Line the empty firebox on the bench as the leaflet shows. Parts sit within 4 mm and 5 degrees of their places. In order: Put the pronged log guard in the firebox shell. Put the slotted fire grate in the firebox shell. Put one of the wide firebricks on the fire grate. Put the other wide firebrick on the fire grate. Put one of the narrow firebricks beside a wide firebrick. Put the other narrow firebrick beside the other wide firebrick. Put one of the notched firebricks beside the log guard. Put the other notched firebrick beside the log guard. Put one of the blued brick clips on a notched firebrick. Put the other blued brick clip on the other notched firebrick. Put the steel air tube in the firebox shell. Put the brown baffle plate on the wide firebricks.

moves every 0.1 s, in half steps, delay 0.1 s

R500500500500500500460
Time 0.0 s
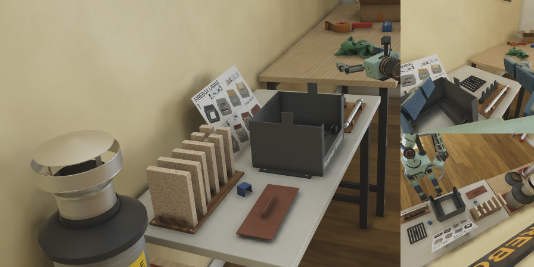C524 R621636676473507596594482528138e685556605

R500508511496500500460
R499520526490502502460
R497534547480504504460
R495548564473506507460
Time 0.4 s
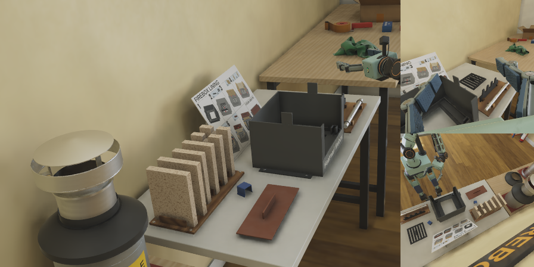C524 R621639679474511596595485528108e684556606

R497560575468508508460
R501564581466510507460
R502566582464512506460
R504566583464516506473
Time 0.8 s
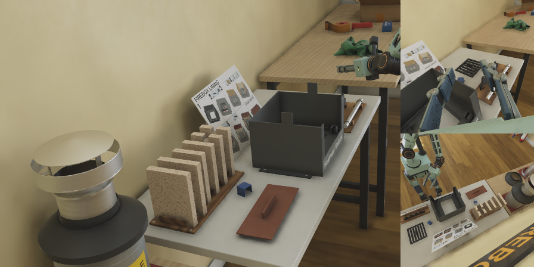C524 R620652696479531593597496524050e676554612

R505566581467518505500
R508566580469520506500
R509566583472522505500
R509564583472524503500
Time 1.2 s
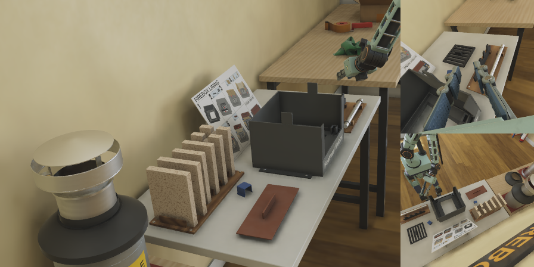C524 R621666714490552585599504509030e663555620

R508564580475526502500
R510562581478528501500
R511562582480530500500
R512562585482532501500
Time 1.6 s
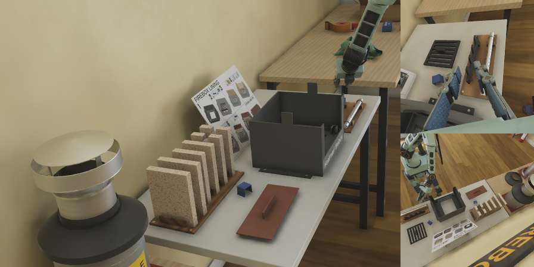C524 R623680732506565575599504488030e645560635

R514560581482530501500
R516558577479530504500
R515550568475526506500
R510542560474520510500
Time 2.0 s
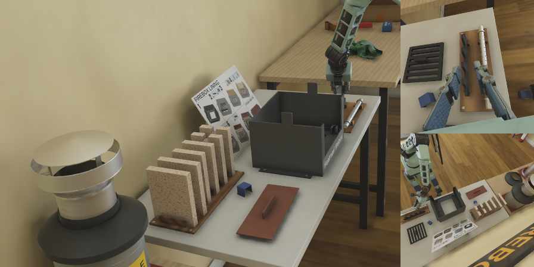C524 R626694751523577559593501463030e635566670

R503532547472514514500
R495524540472512514500
R494518532475510511500
R494512524481506509500
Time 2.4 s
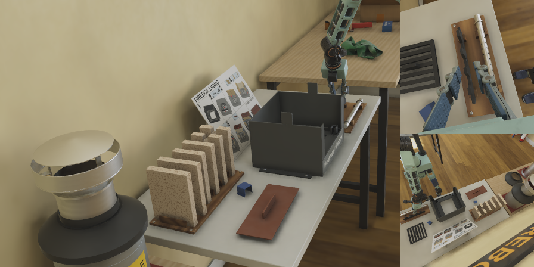C524 R626700760521588543589500454030e640565689

R495506511489504506500
R498500504497502503500
hold
hold
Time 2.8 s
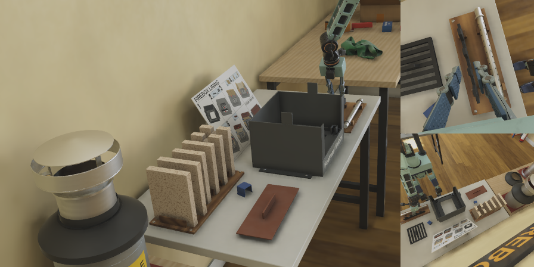C524 R625701762520591536588500452030e645565699

R502502501
R504516506e501508513
R507530510e498518523
R509544513e488530523
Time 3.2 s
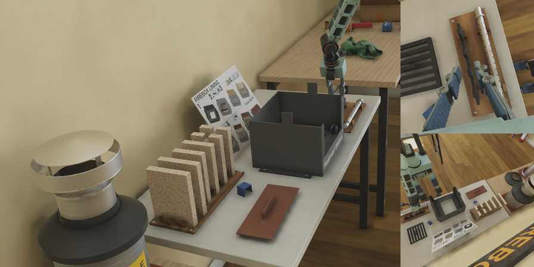C524 R626704763519591536588500452030e645567701

R511554514503498499500e478538519
R509554513e476540515
R508550512500500500500e477538512
R505540509e483532508
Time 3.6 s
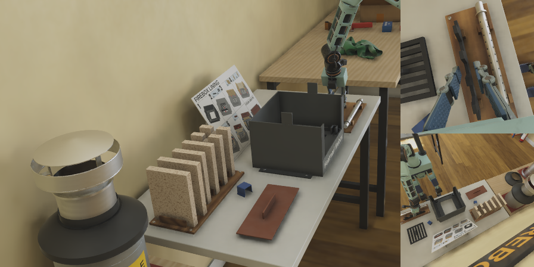C524 R628714766520591537588500453030e641574704

R504530506
R501516503
hold
R500500500
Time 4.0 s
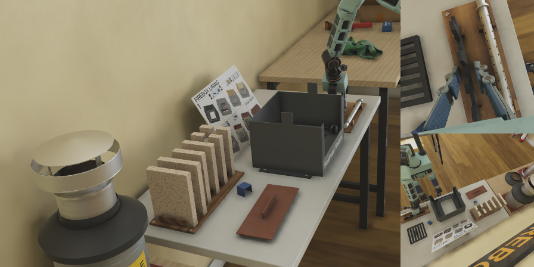C524 R628720767520591537588500453030e639579706

R500498500500500500470
hold
hold
hold
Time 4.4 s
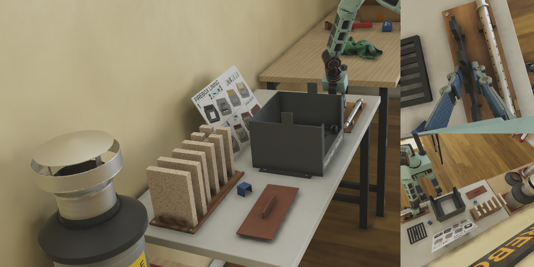C524 R628719767520591537588500453017e639579706

hold
hold
hold
hold
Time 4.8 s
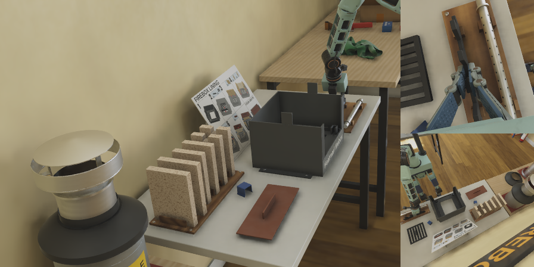C524 R628719767520591537588500453007e639579706

R500480500
R501456498
R497426488
R491404472
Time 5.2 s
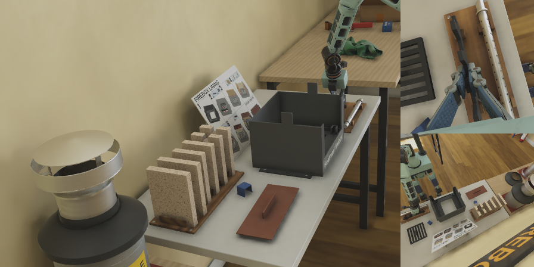C524 R628714766520591537588500452008e641576706

R484396462502500501500
R483396460
R482398457
R480398456
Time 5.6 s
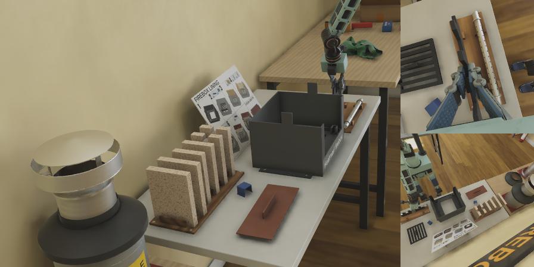C524 R626693758519591537588501452007e650561698

R480404452
R476406445
R473412438
R469416431
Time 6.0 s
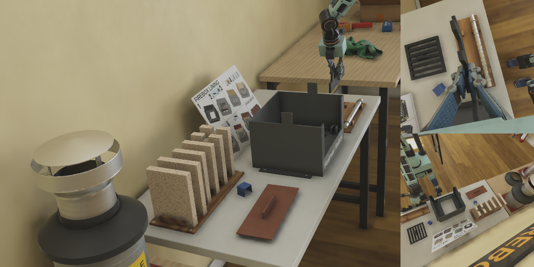C524 R622673747519591537588501452007e660549689

R465428423
R463440417
R457452410
R456464408
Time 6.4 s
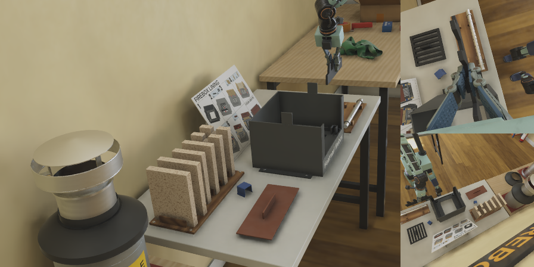C524 R614659730520591537588501452007e666543679

R454480403
R454492403
R454504403
R456516403
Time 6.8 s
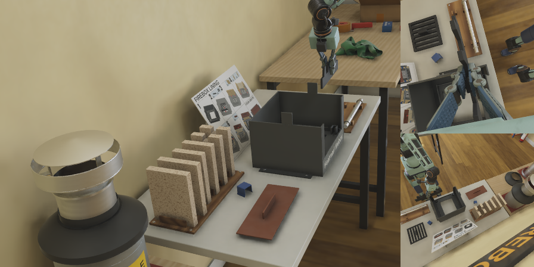C524 R605656710520591537588501452007e664543673

R459528405
R463538411
R469554418
R476568428
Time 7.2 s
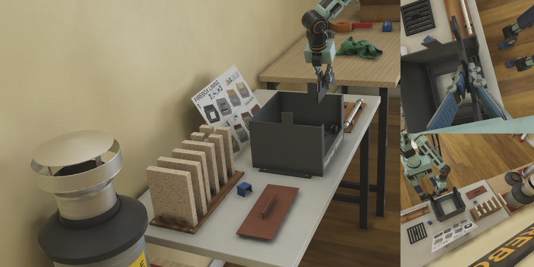C524 R596664690520591537588501452007e655548668

R486584443
R493590457
R501594474
R505586485
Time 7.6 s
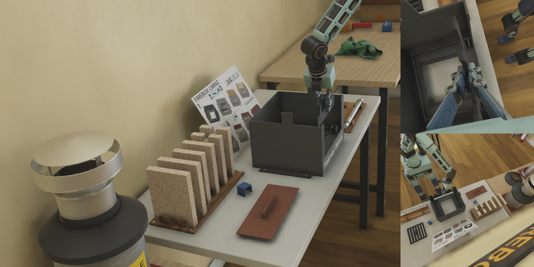C524 R593683678519591537588501452007e643557663

R507566494
R505540498
R504516500
R503502499
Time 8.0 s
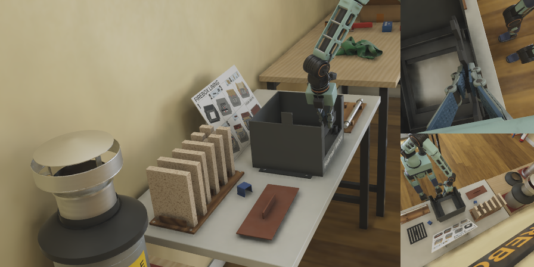C524 R594696677519591537588501452007e636565662

hold
hold
R496506498498500499500
R495518498
R495522498499500497500
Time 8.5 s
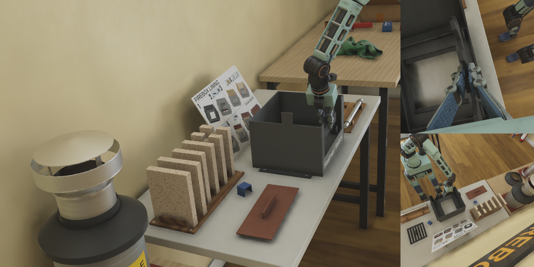C524 R594697677519591536588500452007e635565662

R497520497
R499518497
R500518500
R500518500
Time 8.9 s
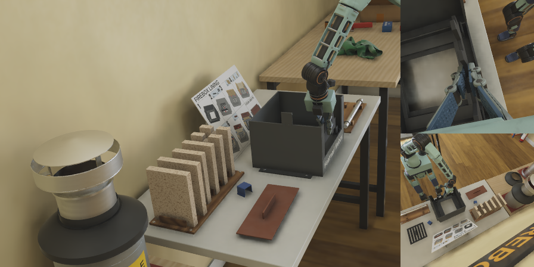C524 R593703677520591536588499452007e632570662

R501518498
R501518498
R500514500
R498506499
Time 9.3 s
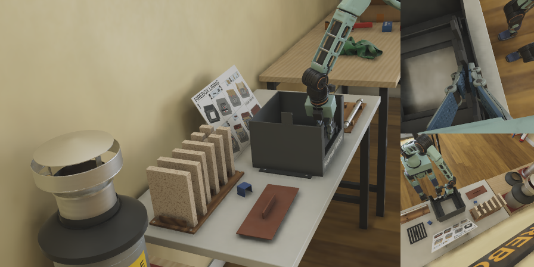C524 R594708677520591536588499452007e630573661

hold
R501498498
hold
R502500501500500500513
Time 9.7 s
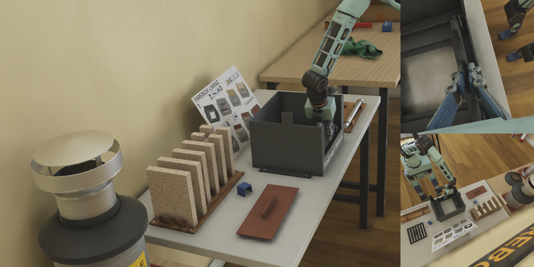C524 R593709677520591536588499452007e629574661

hold
hold
hold
hold
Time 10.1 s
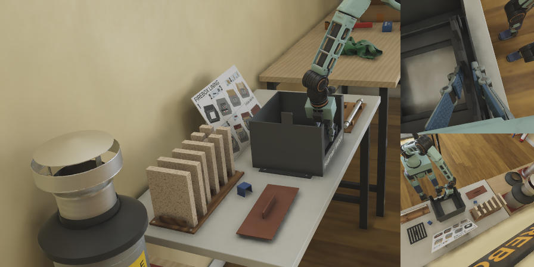C524 R593709677520591536588500452021e629574661

hold
hold
hold
hold
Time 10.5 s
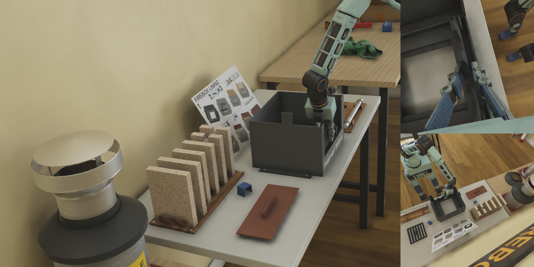C524 R593709677520591536588499452021e629574661

R500480500
R500458500
R499432502500494500500
R502414505501486498500e547440499
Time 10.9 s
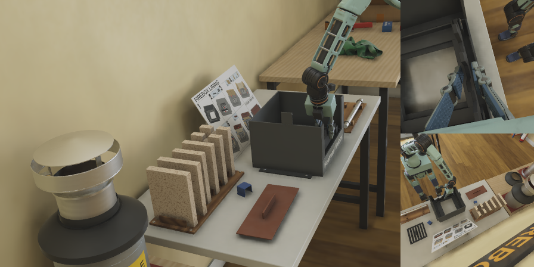C524 R593705677520591536588500453021e631571661

R502400514503476499500
R502398525503470499515
R500404539503466499500
R498410554503464499500
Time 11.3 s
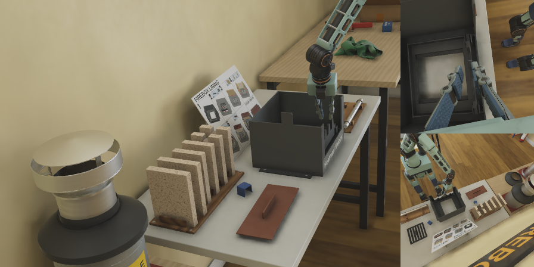C524 R594685680514591540595500467021e643557662

R499422570503464497500
R498436582503464497500
R496452592503466499500
R497464599504468502500
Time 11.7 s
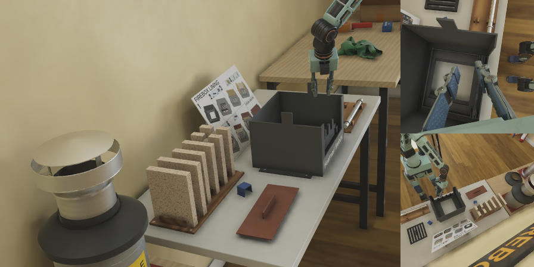C524 R593666697502590544600499497036e659545669

R495478603504470502500
R494486605504470500500
R494494605504470500500
R495500608504468502500
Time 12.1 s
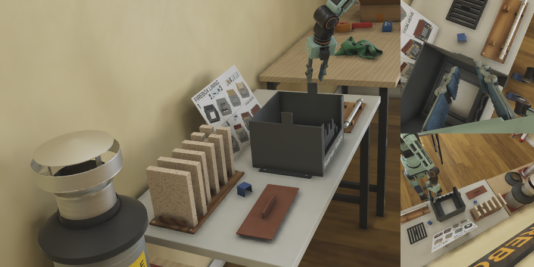C524 R592662716493589545598499517036e664543675

R495508608502468501500
R493514604502468501500
R491522603503468503500
R492528601503468503500
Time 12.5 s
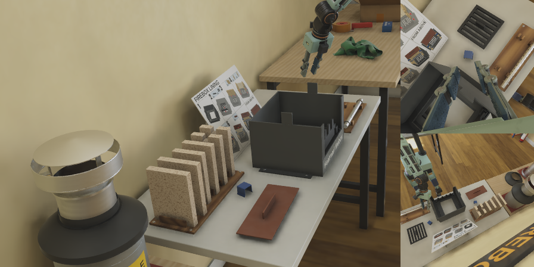C524 R591663739483588543592499540036e666545685

R491536597503466503500
R490546594503466503500
R492554591503468503500
R491560588503468503500
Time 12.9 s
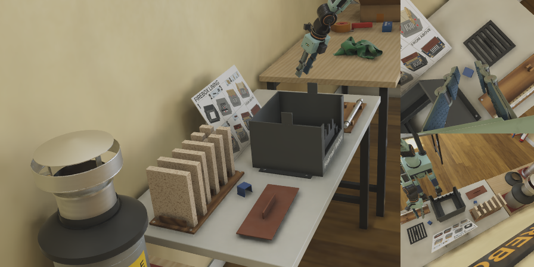C524 R589672763470587538577499563036e666554706

R489566583503468503500
R488572576503470503500
R489578569503470503500
R488582565502472505500
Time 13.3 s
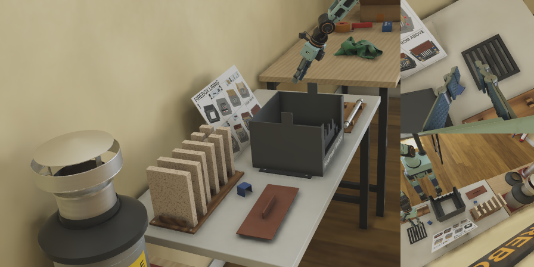C524 R587685779462587532563499578036e670565723

R490580561502474505500
R490576552503476503500
R493560541501482503500
R493540525501488503500
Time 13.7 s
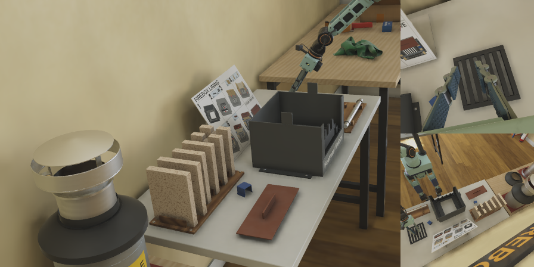C524 R586702792455586525546499589036e679589742

R495518511
hold
hold
hold
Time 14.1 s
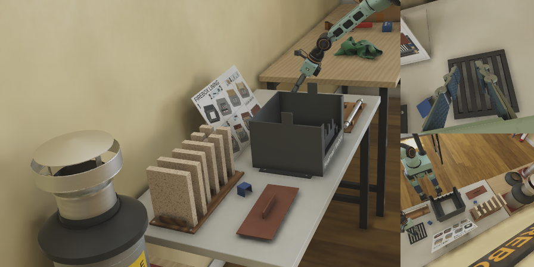C524 R585708796453585523541499591036e681597746

hold
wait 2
R499500497
hold
hold
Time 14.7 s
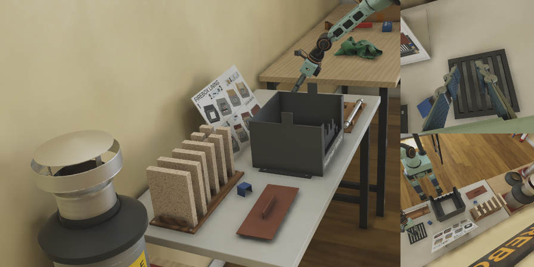C524 R585708795453585523541499591036e681597746

hold
B499502497
B496509490
B493518481
B491523475
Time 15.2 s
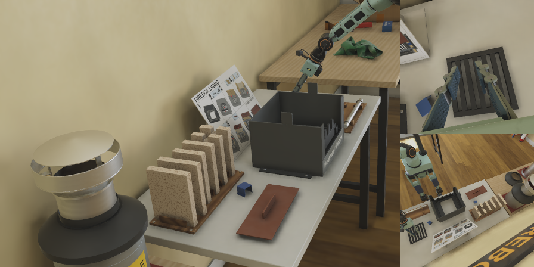C524 R587708795453585523543499590036e682597745

B491522475
B493515482
hold
hold
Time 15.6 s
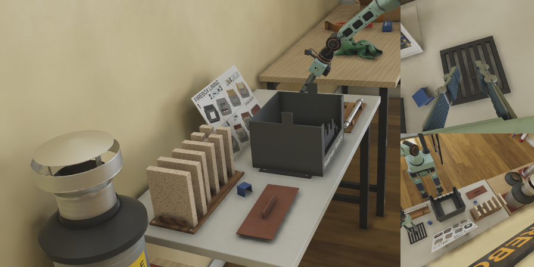C524 R596707794454585527549499587036e688597737

B500500500
Re509508504
Re522520510
Re532528512
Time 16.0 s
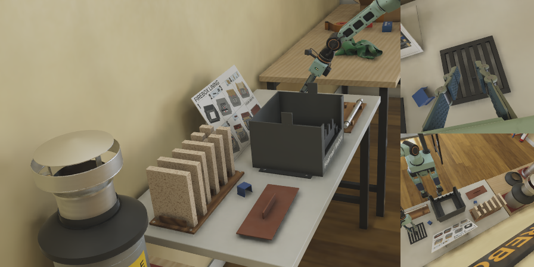C524 R596708794455585527549499587036e689598737

R500500500e535536514
Re535542514
Re536546512
R499500502e534552511
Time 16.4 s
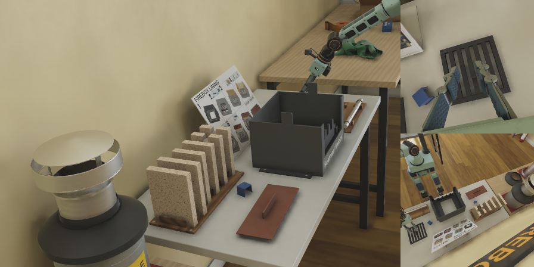C524 R596708794455585527549499587036e698608741

R501498503e532546508
hold
hold
hold
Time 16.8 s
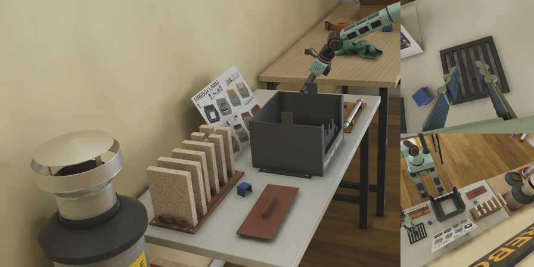C524 R596708794455585526549499587036e701614742

R499520502
R499540506500498500500
R496556509
R493560510500498500500
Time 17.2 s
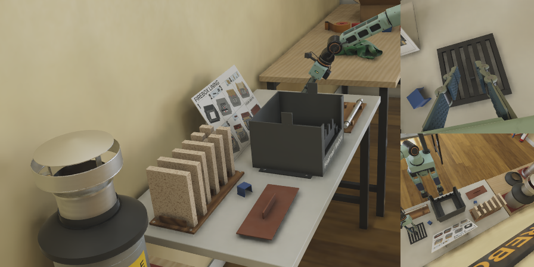C524 R596713795455585526548499588036e700616742

R490552508
R490540507
R494520504
hold
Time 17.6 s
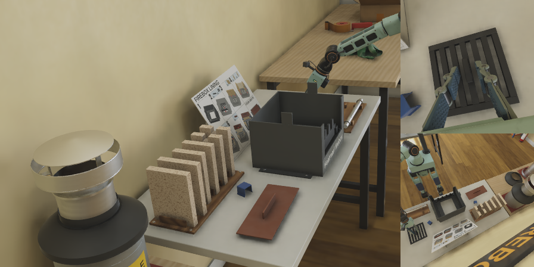C524 R594724797455585525547499588036e696626742

hold
R503498499500500500464
hold
R500500500
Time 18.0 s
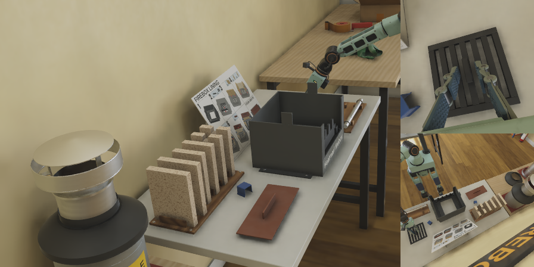C524 R594723796455585526548499588031e696625742

hold
hold
hold
hold
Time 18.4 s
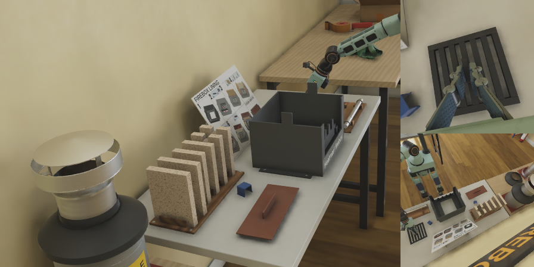C524 R594723797455585526548499588012e696625742

hold
R499480497
R498458490
R493424477501500503500
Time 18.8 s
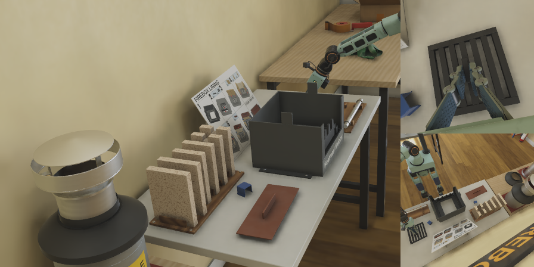C524 R594723796455586525548499588012e696625742

R492398464e525428498
R496382454e526422496
R496384454e521422492
R493388453e517420486
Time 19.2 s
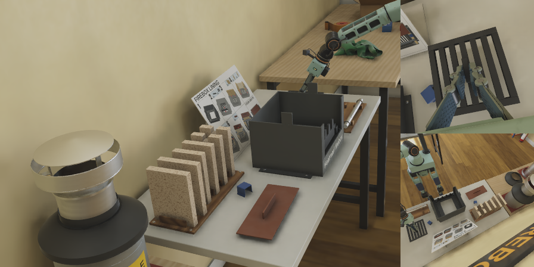C524 R593701787455586526548499588012e701607741

R493394448
R490394445
R488396440
R486402434
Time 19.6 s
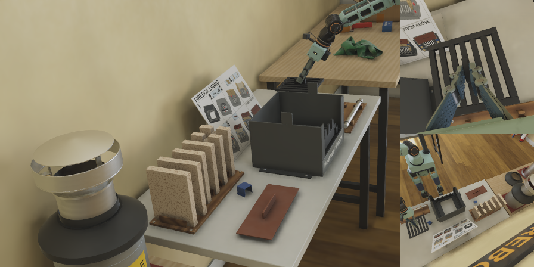C524 R591683777455586526548499588012e703595738

R485406432
R483410426e501446474
R481414421e497450472
R479422416501498503500e492448470
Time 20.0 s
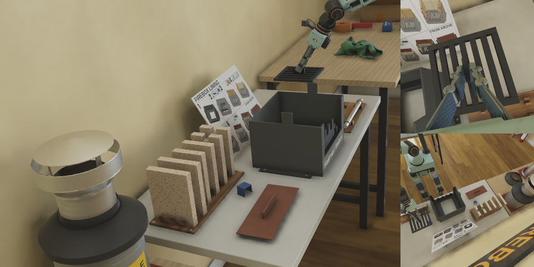C524 R587664760455586526548499587012e703579731

R478430411e486448467
R475436405e480450467
R475446405e474454466
R470456401499498502500e467458466
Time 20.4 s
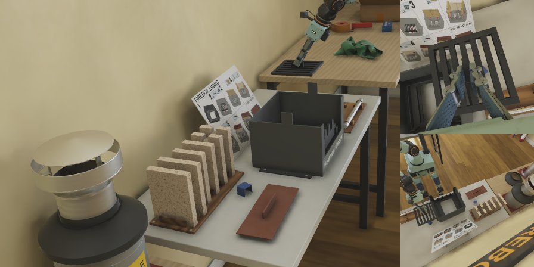C524 R582652740455585526548499588012e699568724

R473470400e465466467
R472484395
R475502399
R479526405
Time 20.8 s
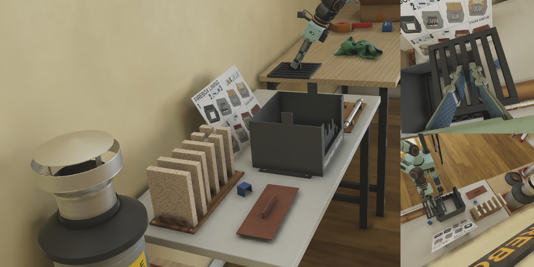C524 R576650721454585526548499588012e692563718

R484548414e442504487
R491568428
R497578439498498499500
R502586452
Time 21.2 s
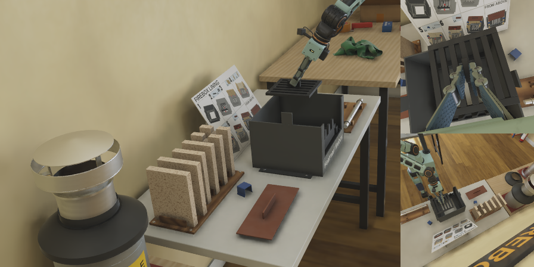C524 R572663704454585526548499588012e679563714

R502590461e442550511
R504596467e445562519
R505596469
R506590472
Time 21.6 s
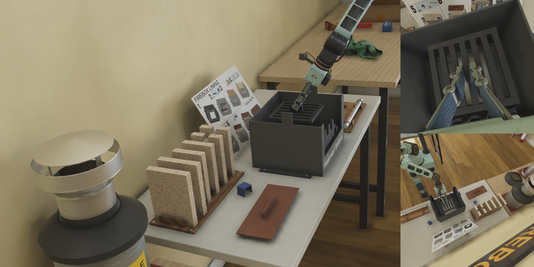C524 R572685695454585526548499588012e666573717

R507582475
R506560483
R505538489
R504512495
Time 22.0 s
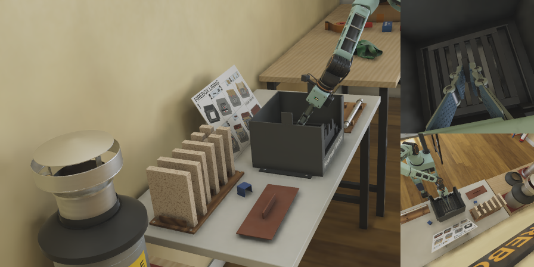C524 R572702691454585525547499588012e656586719

hold
hold
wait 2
R504490500
hold
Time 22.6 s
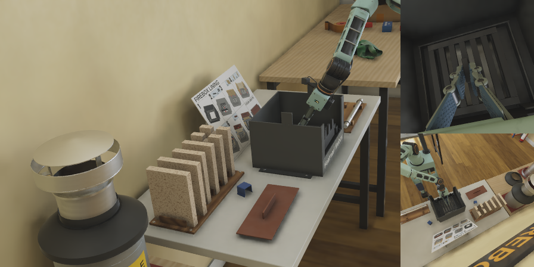C524 R572704690454585525547499588012e655588719

hold
R503490499
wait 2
R500504500e498518505
R499518502e491528505
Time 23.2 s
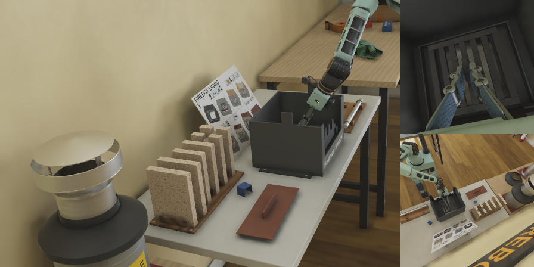C524 R572703690454585525547499588012e655588719

R500524500501502503500
R501518498
R503512499
R502510501
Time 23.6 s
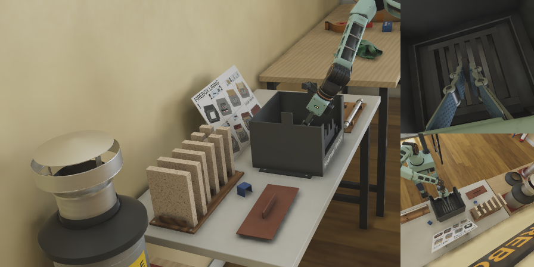C524 R572709691454585526548499588012e653594720

R503508499
R502504496
R503500499
R503494499
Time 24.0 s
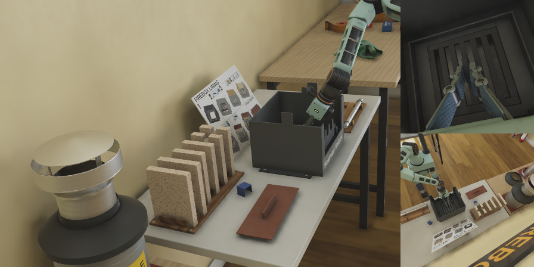C524 R572713691454585526548499588012e652597720

hold
hold
R503492499
hold
hold
hold
R503492499
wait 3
R500498500500500500513
hold
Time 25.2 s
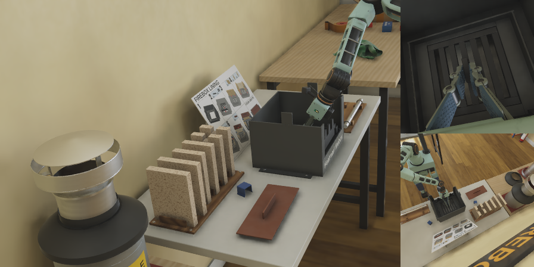C524 R572713691454585526548499588012e652597720

R503500499
hold
hold
hold
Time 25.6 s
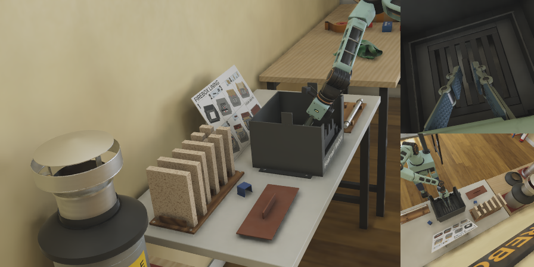C524 R572713691454585526548499588025e652597720

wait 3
R500502500
hold
hold
R500498500
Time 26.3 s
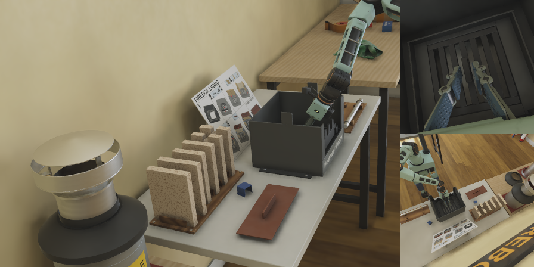C524 R572713691454585526548499588025e652597720

R500482500
R497462501
R485446500501500503500
R467436500503500503500
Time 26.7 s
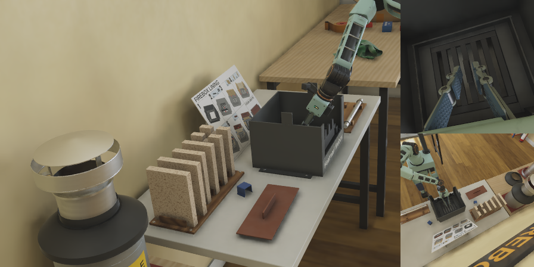C524 R571706691453584526548499588025e653591719

R447430500505500504500
R433424498504500506520e493468477
R426426498504500506500
R424430499506500507500
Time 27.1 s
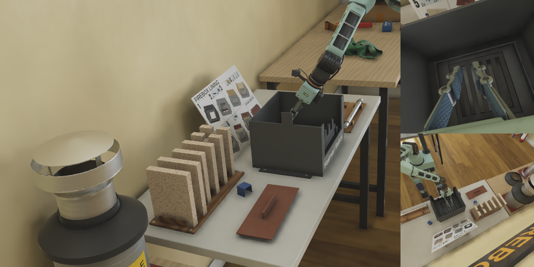C524 R559692691450582528548499588027e652585715

R420432497505498509500
R417434495503498508500
R415442495504500506500e468506473
R412450491
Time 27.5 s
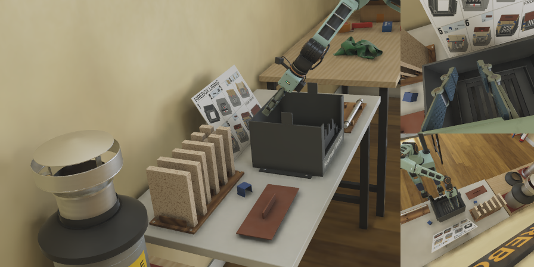C524 R540676689446579531548498588045e646583707

R410460490503500503500
R415470490502500505500
R435482493502500505500
R456488496
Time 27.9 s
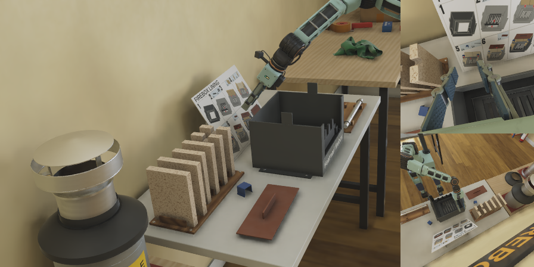C524 R522670687445577532548498588045e637587700

R480494500503500503500
R493498501
hold
hold
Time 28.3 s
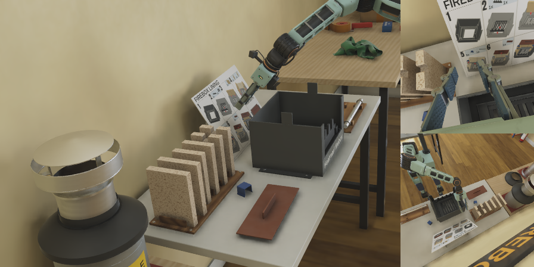C524 R520669687444576533548498588045e635588698

hold
B500502500
B500505500
B501508500
B501511500
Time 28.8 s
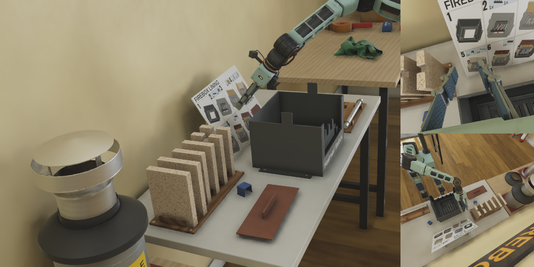C524 R519669686444576533548498588045e635588698

R500500500 B501514500
B502518500
B502521500
B502524500
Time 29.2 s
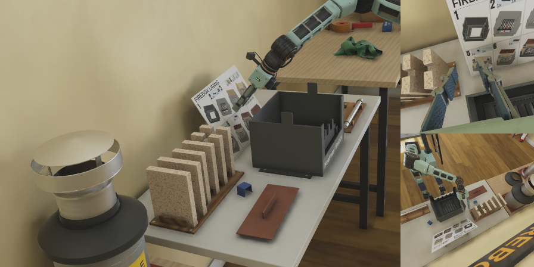C524 R516669681444576533548498588045e632588693

B502526500
B503528500
B503531500
B503533500
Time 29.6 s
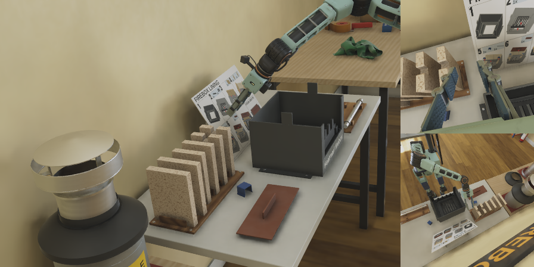C524 R510669672444576533548498588045e625588684

B503535500
B503536500
B503537500
B504538500
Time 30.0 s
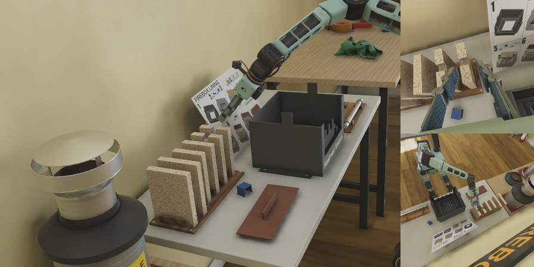C524 R500669658444576533548498588045e615588668

B504539500
B504539500
B503540500
B503539500
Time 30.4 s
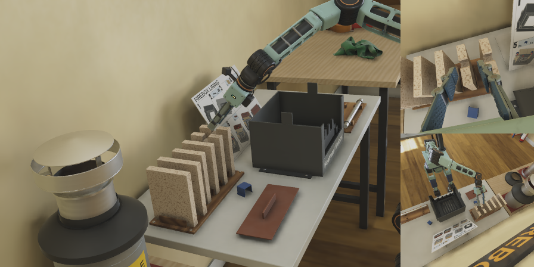C524 R492669645444576533548498588045e608588657

B503539500
B504538500
B504537500
B503536500
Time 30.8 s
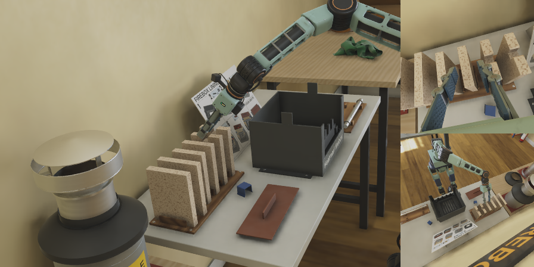C524 R483669631444576533548498588045e598588643

B503535500
B503532500
B503530500
B502528499
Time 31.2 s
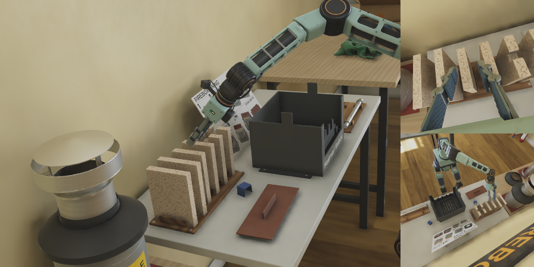C524 R474669619444576533548498588045e590588631

B502526500
B502523500
B502520500
B502517500
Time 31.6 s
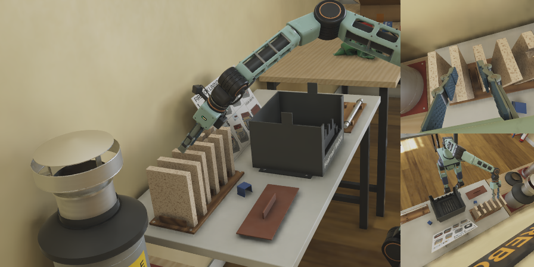C524 R468669609444576533548498588045e584588621

B501514500
B501512500
B501508500
B501504500
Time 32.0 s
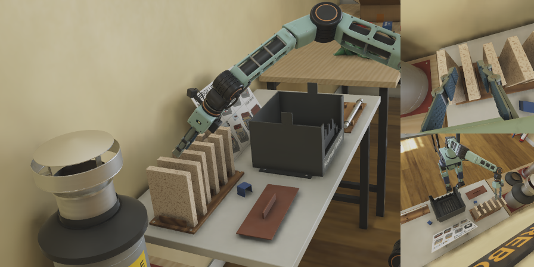C524 R464669604444576533548498588045e580588615

hold
hold
hold
hold
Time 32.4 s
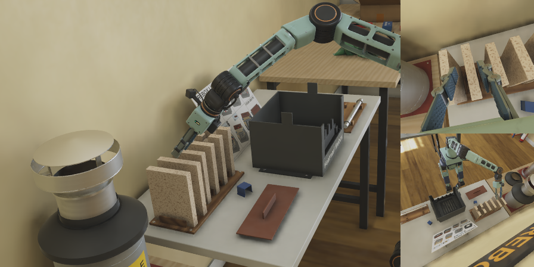C524 R464669603444576533548498588045e579588615

R498514504
R495530506
R491544509498500499500
R489552510
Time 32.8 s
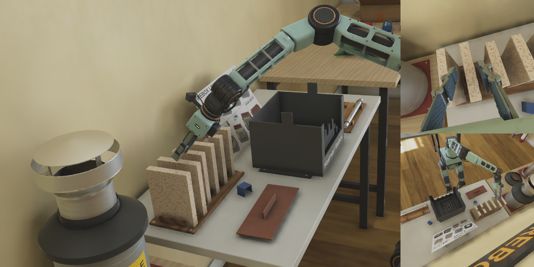C524 R463673604444576533548498588045e579590615

R489552510
R487548509
R488536508
R491526505
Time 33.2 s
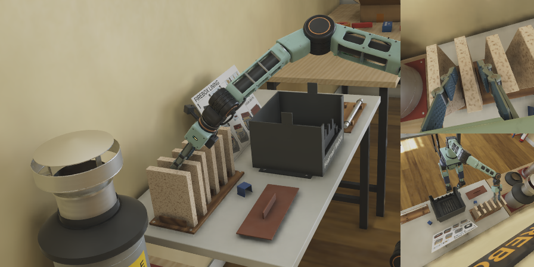C524 R460684606444577532548498588045e576597615

R497514503
hold
hold
R500498500500500500470
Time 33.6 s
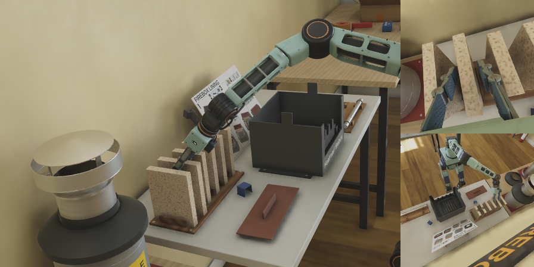C524 R460686607444576532548498588045e575599614

hold
hold
hold
hold
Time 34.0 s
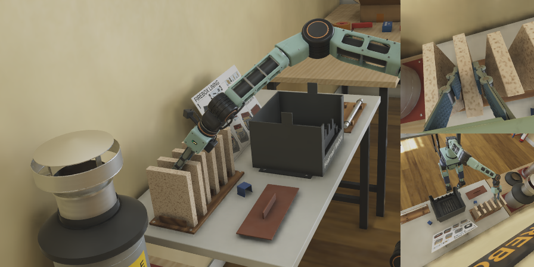C524 R460686607444576532548498588025e575599614

hold
hold
hold
R499482502499500502500
R500460500
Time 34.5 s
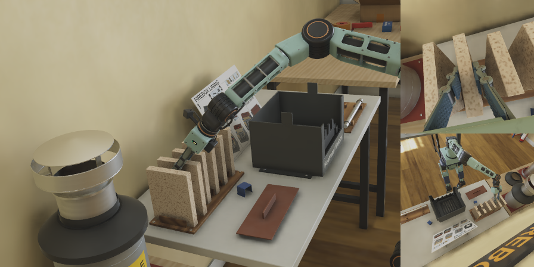C524 R460686607444576532548498588024e575599614

R502428496499502502500
R510406492
R514396489501502503500e523448502
R519392487501504503500
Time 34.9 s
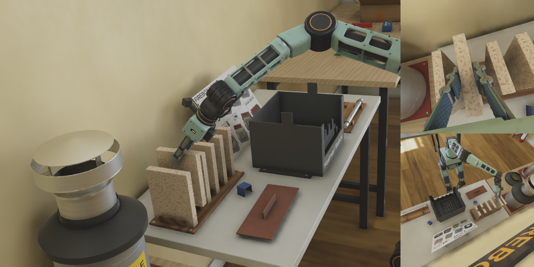C524 R460674606445577532549499587024e577592614

R522392486
R522390486501504503500
R527392493501508503500
R536396503502512501500
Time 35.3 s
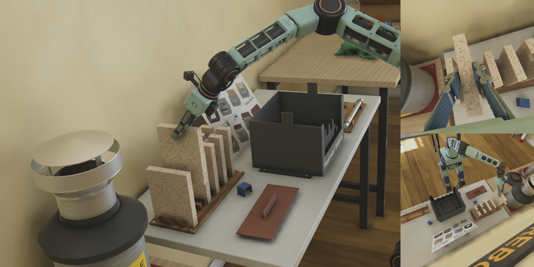C524 R465653603445577533551499586024e583581614

R546404519502518501500
R556414536501524503500e541452501
R565430551501528503500
R569448566501530503500
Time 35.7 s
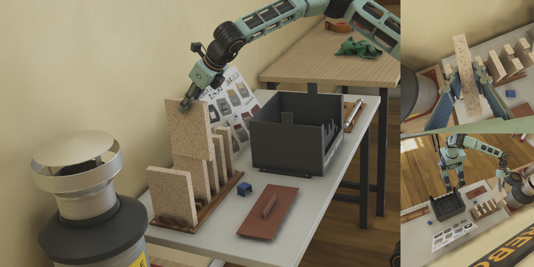C524 R474633606450577540561499579024e591569612

R572466574502534501500
R574480579502536501500
R571488580500536500500
R570490582500534500500e534486513
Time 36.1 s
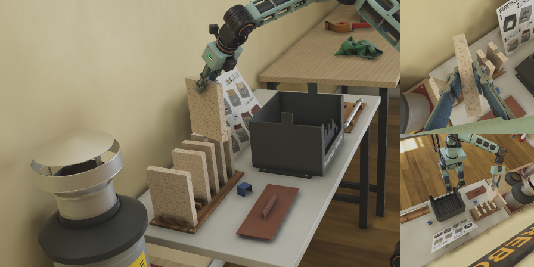C524 R489626622460576551578500562024e600562614

R573492581502534501500
R571492580502534501500
R571490580502534501500
R569492580500534500500
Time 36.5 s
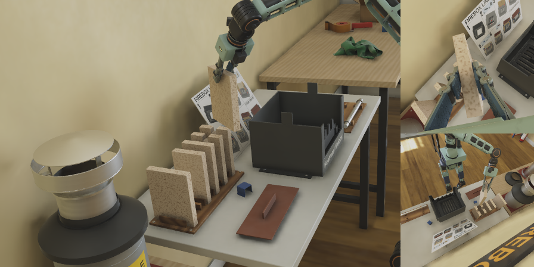C524 R506625641476576560593500537024e610558617

R571494580500536500500e523496512
R571494580502536501500e519500515
R572500579502534501500
R570502578502536501500
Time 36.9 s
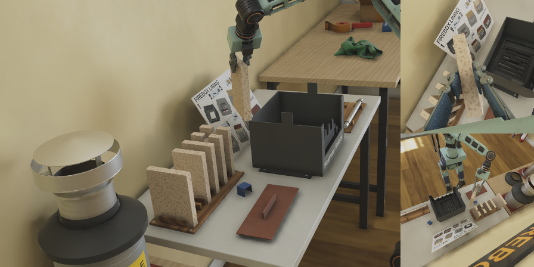C524 R521624659491576564599501512024e615557620

R568510577500536500500
R564518577501536498500
R563528574503536499500
R557536569502536501500e493530530
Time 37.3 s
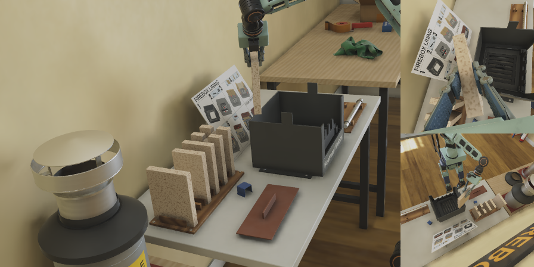C524 R534627674507576564599500488024e615559622

R548554563502534501500
R535572553500532500500
R519586535500526500500
R503592517502520501500
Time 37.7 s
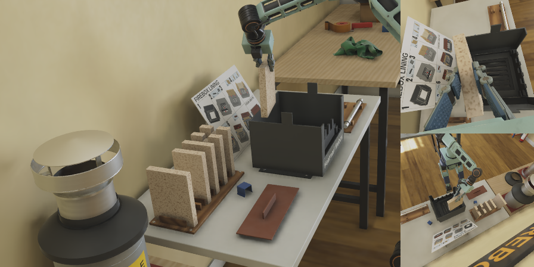C524 R544640689524576561593501463024e612567629

R492592503502514501500
R483586494500508500500
R483562490
R487538490500502500500e483530508
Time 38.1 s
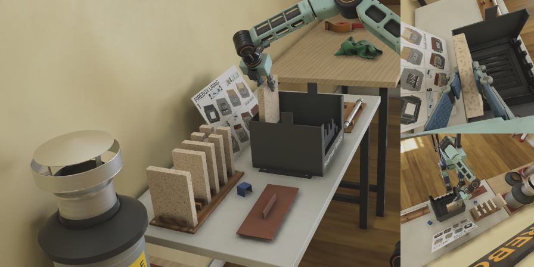C524 R543660691531575558588501452024e604579633

R494512493
R498502495
hold
hold
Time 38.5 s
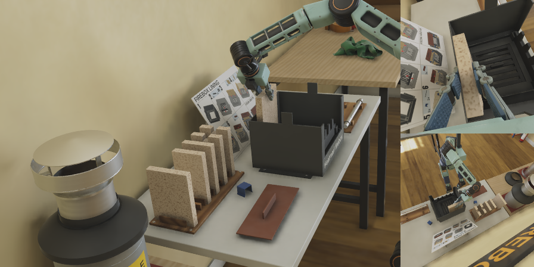C524 R541666690531575558587501452024e601583634

hold
hold
R501494498
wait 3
R489500495
R480504491498500499500
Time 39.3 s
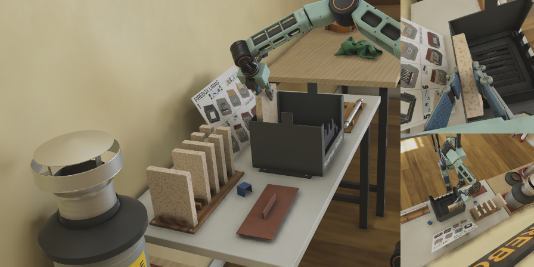C524 R541666690531576558587501452024e601583634

R473508488
R474510489501498498500
R483514490501498498500
R490518493
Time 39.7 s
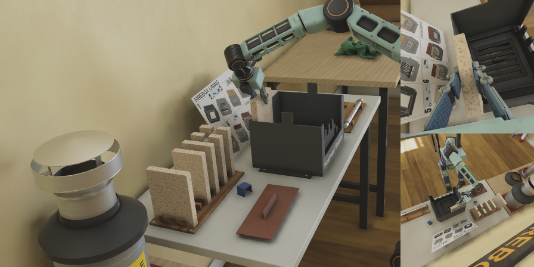C524 R535669687532576557588499452024e596588632

R495518498
R498518499
R499518497
R499516497
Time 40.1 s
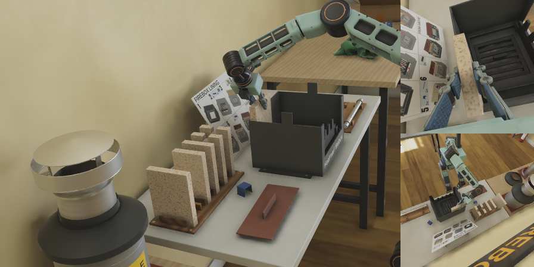C524 R535674687532576557588499452024e594590633

R499508497
hold
hold
R501496498
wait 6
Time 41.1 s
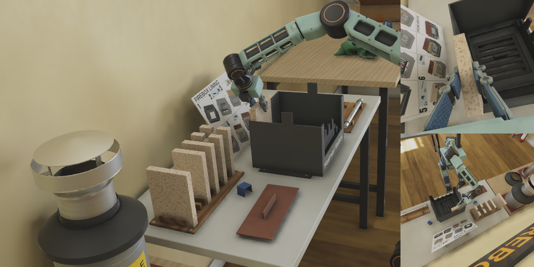C524 R535676687532576557588499452024e594591633

hold
R501496498500500500513
R500500500
hold
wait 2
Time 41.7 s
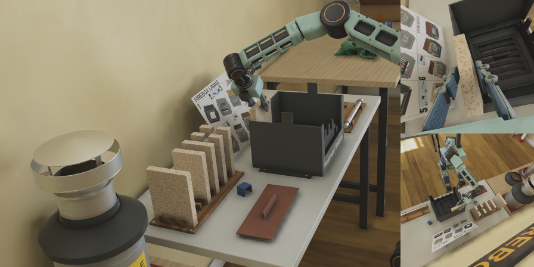C524 R535675687531576557588500452038e594591633

R501500498
hold
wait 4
R499500502498500499500
hold
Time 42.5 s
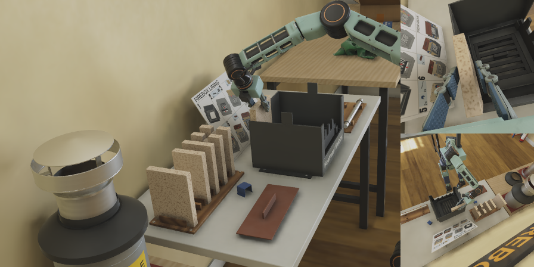C524 R535676687532576557588499452038e594591633

R500502500
hold
hold
R500480500
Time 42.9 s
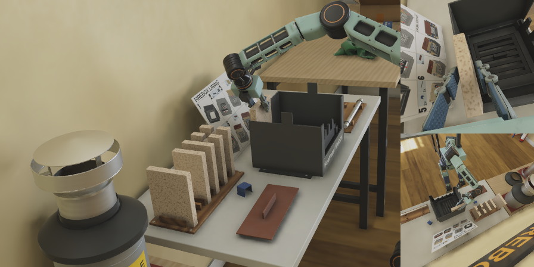C524 R535676687532576557588499452038e594592633

R498460499
R495440498500498500500
R488430492500492500500
R474434480500482500500
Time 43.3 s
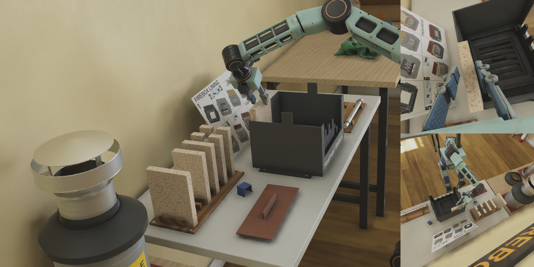C524 R534666687531576557588499453038e595588632

R456444467500474500500
R442466450500468500500
R435486436500464500507
R435502425500462500500e494488484
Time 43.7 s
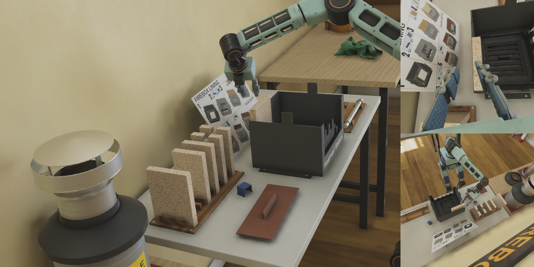C524 R524657678519576562596499473038e596580628

R435512420500462500500
R434518418500464500500
R432518417499464502500
R432520417497464501500
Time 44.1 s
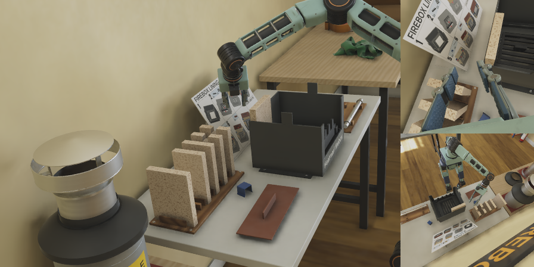C524 R510659661501576565600499500045e593578624

R434518418498462499500
R434518418500462500500e478510486
R434518418499464502500
R432518417497464501500
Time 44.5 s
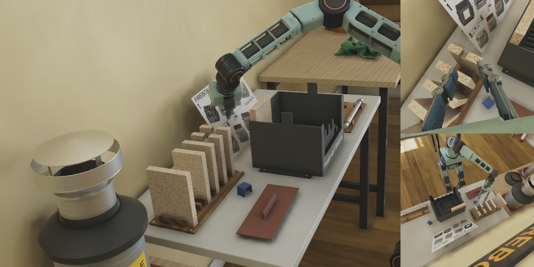C524 R495663643483576562596498528045e588579619

R433518415498462499500
R433516415500462500500
R433516415499462502500
R435516416499462502500e476524485
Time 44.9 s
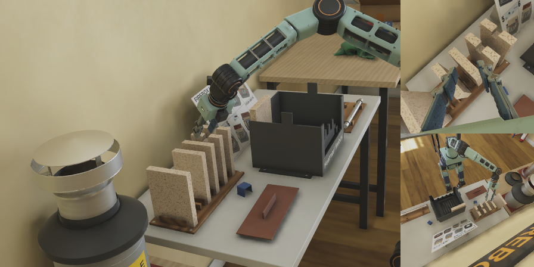C524 R481667624467577555585498553045e582583614

R435516416499462502500
R436514414499462502500
R438512413499462502500
R442510415500464500500
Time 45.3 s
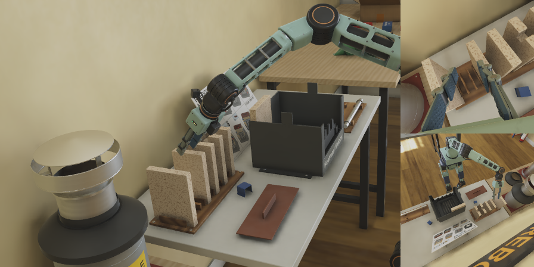C524 R467670606453577544567498574045e576588610

R450508421500468500500
R463504437499476502500
R478498457499482502500
R489498480
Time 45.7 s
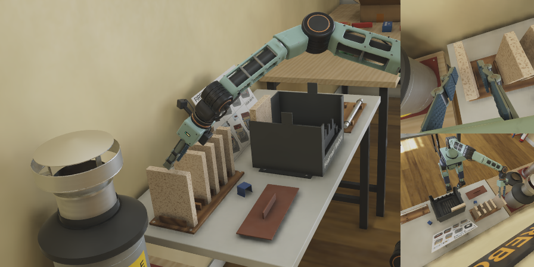C524 R457672590446577533550498587045e572592604

R498500495
hold
hold
hold
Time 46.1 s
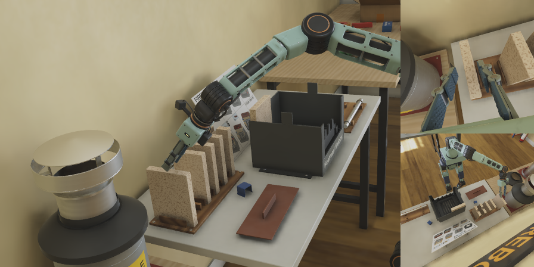C524 R457672589445577532548498588045e571592604

hold
R493518506
R488536512499500502500
R483552512
R482552511e487542501
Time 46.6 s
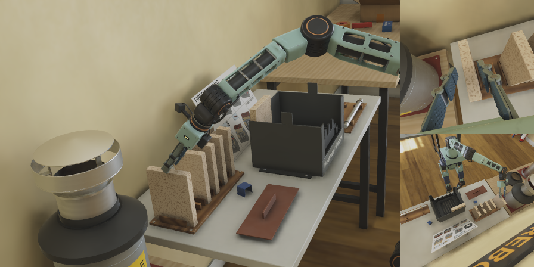C524 R455675590445577531548499588045e570595604

R485548509
R488538508
R494520504
hold
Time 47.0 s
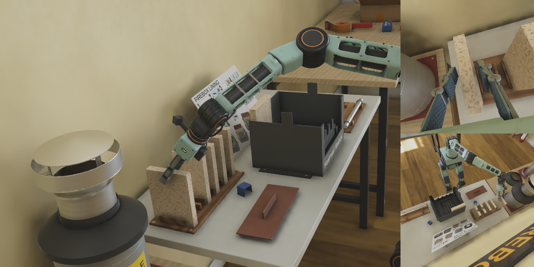C524 R452685592444577531548499588045e568603603

R500500500
R500500500500500500470
R500500500
hold
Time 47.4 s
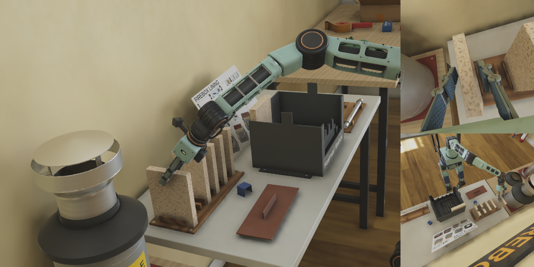C524 R452686592444577531548499588038e567603603

hold
hold
hold
hold
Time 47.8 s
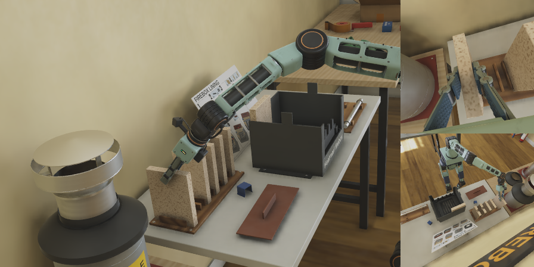C524 R452686592444577531548499588025e567603603

hold
R500480500
R501458503501500503500
R505428509
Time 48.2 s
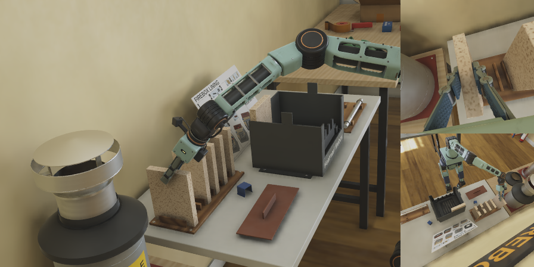C524 R452683592444577531548499588024e568601603

R515408516
R523400528
R526398534
R530398540
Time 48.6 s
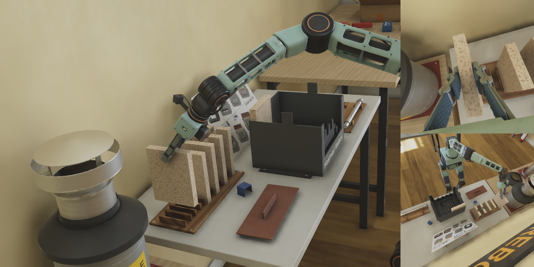C524 R455667597444577531548499588024e572593607

R529398537501502503500e542450528
R530398540e542452523
R533400539502502501500
R535400544502504501500
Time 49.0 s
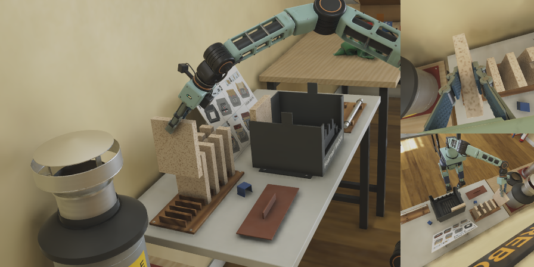C524 R462647605444577532549499587024e582582612

R538404548501506503500
R542410552501508503500
R545414555501510503500
R548420559501514503500
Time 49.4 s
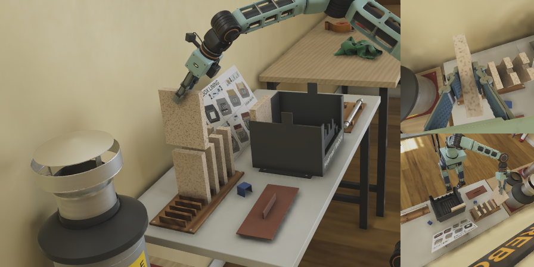C524 R470628616446577534553499585024e592571616

R552426565502516501500
R557434569502518501500e545472512
R558440572501520503500e543474511
R562450576501524503500
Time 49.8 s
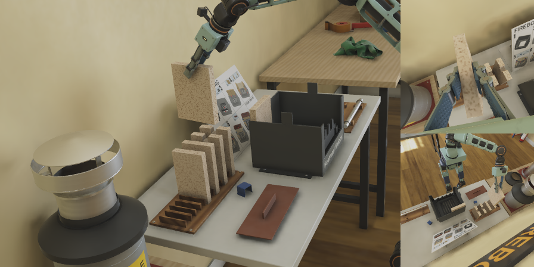C524 R483612632451576542564499577024e604563619

R564456577502526501500
R568466579500528500500
R569474581500530500500
R570482584502532501500
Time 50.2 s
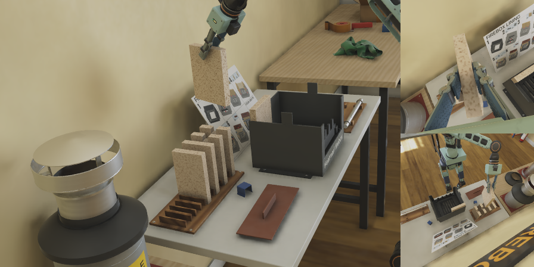C524 R497605649460576551578500562024e613558619

R569490581502534501500
R569496581502534501500e520496509
R569502581500534500500
R570508582500536500500
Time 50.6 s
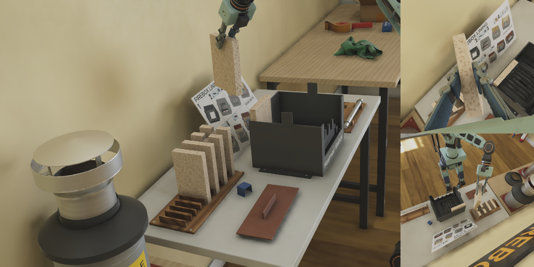C524 R509605665472576559590500544024e617556620

R570510582500536500500
R569510580502536501500
R569512580502536501500
R569512580500536500500
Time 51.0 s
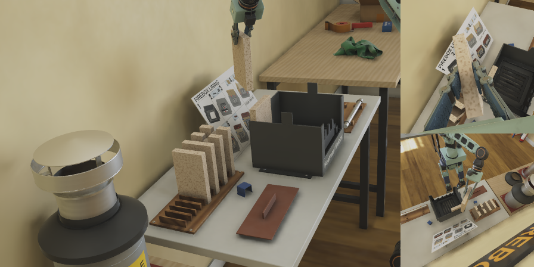C524 R524608683488576564598500518024e619557622

R569512580500536500500e498520523
R569512580502536501500
R568516579502536501500
R567520576503536499500
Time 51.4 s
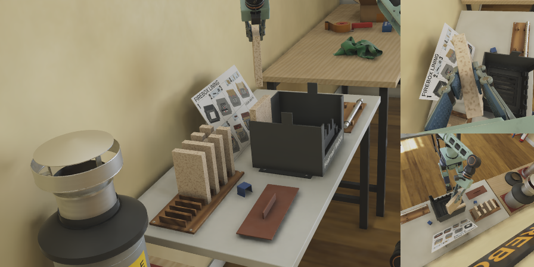C524 R539612701506576565600501490024e619561627

R565526575503534499500
R561536574502534501500
R556546567500534500500
R541560551500528500500
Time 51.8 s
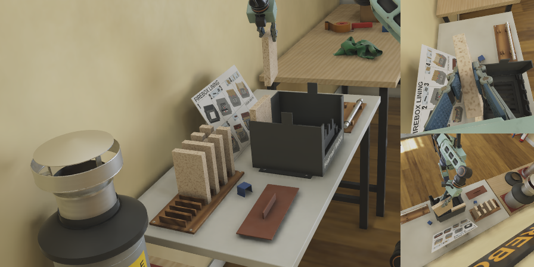C524 R554621719525576560592500461024e613572634

R523568532503520499500
R508556512503512499500
R497538497
R496516494
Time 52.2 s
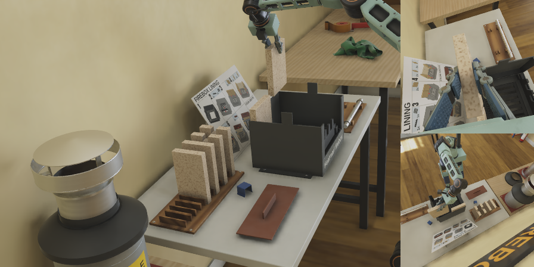C524 R557634724531575558588500452024e610579637

hold
hold
hold
hold
hold
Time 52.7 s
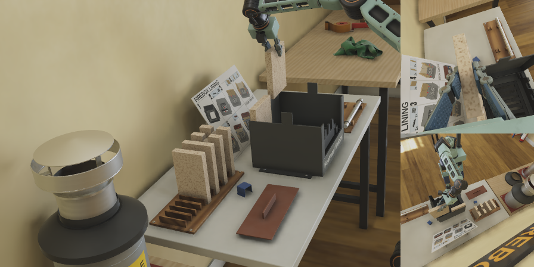C524 R557635724531576558588500452024e610579637

R500494496
R500492496
hold
hold
hold
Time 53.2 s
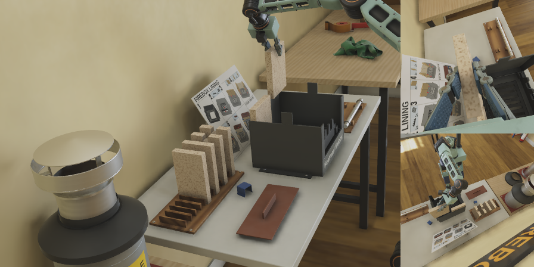C524 R557634723531576558588500452024e610579637

R496500489500500500500
R491508481497500501500
R487514476
R489516482497502501500
R494520489498500499500
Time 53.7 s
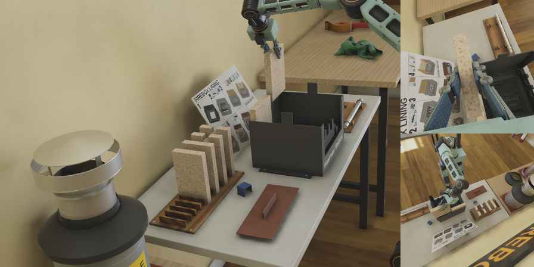C524 R555637721531577557588500452024e610579637

R500528496498500499500
R501542498
R497556501e502528516
R497566501e499532517
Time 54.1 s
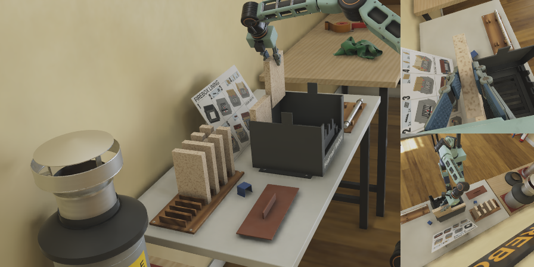C524 R554644720531577556588499452024e609581638

R497570501
R498568499
R498566499
R498552499
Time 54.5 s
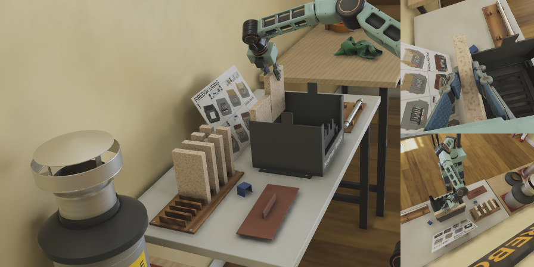C524 R553662720531577556588499452024e608590642

R501540498
R501530498
R501528498
R499526497
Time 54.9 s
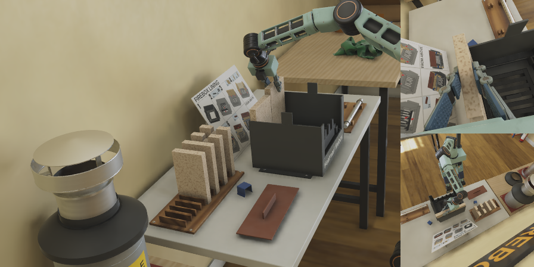C524 R553671721531577555588499452024e607593643

R500522496
R499510497
hold
hold
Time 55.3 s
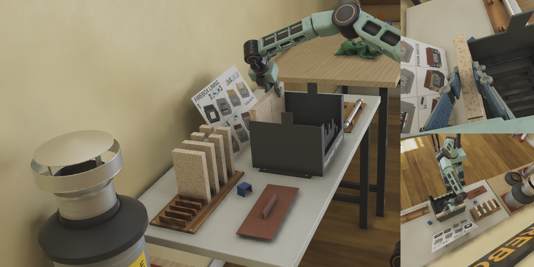C524 R553676720531577556588499452024e606596643

R500496500500500500500
hold
hold
hold
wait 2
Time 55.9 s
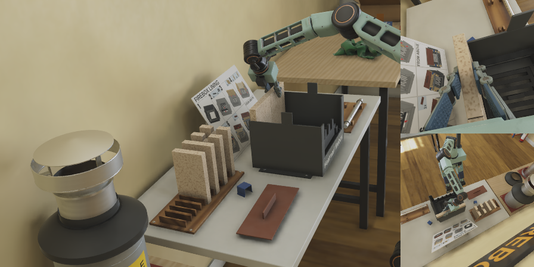C524 R553676720531577556588499452024e606596643

hold
hold
R501496498500500500513
R500500500
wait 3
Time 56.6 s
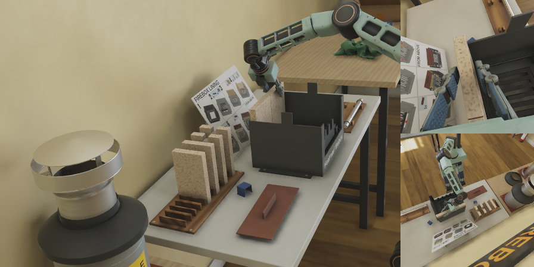C524 R553675721531577556588499452038e606596643

R501500498
hold
hold
hold
hold
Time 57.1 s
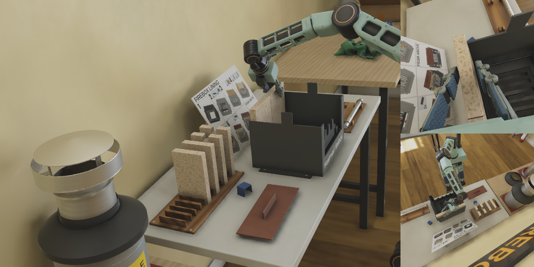C524 R553676720531577556588499452038e606596643

R500502500
R499502502499500502500
hold
R500500500
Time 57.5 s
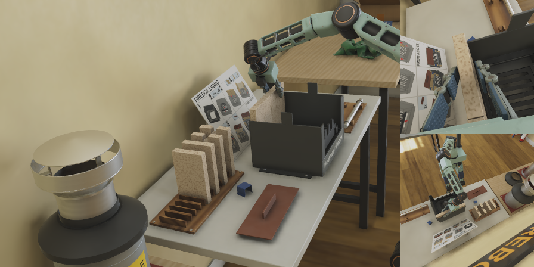C524 R553676721531577556588500452038e606596643

hold
hold
R500488500
R502470501
R501450498500498500500
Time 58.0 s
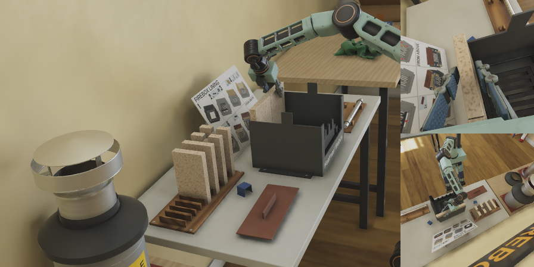C524 R553675721531577555588500452038e607596643

R495438496500494500500
R487438485500488500500
R478450475498480499500
R466464463498470499500
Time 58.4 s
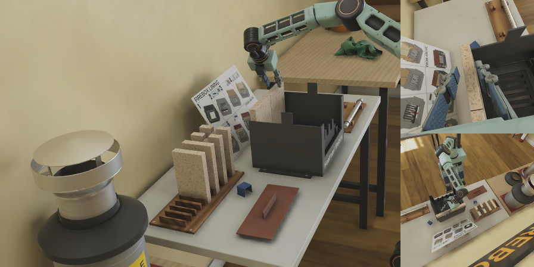C524 R551662718527577557591500458038e610586641

R456476452499466502507
R447490441499464502500
R438502433498462499500
R435510429498462499500e503486493
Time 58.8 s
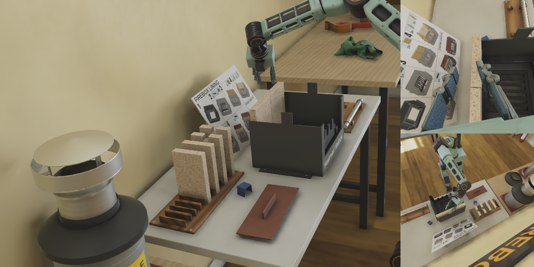C524 R543658709513578561598500479045e614579639

R434514428497464501500
R435514429497464501500
R434514427497462501500
R433514424498462499500
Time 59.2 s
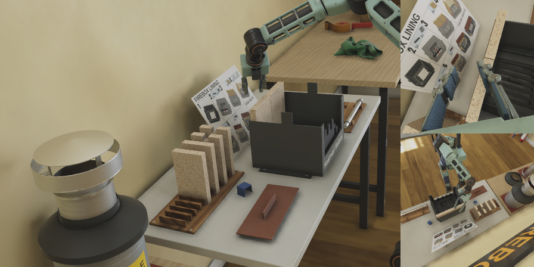C524 R527661692494579562599499510045e613575636

R437512426498464499500
R435514425497464501500e489506500
R435512425497462501500e490510502
R438514424498462499500
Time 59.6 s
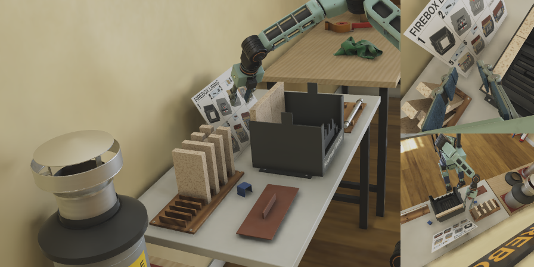C524 R515663677480579558594499534045e611575635

R436512423498462499500
R438514424498464499500
R437514421498462499500
R438514419498462499500e478520499
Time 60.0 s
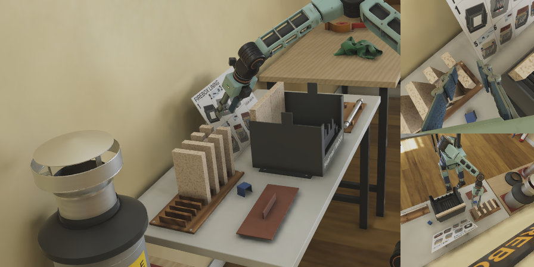C524 R501666661466580549581498559045e607577634

R438512419497462501500e476524500
R439514422497464501500e473524497
R442512424498466499500e472522494
R454510436500472500500e476520494
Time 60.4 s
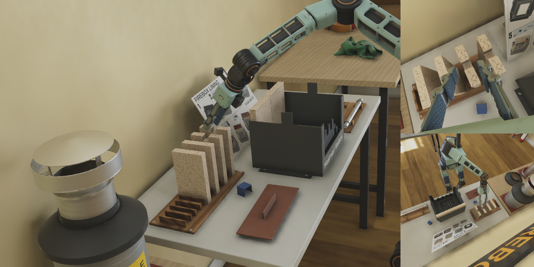C524 R488669644455581537562499579045e601582633

R470508456500480500500
R482504472499488502500
hold
R500500500500498500500
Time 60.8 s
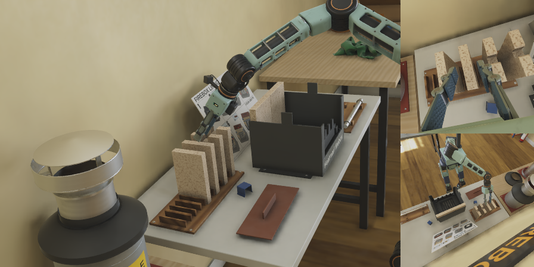C524 R480671633450581529549499587045e597585632

hold
hold
R499502502
R493518506
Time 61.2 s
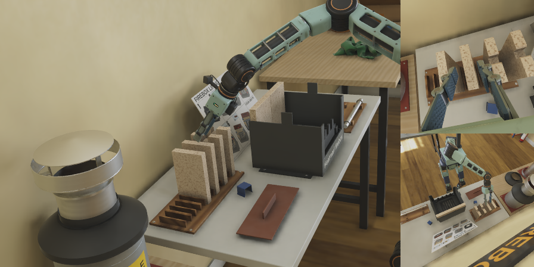C524 R480671633449581529548499588045e597585632

R487536509
R482552510
R482556510499502502500
R484550510
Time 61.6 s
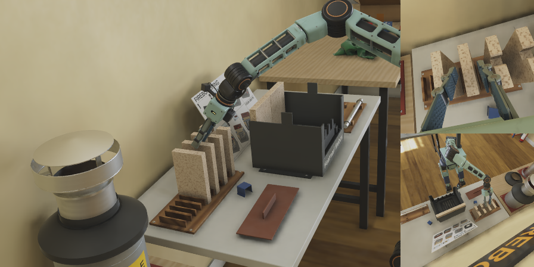C524 R477679635449581529548499588045e594590632

R488538508
R494520504
R499506502
hold
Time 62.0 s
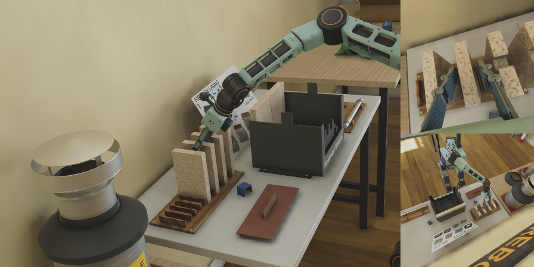C524 R475686636449581529549499587045e591595632

R501500498500500500470
hold
hold
hold
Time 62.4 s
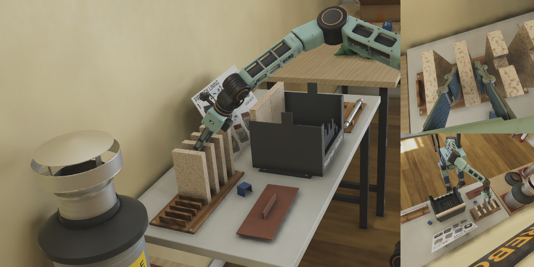C524 R475686636449581529549499587025e591595632

hold
hold
hold
hold
R500482500
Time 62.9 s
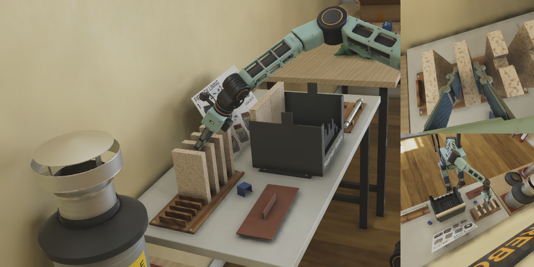C524 R475686636449581529549499587024e591595632

R500460500
R505432498502498501500e519468502
R519414493e528454502
R530404487e538440499
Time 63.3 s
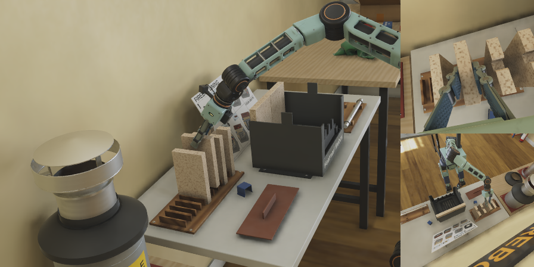C524 R477675635449581529548498588024e594589632

R539400482e543434497
R543402482
R547404484
R550404487
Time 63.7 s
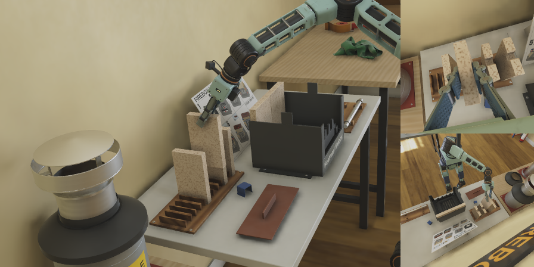C524 R485657632449581529548499588024e602579632

R552404491
R554408496e561450490
R557410499e565454492
R563412506
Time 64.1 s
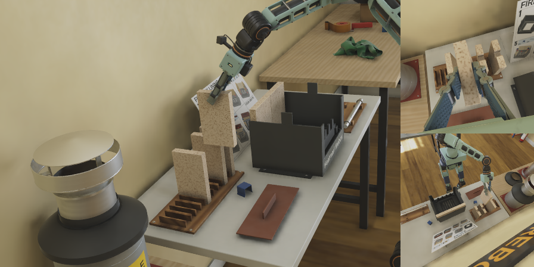C524 R496638630449581529548499588024e615566630

R569416513
R573426522
R576434530
R581448543
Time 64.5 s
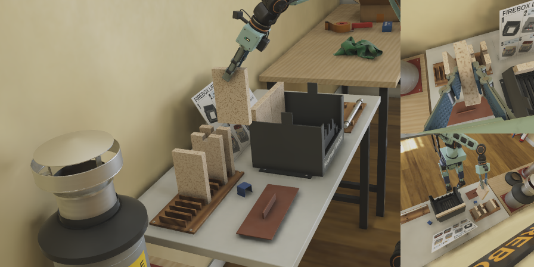C524 R511621634449581528548499588024e631557628

R584460551e589498507
R582476561e584510514
R581490569e583516515
R577506572e576524517
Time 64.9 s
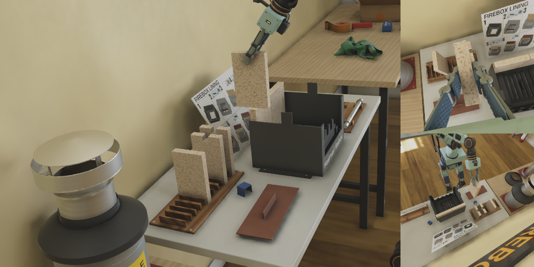C524 R528615645449581529548499588024e650556629

R573514572502502501500e570528516
R569528571
R564540568
R556556560
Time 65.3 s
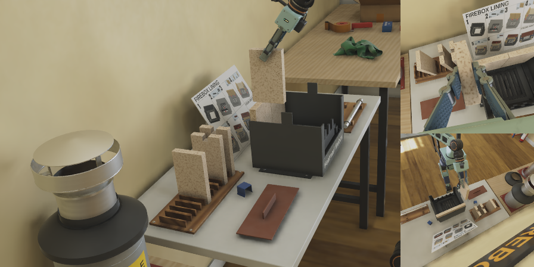C524 R544620661449581529548498588024e666562632

R549570548
R534584533
R520594518
R507598503e497526521
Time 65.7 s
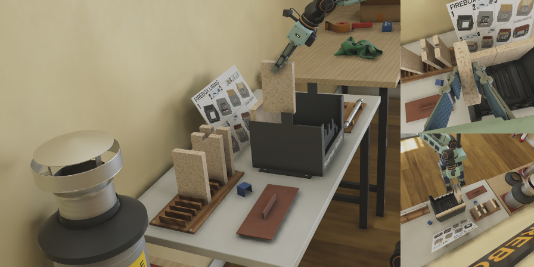C524 R552637671449581530548498588024e675570636

R501598494
R493594486
R489584482
R489562482e475522522
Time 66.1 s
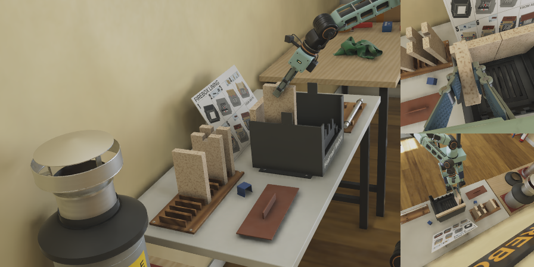C524 R552659670449581530548498588024e672574640

R493540486
R497516492498500499500
hold
hold
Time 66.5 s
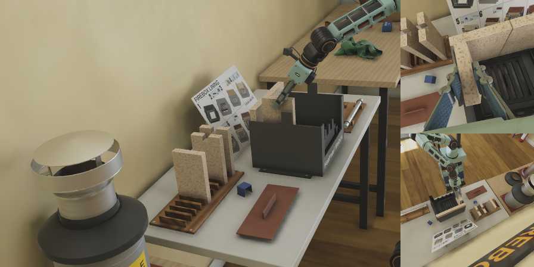C524 R550667667450581529548499588024e668578644

hold
hold
hold
R502496501
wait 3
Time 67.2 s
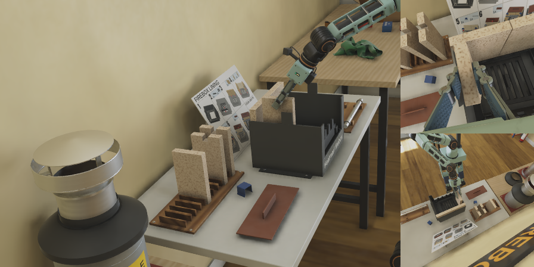C524 R550666668450581529548498588024e668578644

R491502496
R481508494
R475512491
R477512492
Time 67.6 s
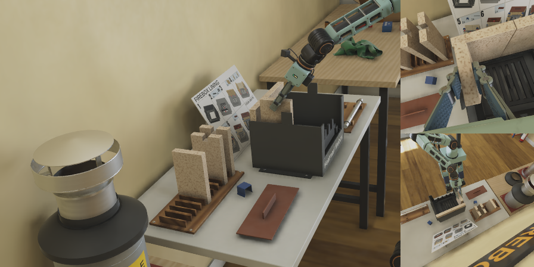C524 R547668667450581529548498588024e665579645

R485516493
R493518497
R496518498
R500518500
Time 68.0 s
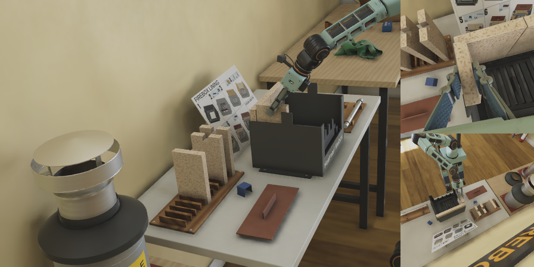C524 R544672666449581529548498588024e662581647

R501518498
R502516496
R501510498
R501500498498498499500
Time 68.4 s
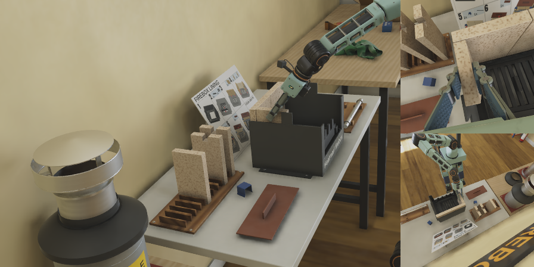C524 R544677666449581529548498588024e660584648

R503498499
hold
R501500498500500500513
hold
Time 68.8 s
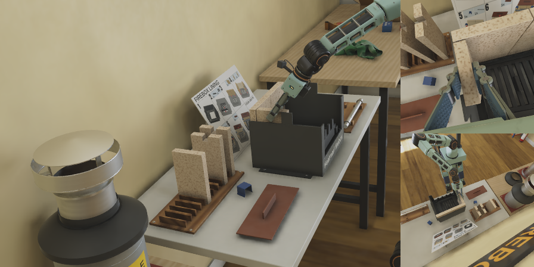C524 R545677666449581529548499588025e661584648

R500502500
hold
hold
hold
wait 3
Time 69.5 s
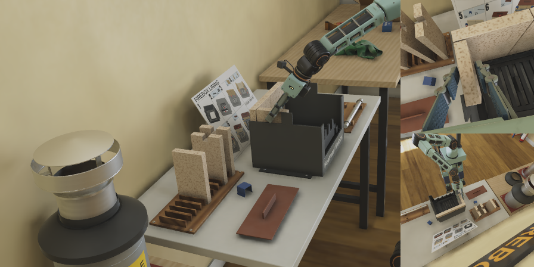C524 R544677666449581529548499588038e660584649

hold
R500482500e506494496
R500462500e507484490
R496448498
R488444492
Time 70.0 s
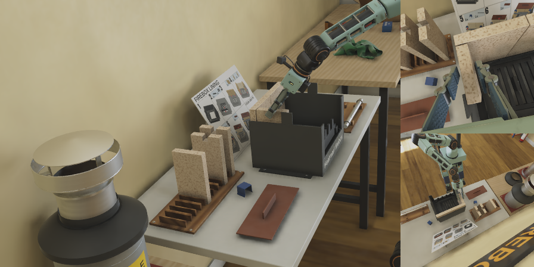C524 R544672666449581529548499588038e661582648

R467454481501500503500
R445468466
R426476454501500503500e435494504
R419480450503500503507e424498503
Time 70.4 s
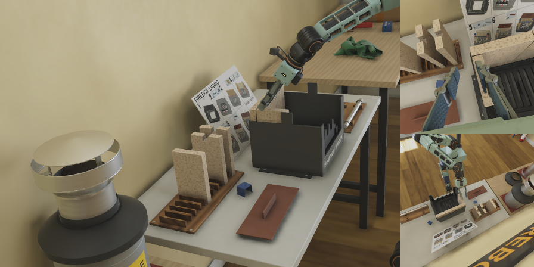C524 R536663661448581529548499588038e657577645

R421488451e423502500
R424496455e424506499
R425508453501500503500e420512497
R419516450e414518496
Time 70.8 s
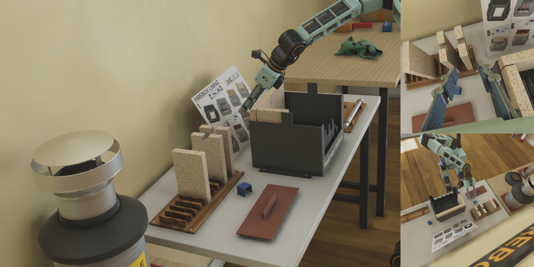C524 R519660650447579530548499588045e640577645

R416520447e409524492
R417520445e409526488
R416520443501500503500e410528481
R418520443e412528476
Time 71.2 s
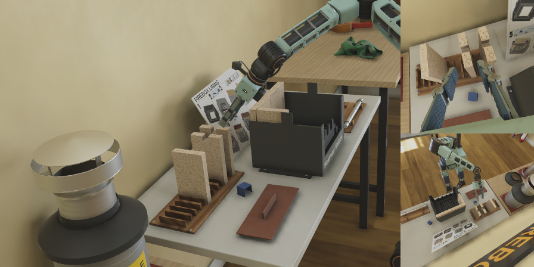C524 R498665637446579531548498588045e616583642

R419520442501500503500e415528470
R420520444e418532468
R423520446501500503500e423534466
R430518451e433530463
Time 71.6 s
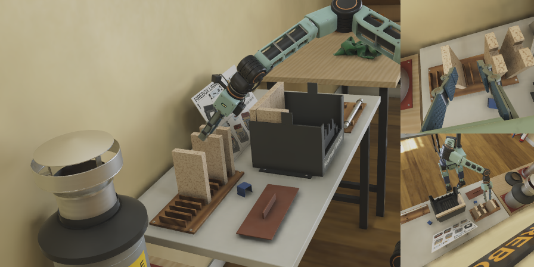C524 R481670625446578531548498588045e597590635

R446512460e451526472
R465508475e470516480
R484504491501500503500
hold
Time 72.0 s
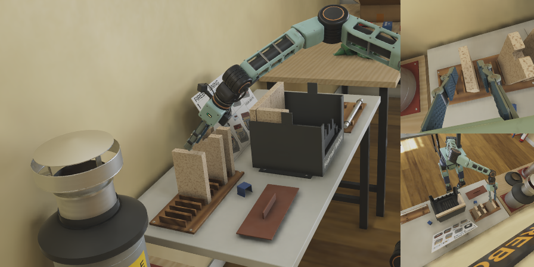C524 R472672618445577532548498588045e589594630

hold
hold
hold
R492516503
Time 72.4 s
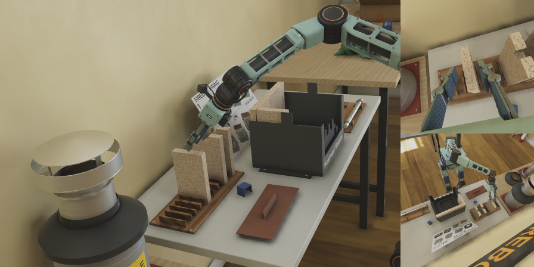C524 R473672619445577532548499588045e589594630

R486536507
R481552509500498500500
R481552509
R485546509
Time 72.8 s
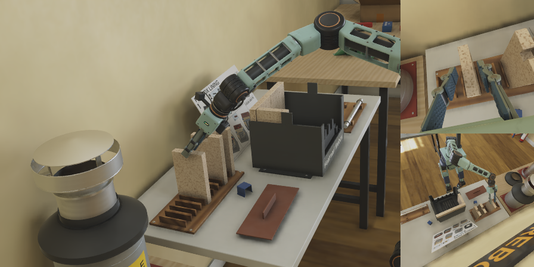C524 R469680620444577531548498588045e587598629

R488534508
R494520504
hold
hold
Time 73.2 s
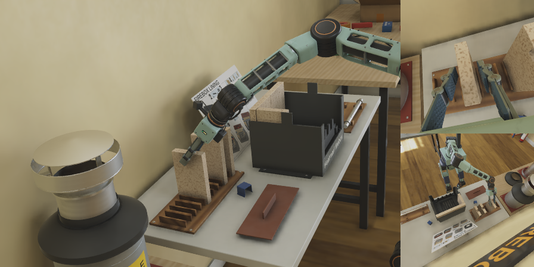C524 R467686621444577531547498588045e584603629

R500500500499500502471
hold
R500500500500500500500
hold
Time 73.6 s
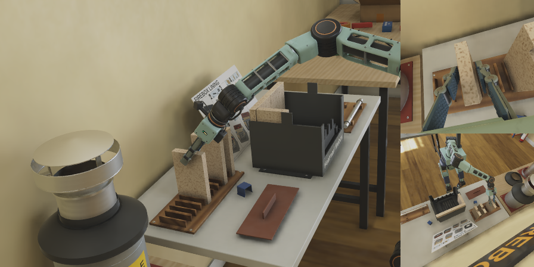C524 R467686621444577531547499588031e585603629

hold
hold
hold
hold
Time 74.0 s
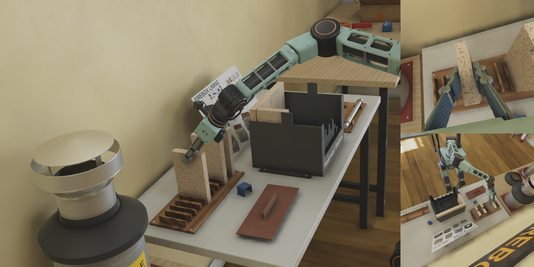C524 R467686621444577531547499588024e585603629

R500480500
R504458502e509482504
R516432503
R538420504502502501500
R559418505
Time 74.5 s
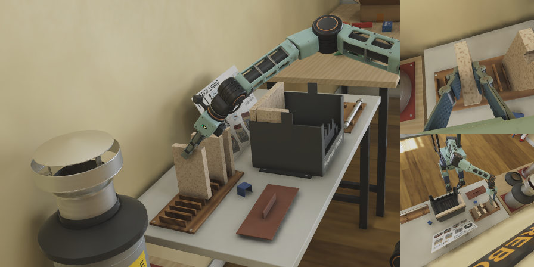C524 R469679621444577531547499588024e587599630

R575420505
R581422506e574438525
R583422506e578440522
R580424507e579438514
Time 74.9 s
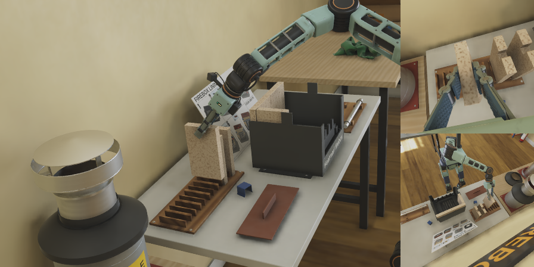C524 R483663623444577532548498588024e600585634

R579422509
R582424513
R584426518
R584430527e600460501
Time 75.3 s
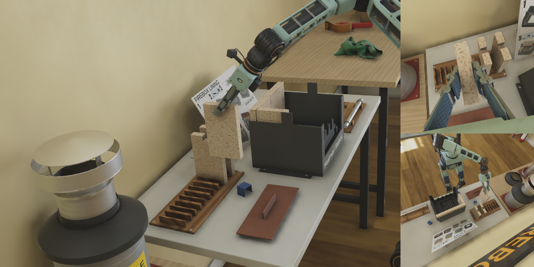C524 R503645625445577532548499588024e624569636

R584434533
R583438544
R584444551
R580452562501500503500e602504507
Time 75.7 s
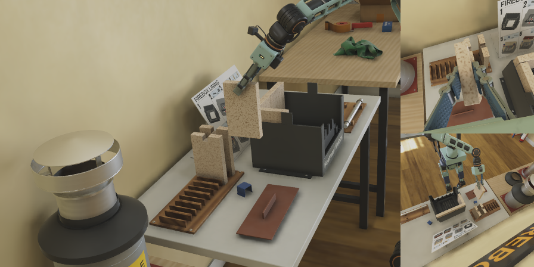C524 R518633632445577531548499588024e640565637

R576460569e597516509
R574468579e591524508
R569476586e582530508
R565484590e573536509
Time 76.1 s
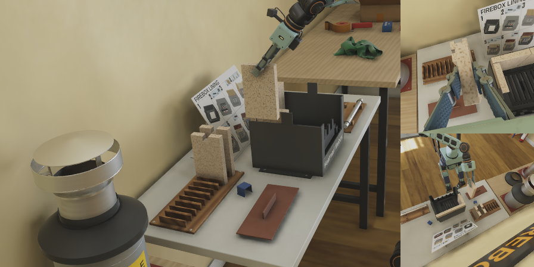C524 R535625646444577531548499588024e661567638

R561490593502502501500e565538507
R561496593
R561500593
R560506591
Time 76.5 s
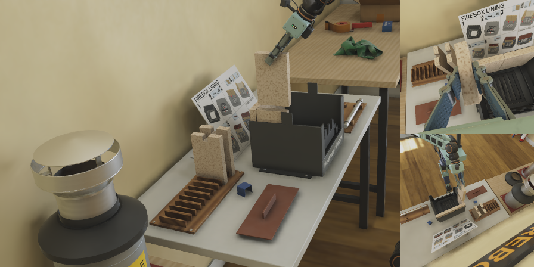C524 R550624668445577532548499588024e678578640

R558514590
R556522589e537550510
R555528588
R553536587
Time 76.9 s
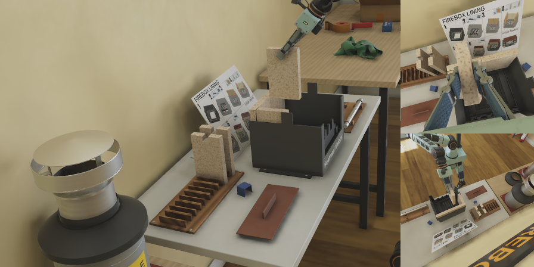C524 R561628685445577531548499588024e685585642

R549544581
R546556578
R542564572502502501500
R537572565e513556510
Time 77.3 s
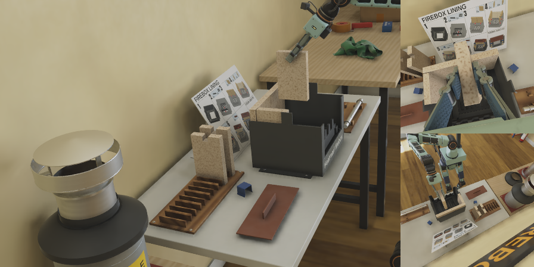C524 R571638704444577531548499588024e689596644

R531578558e505560513
R524584550
R518580539
R513562525
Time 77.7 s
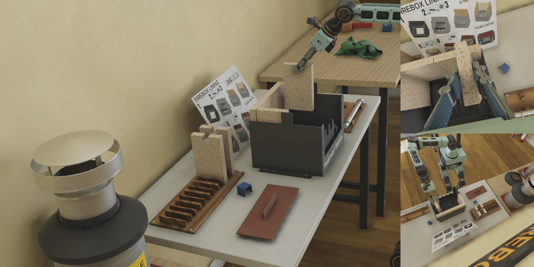C524 R579658718444577532548499588024e691611647

R507540514
R502516505
hold
hold
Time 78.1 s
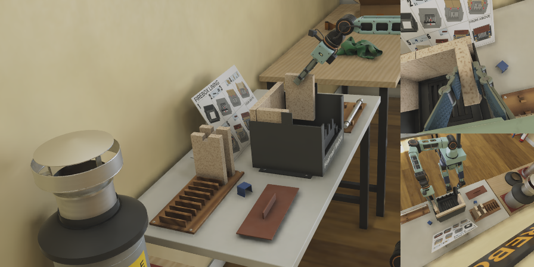C524 R580667721444577532548499588024e691614647

hold
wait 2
R501494498
hold
R501494498
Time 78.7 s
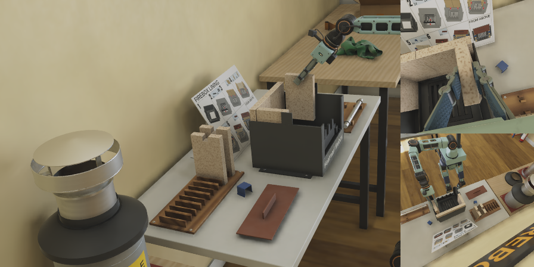C524 R580666721444577532548499588024e691614647

hold
hold
R503496499
R500500504
R497506512
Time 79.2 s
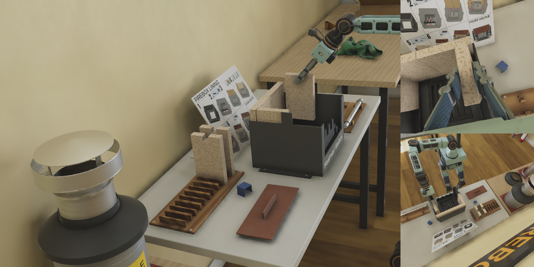C524 R580666721444577532548499588024e691614647

R494514519497498501500
R493516521
R493516516
R496518509501500498500
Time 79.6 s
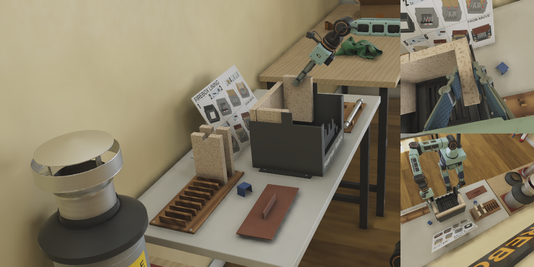C524 R578670725444577530547500588024e688617649

R498518504
R502520501
R503520499
R503518499
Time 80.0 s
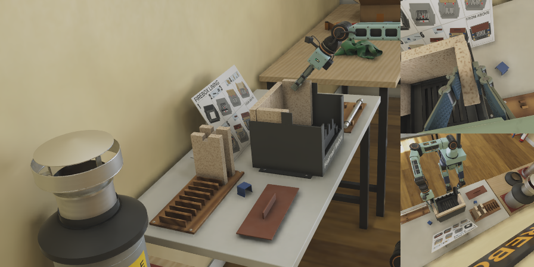C524 R578675726445578530547500588024e686619650

R500512500e503518499
Re500512500
hold
hold
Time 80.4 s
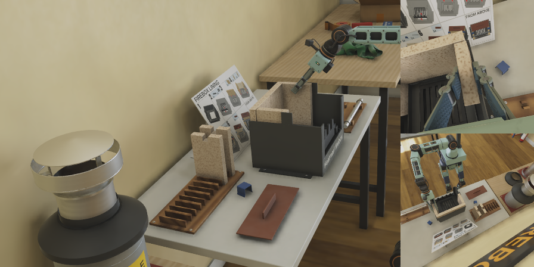C524 R578677726444578530547500588024e686622650

hold
R500502500500500500513
hold
hold
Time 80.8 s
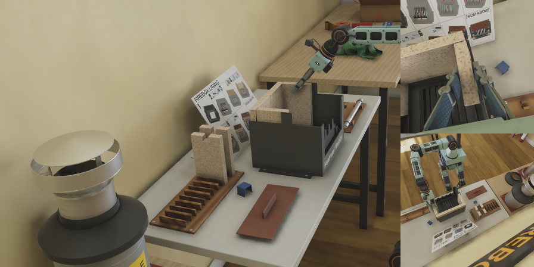C524 R578677726444577530547500588029e686622650

hold
hold
R501500498
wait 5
R499502502
hold
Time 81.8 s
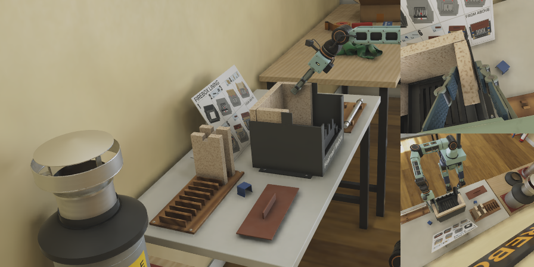C524 R578677726444578530547500588038e686622650

hold
hold
R500480500
R500460500
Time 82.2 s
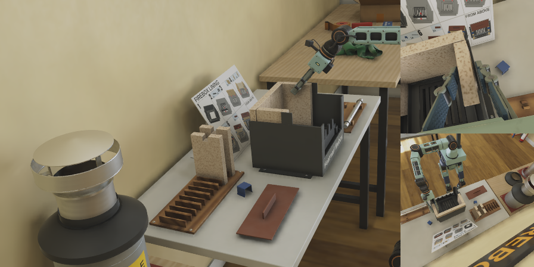C524 R578678726444578530547500588038e686622650

R495444496
R486442487
R464450473
R444464459498500499500
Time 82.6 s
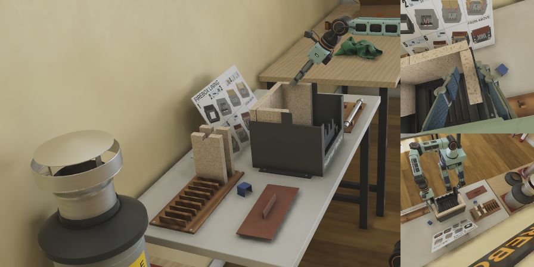C524 R575666725444577530547500588038e684614650

R425472447
R419474442498498499507e459472512
R417482436498498499500e452474514
R417492436499500497500e449474512
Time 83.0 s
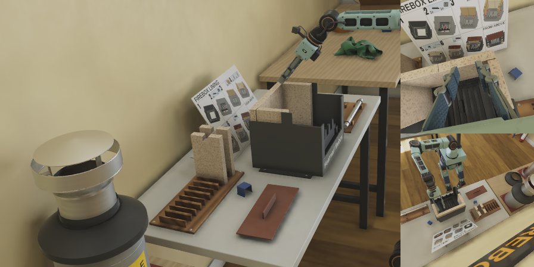C524 R562660715445578529547500588038e678608652

R417506436499500497500e442478511
R416512434499500497500e438484511
R418518434e436490511
R420518433498500499500e435492508
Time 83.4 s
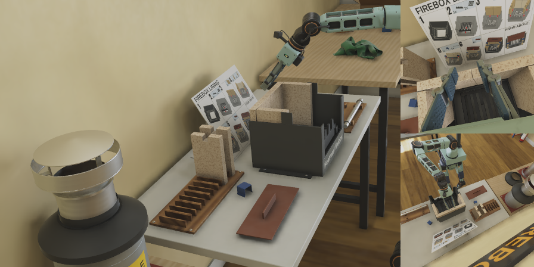C524 R542661699447580529548500588045e662603655

R420520433496500498500e431494506
R418520433e426496504
R418520433499498497500e423496500
R421520432e422500498
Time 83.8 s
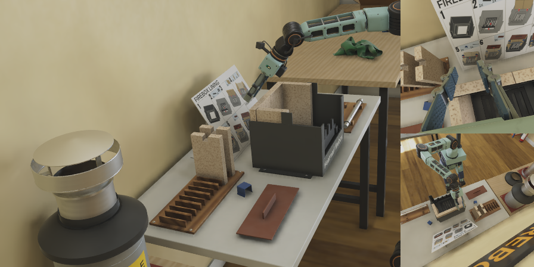C524 R526664686448580528548500588045e650602656

R421518432498500499500e421504495
R421520432e416506491
R426520436e422506487
R432518441500500500500e428508485
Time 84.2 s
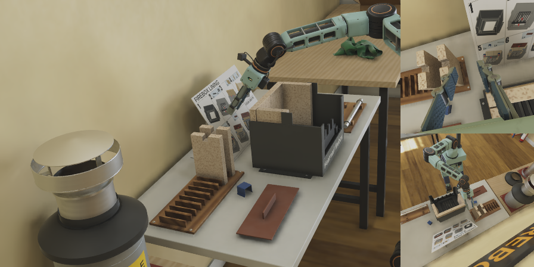C524 R509669672449581527548500588045e633602655

R448514455e440508486
R466508469e463504490
R484504486498500499500e483502494
Re496500498
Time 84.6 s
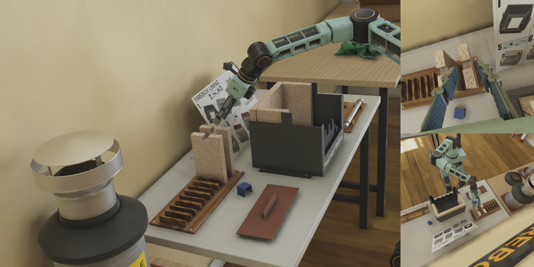C524 R497672661449582528548500588045e620603652

hold
hold
R496518505502500501500
R489536510504500500500
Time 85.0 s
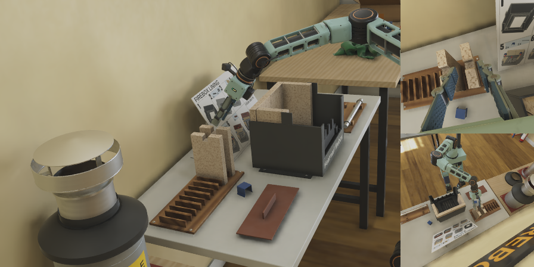C524 R497672661449582527548500588045e619603651

R483550512
R482552511e480538500
R487550509
R489538506
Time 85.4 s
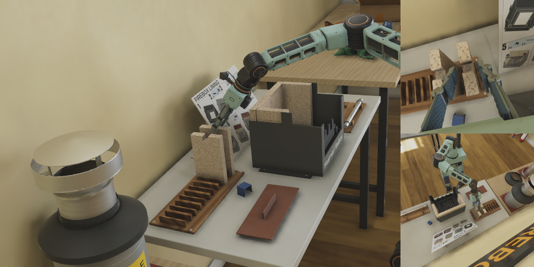C524 R494681663450582529548499588045e616609651

R494518504
hold
hold
R501500498500500500470
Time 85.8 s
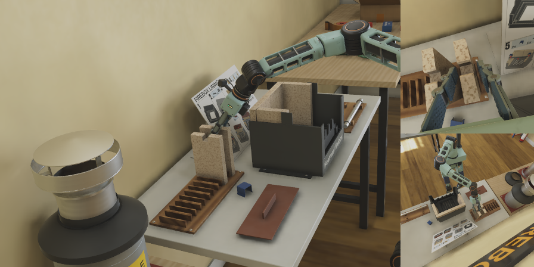C524 R492687664449581529548499588045e614612651

hold
R500500500
hold
hold
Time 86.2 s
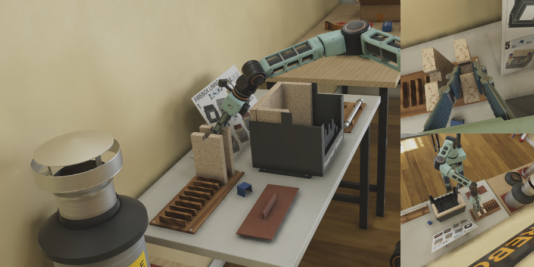C524 R492687664449581529548499588025e614612651

hold
hold
hold
R500480500
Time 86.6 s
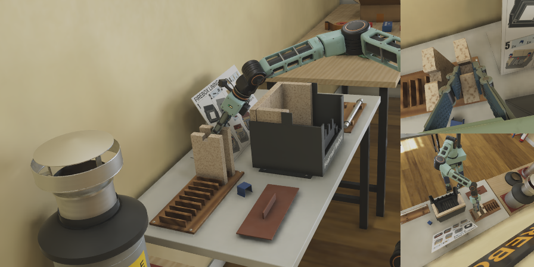C524 R492687664449581529548499588024e614612651

R502460501
R510432498
R525416494
R542406488e546450505
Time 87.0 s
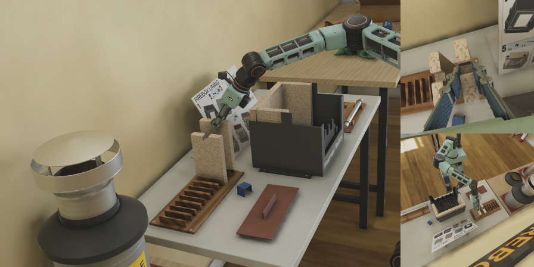C524 R494678664450582528548499588024e615608651

R552408486
R558408484501500503500
R558408484
R559406485e559450496
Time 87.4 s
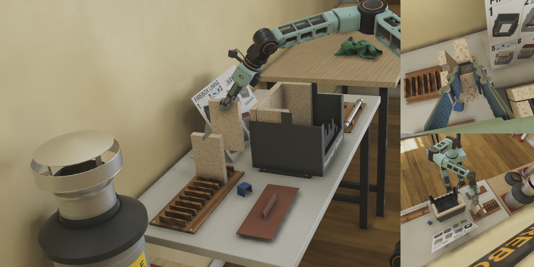C524 R505659661449581529548499588024e626597652

R559408485
R560412488
R565412492
R571418497e569468487
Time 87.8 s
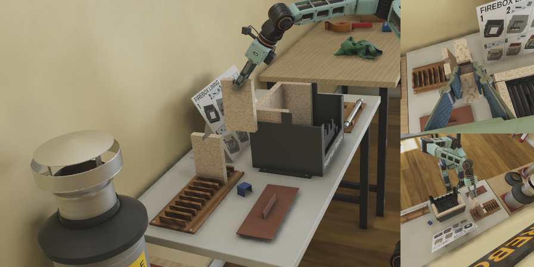C524 R520638658449581528548499588024e643583649

R579426505502500501500
R585436516
R590446525
R594462534
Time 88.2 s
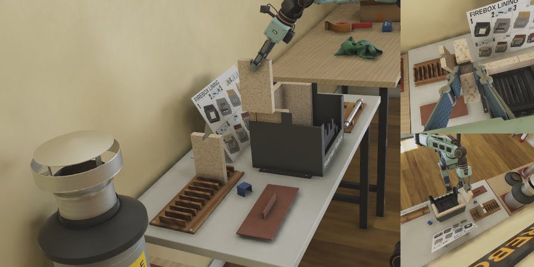C524 R535626660449581529548499588024e656580647

R595476543e587520491
R594490549
R594500555
R588510557
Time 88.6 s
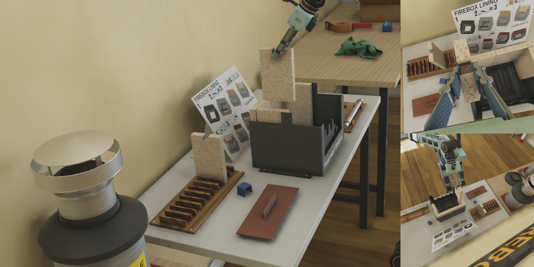C524 R557622671449581528547499588024e679585644

R587518561
R585520560e565548488
R585520560
R585520560502502501500
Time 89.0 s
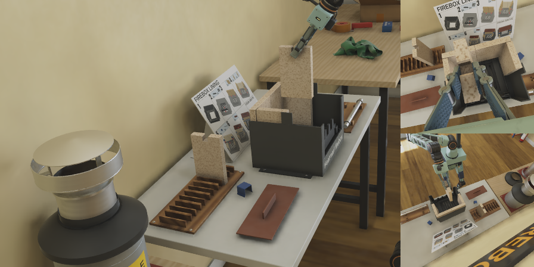C524 R573627682449581528547499588024e690592642

R585522560
R583520559
R582520561e535540485
R578518561
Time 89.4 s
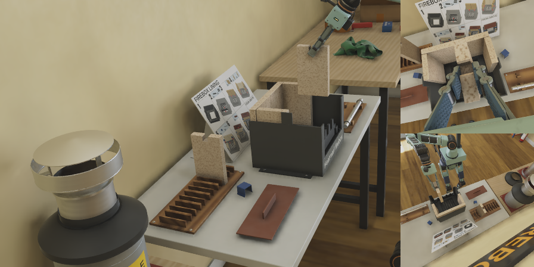C524 R593632697449581528548499588024e703603637

R570516558
R553510543
R533504528
R514498513
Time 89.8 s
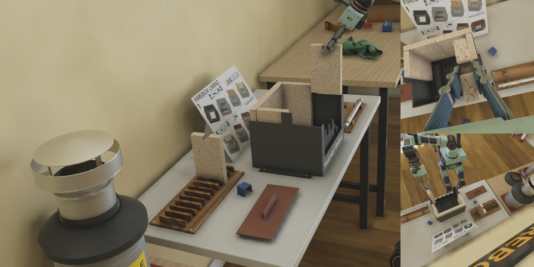C524 R604636707449581528548499588024e706608636

hold
hold
hold
hold
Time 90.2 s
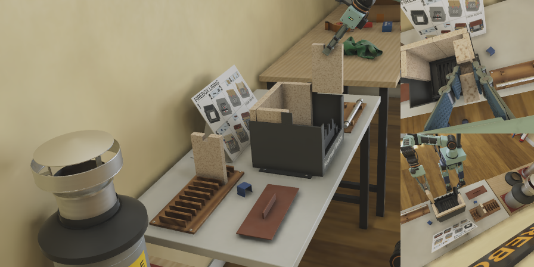C524 R605636708449581529548499588024e707608636

hold
R501494498
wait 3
R497504507
R492512514500498500500
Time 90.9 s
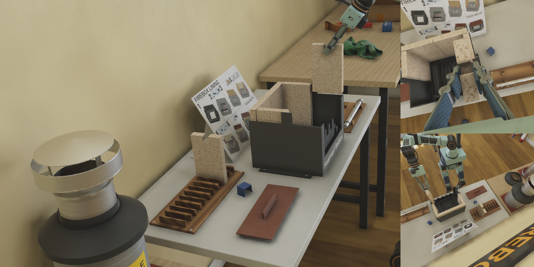C524 R605636708449581529548499588024e706608636

R492518514
R493522510
R498524505500500500500
R499530502e500524504
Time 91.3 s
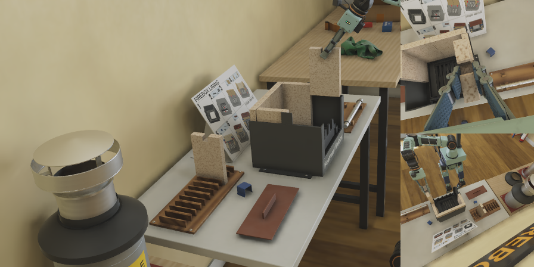C524 R604641711449581528547499588024e705610637

R502544501
R503558499
R504566500
R504570502
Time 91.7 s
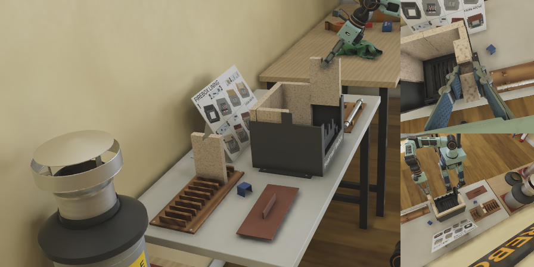C524 R604652711449581528547499588024e706616638

R504570502
R502564501
R502552501
R503538499e501532498
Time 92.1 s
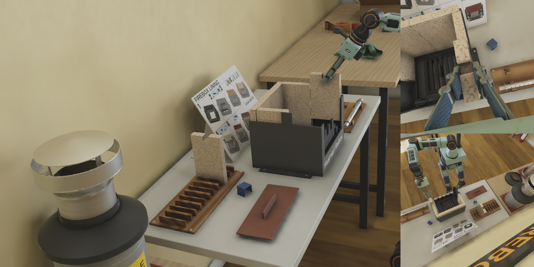C524 R604667712449581528547499588024e707623637

R503532499e501526498
R503530499e501518498
R503526499
R501520498
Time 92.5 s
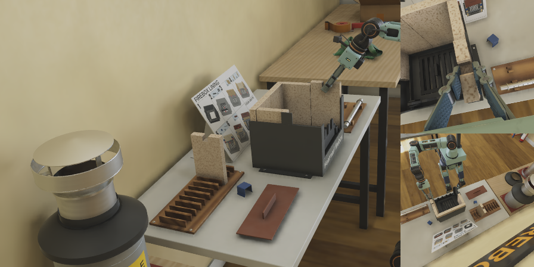C524 R604675712449582528547499588024e707628636

R501512498
hold
hold
R500496500
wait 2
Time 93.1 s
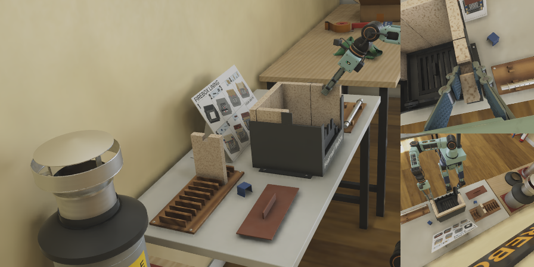C524 R604677712449582528547499588024e708630636

hold
R500500500500500500513
hold
hold
hold
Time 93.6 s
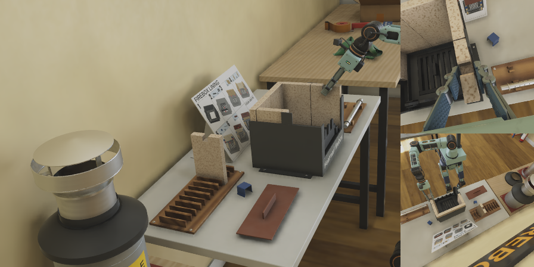C524 R604677712449582528547499588037e707630636

hold
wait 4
R500502500
hold
hold
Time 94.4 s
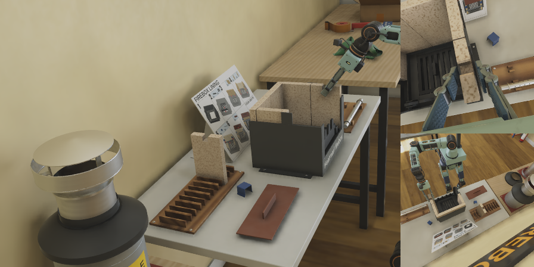C524 R604677712449582528547499588038e708630636

hold
R500482500
R500462500
R495448496
R486444492
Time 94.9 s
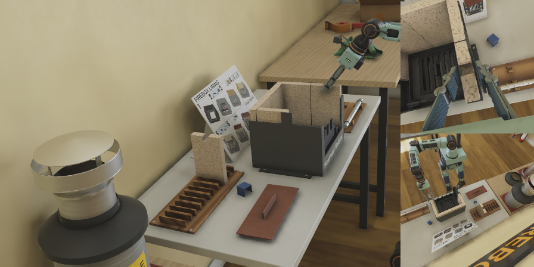C524 R604672712449582528547499588038e707626637

R465452480e485474513
R444464468498500499500e476478520
R424474459
R416476453499500497507
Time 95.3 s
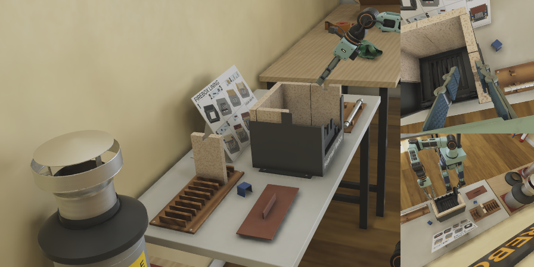C524 R597663708449582527547500588038e705621639

R413478450
R409480448e447472531
R408486450e442480531
R408490450498500499500e438480531
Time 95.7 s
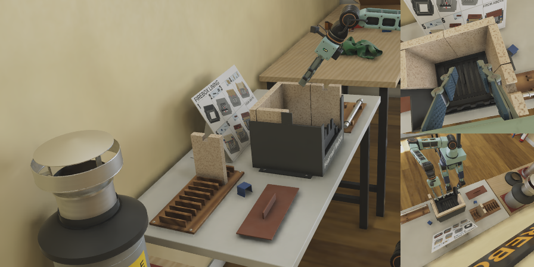C524 R579659697451583527547499588045e695614645

R410494451e434480530
R411502449
R411504449
R409506448498498499500
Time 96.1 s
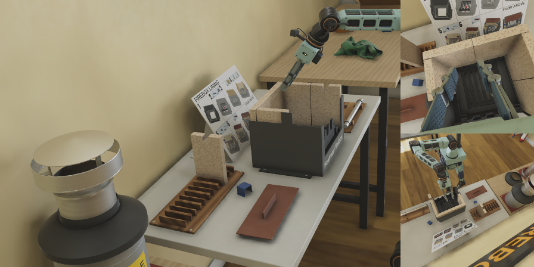C524 R559657687452583527548499588045e680609652

R409510448e414492521
R410512451498500499500e416498517
R411514449e411498513
R411516449e409498507
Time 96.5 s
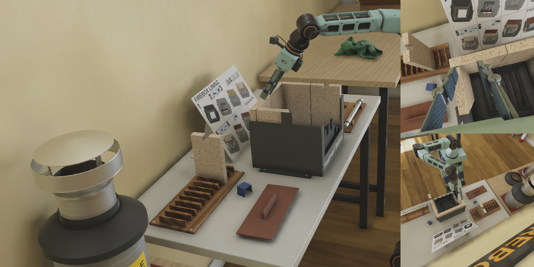C524 R540659676452584526547499588045e662607656

R412518452498500499500e409500503
R412520452e409502498
R413520450e407506493
R411522449500500500500e405508488
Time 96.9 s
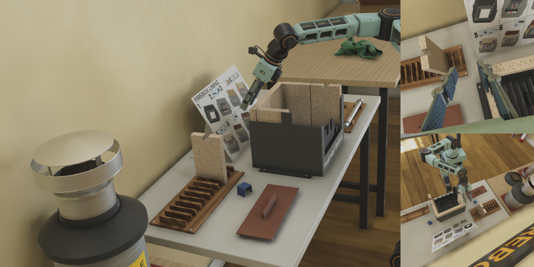C524 R521663665453585526547500588045e641606657

R412522452498500499500e403512482
R415524451e409514479
R418526454500500500500e413516474
R427524458
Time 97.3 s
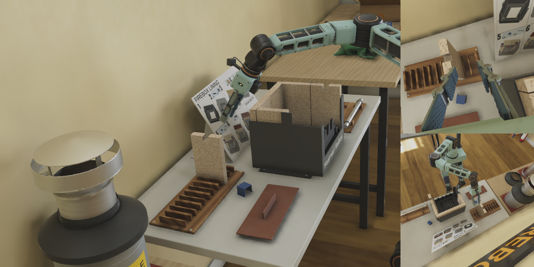C524 R501668654454585525548500588045e621609653

R444518468500500500500
R463510479
R483506490
hold
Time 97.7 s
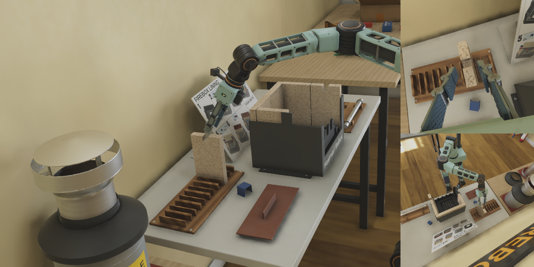C524 R489672647455586525548500588045e607610647

hold
hold
hold
R495516506
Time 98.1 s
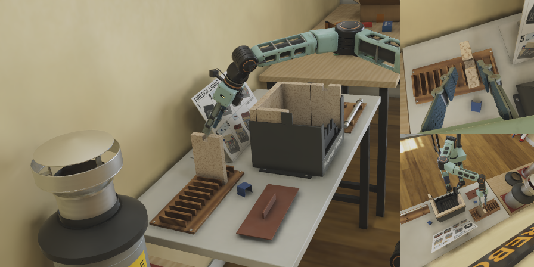C524 R488672646455585525548500588045e607611647

R488534512
R483548514503500499500
R483552512
R488546508e486534496
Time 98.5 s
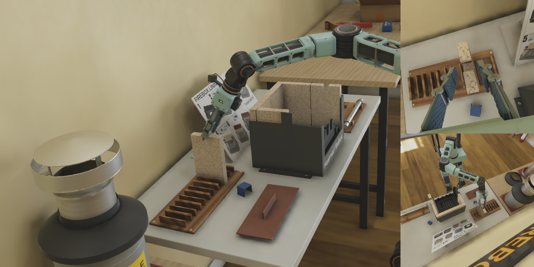C524 R486679649455585526548499588045e605614647

R492536507e492530499
R495518502e496510498
R497506501e496500498
hold
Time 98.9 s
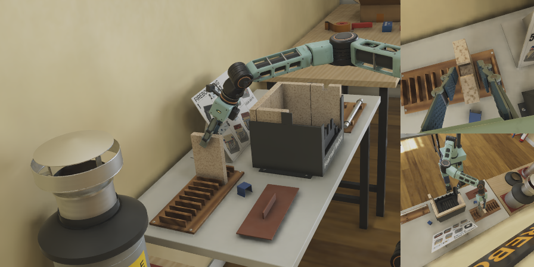C524 R484686650455585526548498588045e603619646

R500498500500500500470
hold
hold
hold
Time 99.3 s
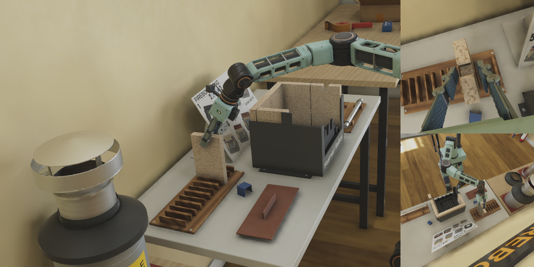C524 R484686650455585526548498588037e603619646

hold
hold
hold
hold
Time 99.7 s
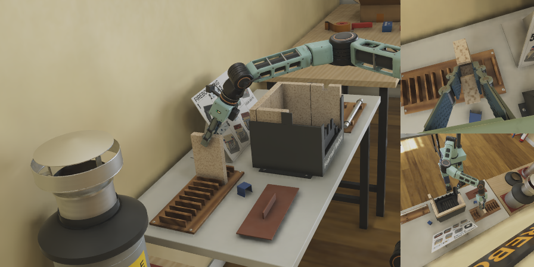C524 R484686650455585526548498588025e603619646

R500480500
R503460499
R515438500
R533428500
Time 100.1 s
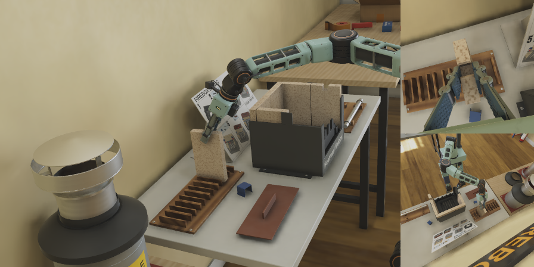C524 R484681650455586526548498588024e603617646

R555426500501500503500e557462524
R572428500e571466528
R583430500
R581428499
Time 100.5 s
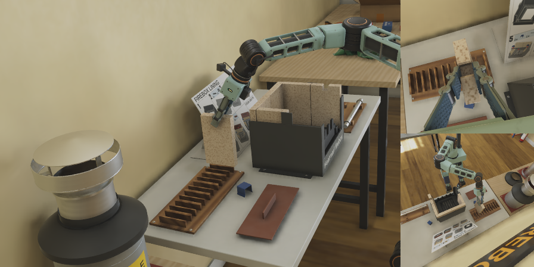C524 R497667650454585526548499588024e613609650

R581430499
R581430499
R583430500e576470508
R581428499e577472504
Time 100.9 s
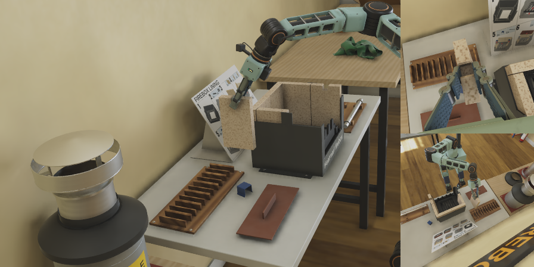C524 R515653650454585526548499588024e630599653

R581430501
R583430500
R581430499
R581428499e575480490
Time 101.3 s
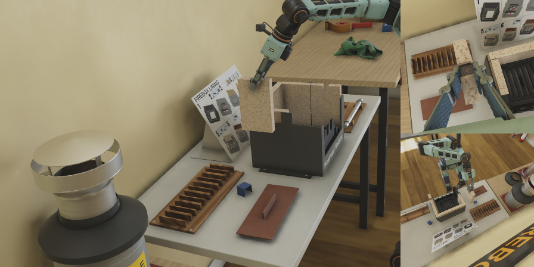C524 R532638650455585526548499588024e647593653

R581430501
R582432502
R584436503
R580446503
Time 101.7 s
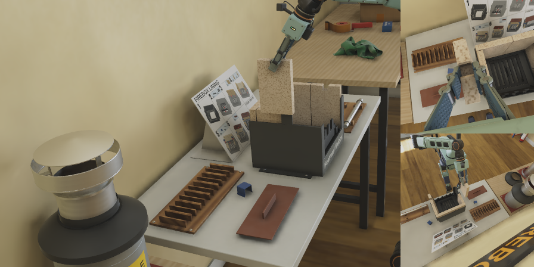C524 R550624650455585525548499588024e663589650

R575466509
R575486514e567526488
R576510517
R574530516
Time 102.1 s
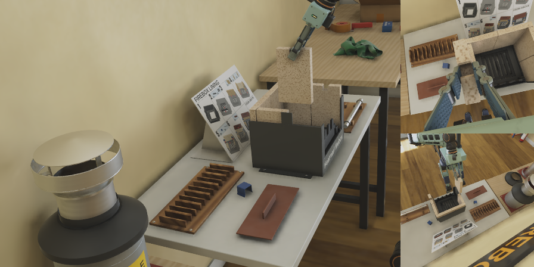C524 R568620652454585526547499588024e682593646

R556552508500500500500
R530562501
R510558498e517534501
R502540496e502524505
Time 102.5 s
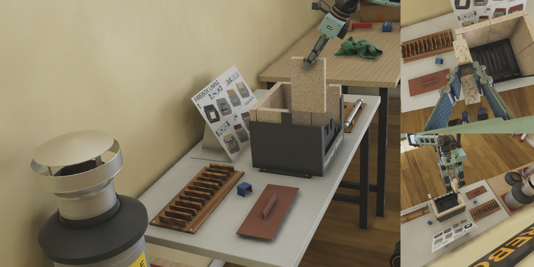C524 R576631654454585526547499588024e691600644

R499518497
hold
R501496498
hold
hold
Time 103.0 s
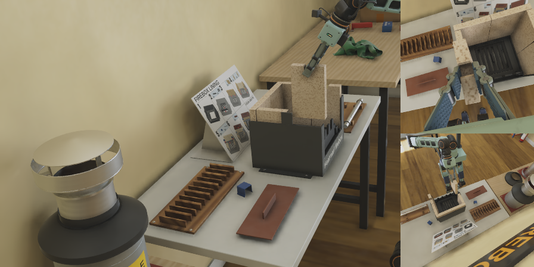C524 R576635653455585525547499588024e691603645

hold
R490502498
R480508495
R478514495
R482516496
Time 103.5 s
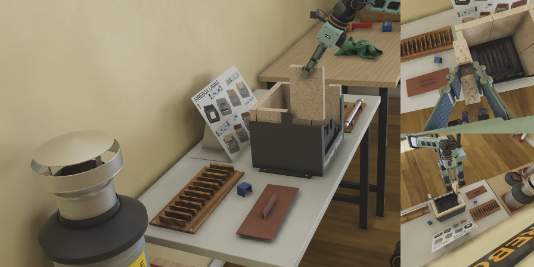C524 R573637653455585525547499588024e688603647

R490522498
R496528498
R499542497
R500554496e505530504
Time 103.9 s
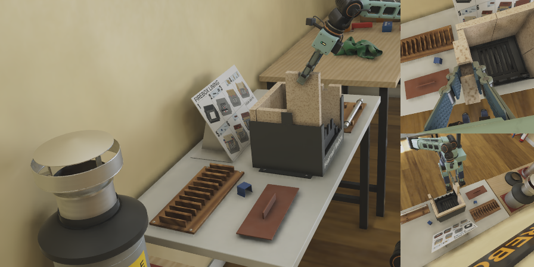C524 R571642652455585526547499588024e688604647

R500564496e502538505
R502570496e503538503
R502572495e504536502
R501568494e501536503
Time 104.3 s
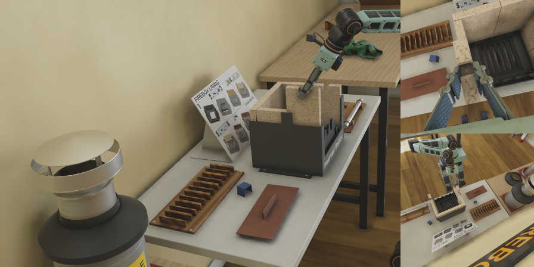C524 R571656652454585526548499588024e689612648

R500556496
R501544498
R503536497
R501530498
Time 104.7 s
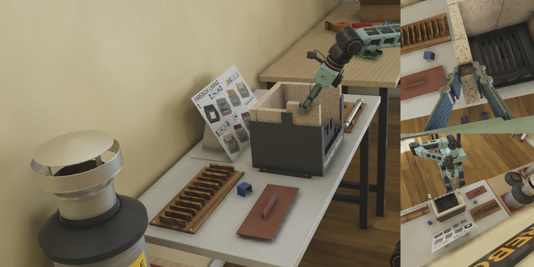C524 R570670651454585526548499588025e689619649

R501526498
R501524498e496520500
R501512498e496514500
R501502498
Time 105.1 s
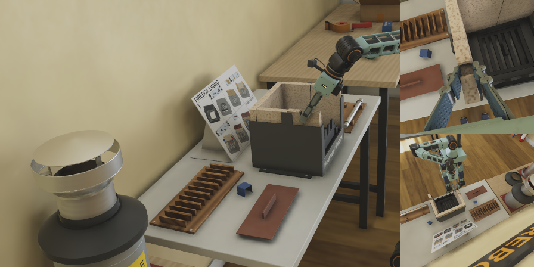C524 R571676651455585526548499588025e689622649

hold
hold
R498502499498500499513
hold
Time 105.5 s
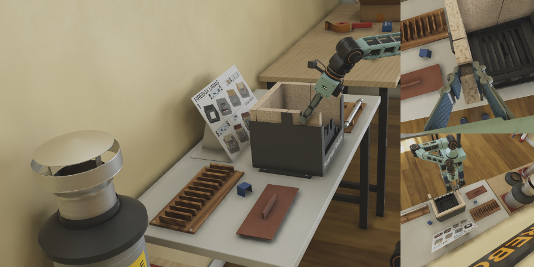C524 R571677651454585526548499588024e689623649

hold
hold
hold
hold
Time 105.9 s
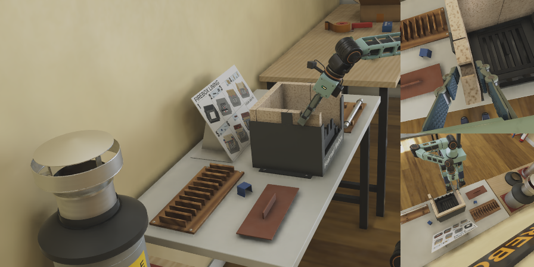C524 R570677651455585525548499588038e689623649

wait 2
R502480501
R502460501
R500444500
R494444499502502501500e488470503
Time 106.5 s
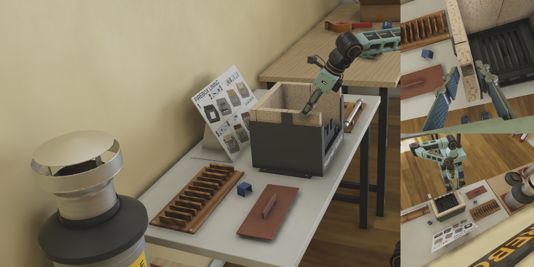C524 R571671651455585525548499588038e689620649

R478458501502506501500
R461476498502512501500
R439486484501520503500
R423492467503526503500e381470534
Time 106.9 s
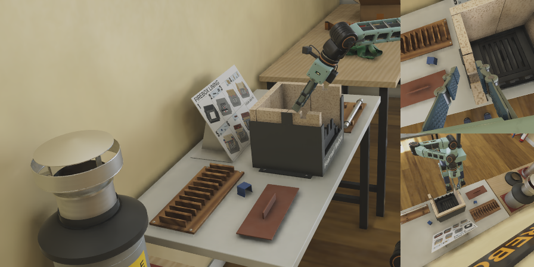C524 R563663650456585531556499583038e678611653

R418508454505528504500e362478530
R421526447505526504522e359486520
R427546447503520503500e368504511
R433562454503514503500e381518501
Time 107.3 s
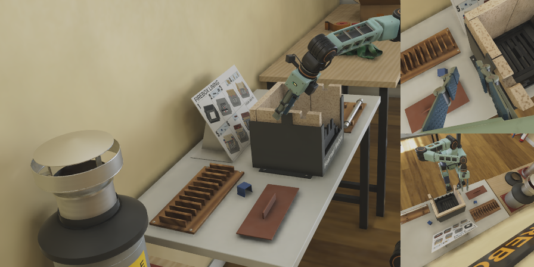C524 R547666641460582540569498572043e655608657

R436574462501510503500e398534498
R438580463499506502500e407544493
R442582467500504500500e417548489
R446588469e422552483
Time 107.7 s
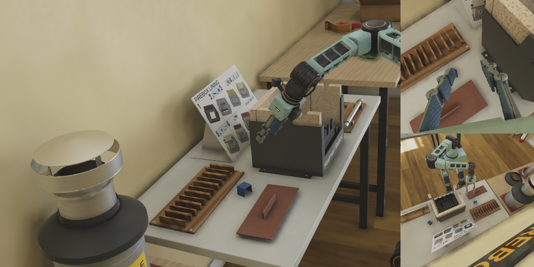C524 R533682632462581544574498567060e631615656

R447588472e433554483
R446586474499500502500
R450584475
R455578478
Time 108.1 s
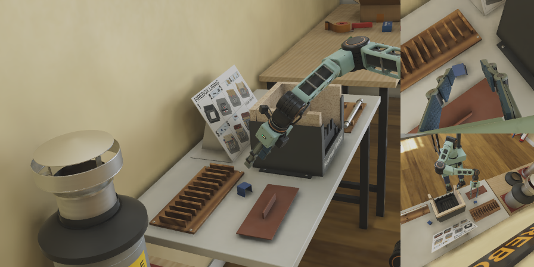C524 R520703626463581545575497566060e612628651

R464560484e467540481
R476538489e483530488
R489518495
hold
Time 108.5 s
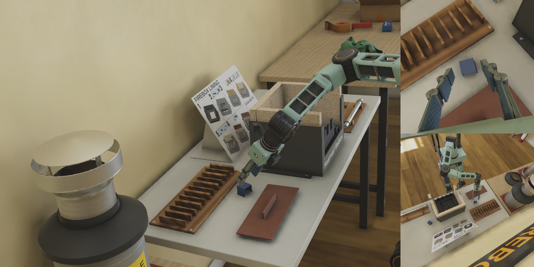C524 R515713623463581545575497567060e607634647

R500500500
hold
R499502502
R497514507499500502500
R495528511
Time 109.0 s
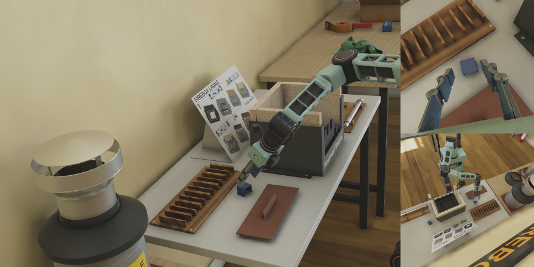C524 R514714624462581545574498567060e607635647

R492540514499498502500
R490544513499498502500
R490540513
R492530507
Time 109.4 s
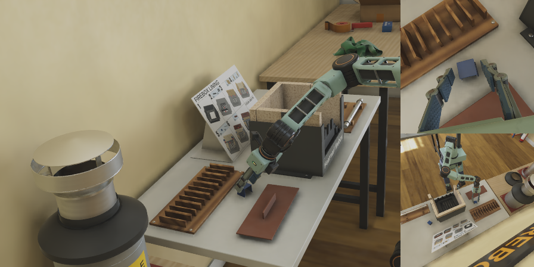C524 R513722626461581544574499567060e607638647

R497516503
hold
hold
R500500500500500500467
hold
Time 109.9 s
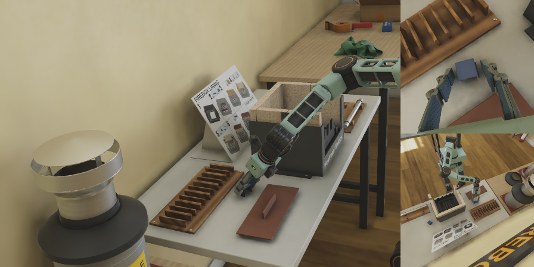C524 R512725627461581544574499567060e607640646

hold
hold
hold
hold
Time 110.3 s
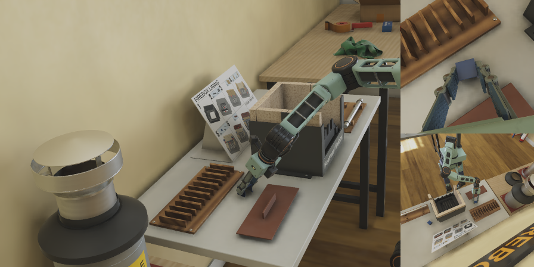C524 R512725627461581544574499567037e606640646

hold
hold
R502482501
R506460505499498502500e517482512
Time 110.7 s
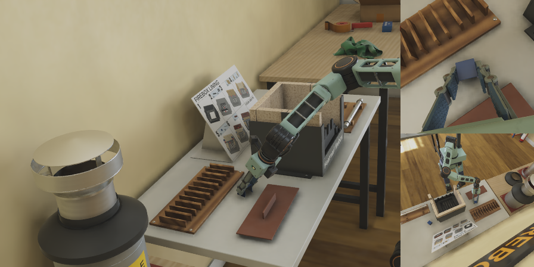C524 R512725627461581544574499567036e606640646

R518438513499494502500e532468521
R529424518500492500500e545456527
R536414518501492498500
R537410519500492500500
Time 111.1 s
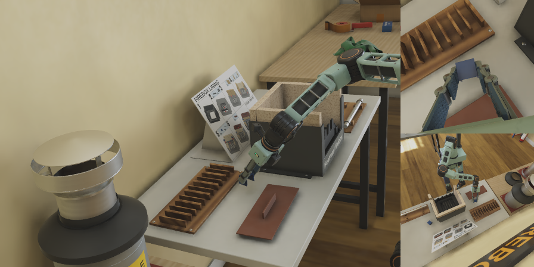C524 R516713629459581542571500570036e613634651

R540410523500490500500
R541412525501490498500
R541412525501490498500e569442513
R541412525500490500500e577450510
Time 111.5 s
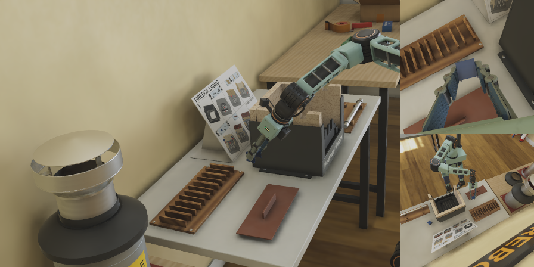C524 R524694634456581539566500575036e626619656

R544414529500490500500e578454507
R547414532500490500500e582452502
R552422536500490500500e589456496
R556428541500490500500e596462491
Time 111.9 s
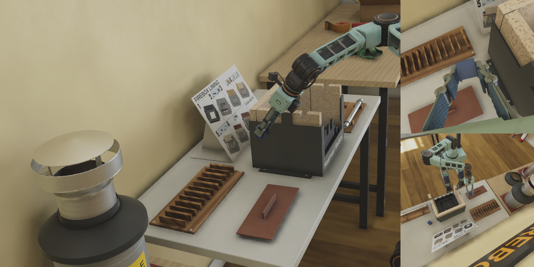C524 R534675640453581536560500580036e643609657

R560438547500490500500e598478487
R564450553500492500500e601492484
R567470556500492500500
R564486553500490500500
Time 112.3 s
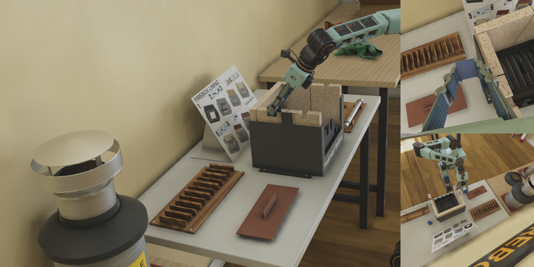C524 R549661651451581531554500584036e671604654

R548498539502490501500
R532506526502492501500
R515506511
hold
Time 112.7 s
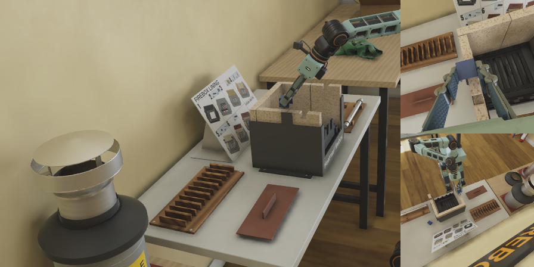C524 R558660658448581528548500588036e681606650

R500500500
hold
R500502500
R499512497501500498500e494508504
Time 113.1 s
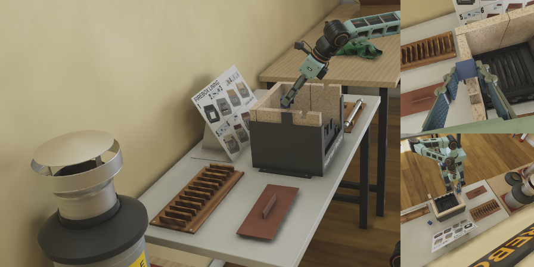C524 R558660659448581528548500588036e682606650

R499524493500500496500e490512507
R501528494
R500526496501500498500
R501524498
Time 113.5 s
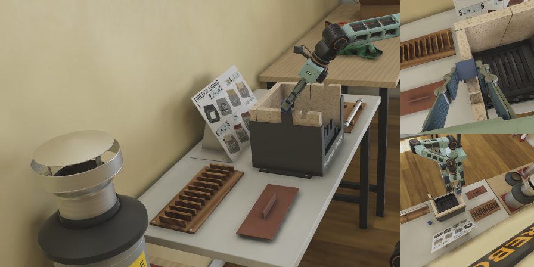C524 R558665658450582528548499588036e681608651

R500522500
R500520500
R500520500
R500518500
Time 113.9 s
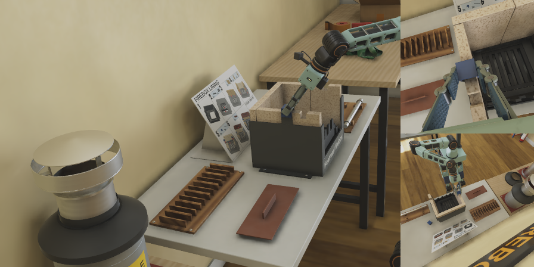C524 R558670658450582529548498588036e680610652

R500518500
hold
R500502500
hold
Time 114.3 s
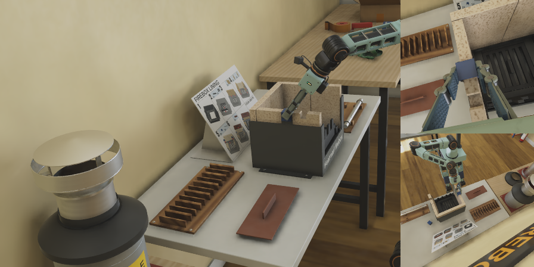C524 R558673658450582528548499588036e680611652

hold
R500502500500500500513
hold
hold
hold
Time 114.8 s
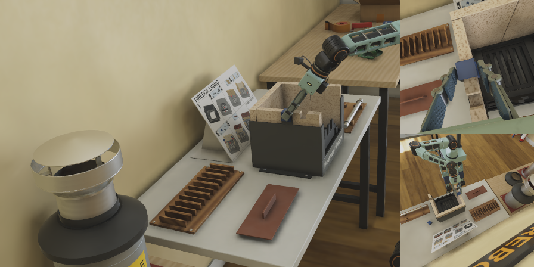C524 R558673658450582528548499588049e680612652

hold
hold
R500484500e498494499
R500468500e501486498
R502450501e498474495
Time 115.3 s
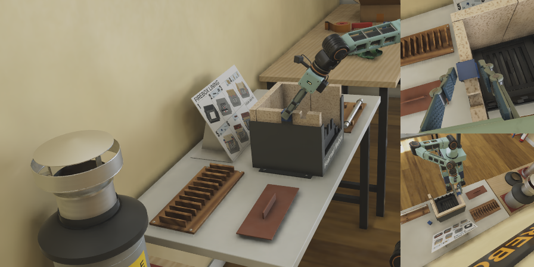C524 R558671658450582528548499588050e680611652

R502442501e501472494
R500450500
R500466500
R498484499
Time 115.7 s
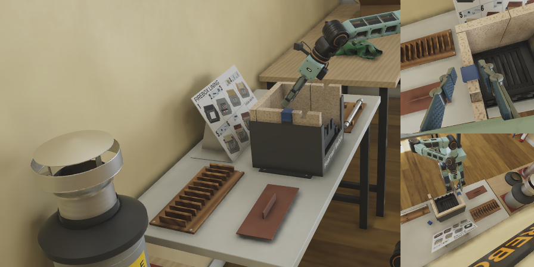C524 R558659658450582528548499588050e681605651

R499494502
hold
R500500500
hold
B500499500
B501497500
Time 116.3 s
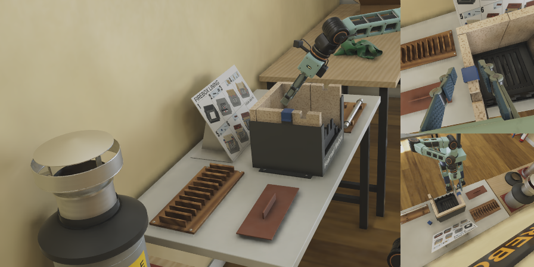C524 R558659658450582528548499588050e681604650

B501494500
B501491500
B501489500
B502487500
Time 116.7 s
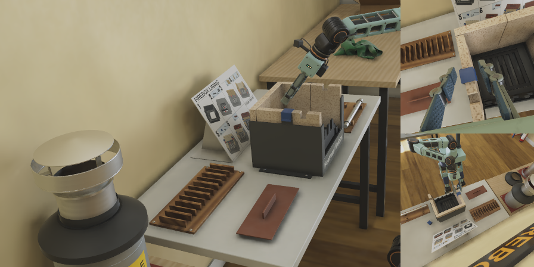C524 R559659660450582528548499588050e681604653

B503485500
B503482500
B503481500
B503479500
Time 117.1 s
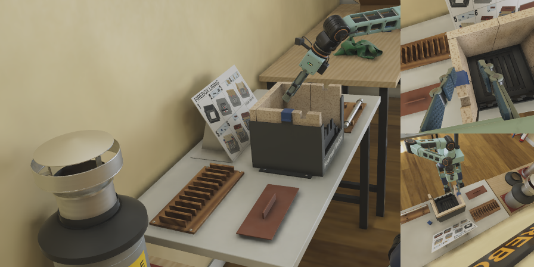C524 R561659666450582528548499588050e684604659

B504476500
B504474500
B504472500
B504471501
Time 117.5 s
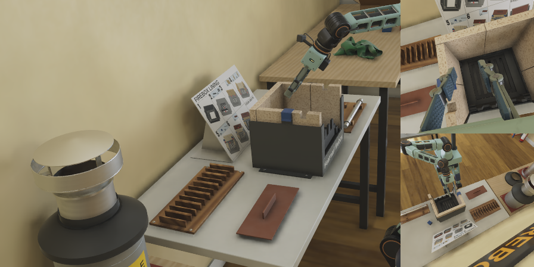C524 R565659676450582528548499588050e687604668

B505469501
B505468500
B505466500
B506464500
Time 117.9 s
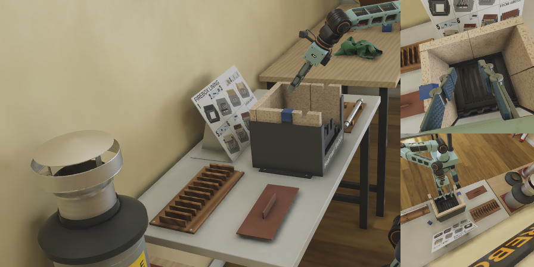C524 R569659688450582528548499588050e691604681

B506463500
B506463500
B506463500
B506461500
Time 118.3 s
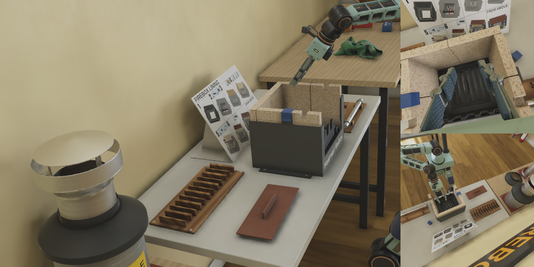C524 R574659703450582528548499588050e697604696

B506460500
B506460501
B506460501
B506459500
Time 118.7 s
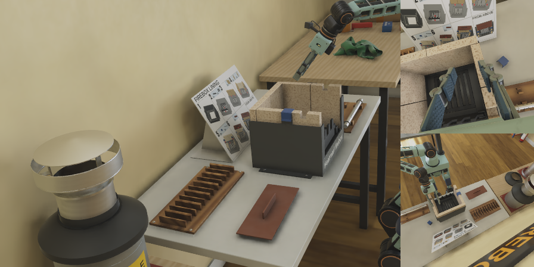C524 R581659721450582528547499588050e704604716

B506459500
B507460500
B507460500
B506460500
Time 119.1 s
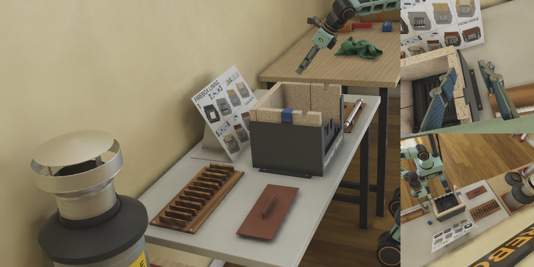C524 R586659736450582528547499588050e708604729

B506460500
B506461500
B506462500
B505464501
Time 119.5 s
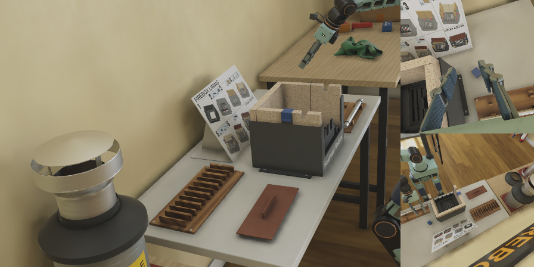C524 R592659754450582528547499588050e716604749

B505465501
B505465500
B506466500
B505468500
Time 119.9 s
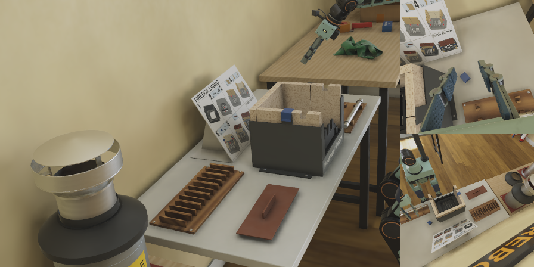C524 R598659769450582528547499588050e721604764

B505470500
B504472500
B504473500
B504475500
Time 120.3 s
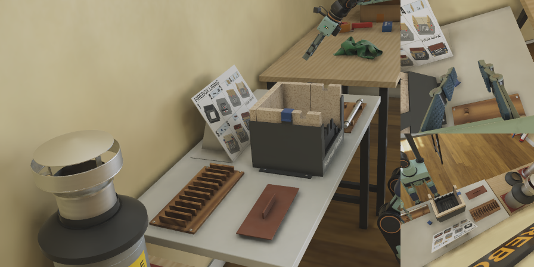C524 R601659779450582528547499588050e724604773

B504477500
B503479500
B503481500
B503483500
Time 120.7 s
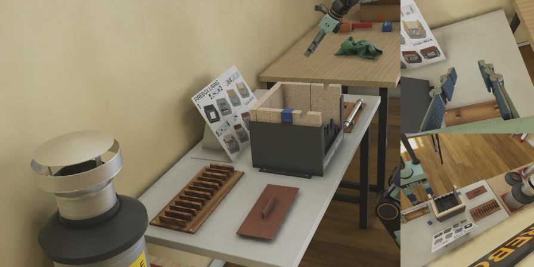C524 R605659789450582528547499588050e727604783

B502486500
B502488500
B501490500
B501493500
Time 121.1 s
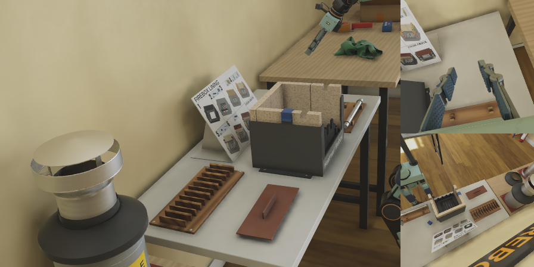C524 R607659795450582528547499588050e729604789

B501495500
hold
hold
hold
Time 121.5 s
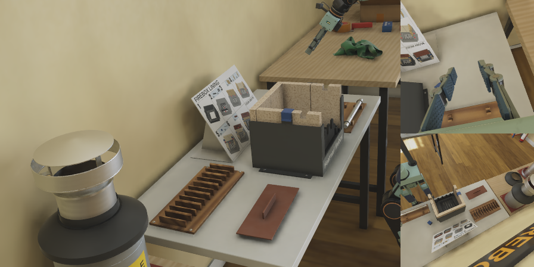C524 R608659798450582528547499588050e730604791

hold
hold
hold
R500500500500498500511
R498504499500494500500
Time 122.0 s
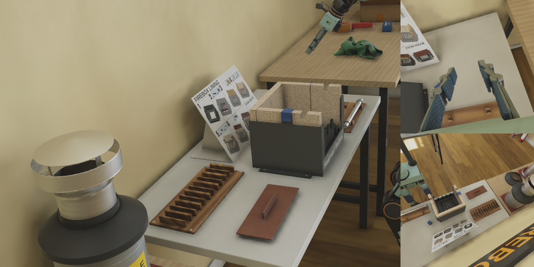C524 R608659797450582528547499588050e730604791

R495506496500486500500
R492510494500476500500
R490514493500470500500
R491516491500466500500
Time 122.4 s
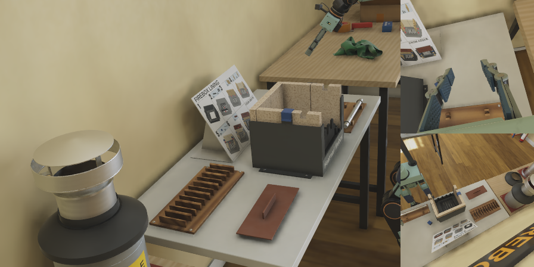C524 R607660797448582523538499593061e731607791

R492514490500464500500e503536503
R493514490498464499500e500536504
R493514490498464499500e498536505
R492518488500464500500
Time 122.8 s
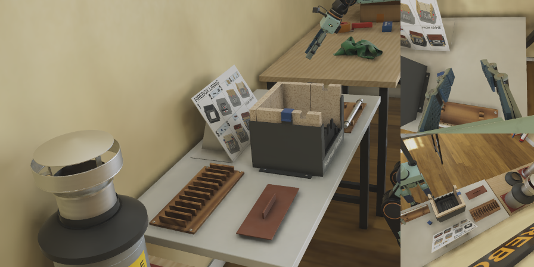C524 R605663795444582508512499599061e732613792

R490522484501464498500
R489528482501462498500
R485530480500464500500
R485534480500464500500
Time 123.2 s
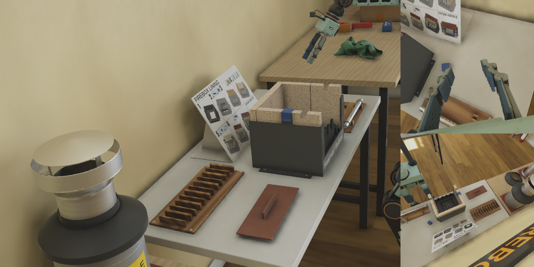C524 R603668791445583492485500599061e729620793

R483534479501464498500e462536511
R482536477501464498500
R482538477501464498500
R482540477501464498500
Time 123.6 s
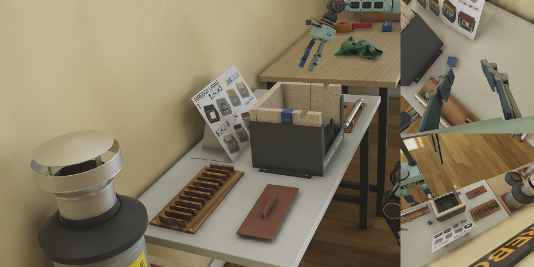C524 R599675787450583477459500591061e722628795

R480540476500464500500
R480542476502464501500
R481542474503464499500
R481542474503464499500
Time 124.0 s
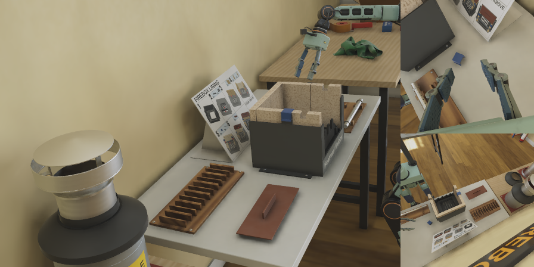C524 R595684781458583464435500576061e712633797

R478542475501464498500e443526501
R478544475501464498500e439524499
R478546475503464499500e438524496
R479546473503464499500e439518494
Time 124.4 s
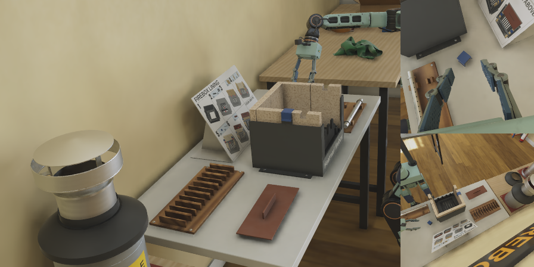C524 R591693776471584455417501555061e699638797

R479544473503464499500e435514493
R479544473503464499500
R479546473503464499500
R480544476502466501500
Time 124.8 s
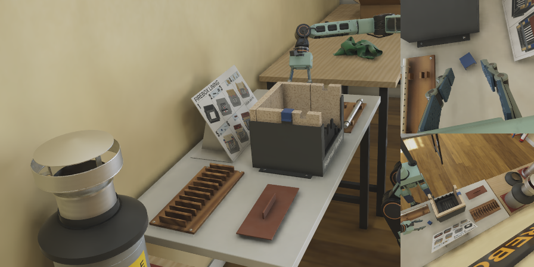C524 R586703770485585449405501531061e685642796

R481538478502470501500
R486528483503476499500
R492520488501484498500
R495510496500492500500
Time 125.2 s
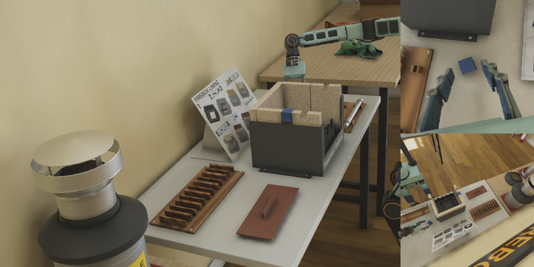C524 R582712765498585448400502506061e671644792

hold
hold
R500500500
R501502498
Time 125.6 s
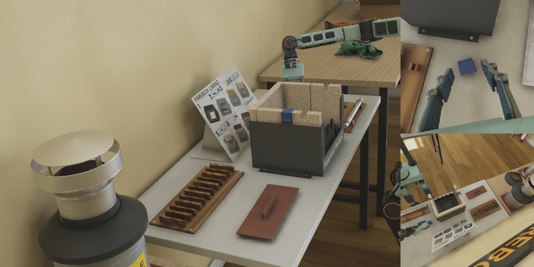C524 R582713764499585447400501504061e670644792

R502514495502498501500
R503528488502496501500e496504498
R503540484500496500500e495502498
R503546484e493506497
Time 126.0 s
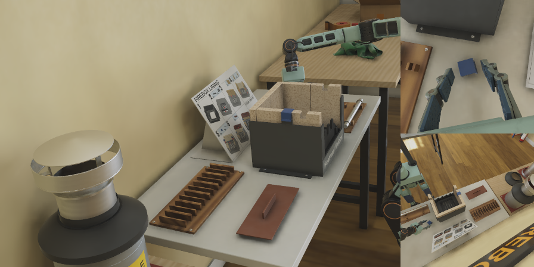C524 R583718762500585448400501502061e670645791

R501540487e497508497
R500530491e499506497
R500516496e498500499
hold
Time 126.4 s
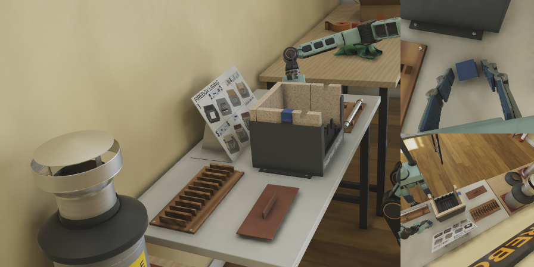C524 R583725760500585448400501502061e669646791

hold
R500500500502498501467
hold
R500500500500500500500
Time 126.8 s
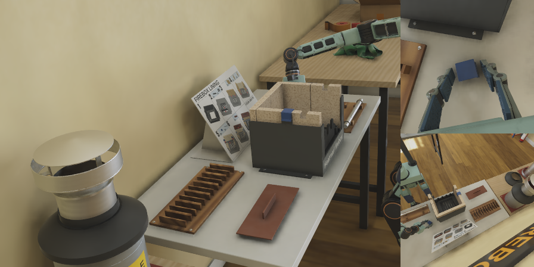C524 R583725760500586448400501501054e669646791

hold
hold
hold
hold
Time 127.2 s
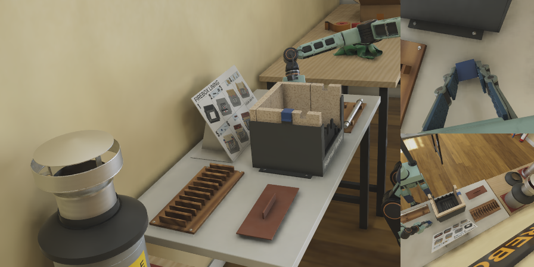C524 R583725760500586448400501501037e669646791

hold
R500486500498502499500
R501474498497504501500
R503466493499512502500
R506466487500522500500
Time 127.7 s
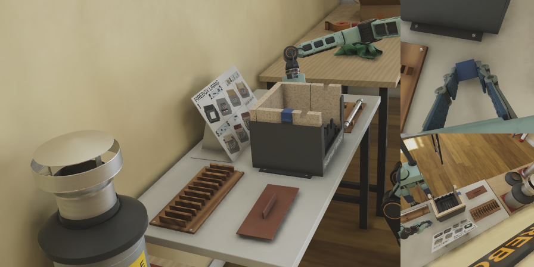C524 R583722760499585448400501503036e670645791

R507460485498528499500
R507454484497532501500
R508450482497536501500
R510450483498536499500
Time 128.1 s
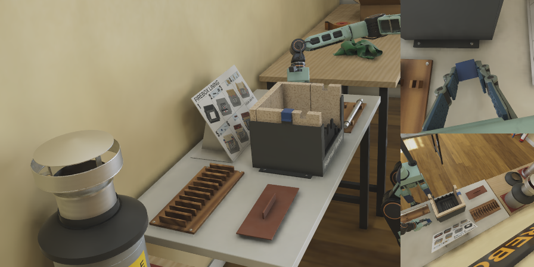C524 R584712756486585449404500526036e683639796

R508450482498536499500
R508450482498536499500e549476509
R509450480497536501500e545470507
R509452480497534501500e541466505
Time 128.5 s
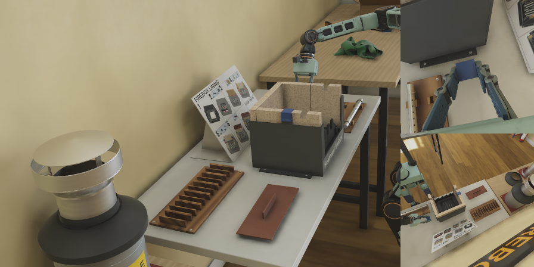C524 R586702753473585455414500552036e693632798

R509452480498534499500e533462504
R508452482498536499500
R510452483500536500500
R510450483500536500500
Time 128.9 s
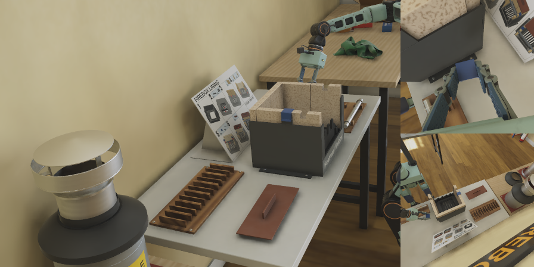C524 R588691749462585464431500573036e700622799

R508452482498536499500
R508452482498536499500
R509452480498536499500e511446494
R509452480498534499500e505452494
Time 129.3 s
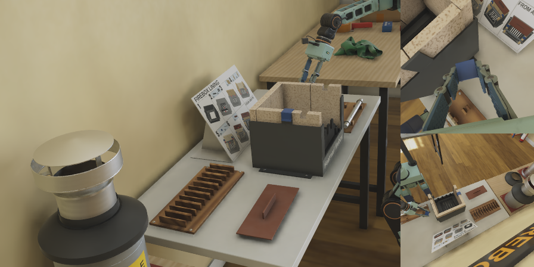C524 R590682745454585474451500587036e703612798

R508454482498534499500e500450491
R508454482498536499500e492446488
R507456479500536500500e484446486
R505460478500536500500e475448487
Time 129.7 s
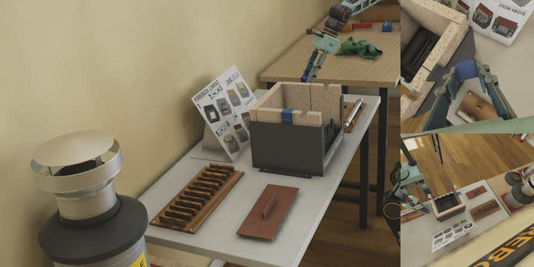C524 R592670741448585489479500598036e702598795

R503464479498536499500e466450483
R502468477498536499500e460452482
R501472474498536499500e450450475
R501474470501536498500e438448472
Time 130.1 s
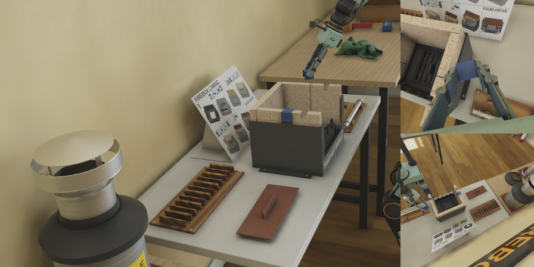C524 R593663737447585501502500600036e696590792

R499482462501536498500
R499488458498536499500
R500498452498534499500
R502506451498530499500
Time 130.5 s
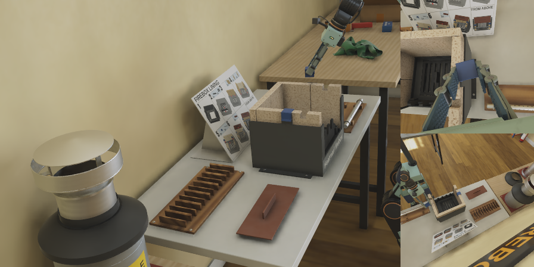C524 R592659729449585516529499596036e681579785

R502510457500524500500e426476456
R501510468501516498500e442488467
R499506482500508500500
R500502496
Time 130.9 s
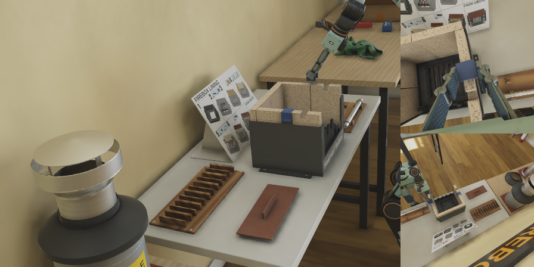C524 R593660720453585525546499589036e666573776

hold
hold
R495510502500502500500
R492522503
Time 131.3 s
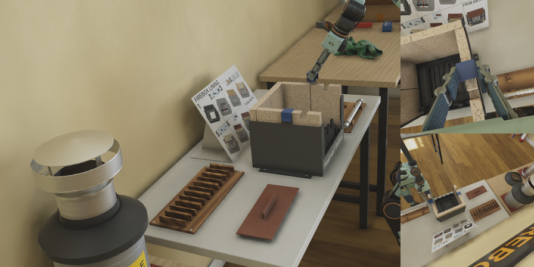C524 R593661719453585525547499588036e665573775

R494526504
R497522501
R500520500
R500520500
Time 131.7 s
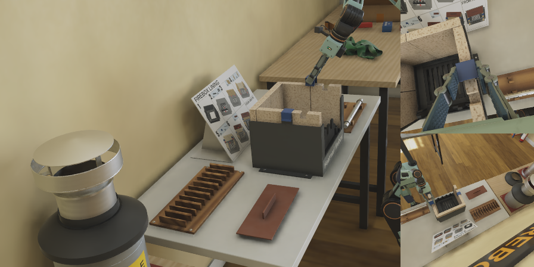C524 R591665720453585526548499588036e662574775

R500520500
R500520500
R500518500e488514501
R500516500e489516504
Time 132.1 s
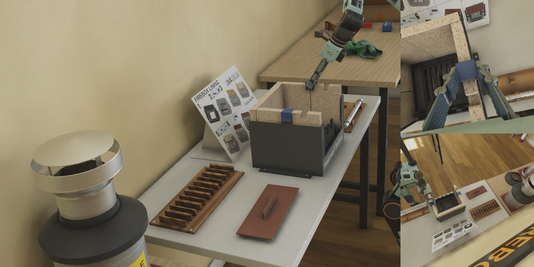C524 R591670720453585526548499588036e659577775

R500510500
hold
hold
R500500500
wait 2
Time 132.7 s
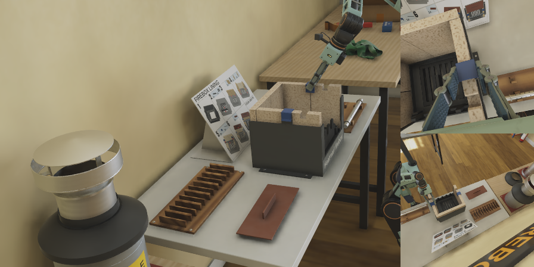C524 R591672720453585526548499588036e658578775

hold
R500500500500500500513
hold
hold
hold
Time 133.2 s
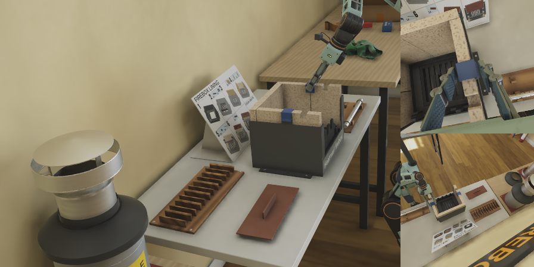C524 R591672720453585526548499588050e658578775

hold
hold
R500482500
R499462502
R496448509500496500500
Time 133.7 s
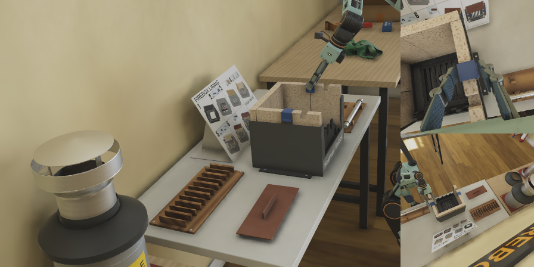C524 R591669720453585526548499588050e659577775

R491446520500488500500e553490519
R489454534500478500500e569508536
R490470546500472500500e582522546
R500486555500466500500e594536549
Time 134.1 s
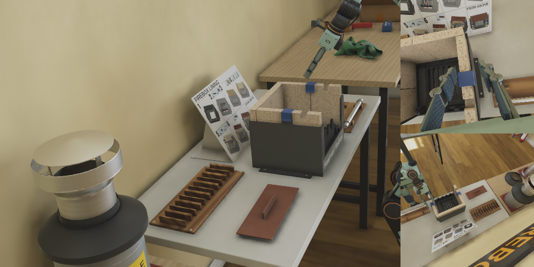C524 R589659725451585521537499593050e670574779

R512502556500464500490e602546550
R528518559499464502500e608556542
R537528558501464503500e617562537
R543534561502464501500e617568528
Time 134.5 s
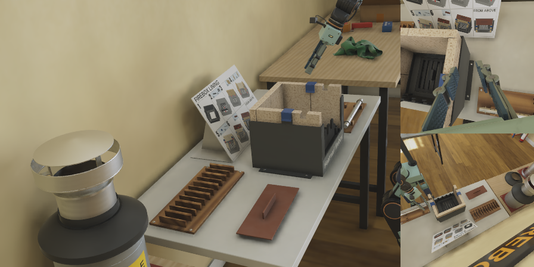C524 R593661738448585507512499599040e692584789

R544536559502464501500
R544536557502464501500
R546538554502464501500
R549542548501462498500e586564495
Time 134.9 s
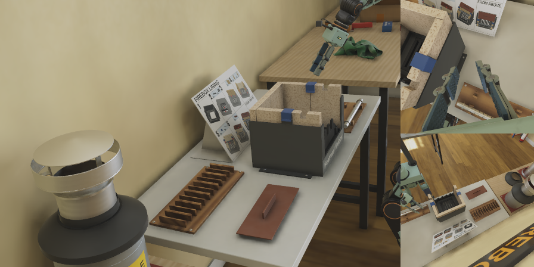C524 R603669750448585493485499599040e716598793

R549544542501464498500e569568492
R551548538503464499500
R553552533503464499500
R557556525503464499500
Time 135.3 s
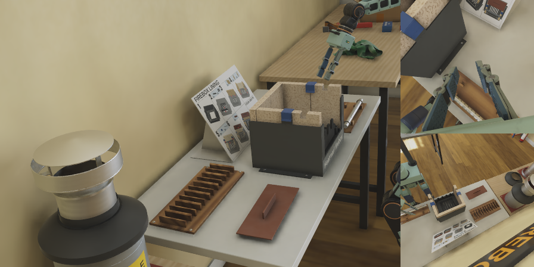C524 R614679759452585479459499591040e733612791

R558556522502464501500
R561560516503462499500e537556481
R560562512503462499500
R562566508501464498500
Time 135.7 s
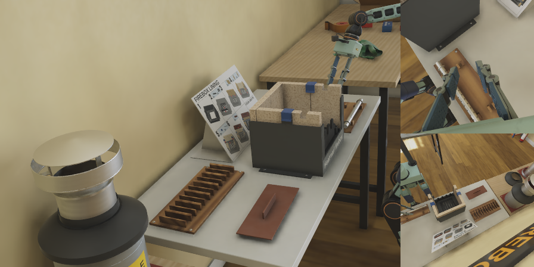C524 R628693763460585466433499574040e744627786

R565566507501464498500
R561562506503466499500e516534485
R555556505503468499500
R542544504503476499500
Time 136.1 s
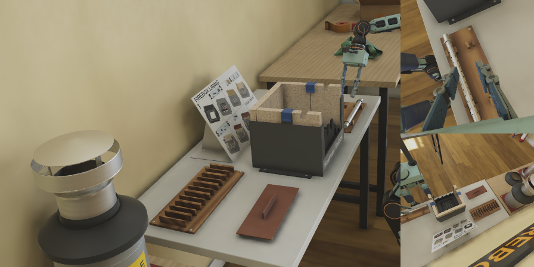C524 R642706765470585457416499555040e749635782

R528528502501484498500
R514514502
R504504502501498498500
R500500500
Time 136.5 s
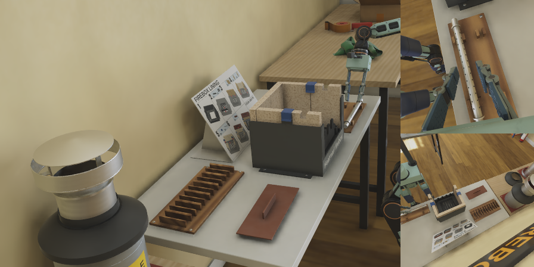C524 R645710765474585455413499549040e750636782

hold
R499502497
R501516494500498500500
R501532487500496500500
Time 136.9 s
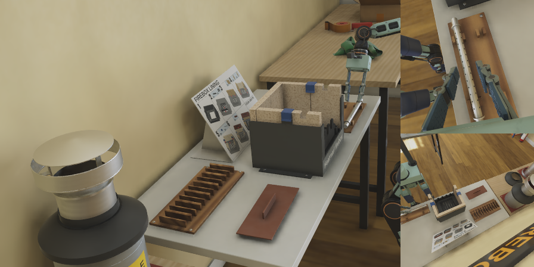C524 R645711765474586455413499549040e749635782

R498546486e494526499
R497552483e492532499
R495546487e492528499
R495534491e491518500
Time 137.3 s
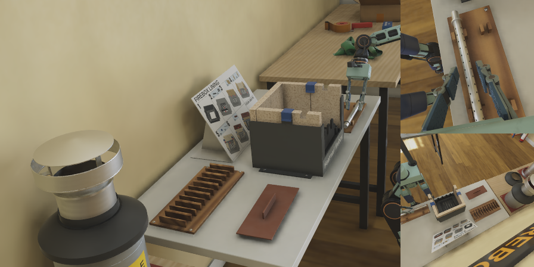C524 R645721761475585454412500547040e748640782

R498518495e493508501
Re497504501
R500500500
R500500500500498500470
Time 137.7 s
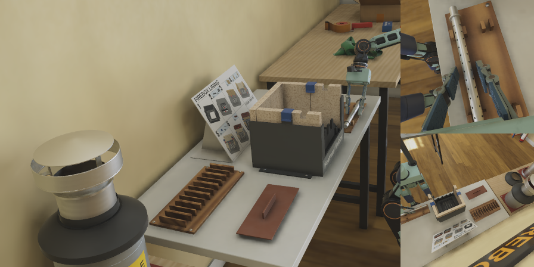C524 R645724760475586455412499547040e747643782

R500500500
R500500500500500500500
hold
hold
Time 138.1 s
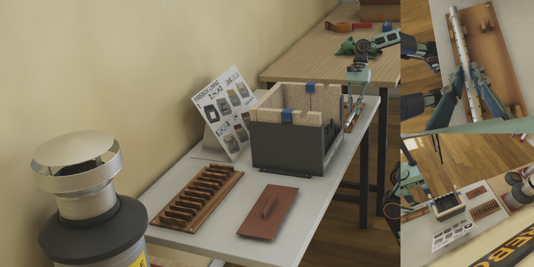C524 R645724760475586454412499547018e747643782

hold
hold
hold
R500480500
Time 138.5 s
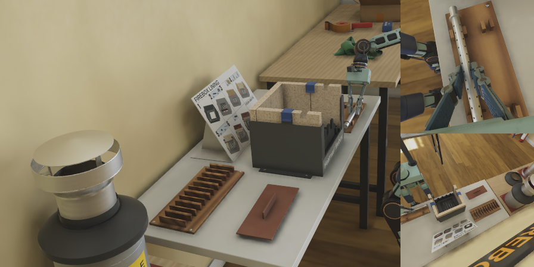C524 R645724760475586454412499547018e747643782

R500456500
R497428501e507466503
R494410499e507464503
R490400498499500502500e502458505
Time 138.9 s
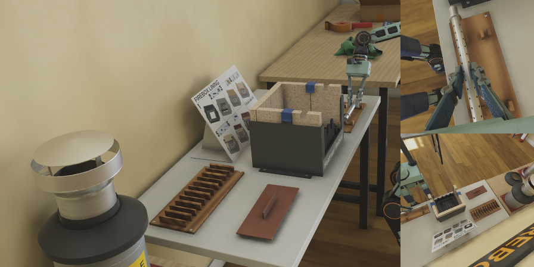C524 R644713761475586455412499547018e748638783

R488394497e501450507
R486396492499500502500e497452507
R482396486501500503500e490450508
R477398479
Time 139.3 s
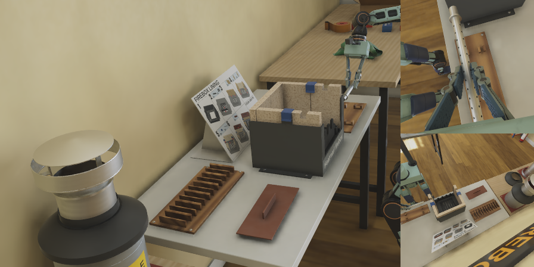C524 R641687759474586456412498547018e747625784

R473402472498500504500
R467408466500500504500
R462414457500498504500e468462517
R456426443500498504500
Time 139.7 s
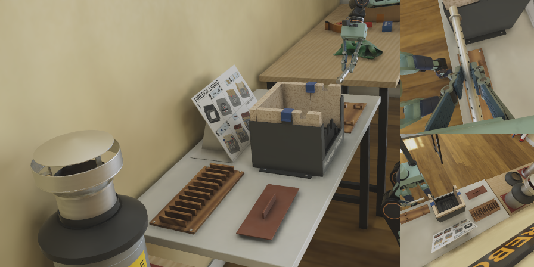C524 R635669753472586457412495547018e744616786

R449440433499500506500
R445456423501500507500
R443472417501500507500
R443490413502500505500
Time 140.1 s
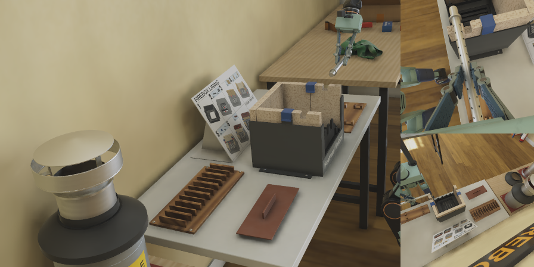C524 R624658738469586458412491547018e732606790

R443504413502500505500
R444514411499500506500e406466510
R443520413499500506500e399466505
R445520414500500504500e390460496
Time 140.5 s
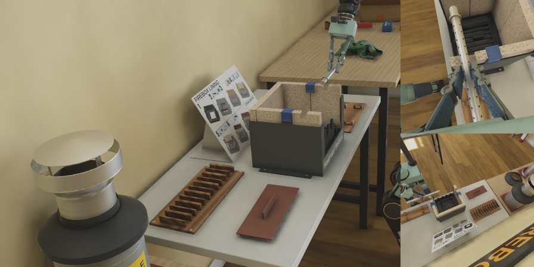C524 R610660716466585460412487547018e707594793

R444516411e382454484
R444512411e381454473
R443508413e382460465
R446506416e389466459
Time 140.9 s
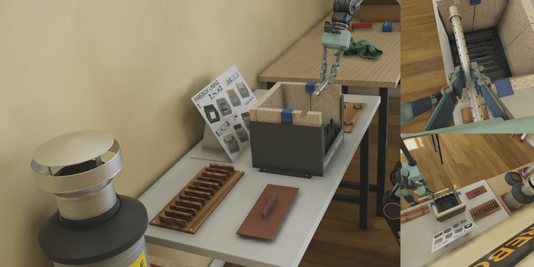C524 R600662699466585460413486547018e687586790

R450506425e403474457
R462504443
R473502462
R486500483
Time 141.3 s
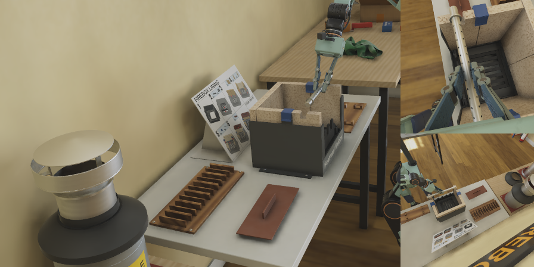C524 R590663683465585460413486547018e664579780

hold
hold
hold
R489506506500498500500
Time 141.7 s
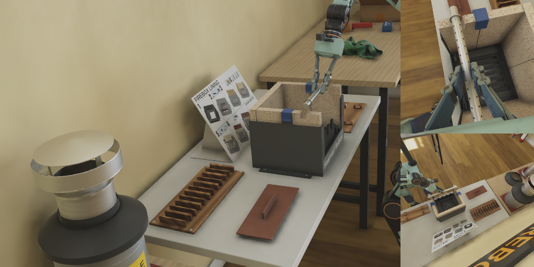C524 R589663683465585460413486547018e663579779

R481514509
R484524506
R495530502
R500526500
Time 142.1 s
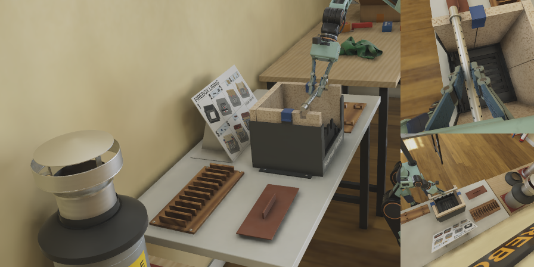C524 R586667684465585460412486546018e661582780

R503522499
R502520501
R502520501
R500512500
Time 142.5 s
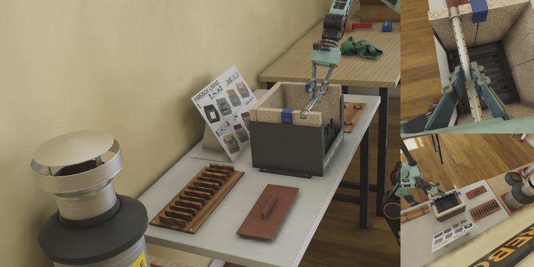C524 R586673684465585460413486546018e659582779

hold
hold
R500500500500500500500
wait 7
R500500500500500500514
hold
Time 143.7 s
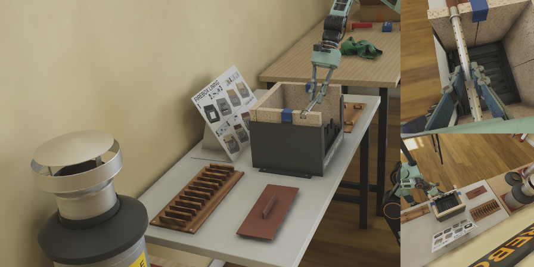C524 R586673684465584460413485546018e659583779

hold
hold
hold
hold
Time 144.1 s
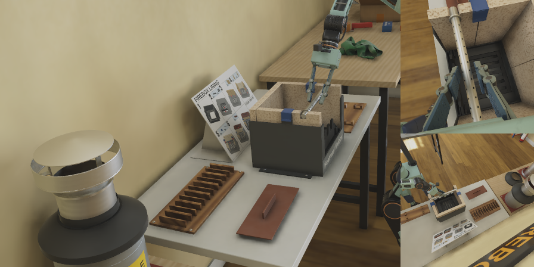C524 R586673684465584460413485546032e659583779

R500502500
R500504500501500498477
hold
hold
hold
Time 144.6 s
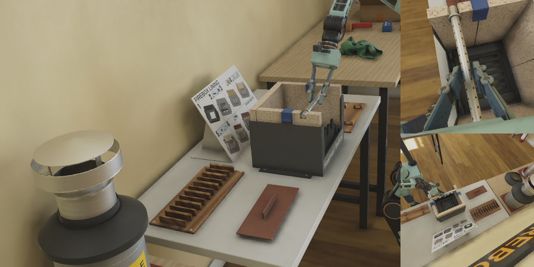C524 R586674684465585460413486546021e659583779

hold
hold
hold
hold
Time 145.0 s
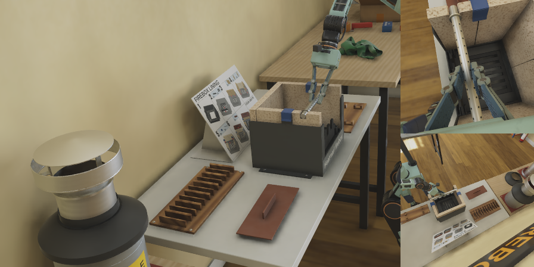C524 R586674684465585460413486546018e659583779

R502498501498500499500
R500496500498500495500
R498496499495500491500
R498498499492500488500
R499500502492500488500
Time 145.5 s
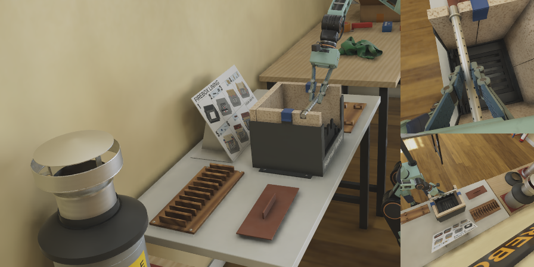C524 R586673684468585459412490547018e658585780

R499500502493500490500
R500502500
hold
hold
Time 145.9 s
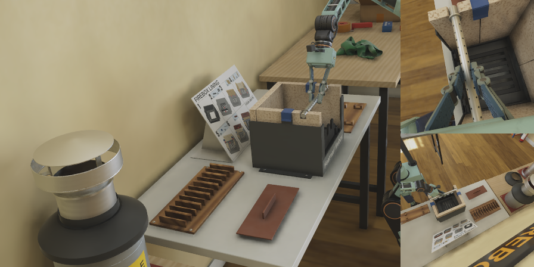C524 R586674684475585455412498547018e658590782

R500500500500500500514
hold
hold
hold
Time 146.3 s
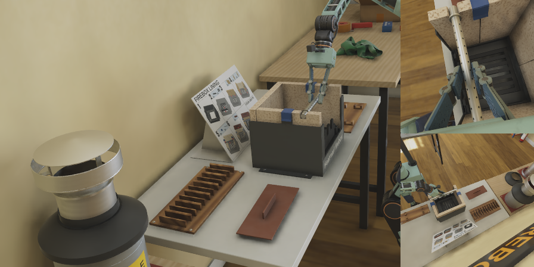C524 R586674684474585455412498547028e658590782

hold
hold
R500480500
R498460499
R494452489
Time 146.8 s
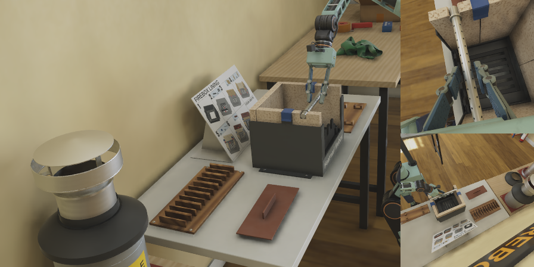C524 R586671684474585455412498547032e659588782

R490456474
R479464449
R469470427501498498500
R463476411
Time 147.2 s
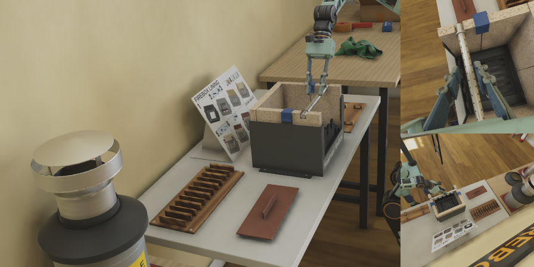C524 R583662676475586455412498547032e651584774

R461480406498498499500
R458494402
R458514404
R459534407500498500500e428520426
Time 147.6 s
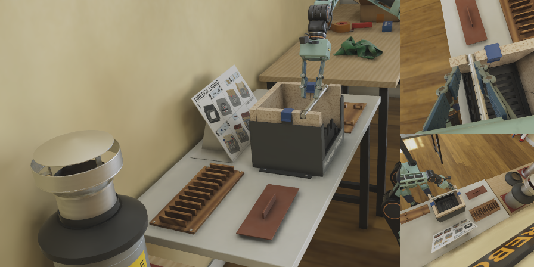C524 R576659658476586454411500545032e639582763

R461546412e432532428
R460558418
R463566422499500502500
R467568428
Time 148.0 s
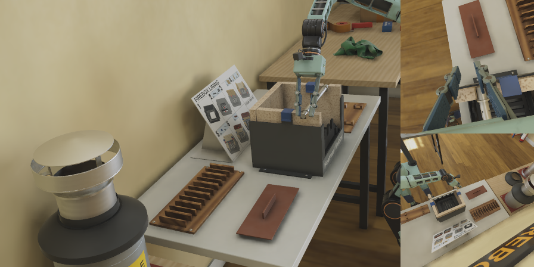C524 R567668639477586454410500544032e624588746

R471566439497500501500
R477552454
R484538471
R492520488
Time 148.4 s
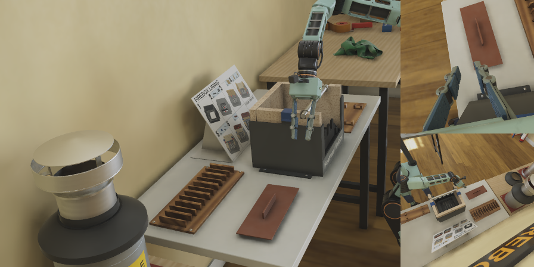C524 R561681625478586453410501544032e615597733

hold
R499500502500500500500
hold
hold
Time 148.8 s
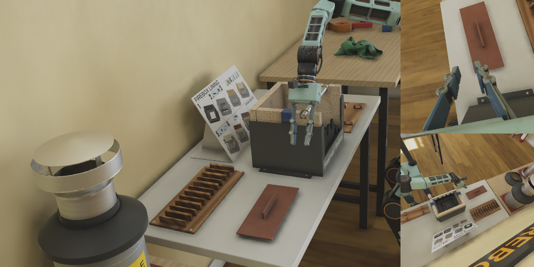C524 R560684623477586453410500544032e614598731

hold
B501503500
B504510500
B506517500
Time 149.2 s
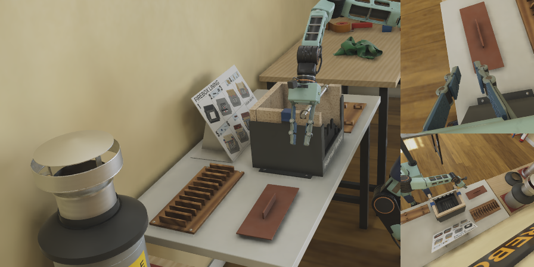C524 R559684623477586453410500544032e614598730

B509523500
B511527499
B512531499
B512533500
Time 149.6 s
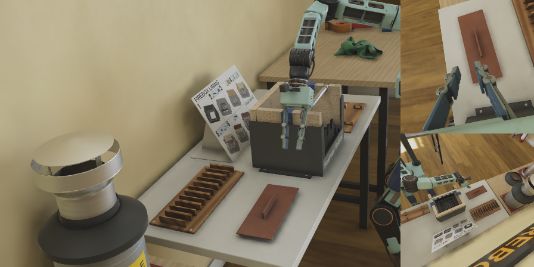C524 R551684616477586453410500544032e607598724

B513535500
B513534500
B512532499
B511528499
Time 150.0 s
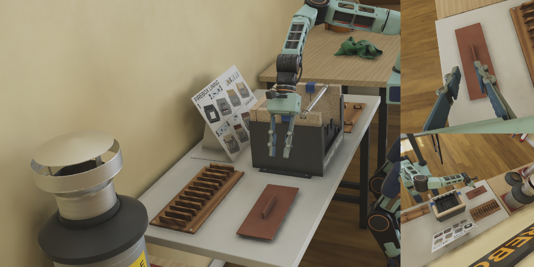C524 R537684604478586454410500544032e592598712

B509524500
B507518500
B504512500
hold
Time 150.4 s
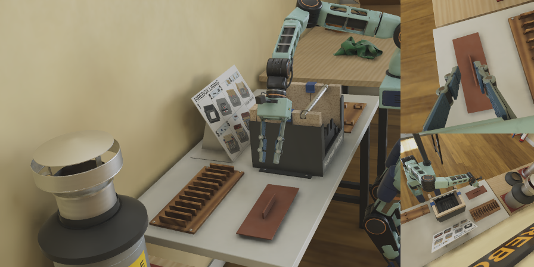C524 R531684599478586454410500544032e586598707

hold
hold
hold
hold
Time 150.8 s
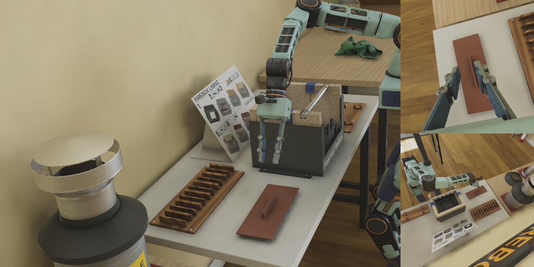C524 R531684598477586453410500544032e585598706

hold
R500518500
R500538500
R498560499
R498572499
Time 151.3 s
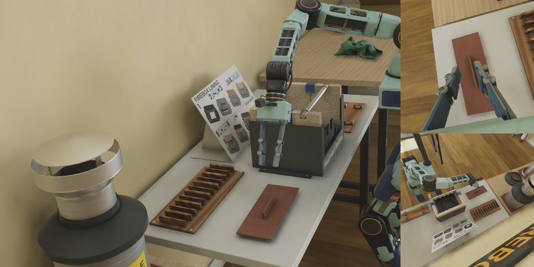C524 R530689598477586454410500544032e584602705

R500582500501500503500
R497580501
R497574497
R495566491
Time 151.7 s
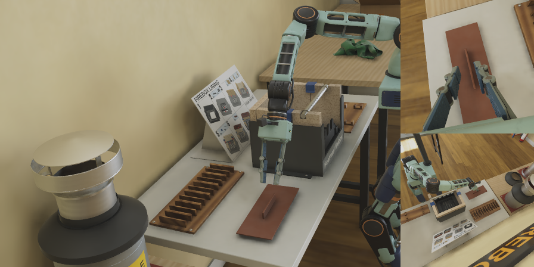C524 R530706598477586454410499544032e582610701

R494560489
R493552486
R493542490
R495532491
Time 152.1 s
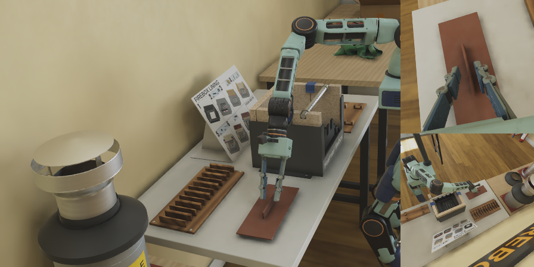C524 R529718596477586454410499544032e580616698

R497518497
R498506499
hold
R500500500500500500468
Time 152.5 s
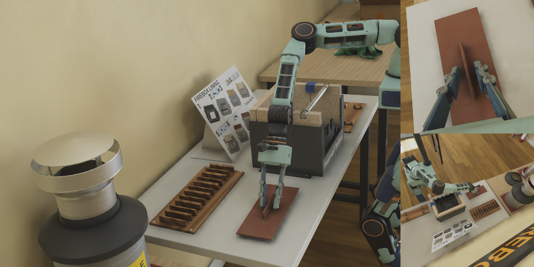C524 R528722595476586454410499544032e580619696

hold
hold
hold
hold
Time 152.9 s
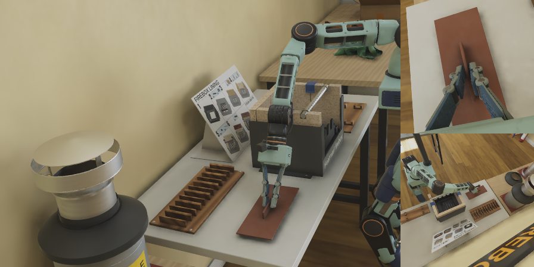C524 R528722595476586454410499544006e580619696

hold
hold
hold
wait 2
R502480501e502492510
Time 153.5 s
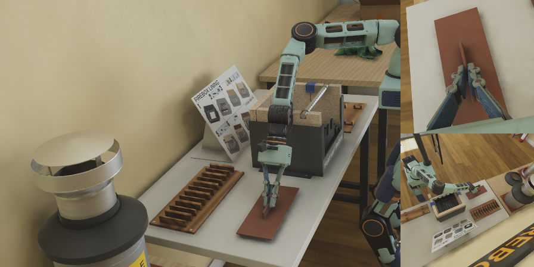C524 R528722595476586454410499544005e580619696

R501456503
R498418505
R499386513497500503500
R500380520
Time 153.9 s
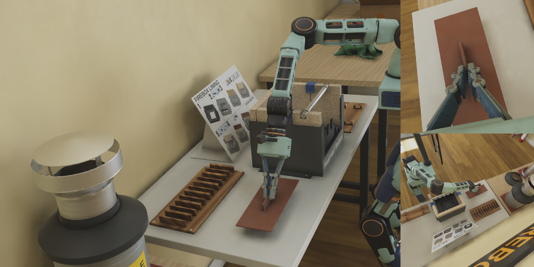C524 R528710597477586455410499544005e581611700

R501382522
R502386525
R503386528
R504386535
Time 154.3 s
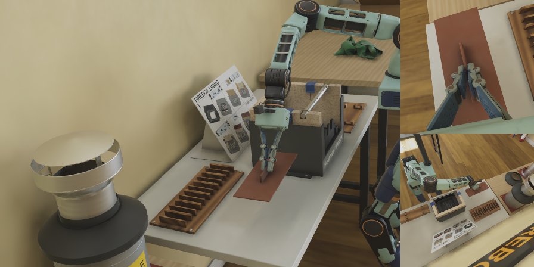C524 R529690601477586454410499544005e584602706

R506390540e530456546
R508394550
R514400557
R518410567497502503500
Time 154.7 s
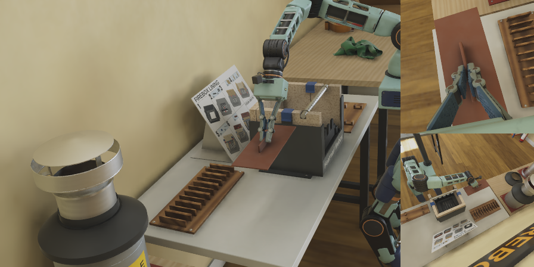C524 R531667613477586454410500544005e593589719

R521418575
R523436585499502502500
R524450592
R528466598
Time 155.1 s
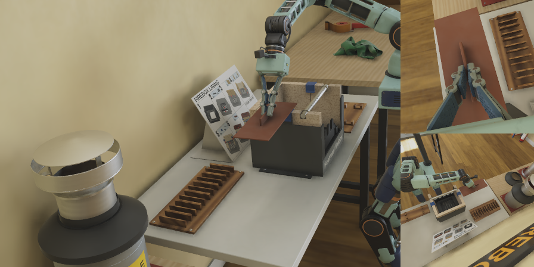C524 R535655628476586454411499545005e602584729

R530476604
R530486604
R531490602500502500500
R530492604
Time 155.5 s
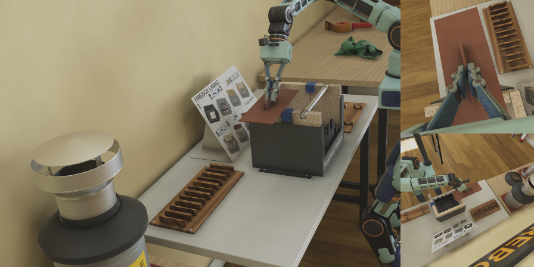C524 R542653650476586454411499545005e616584745

R530494604499502502500
R528498603e575534558
R528500605499502502500e576536552
R526500604e574532544
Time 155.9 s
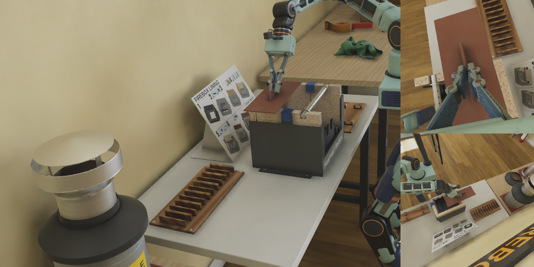C524 R548654671475586454411499546005e632589758

R527502602498504499500e573528537
R526504599
R523506589
R517504569
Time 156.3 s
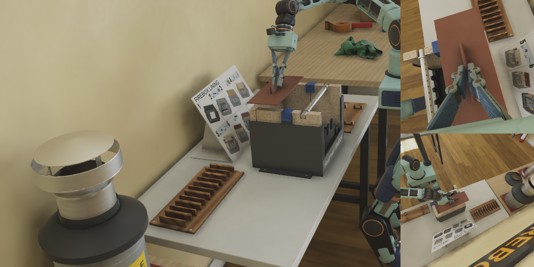C524 R553656693475585454412500547005e647596767

R512500547501502503500
R505496522
hold
hold
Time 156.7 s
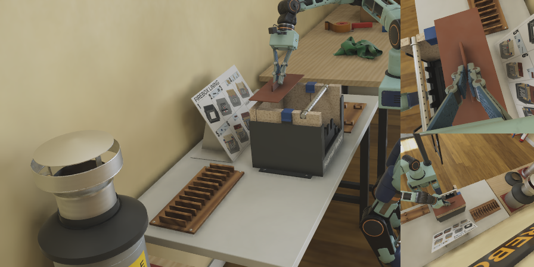C524 R556657701474585455412499548005e654599769

hold
hold
R501490503
R503490503497500501500
hold
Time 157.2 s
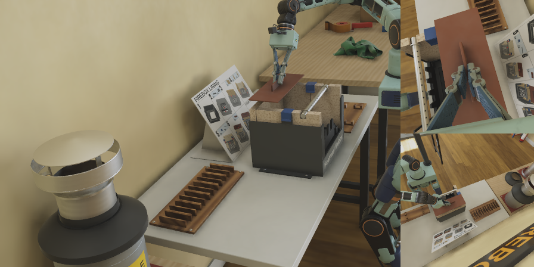C524 R555657701474585455412499548005e654599769

hold
hold
R501506498501500498500
R501520498
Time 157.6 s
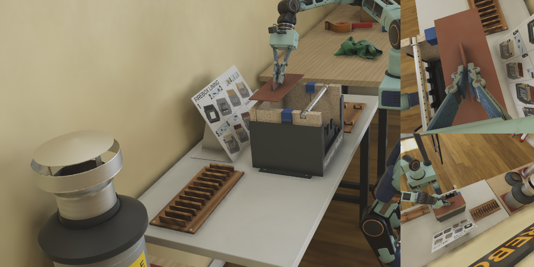C524 R555657701474585454412499548005e655599769

R503524499499498497500
R504520500
R502516501
R500512500
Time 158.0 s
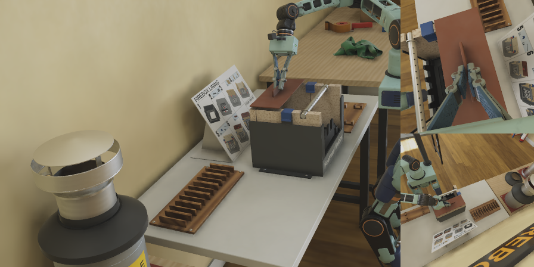C524 R556664701476586454412501547005e653602769

R502504501
hold
hold
hold
R503500499500500500513
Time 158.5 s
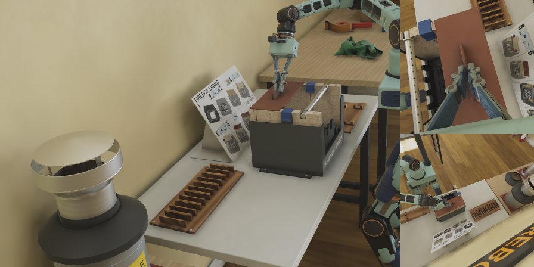C524 R555665701476586454412501547005e653602770

hold
hold
hold
hold
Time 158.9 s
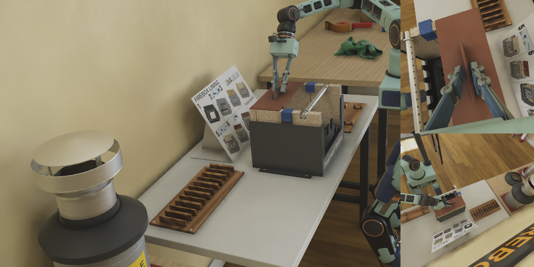C524 R556665701476586454412501547019e653602770

hold
hold
hold
R497502501
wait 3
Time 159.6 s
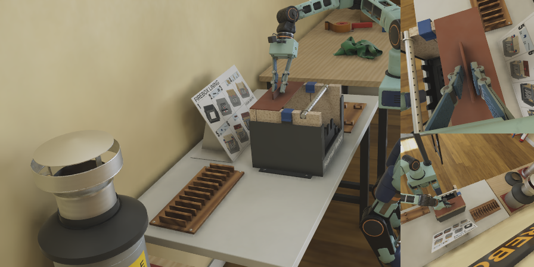C524 R555666701476586454412501547019e653602770

R502482501
R502464501
R509444500
R516432498
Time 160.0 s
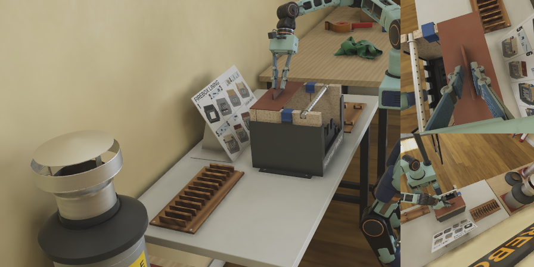C524 R556661701476586454412501547019e653601769

R530420502
R540414503500500500540
R545410503500500500540
R543412502500500500540
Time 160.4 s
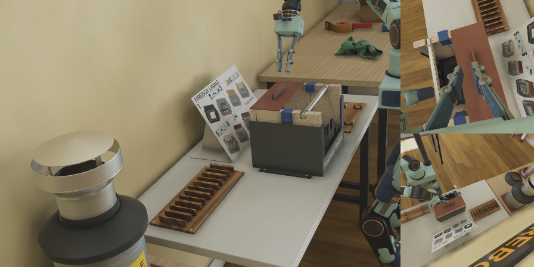C524 R563643702476586455412500548026e660593768

R541418501500500500540
R539424502499498497536
R528444502499498497500
R517464501
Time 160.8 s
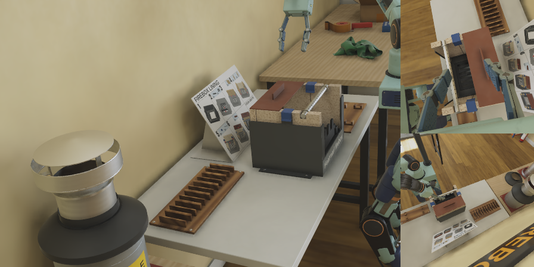C524 R571625702476586455412500547079e668586766

R509482500
hold
hold
hold
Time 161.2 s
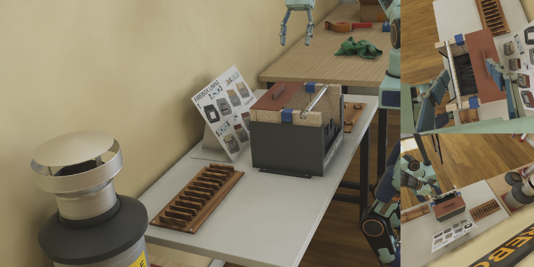C524 R573622702476586455412500547080e669585765

hold
hold
hold
hold
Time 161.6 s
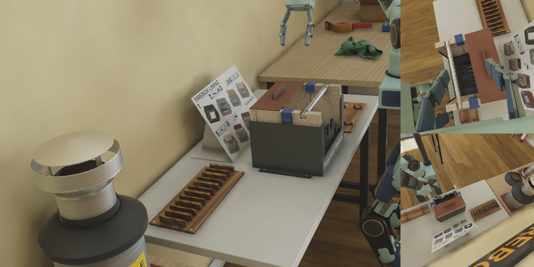C524 R573622702476586455412501547080e669585765

hold
hold
hold
hold
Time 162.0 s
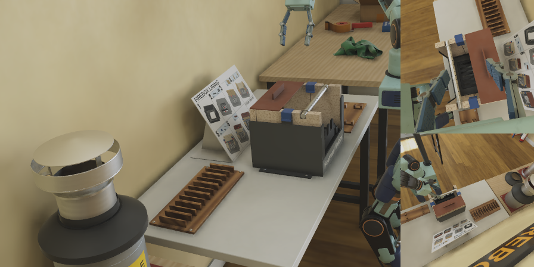C524 R573622702476586455412501547080e669585765

done
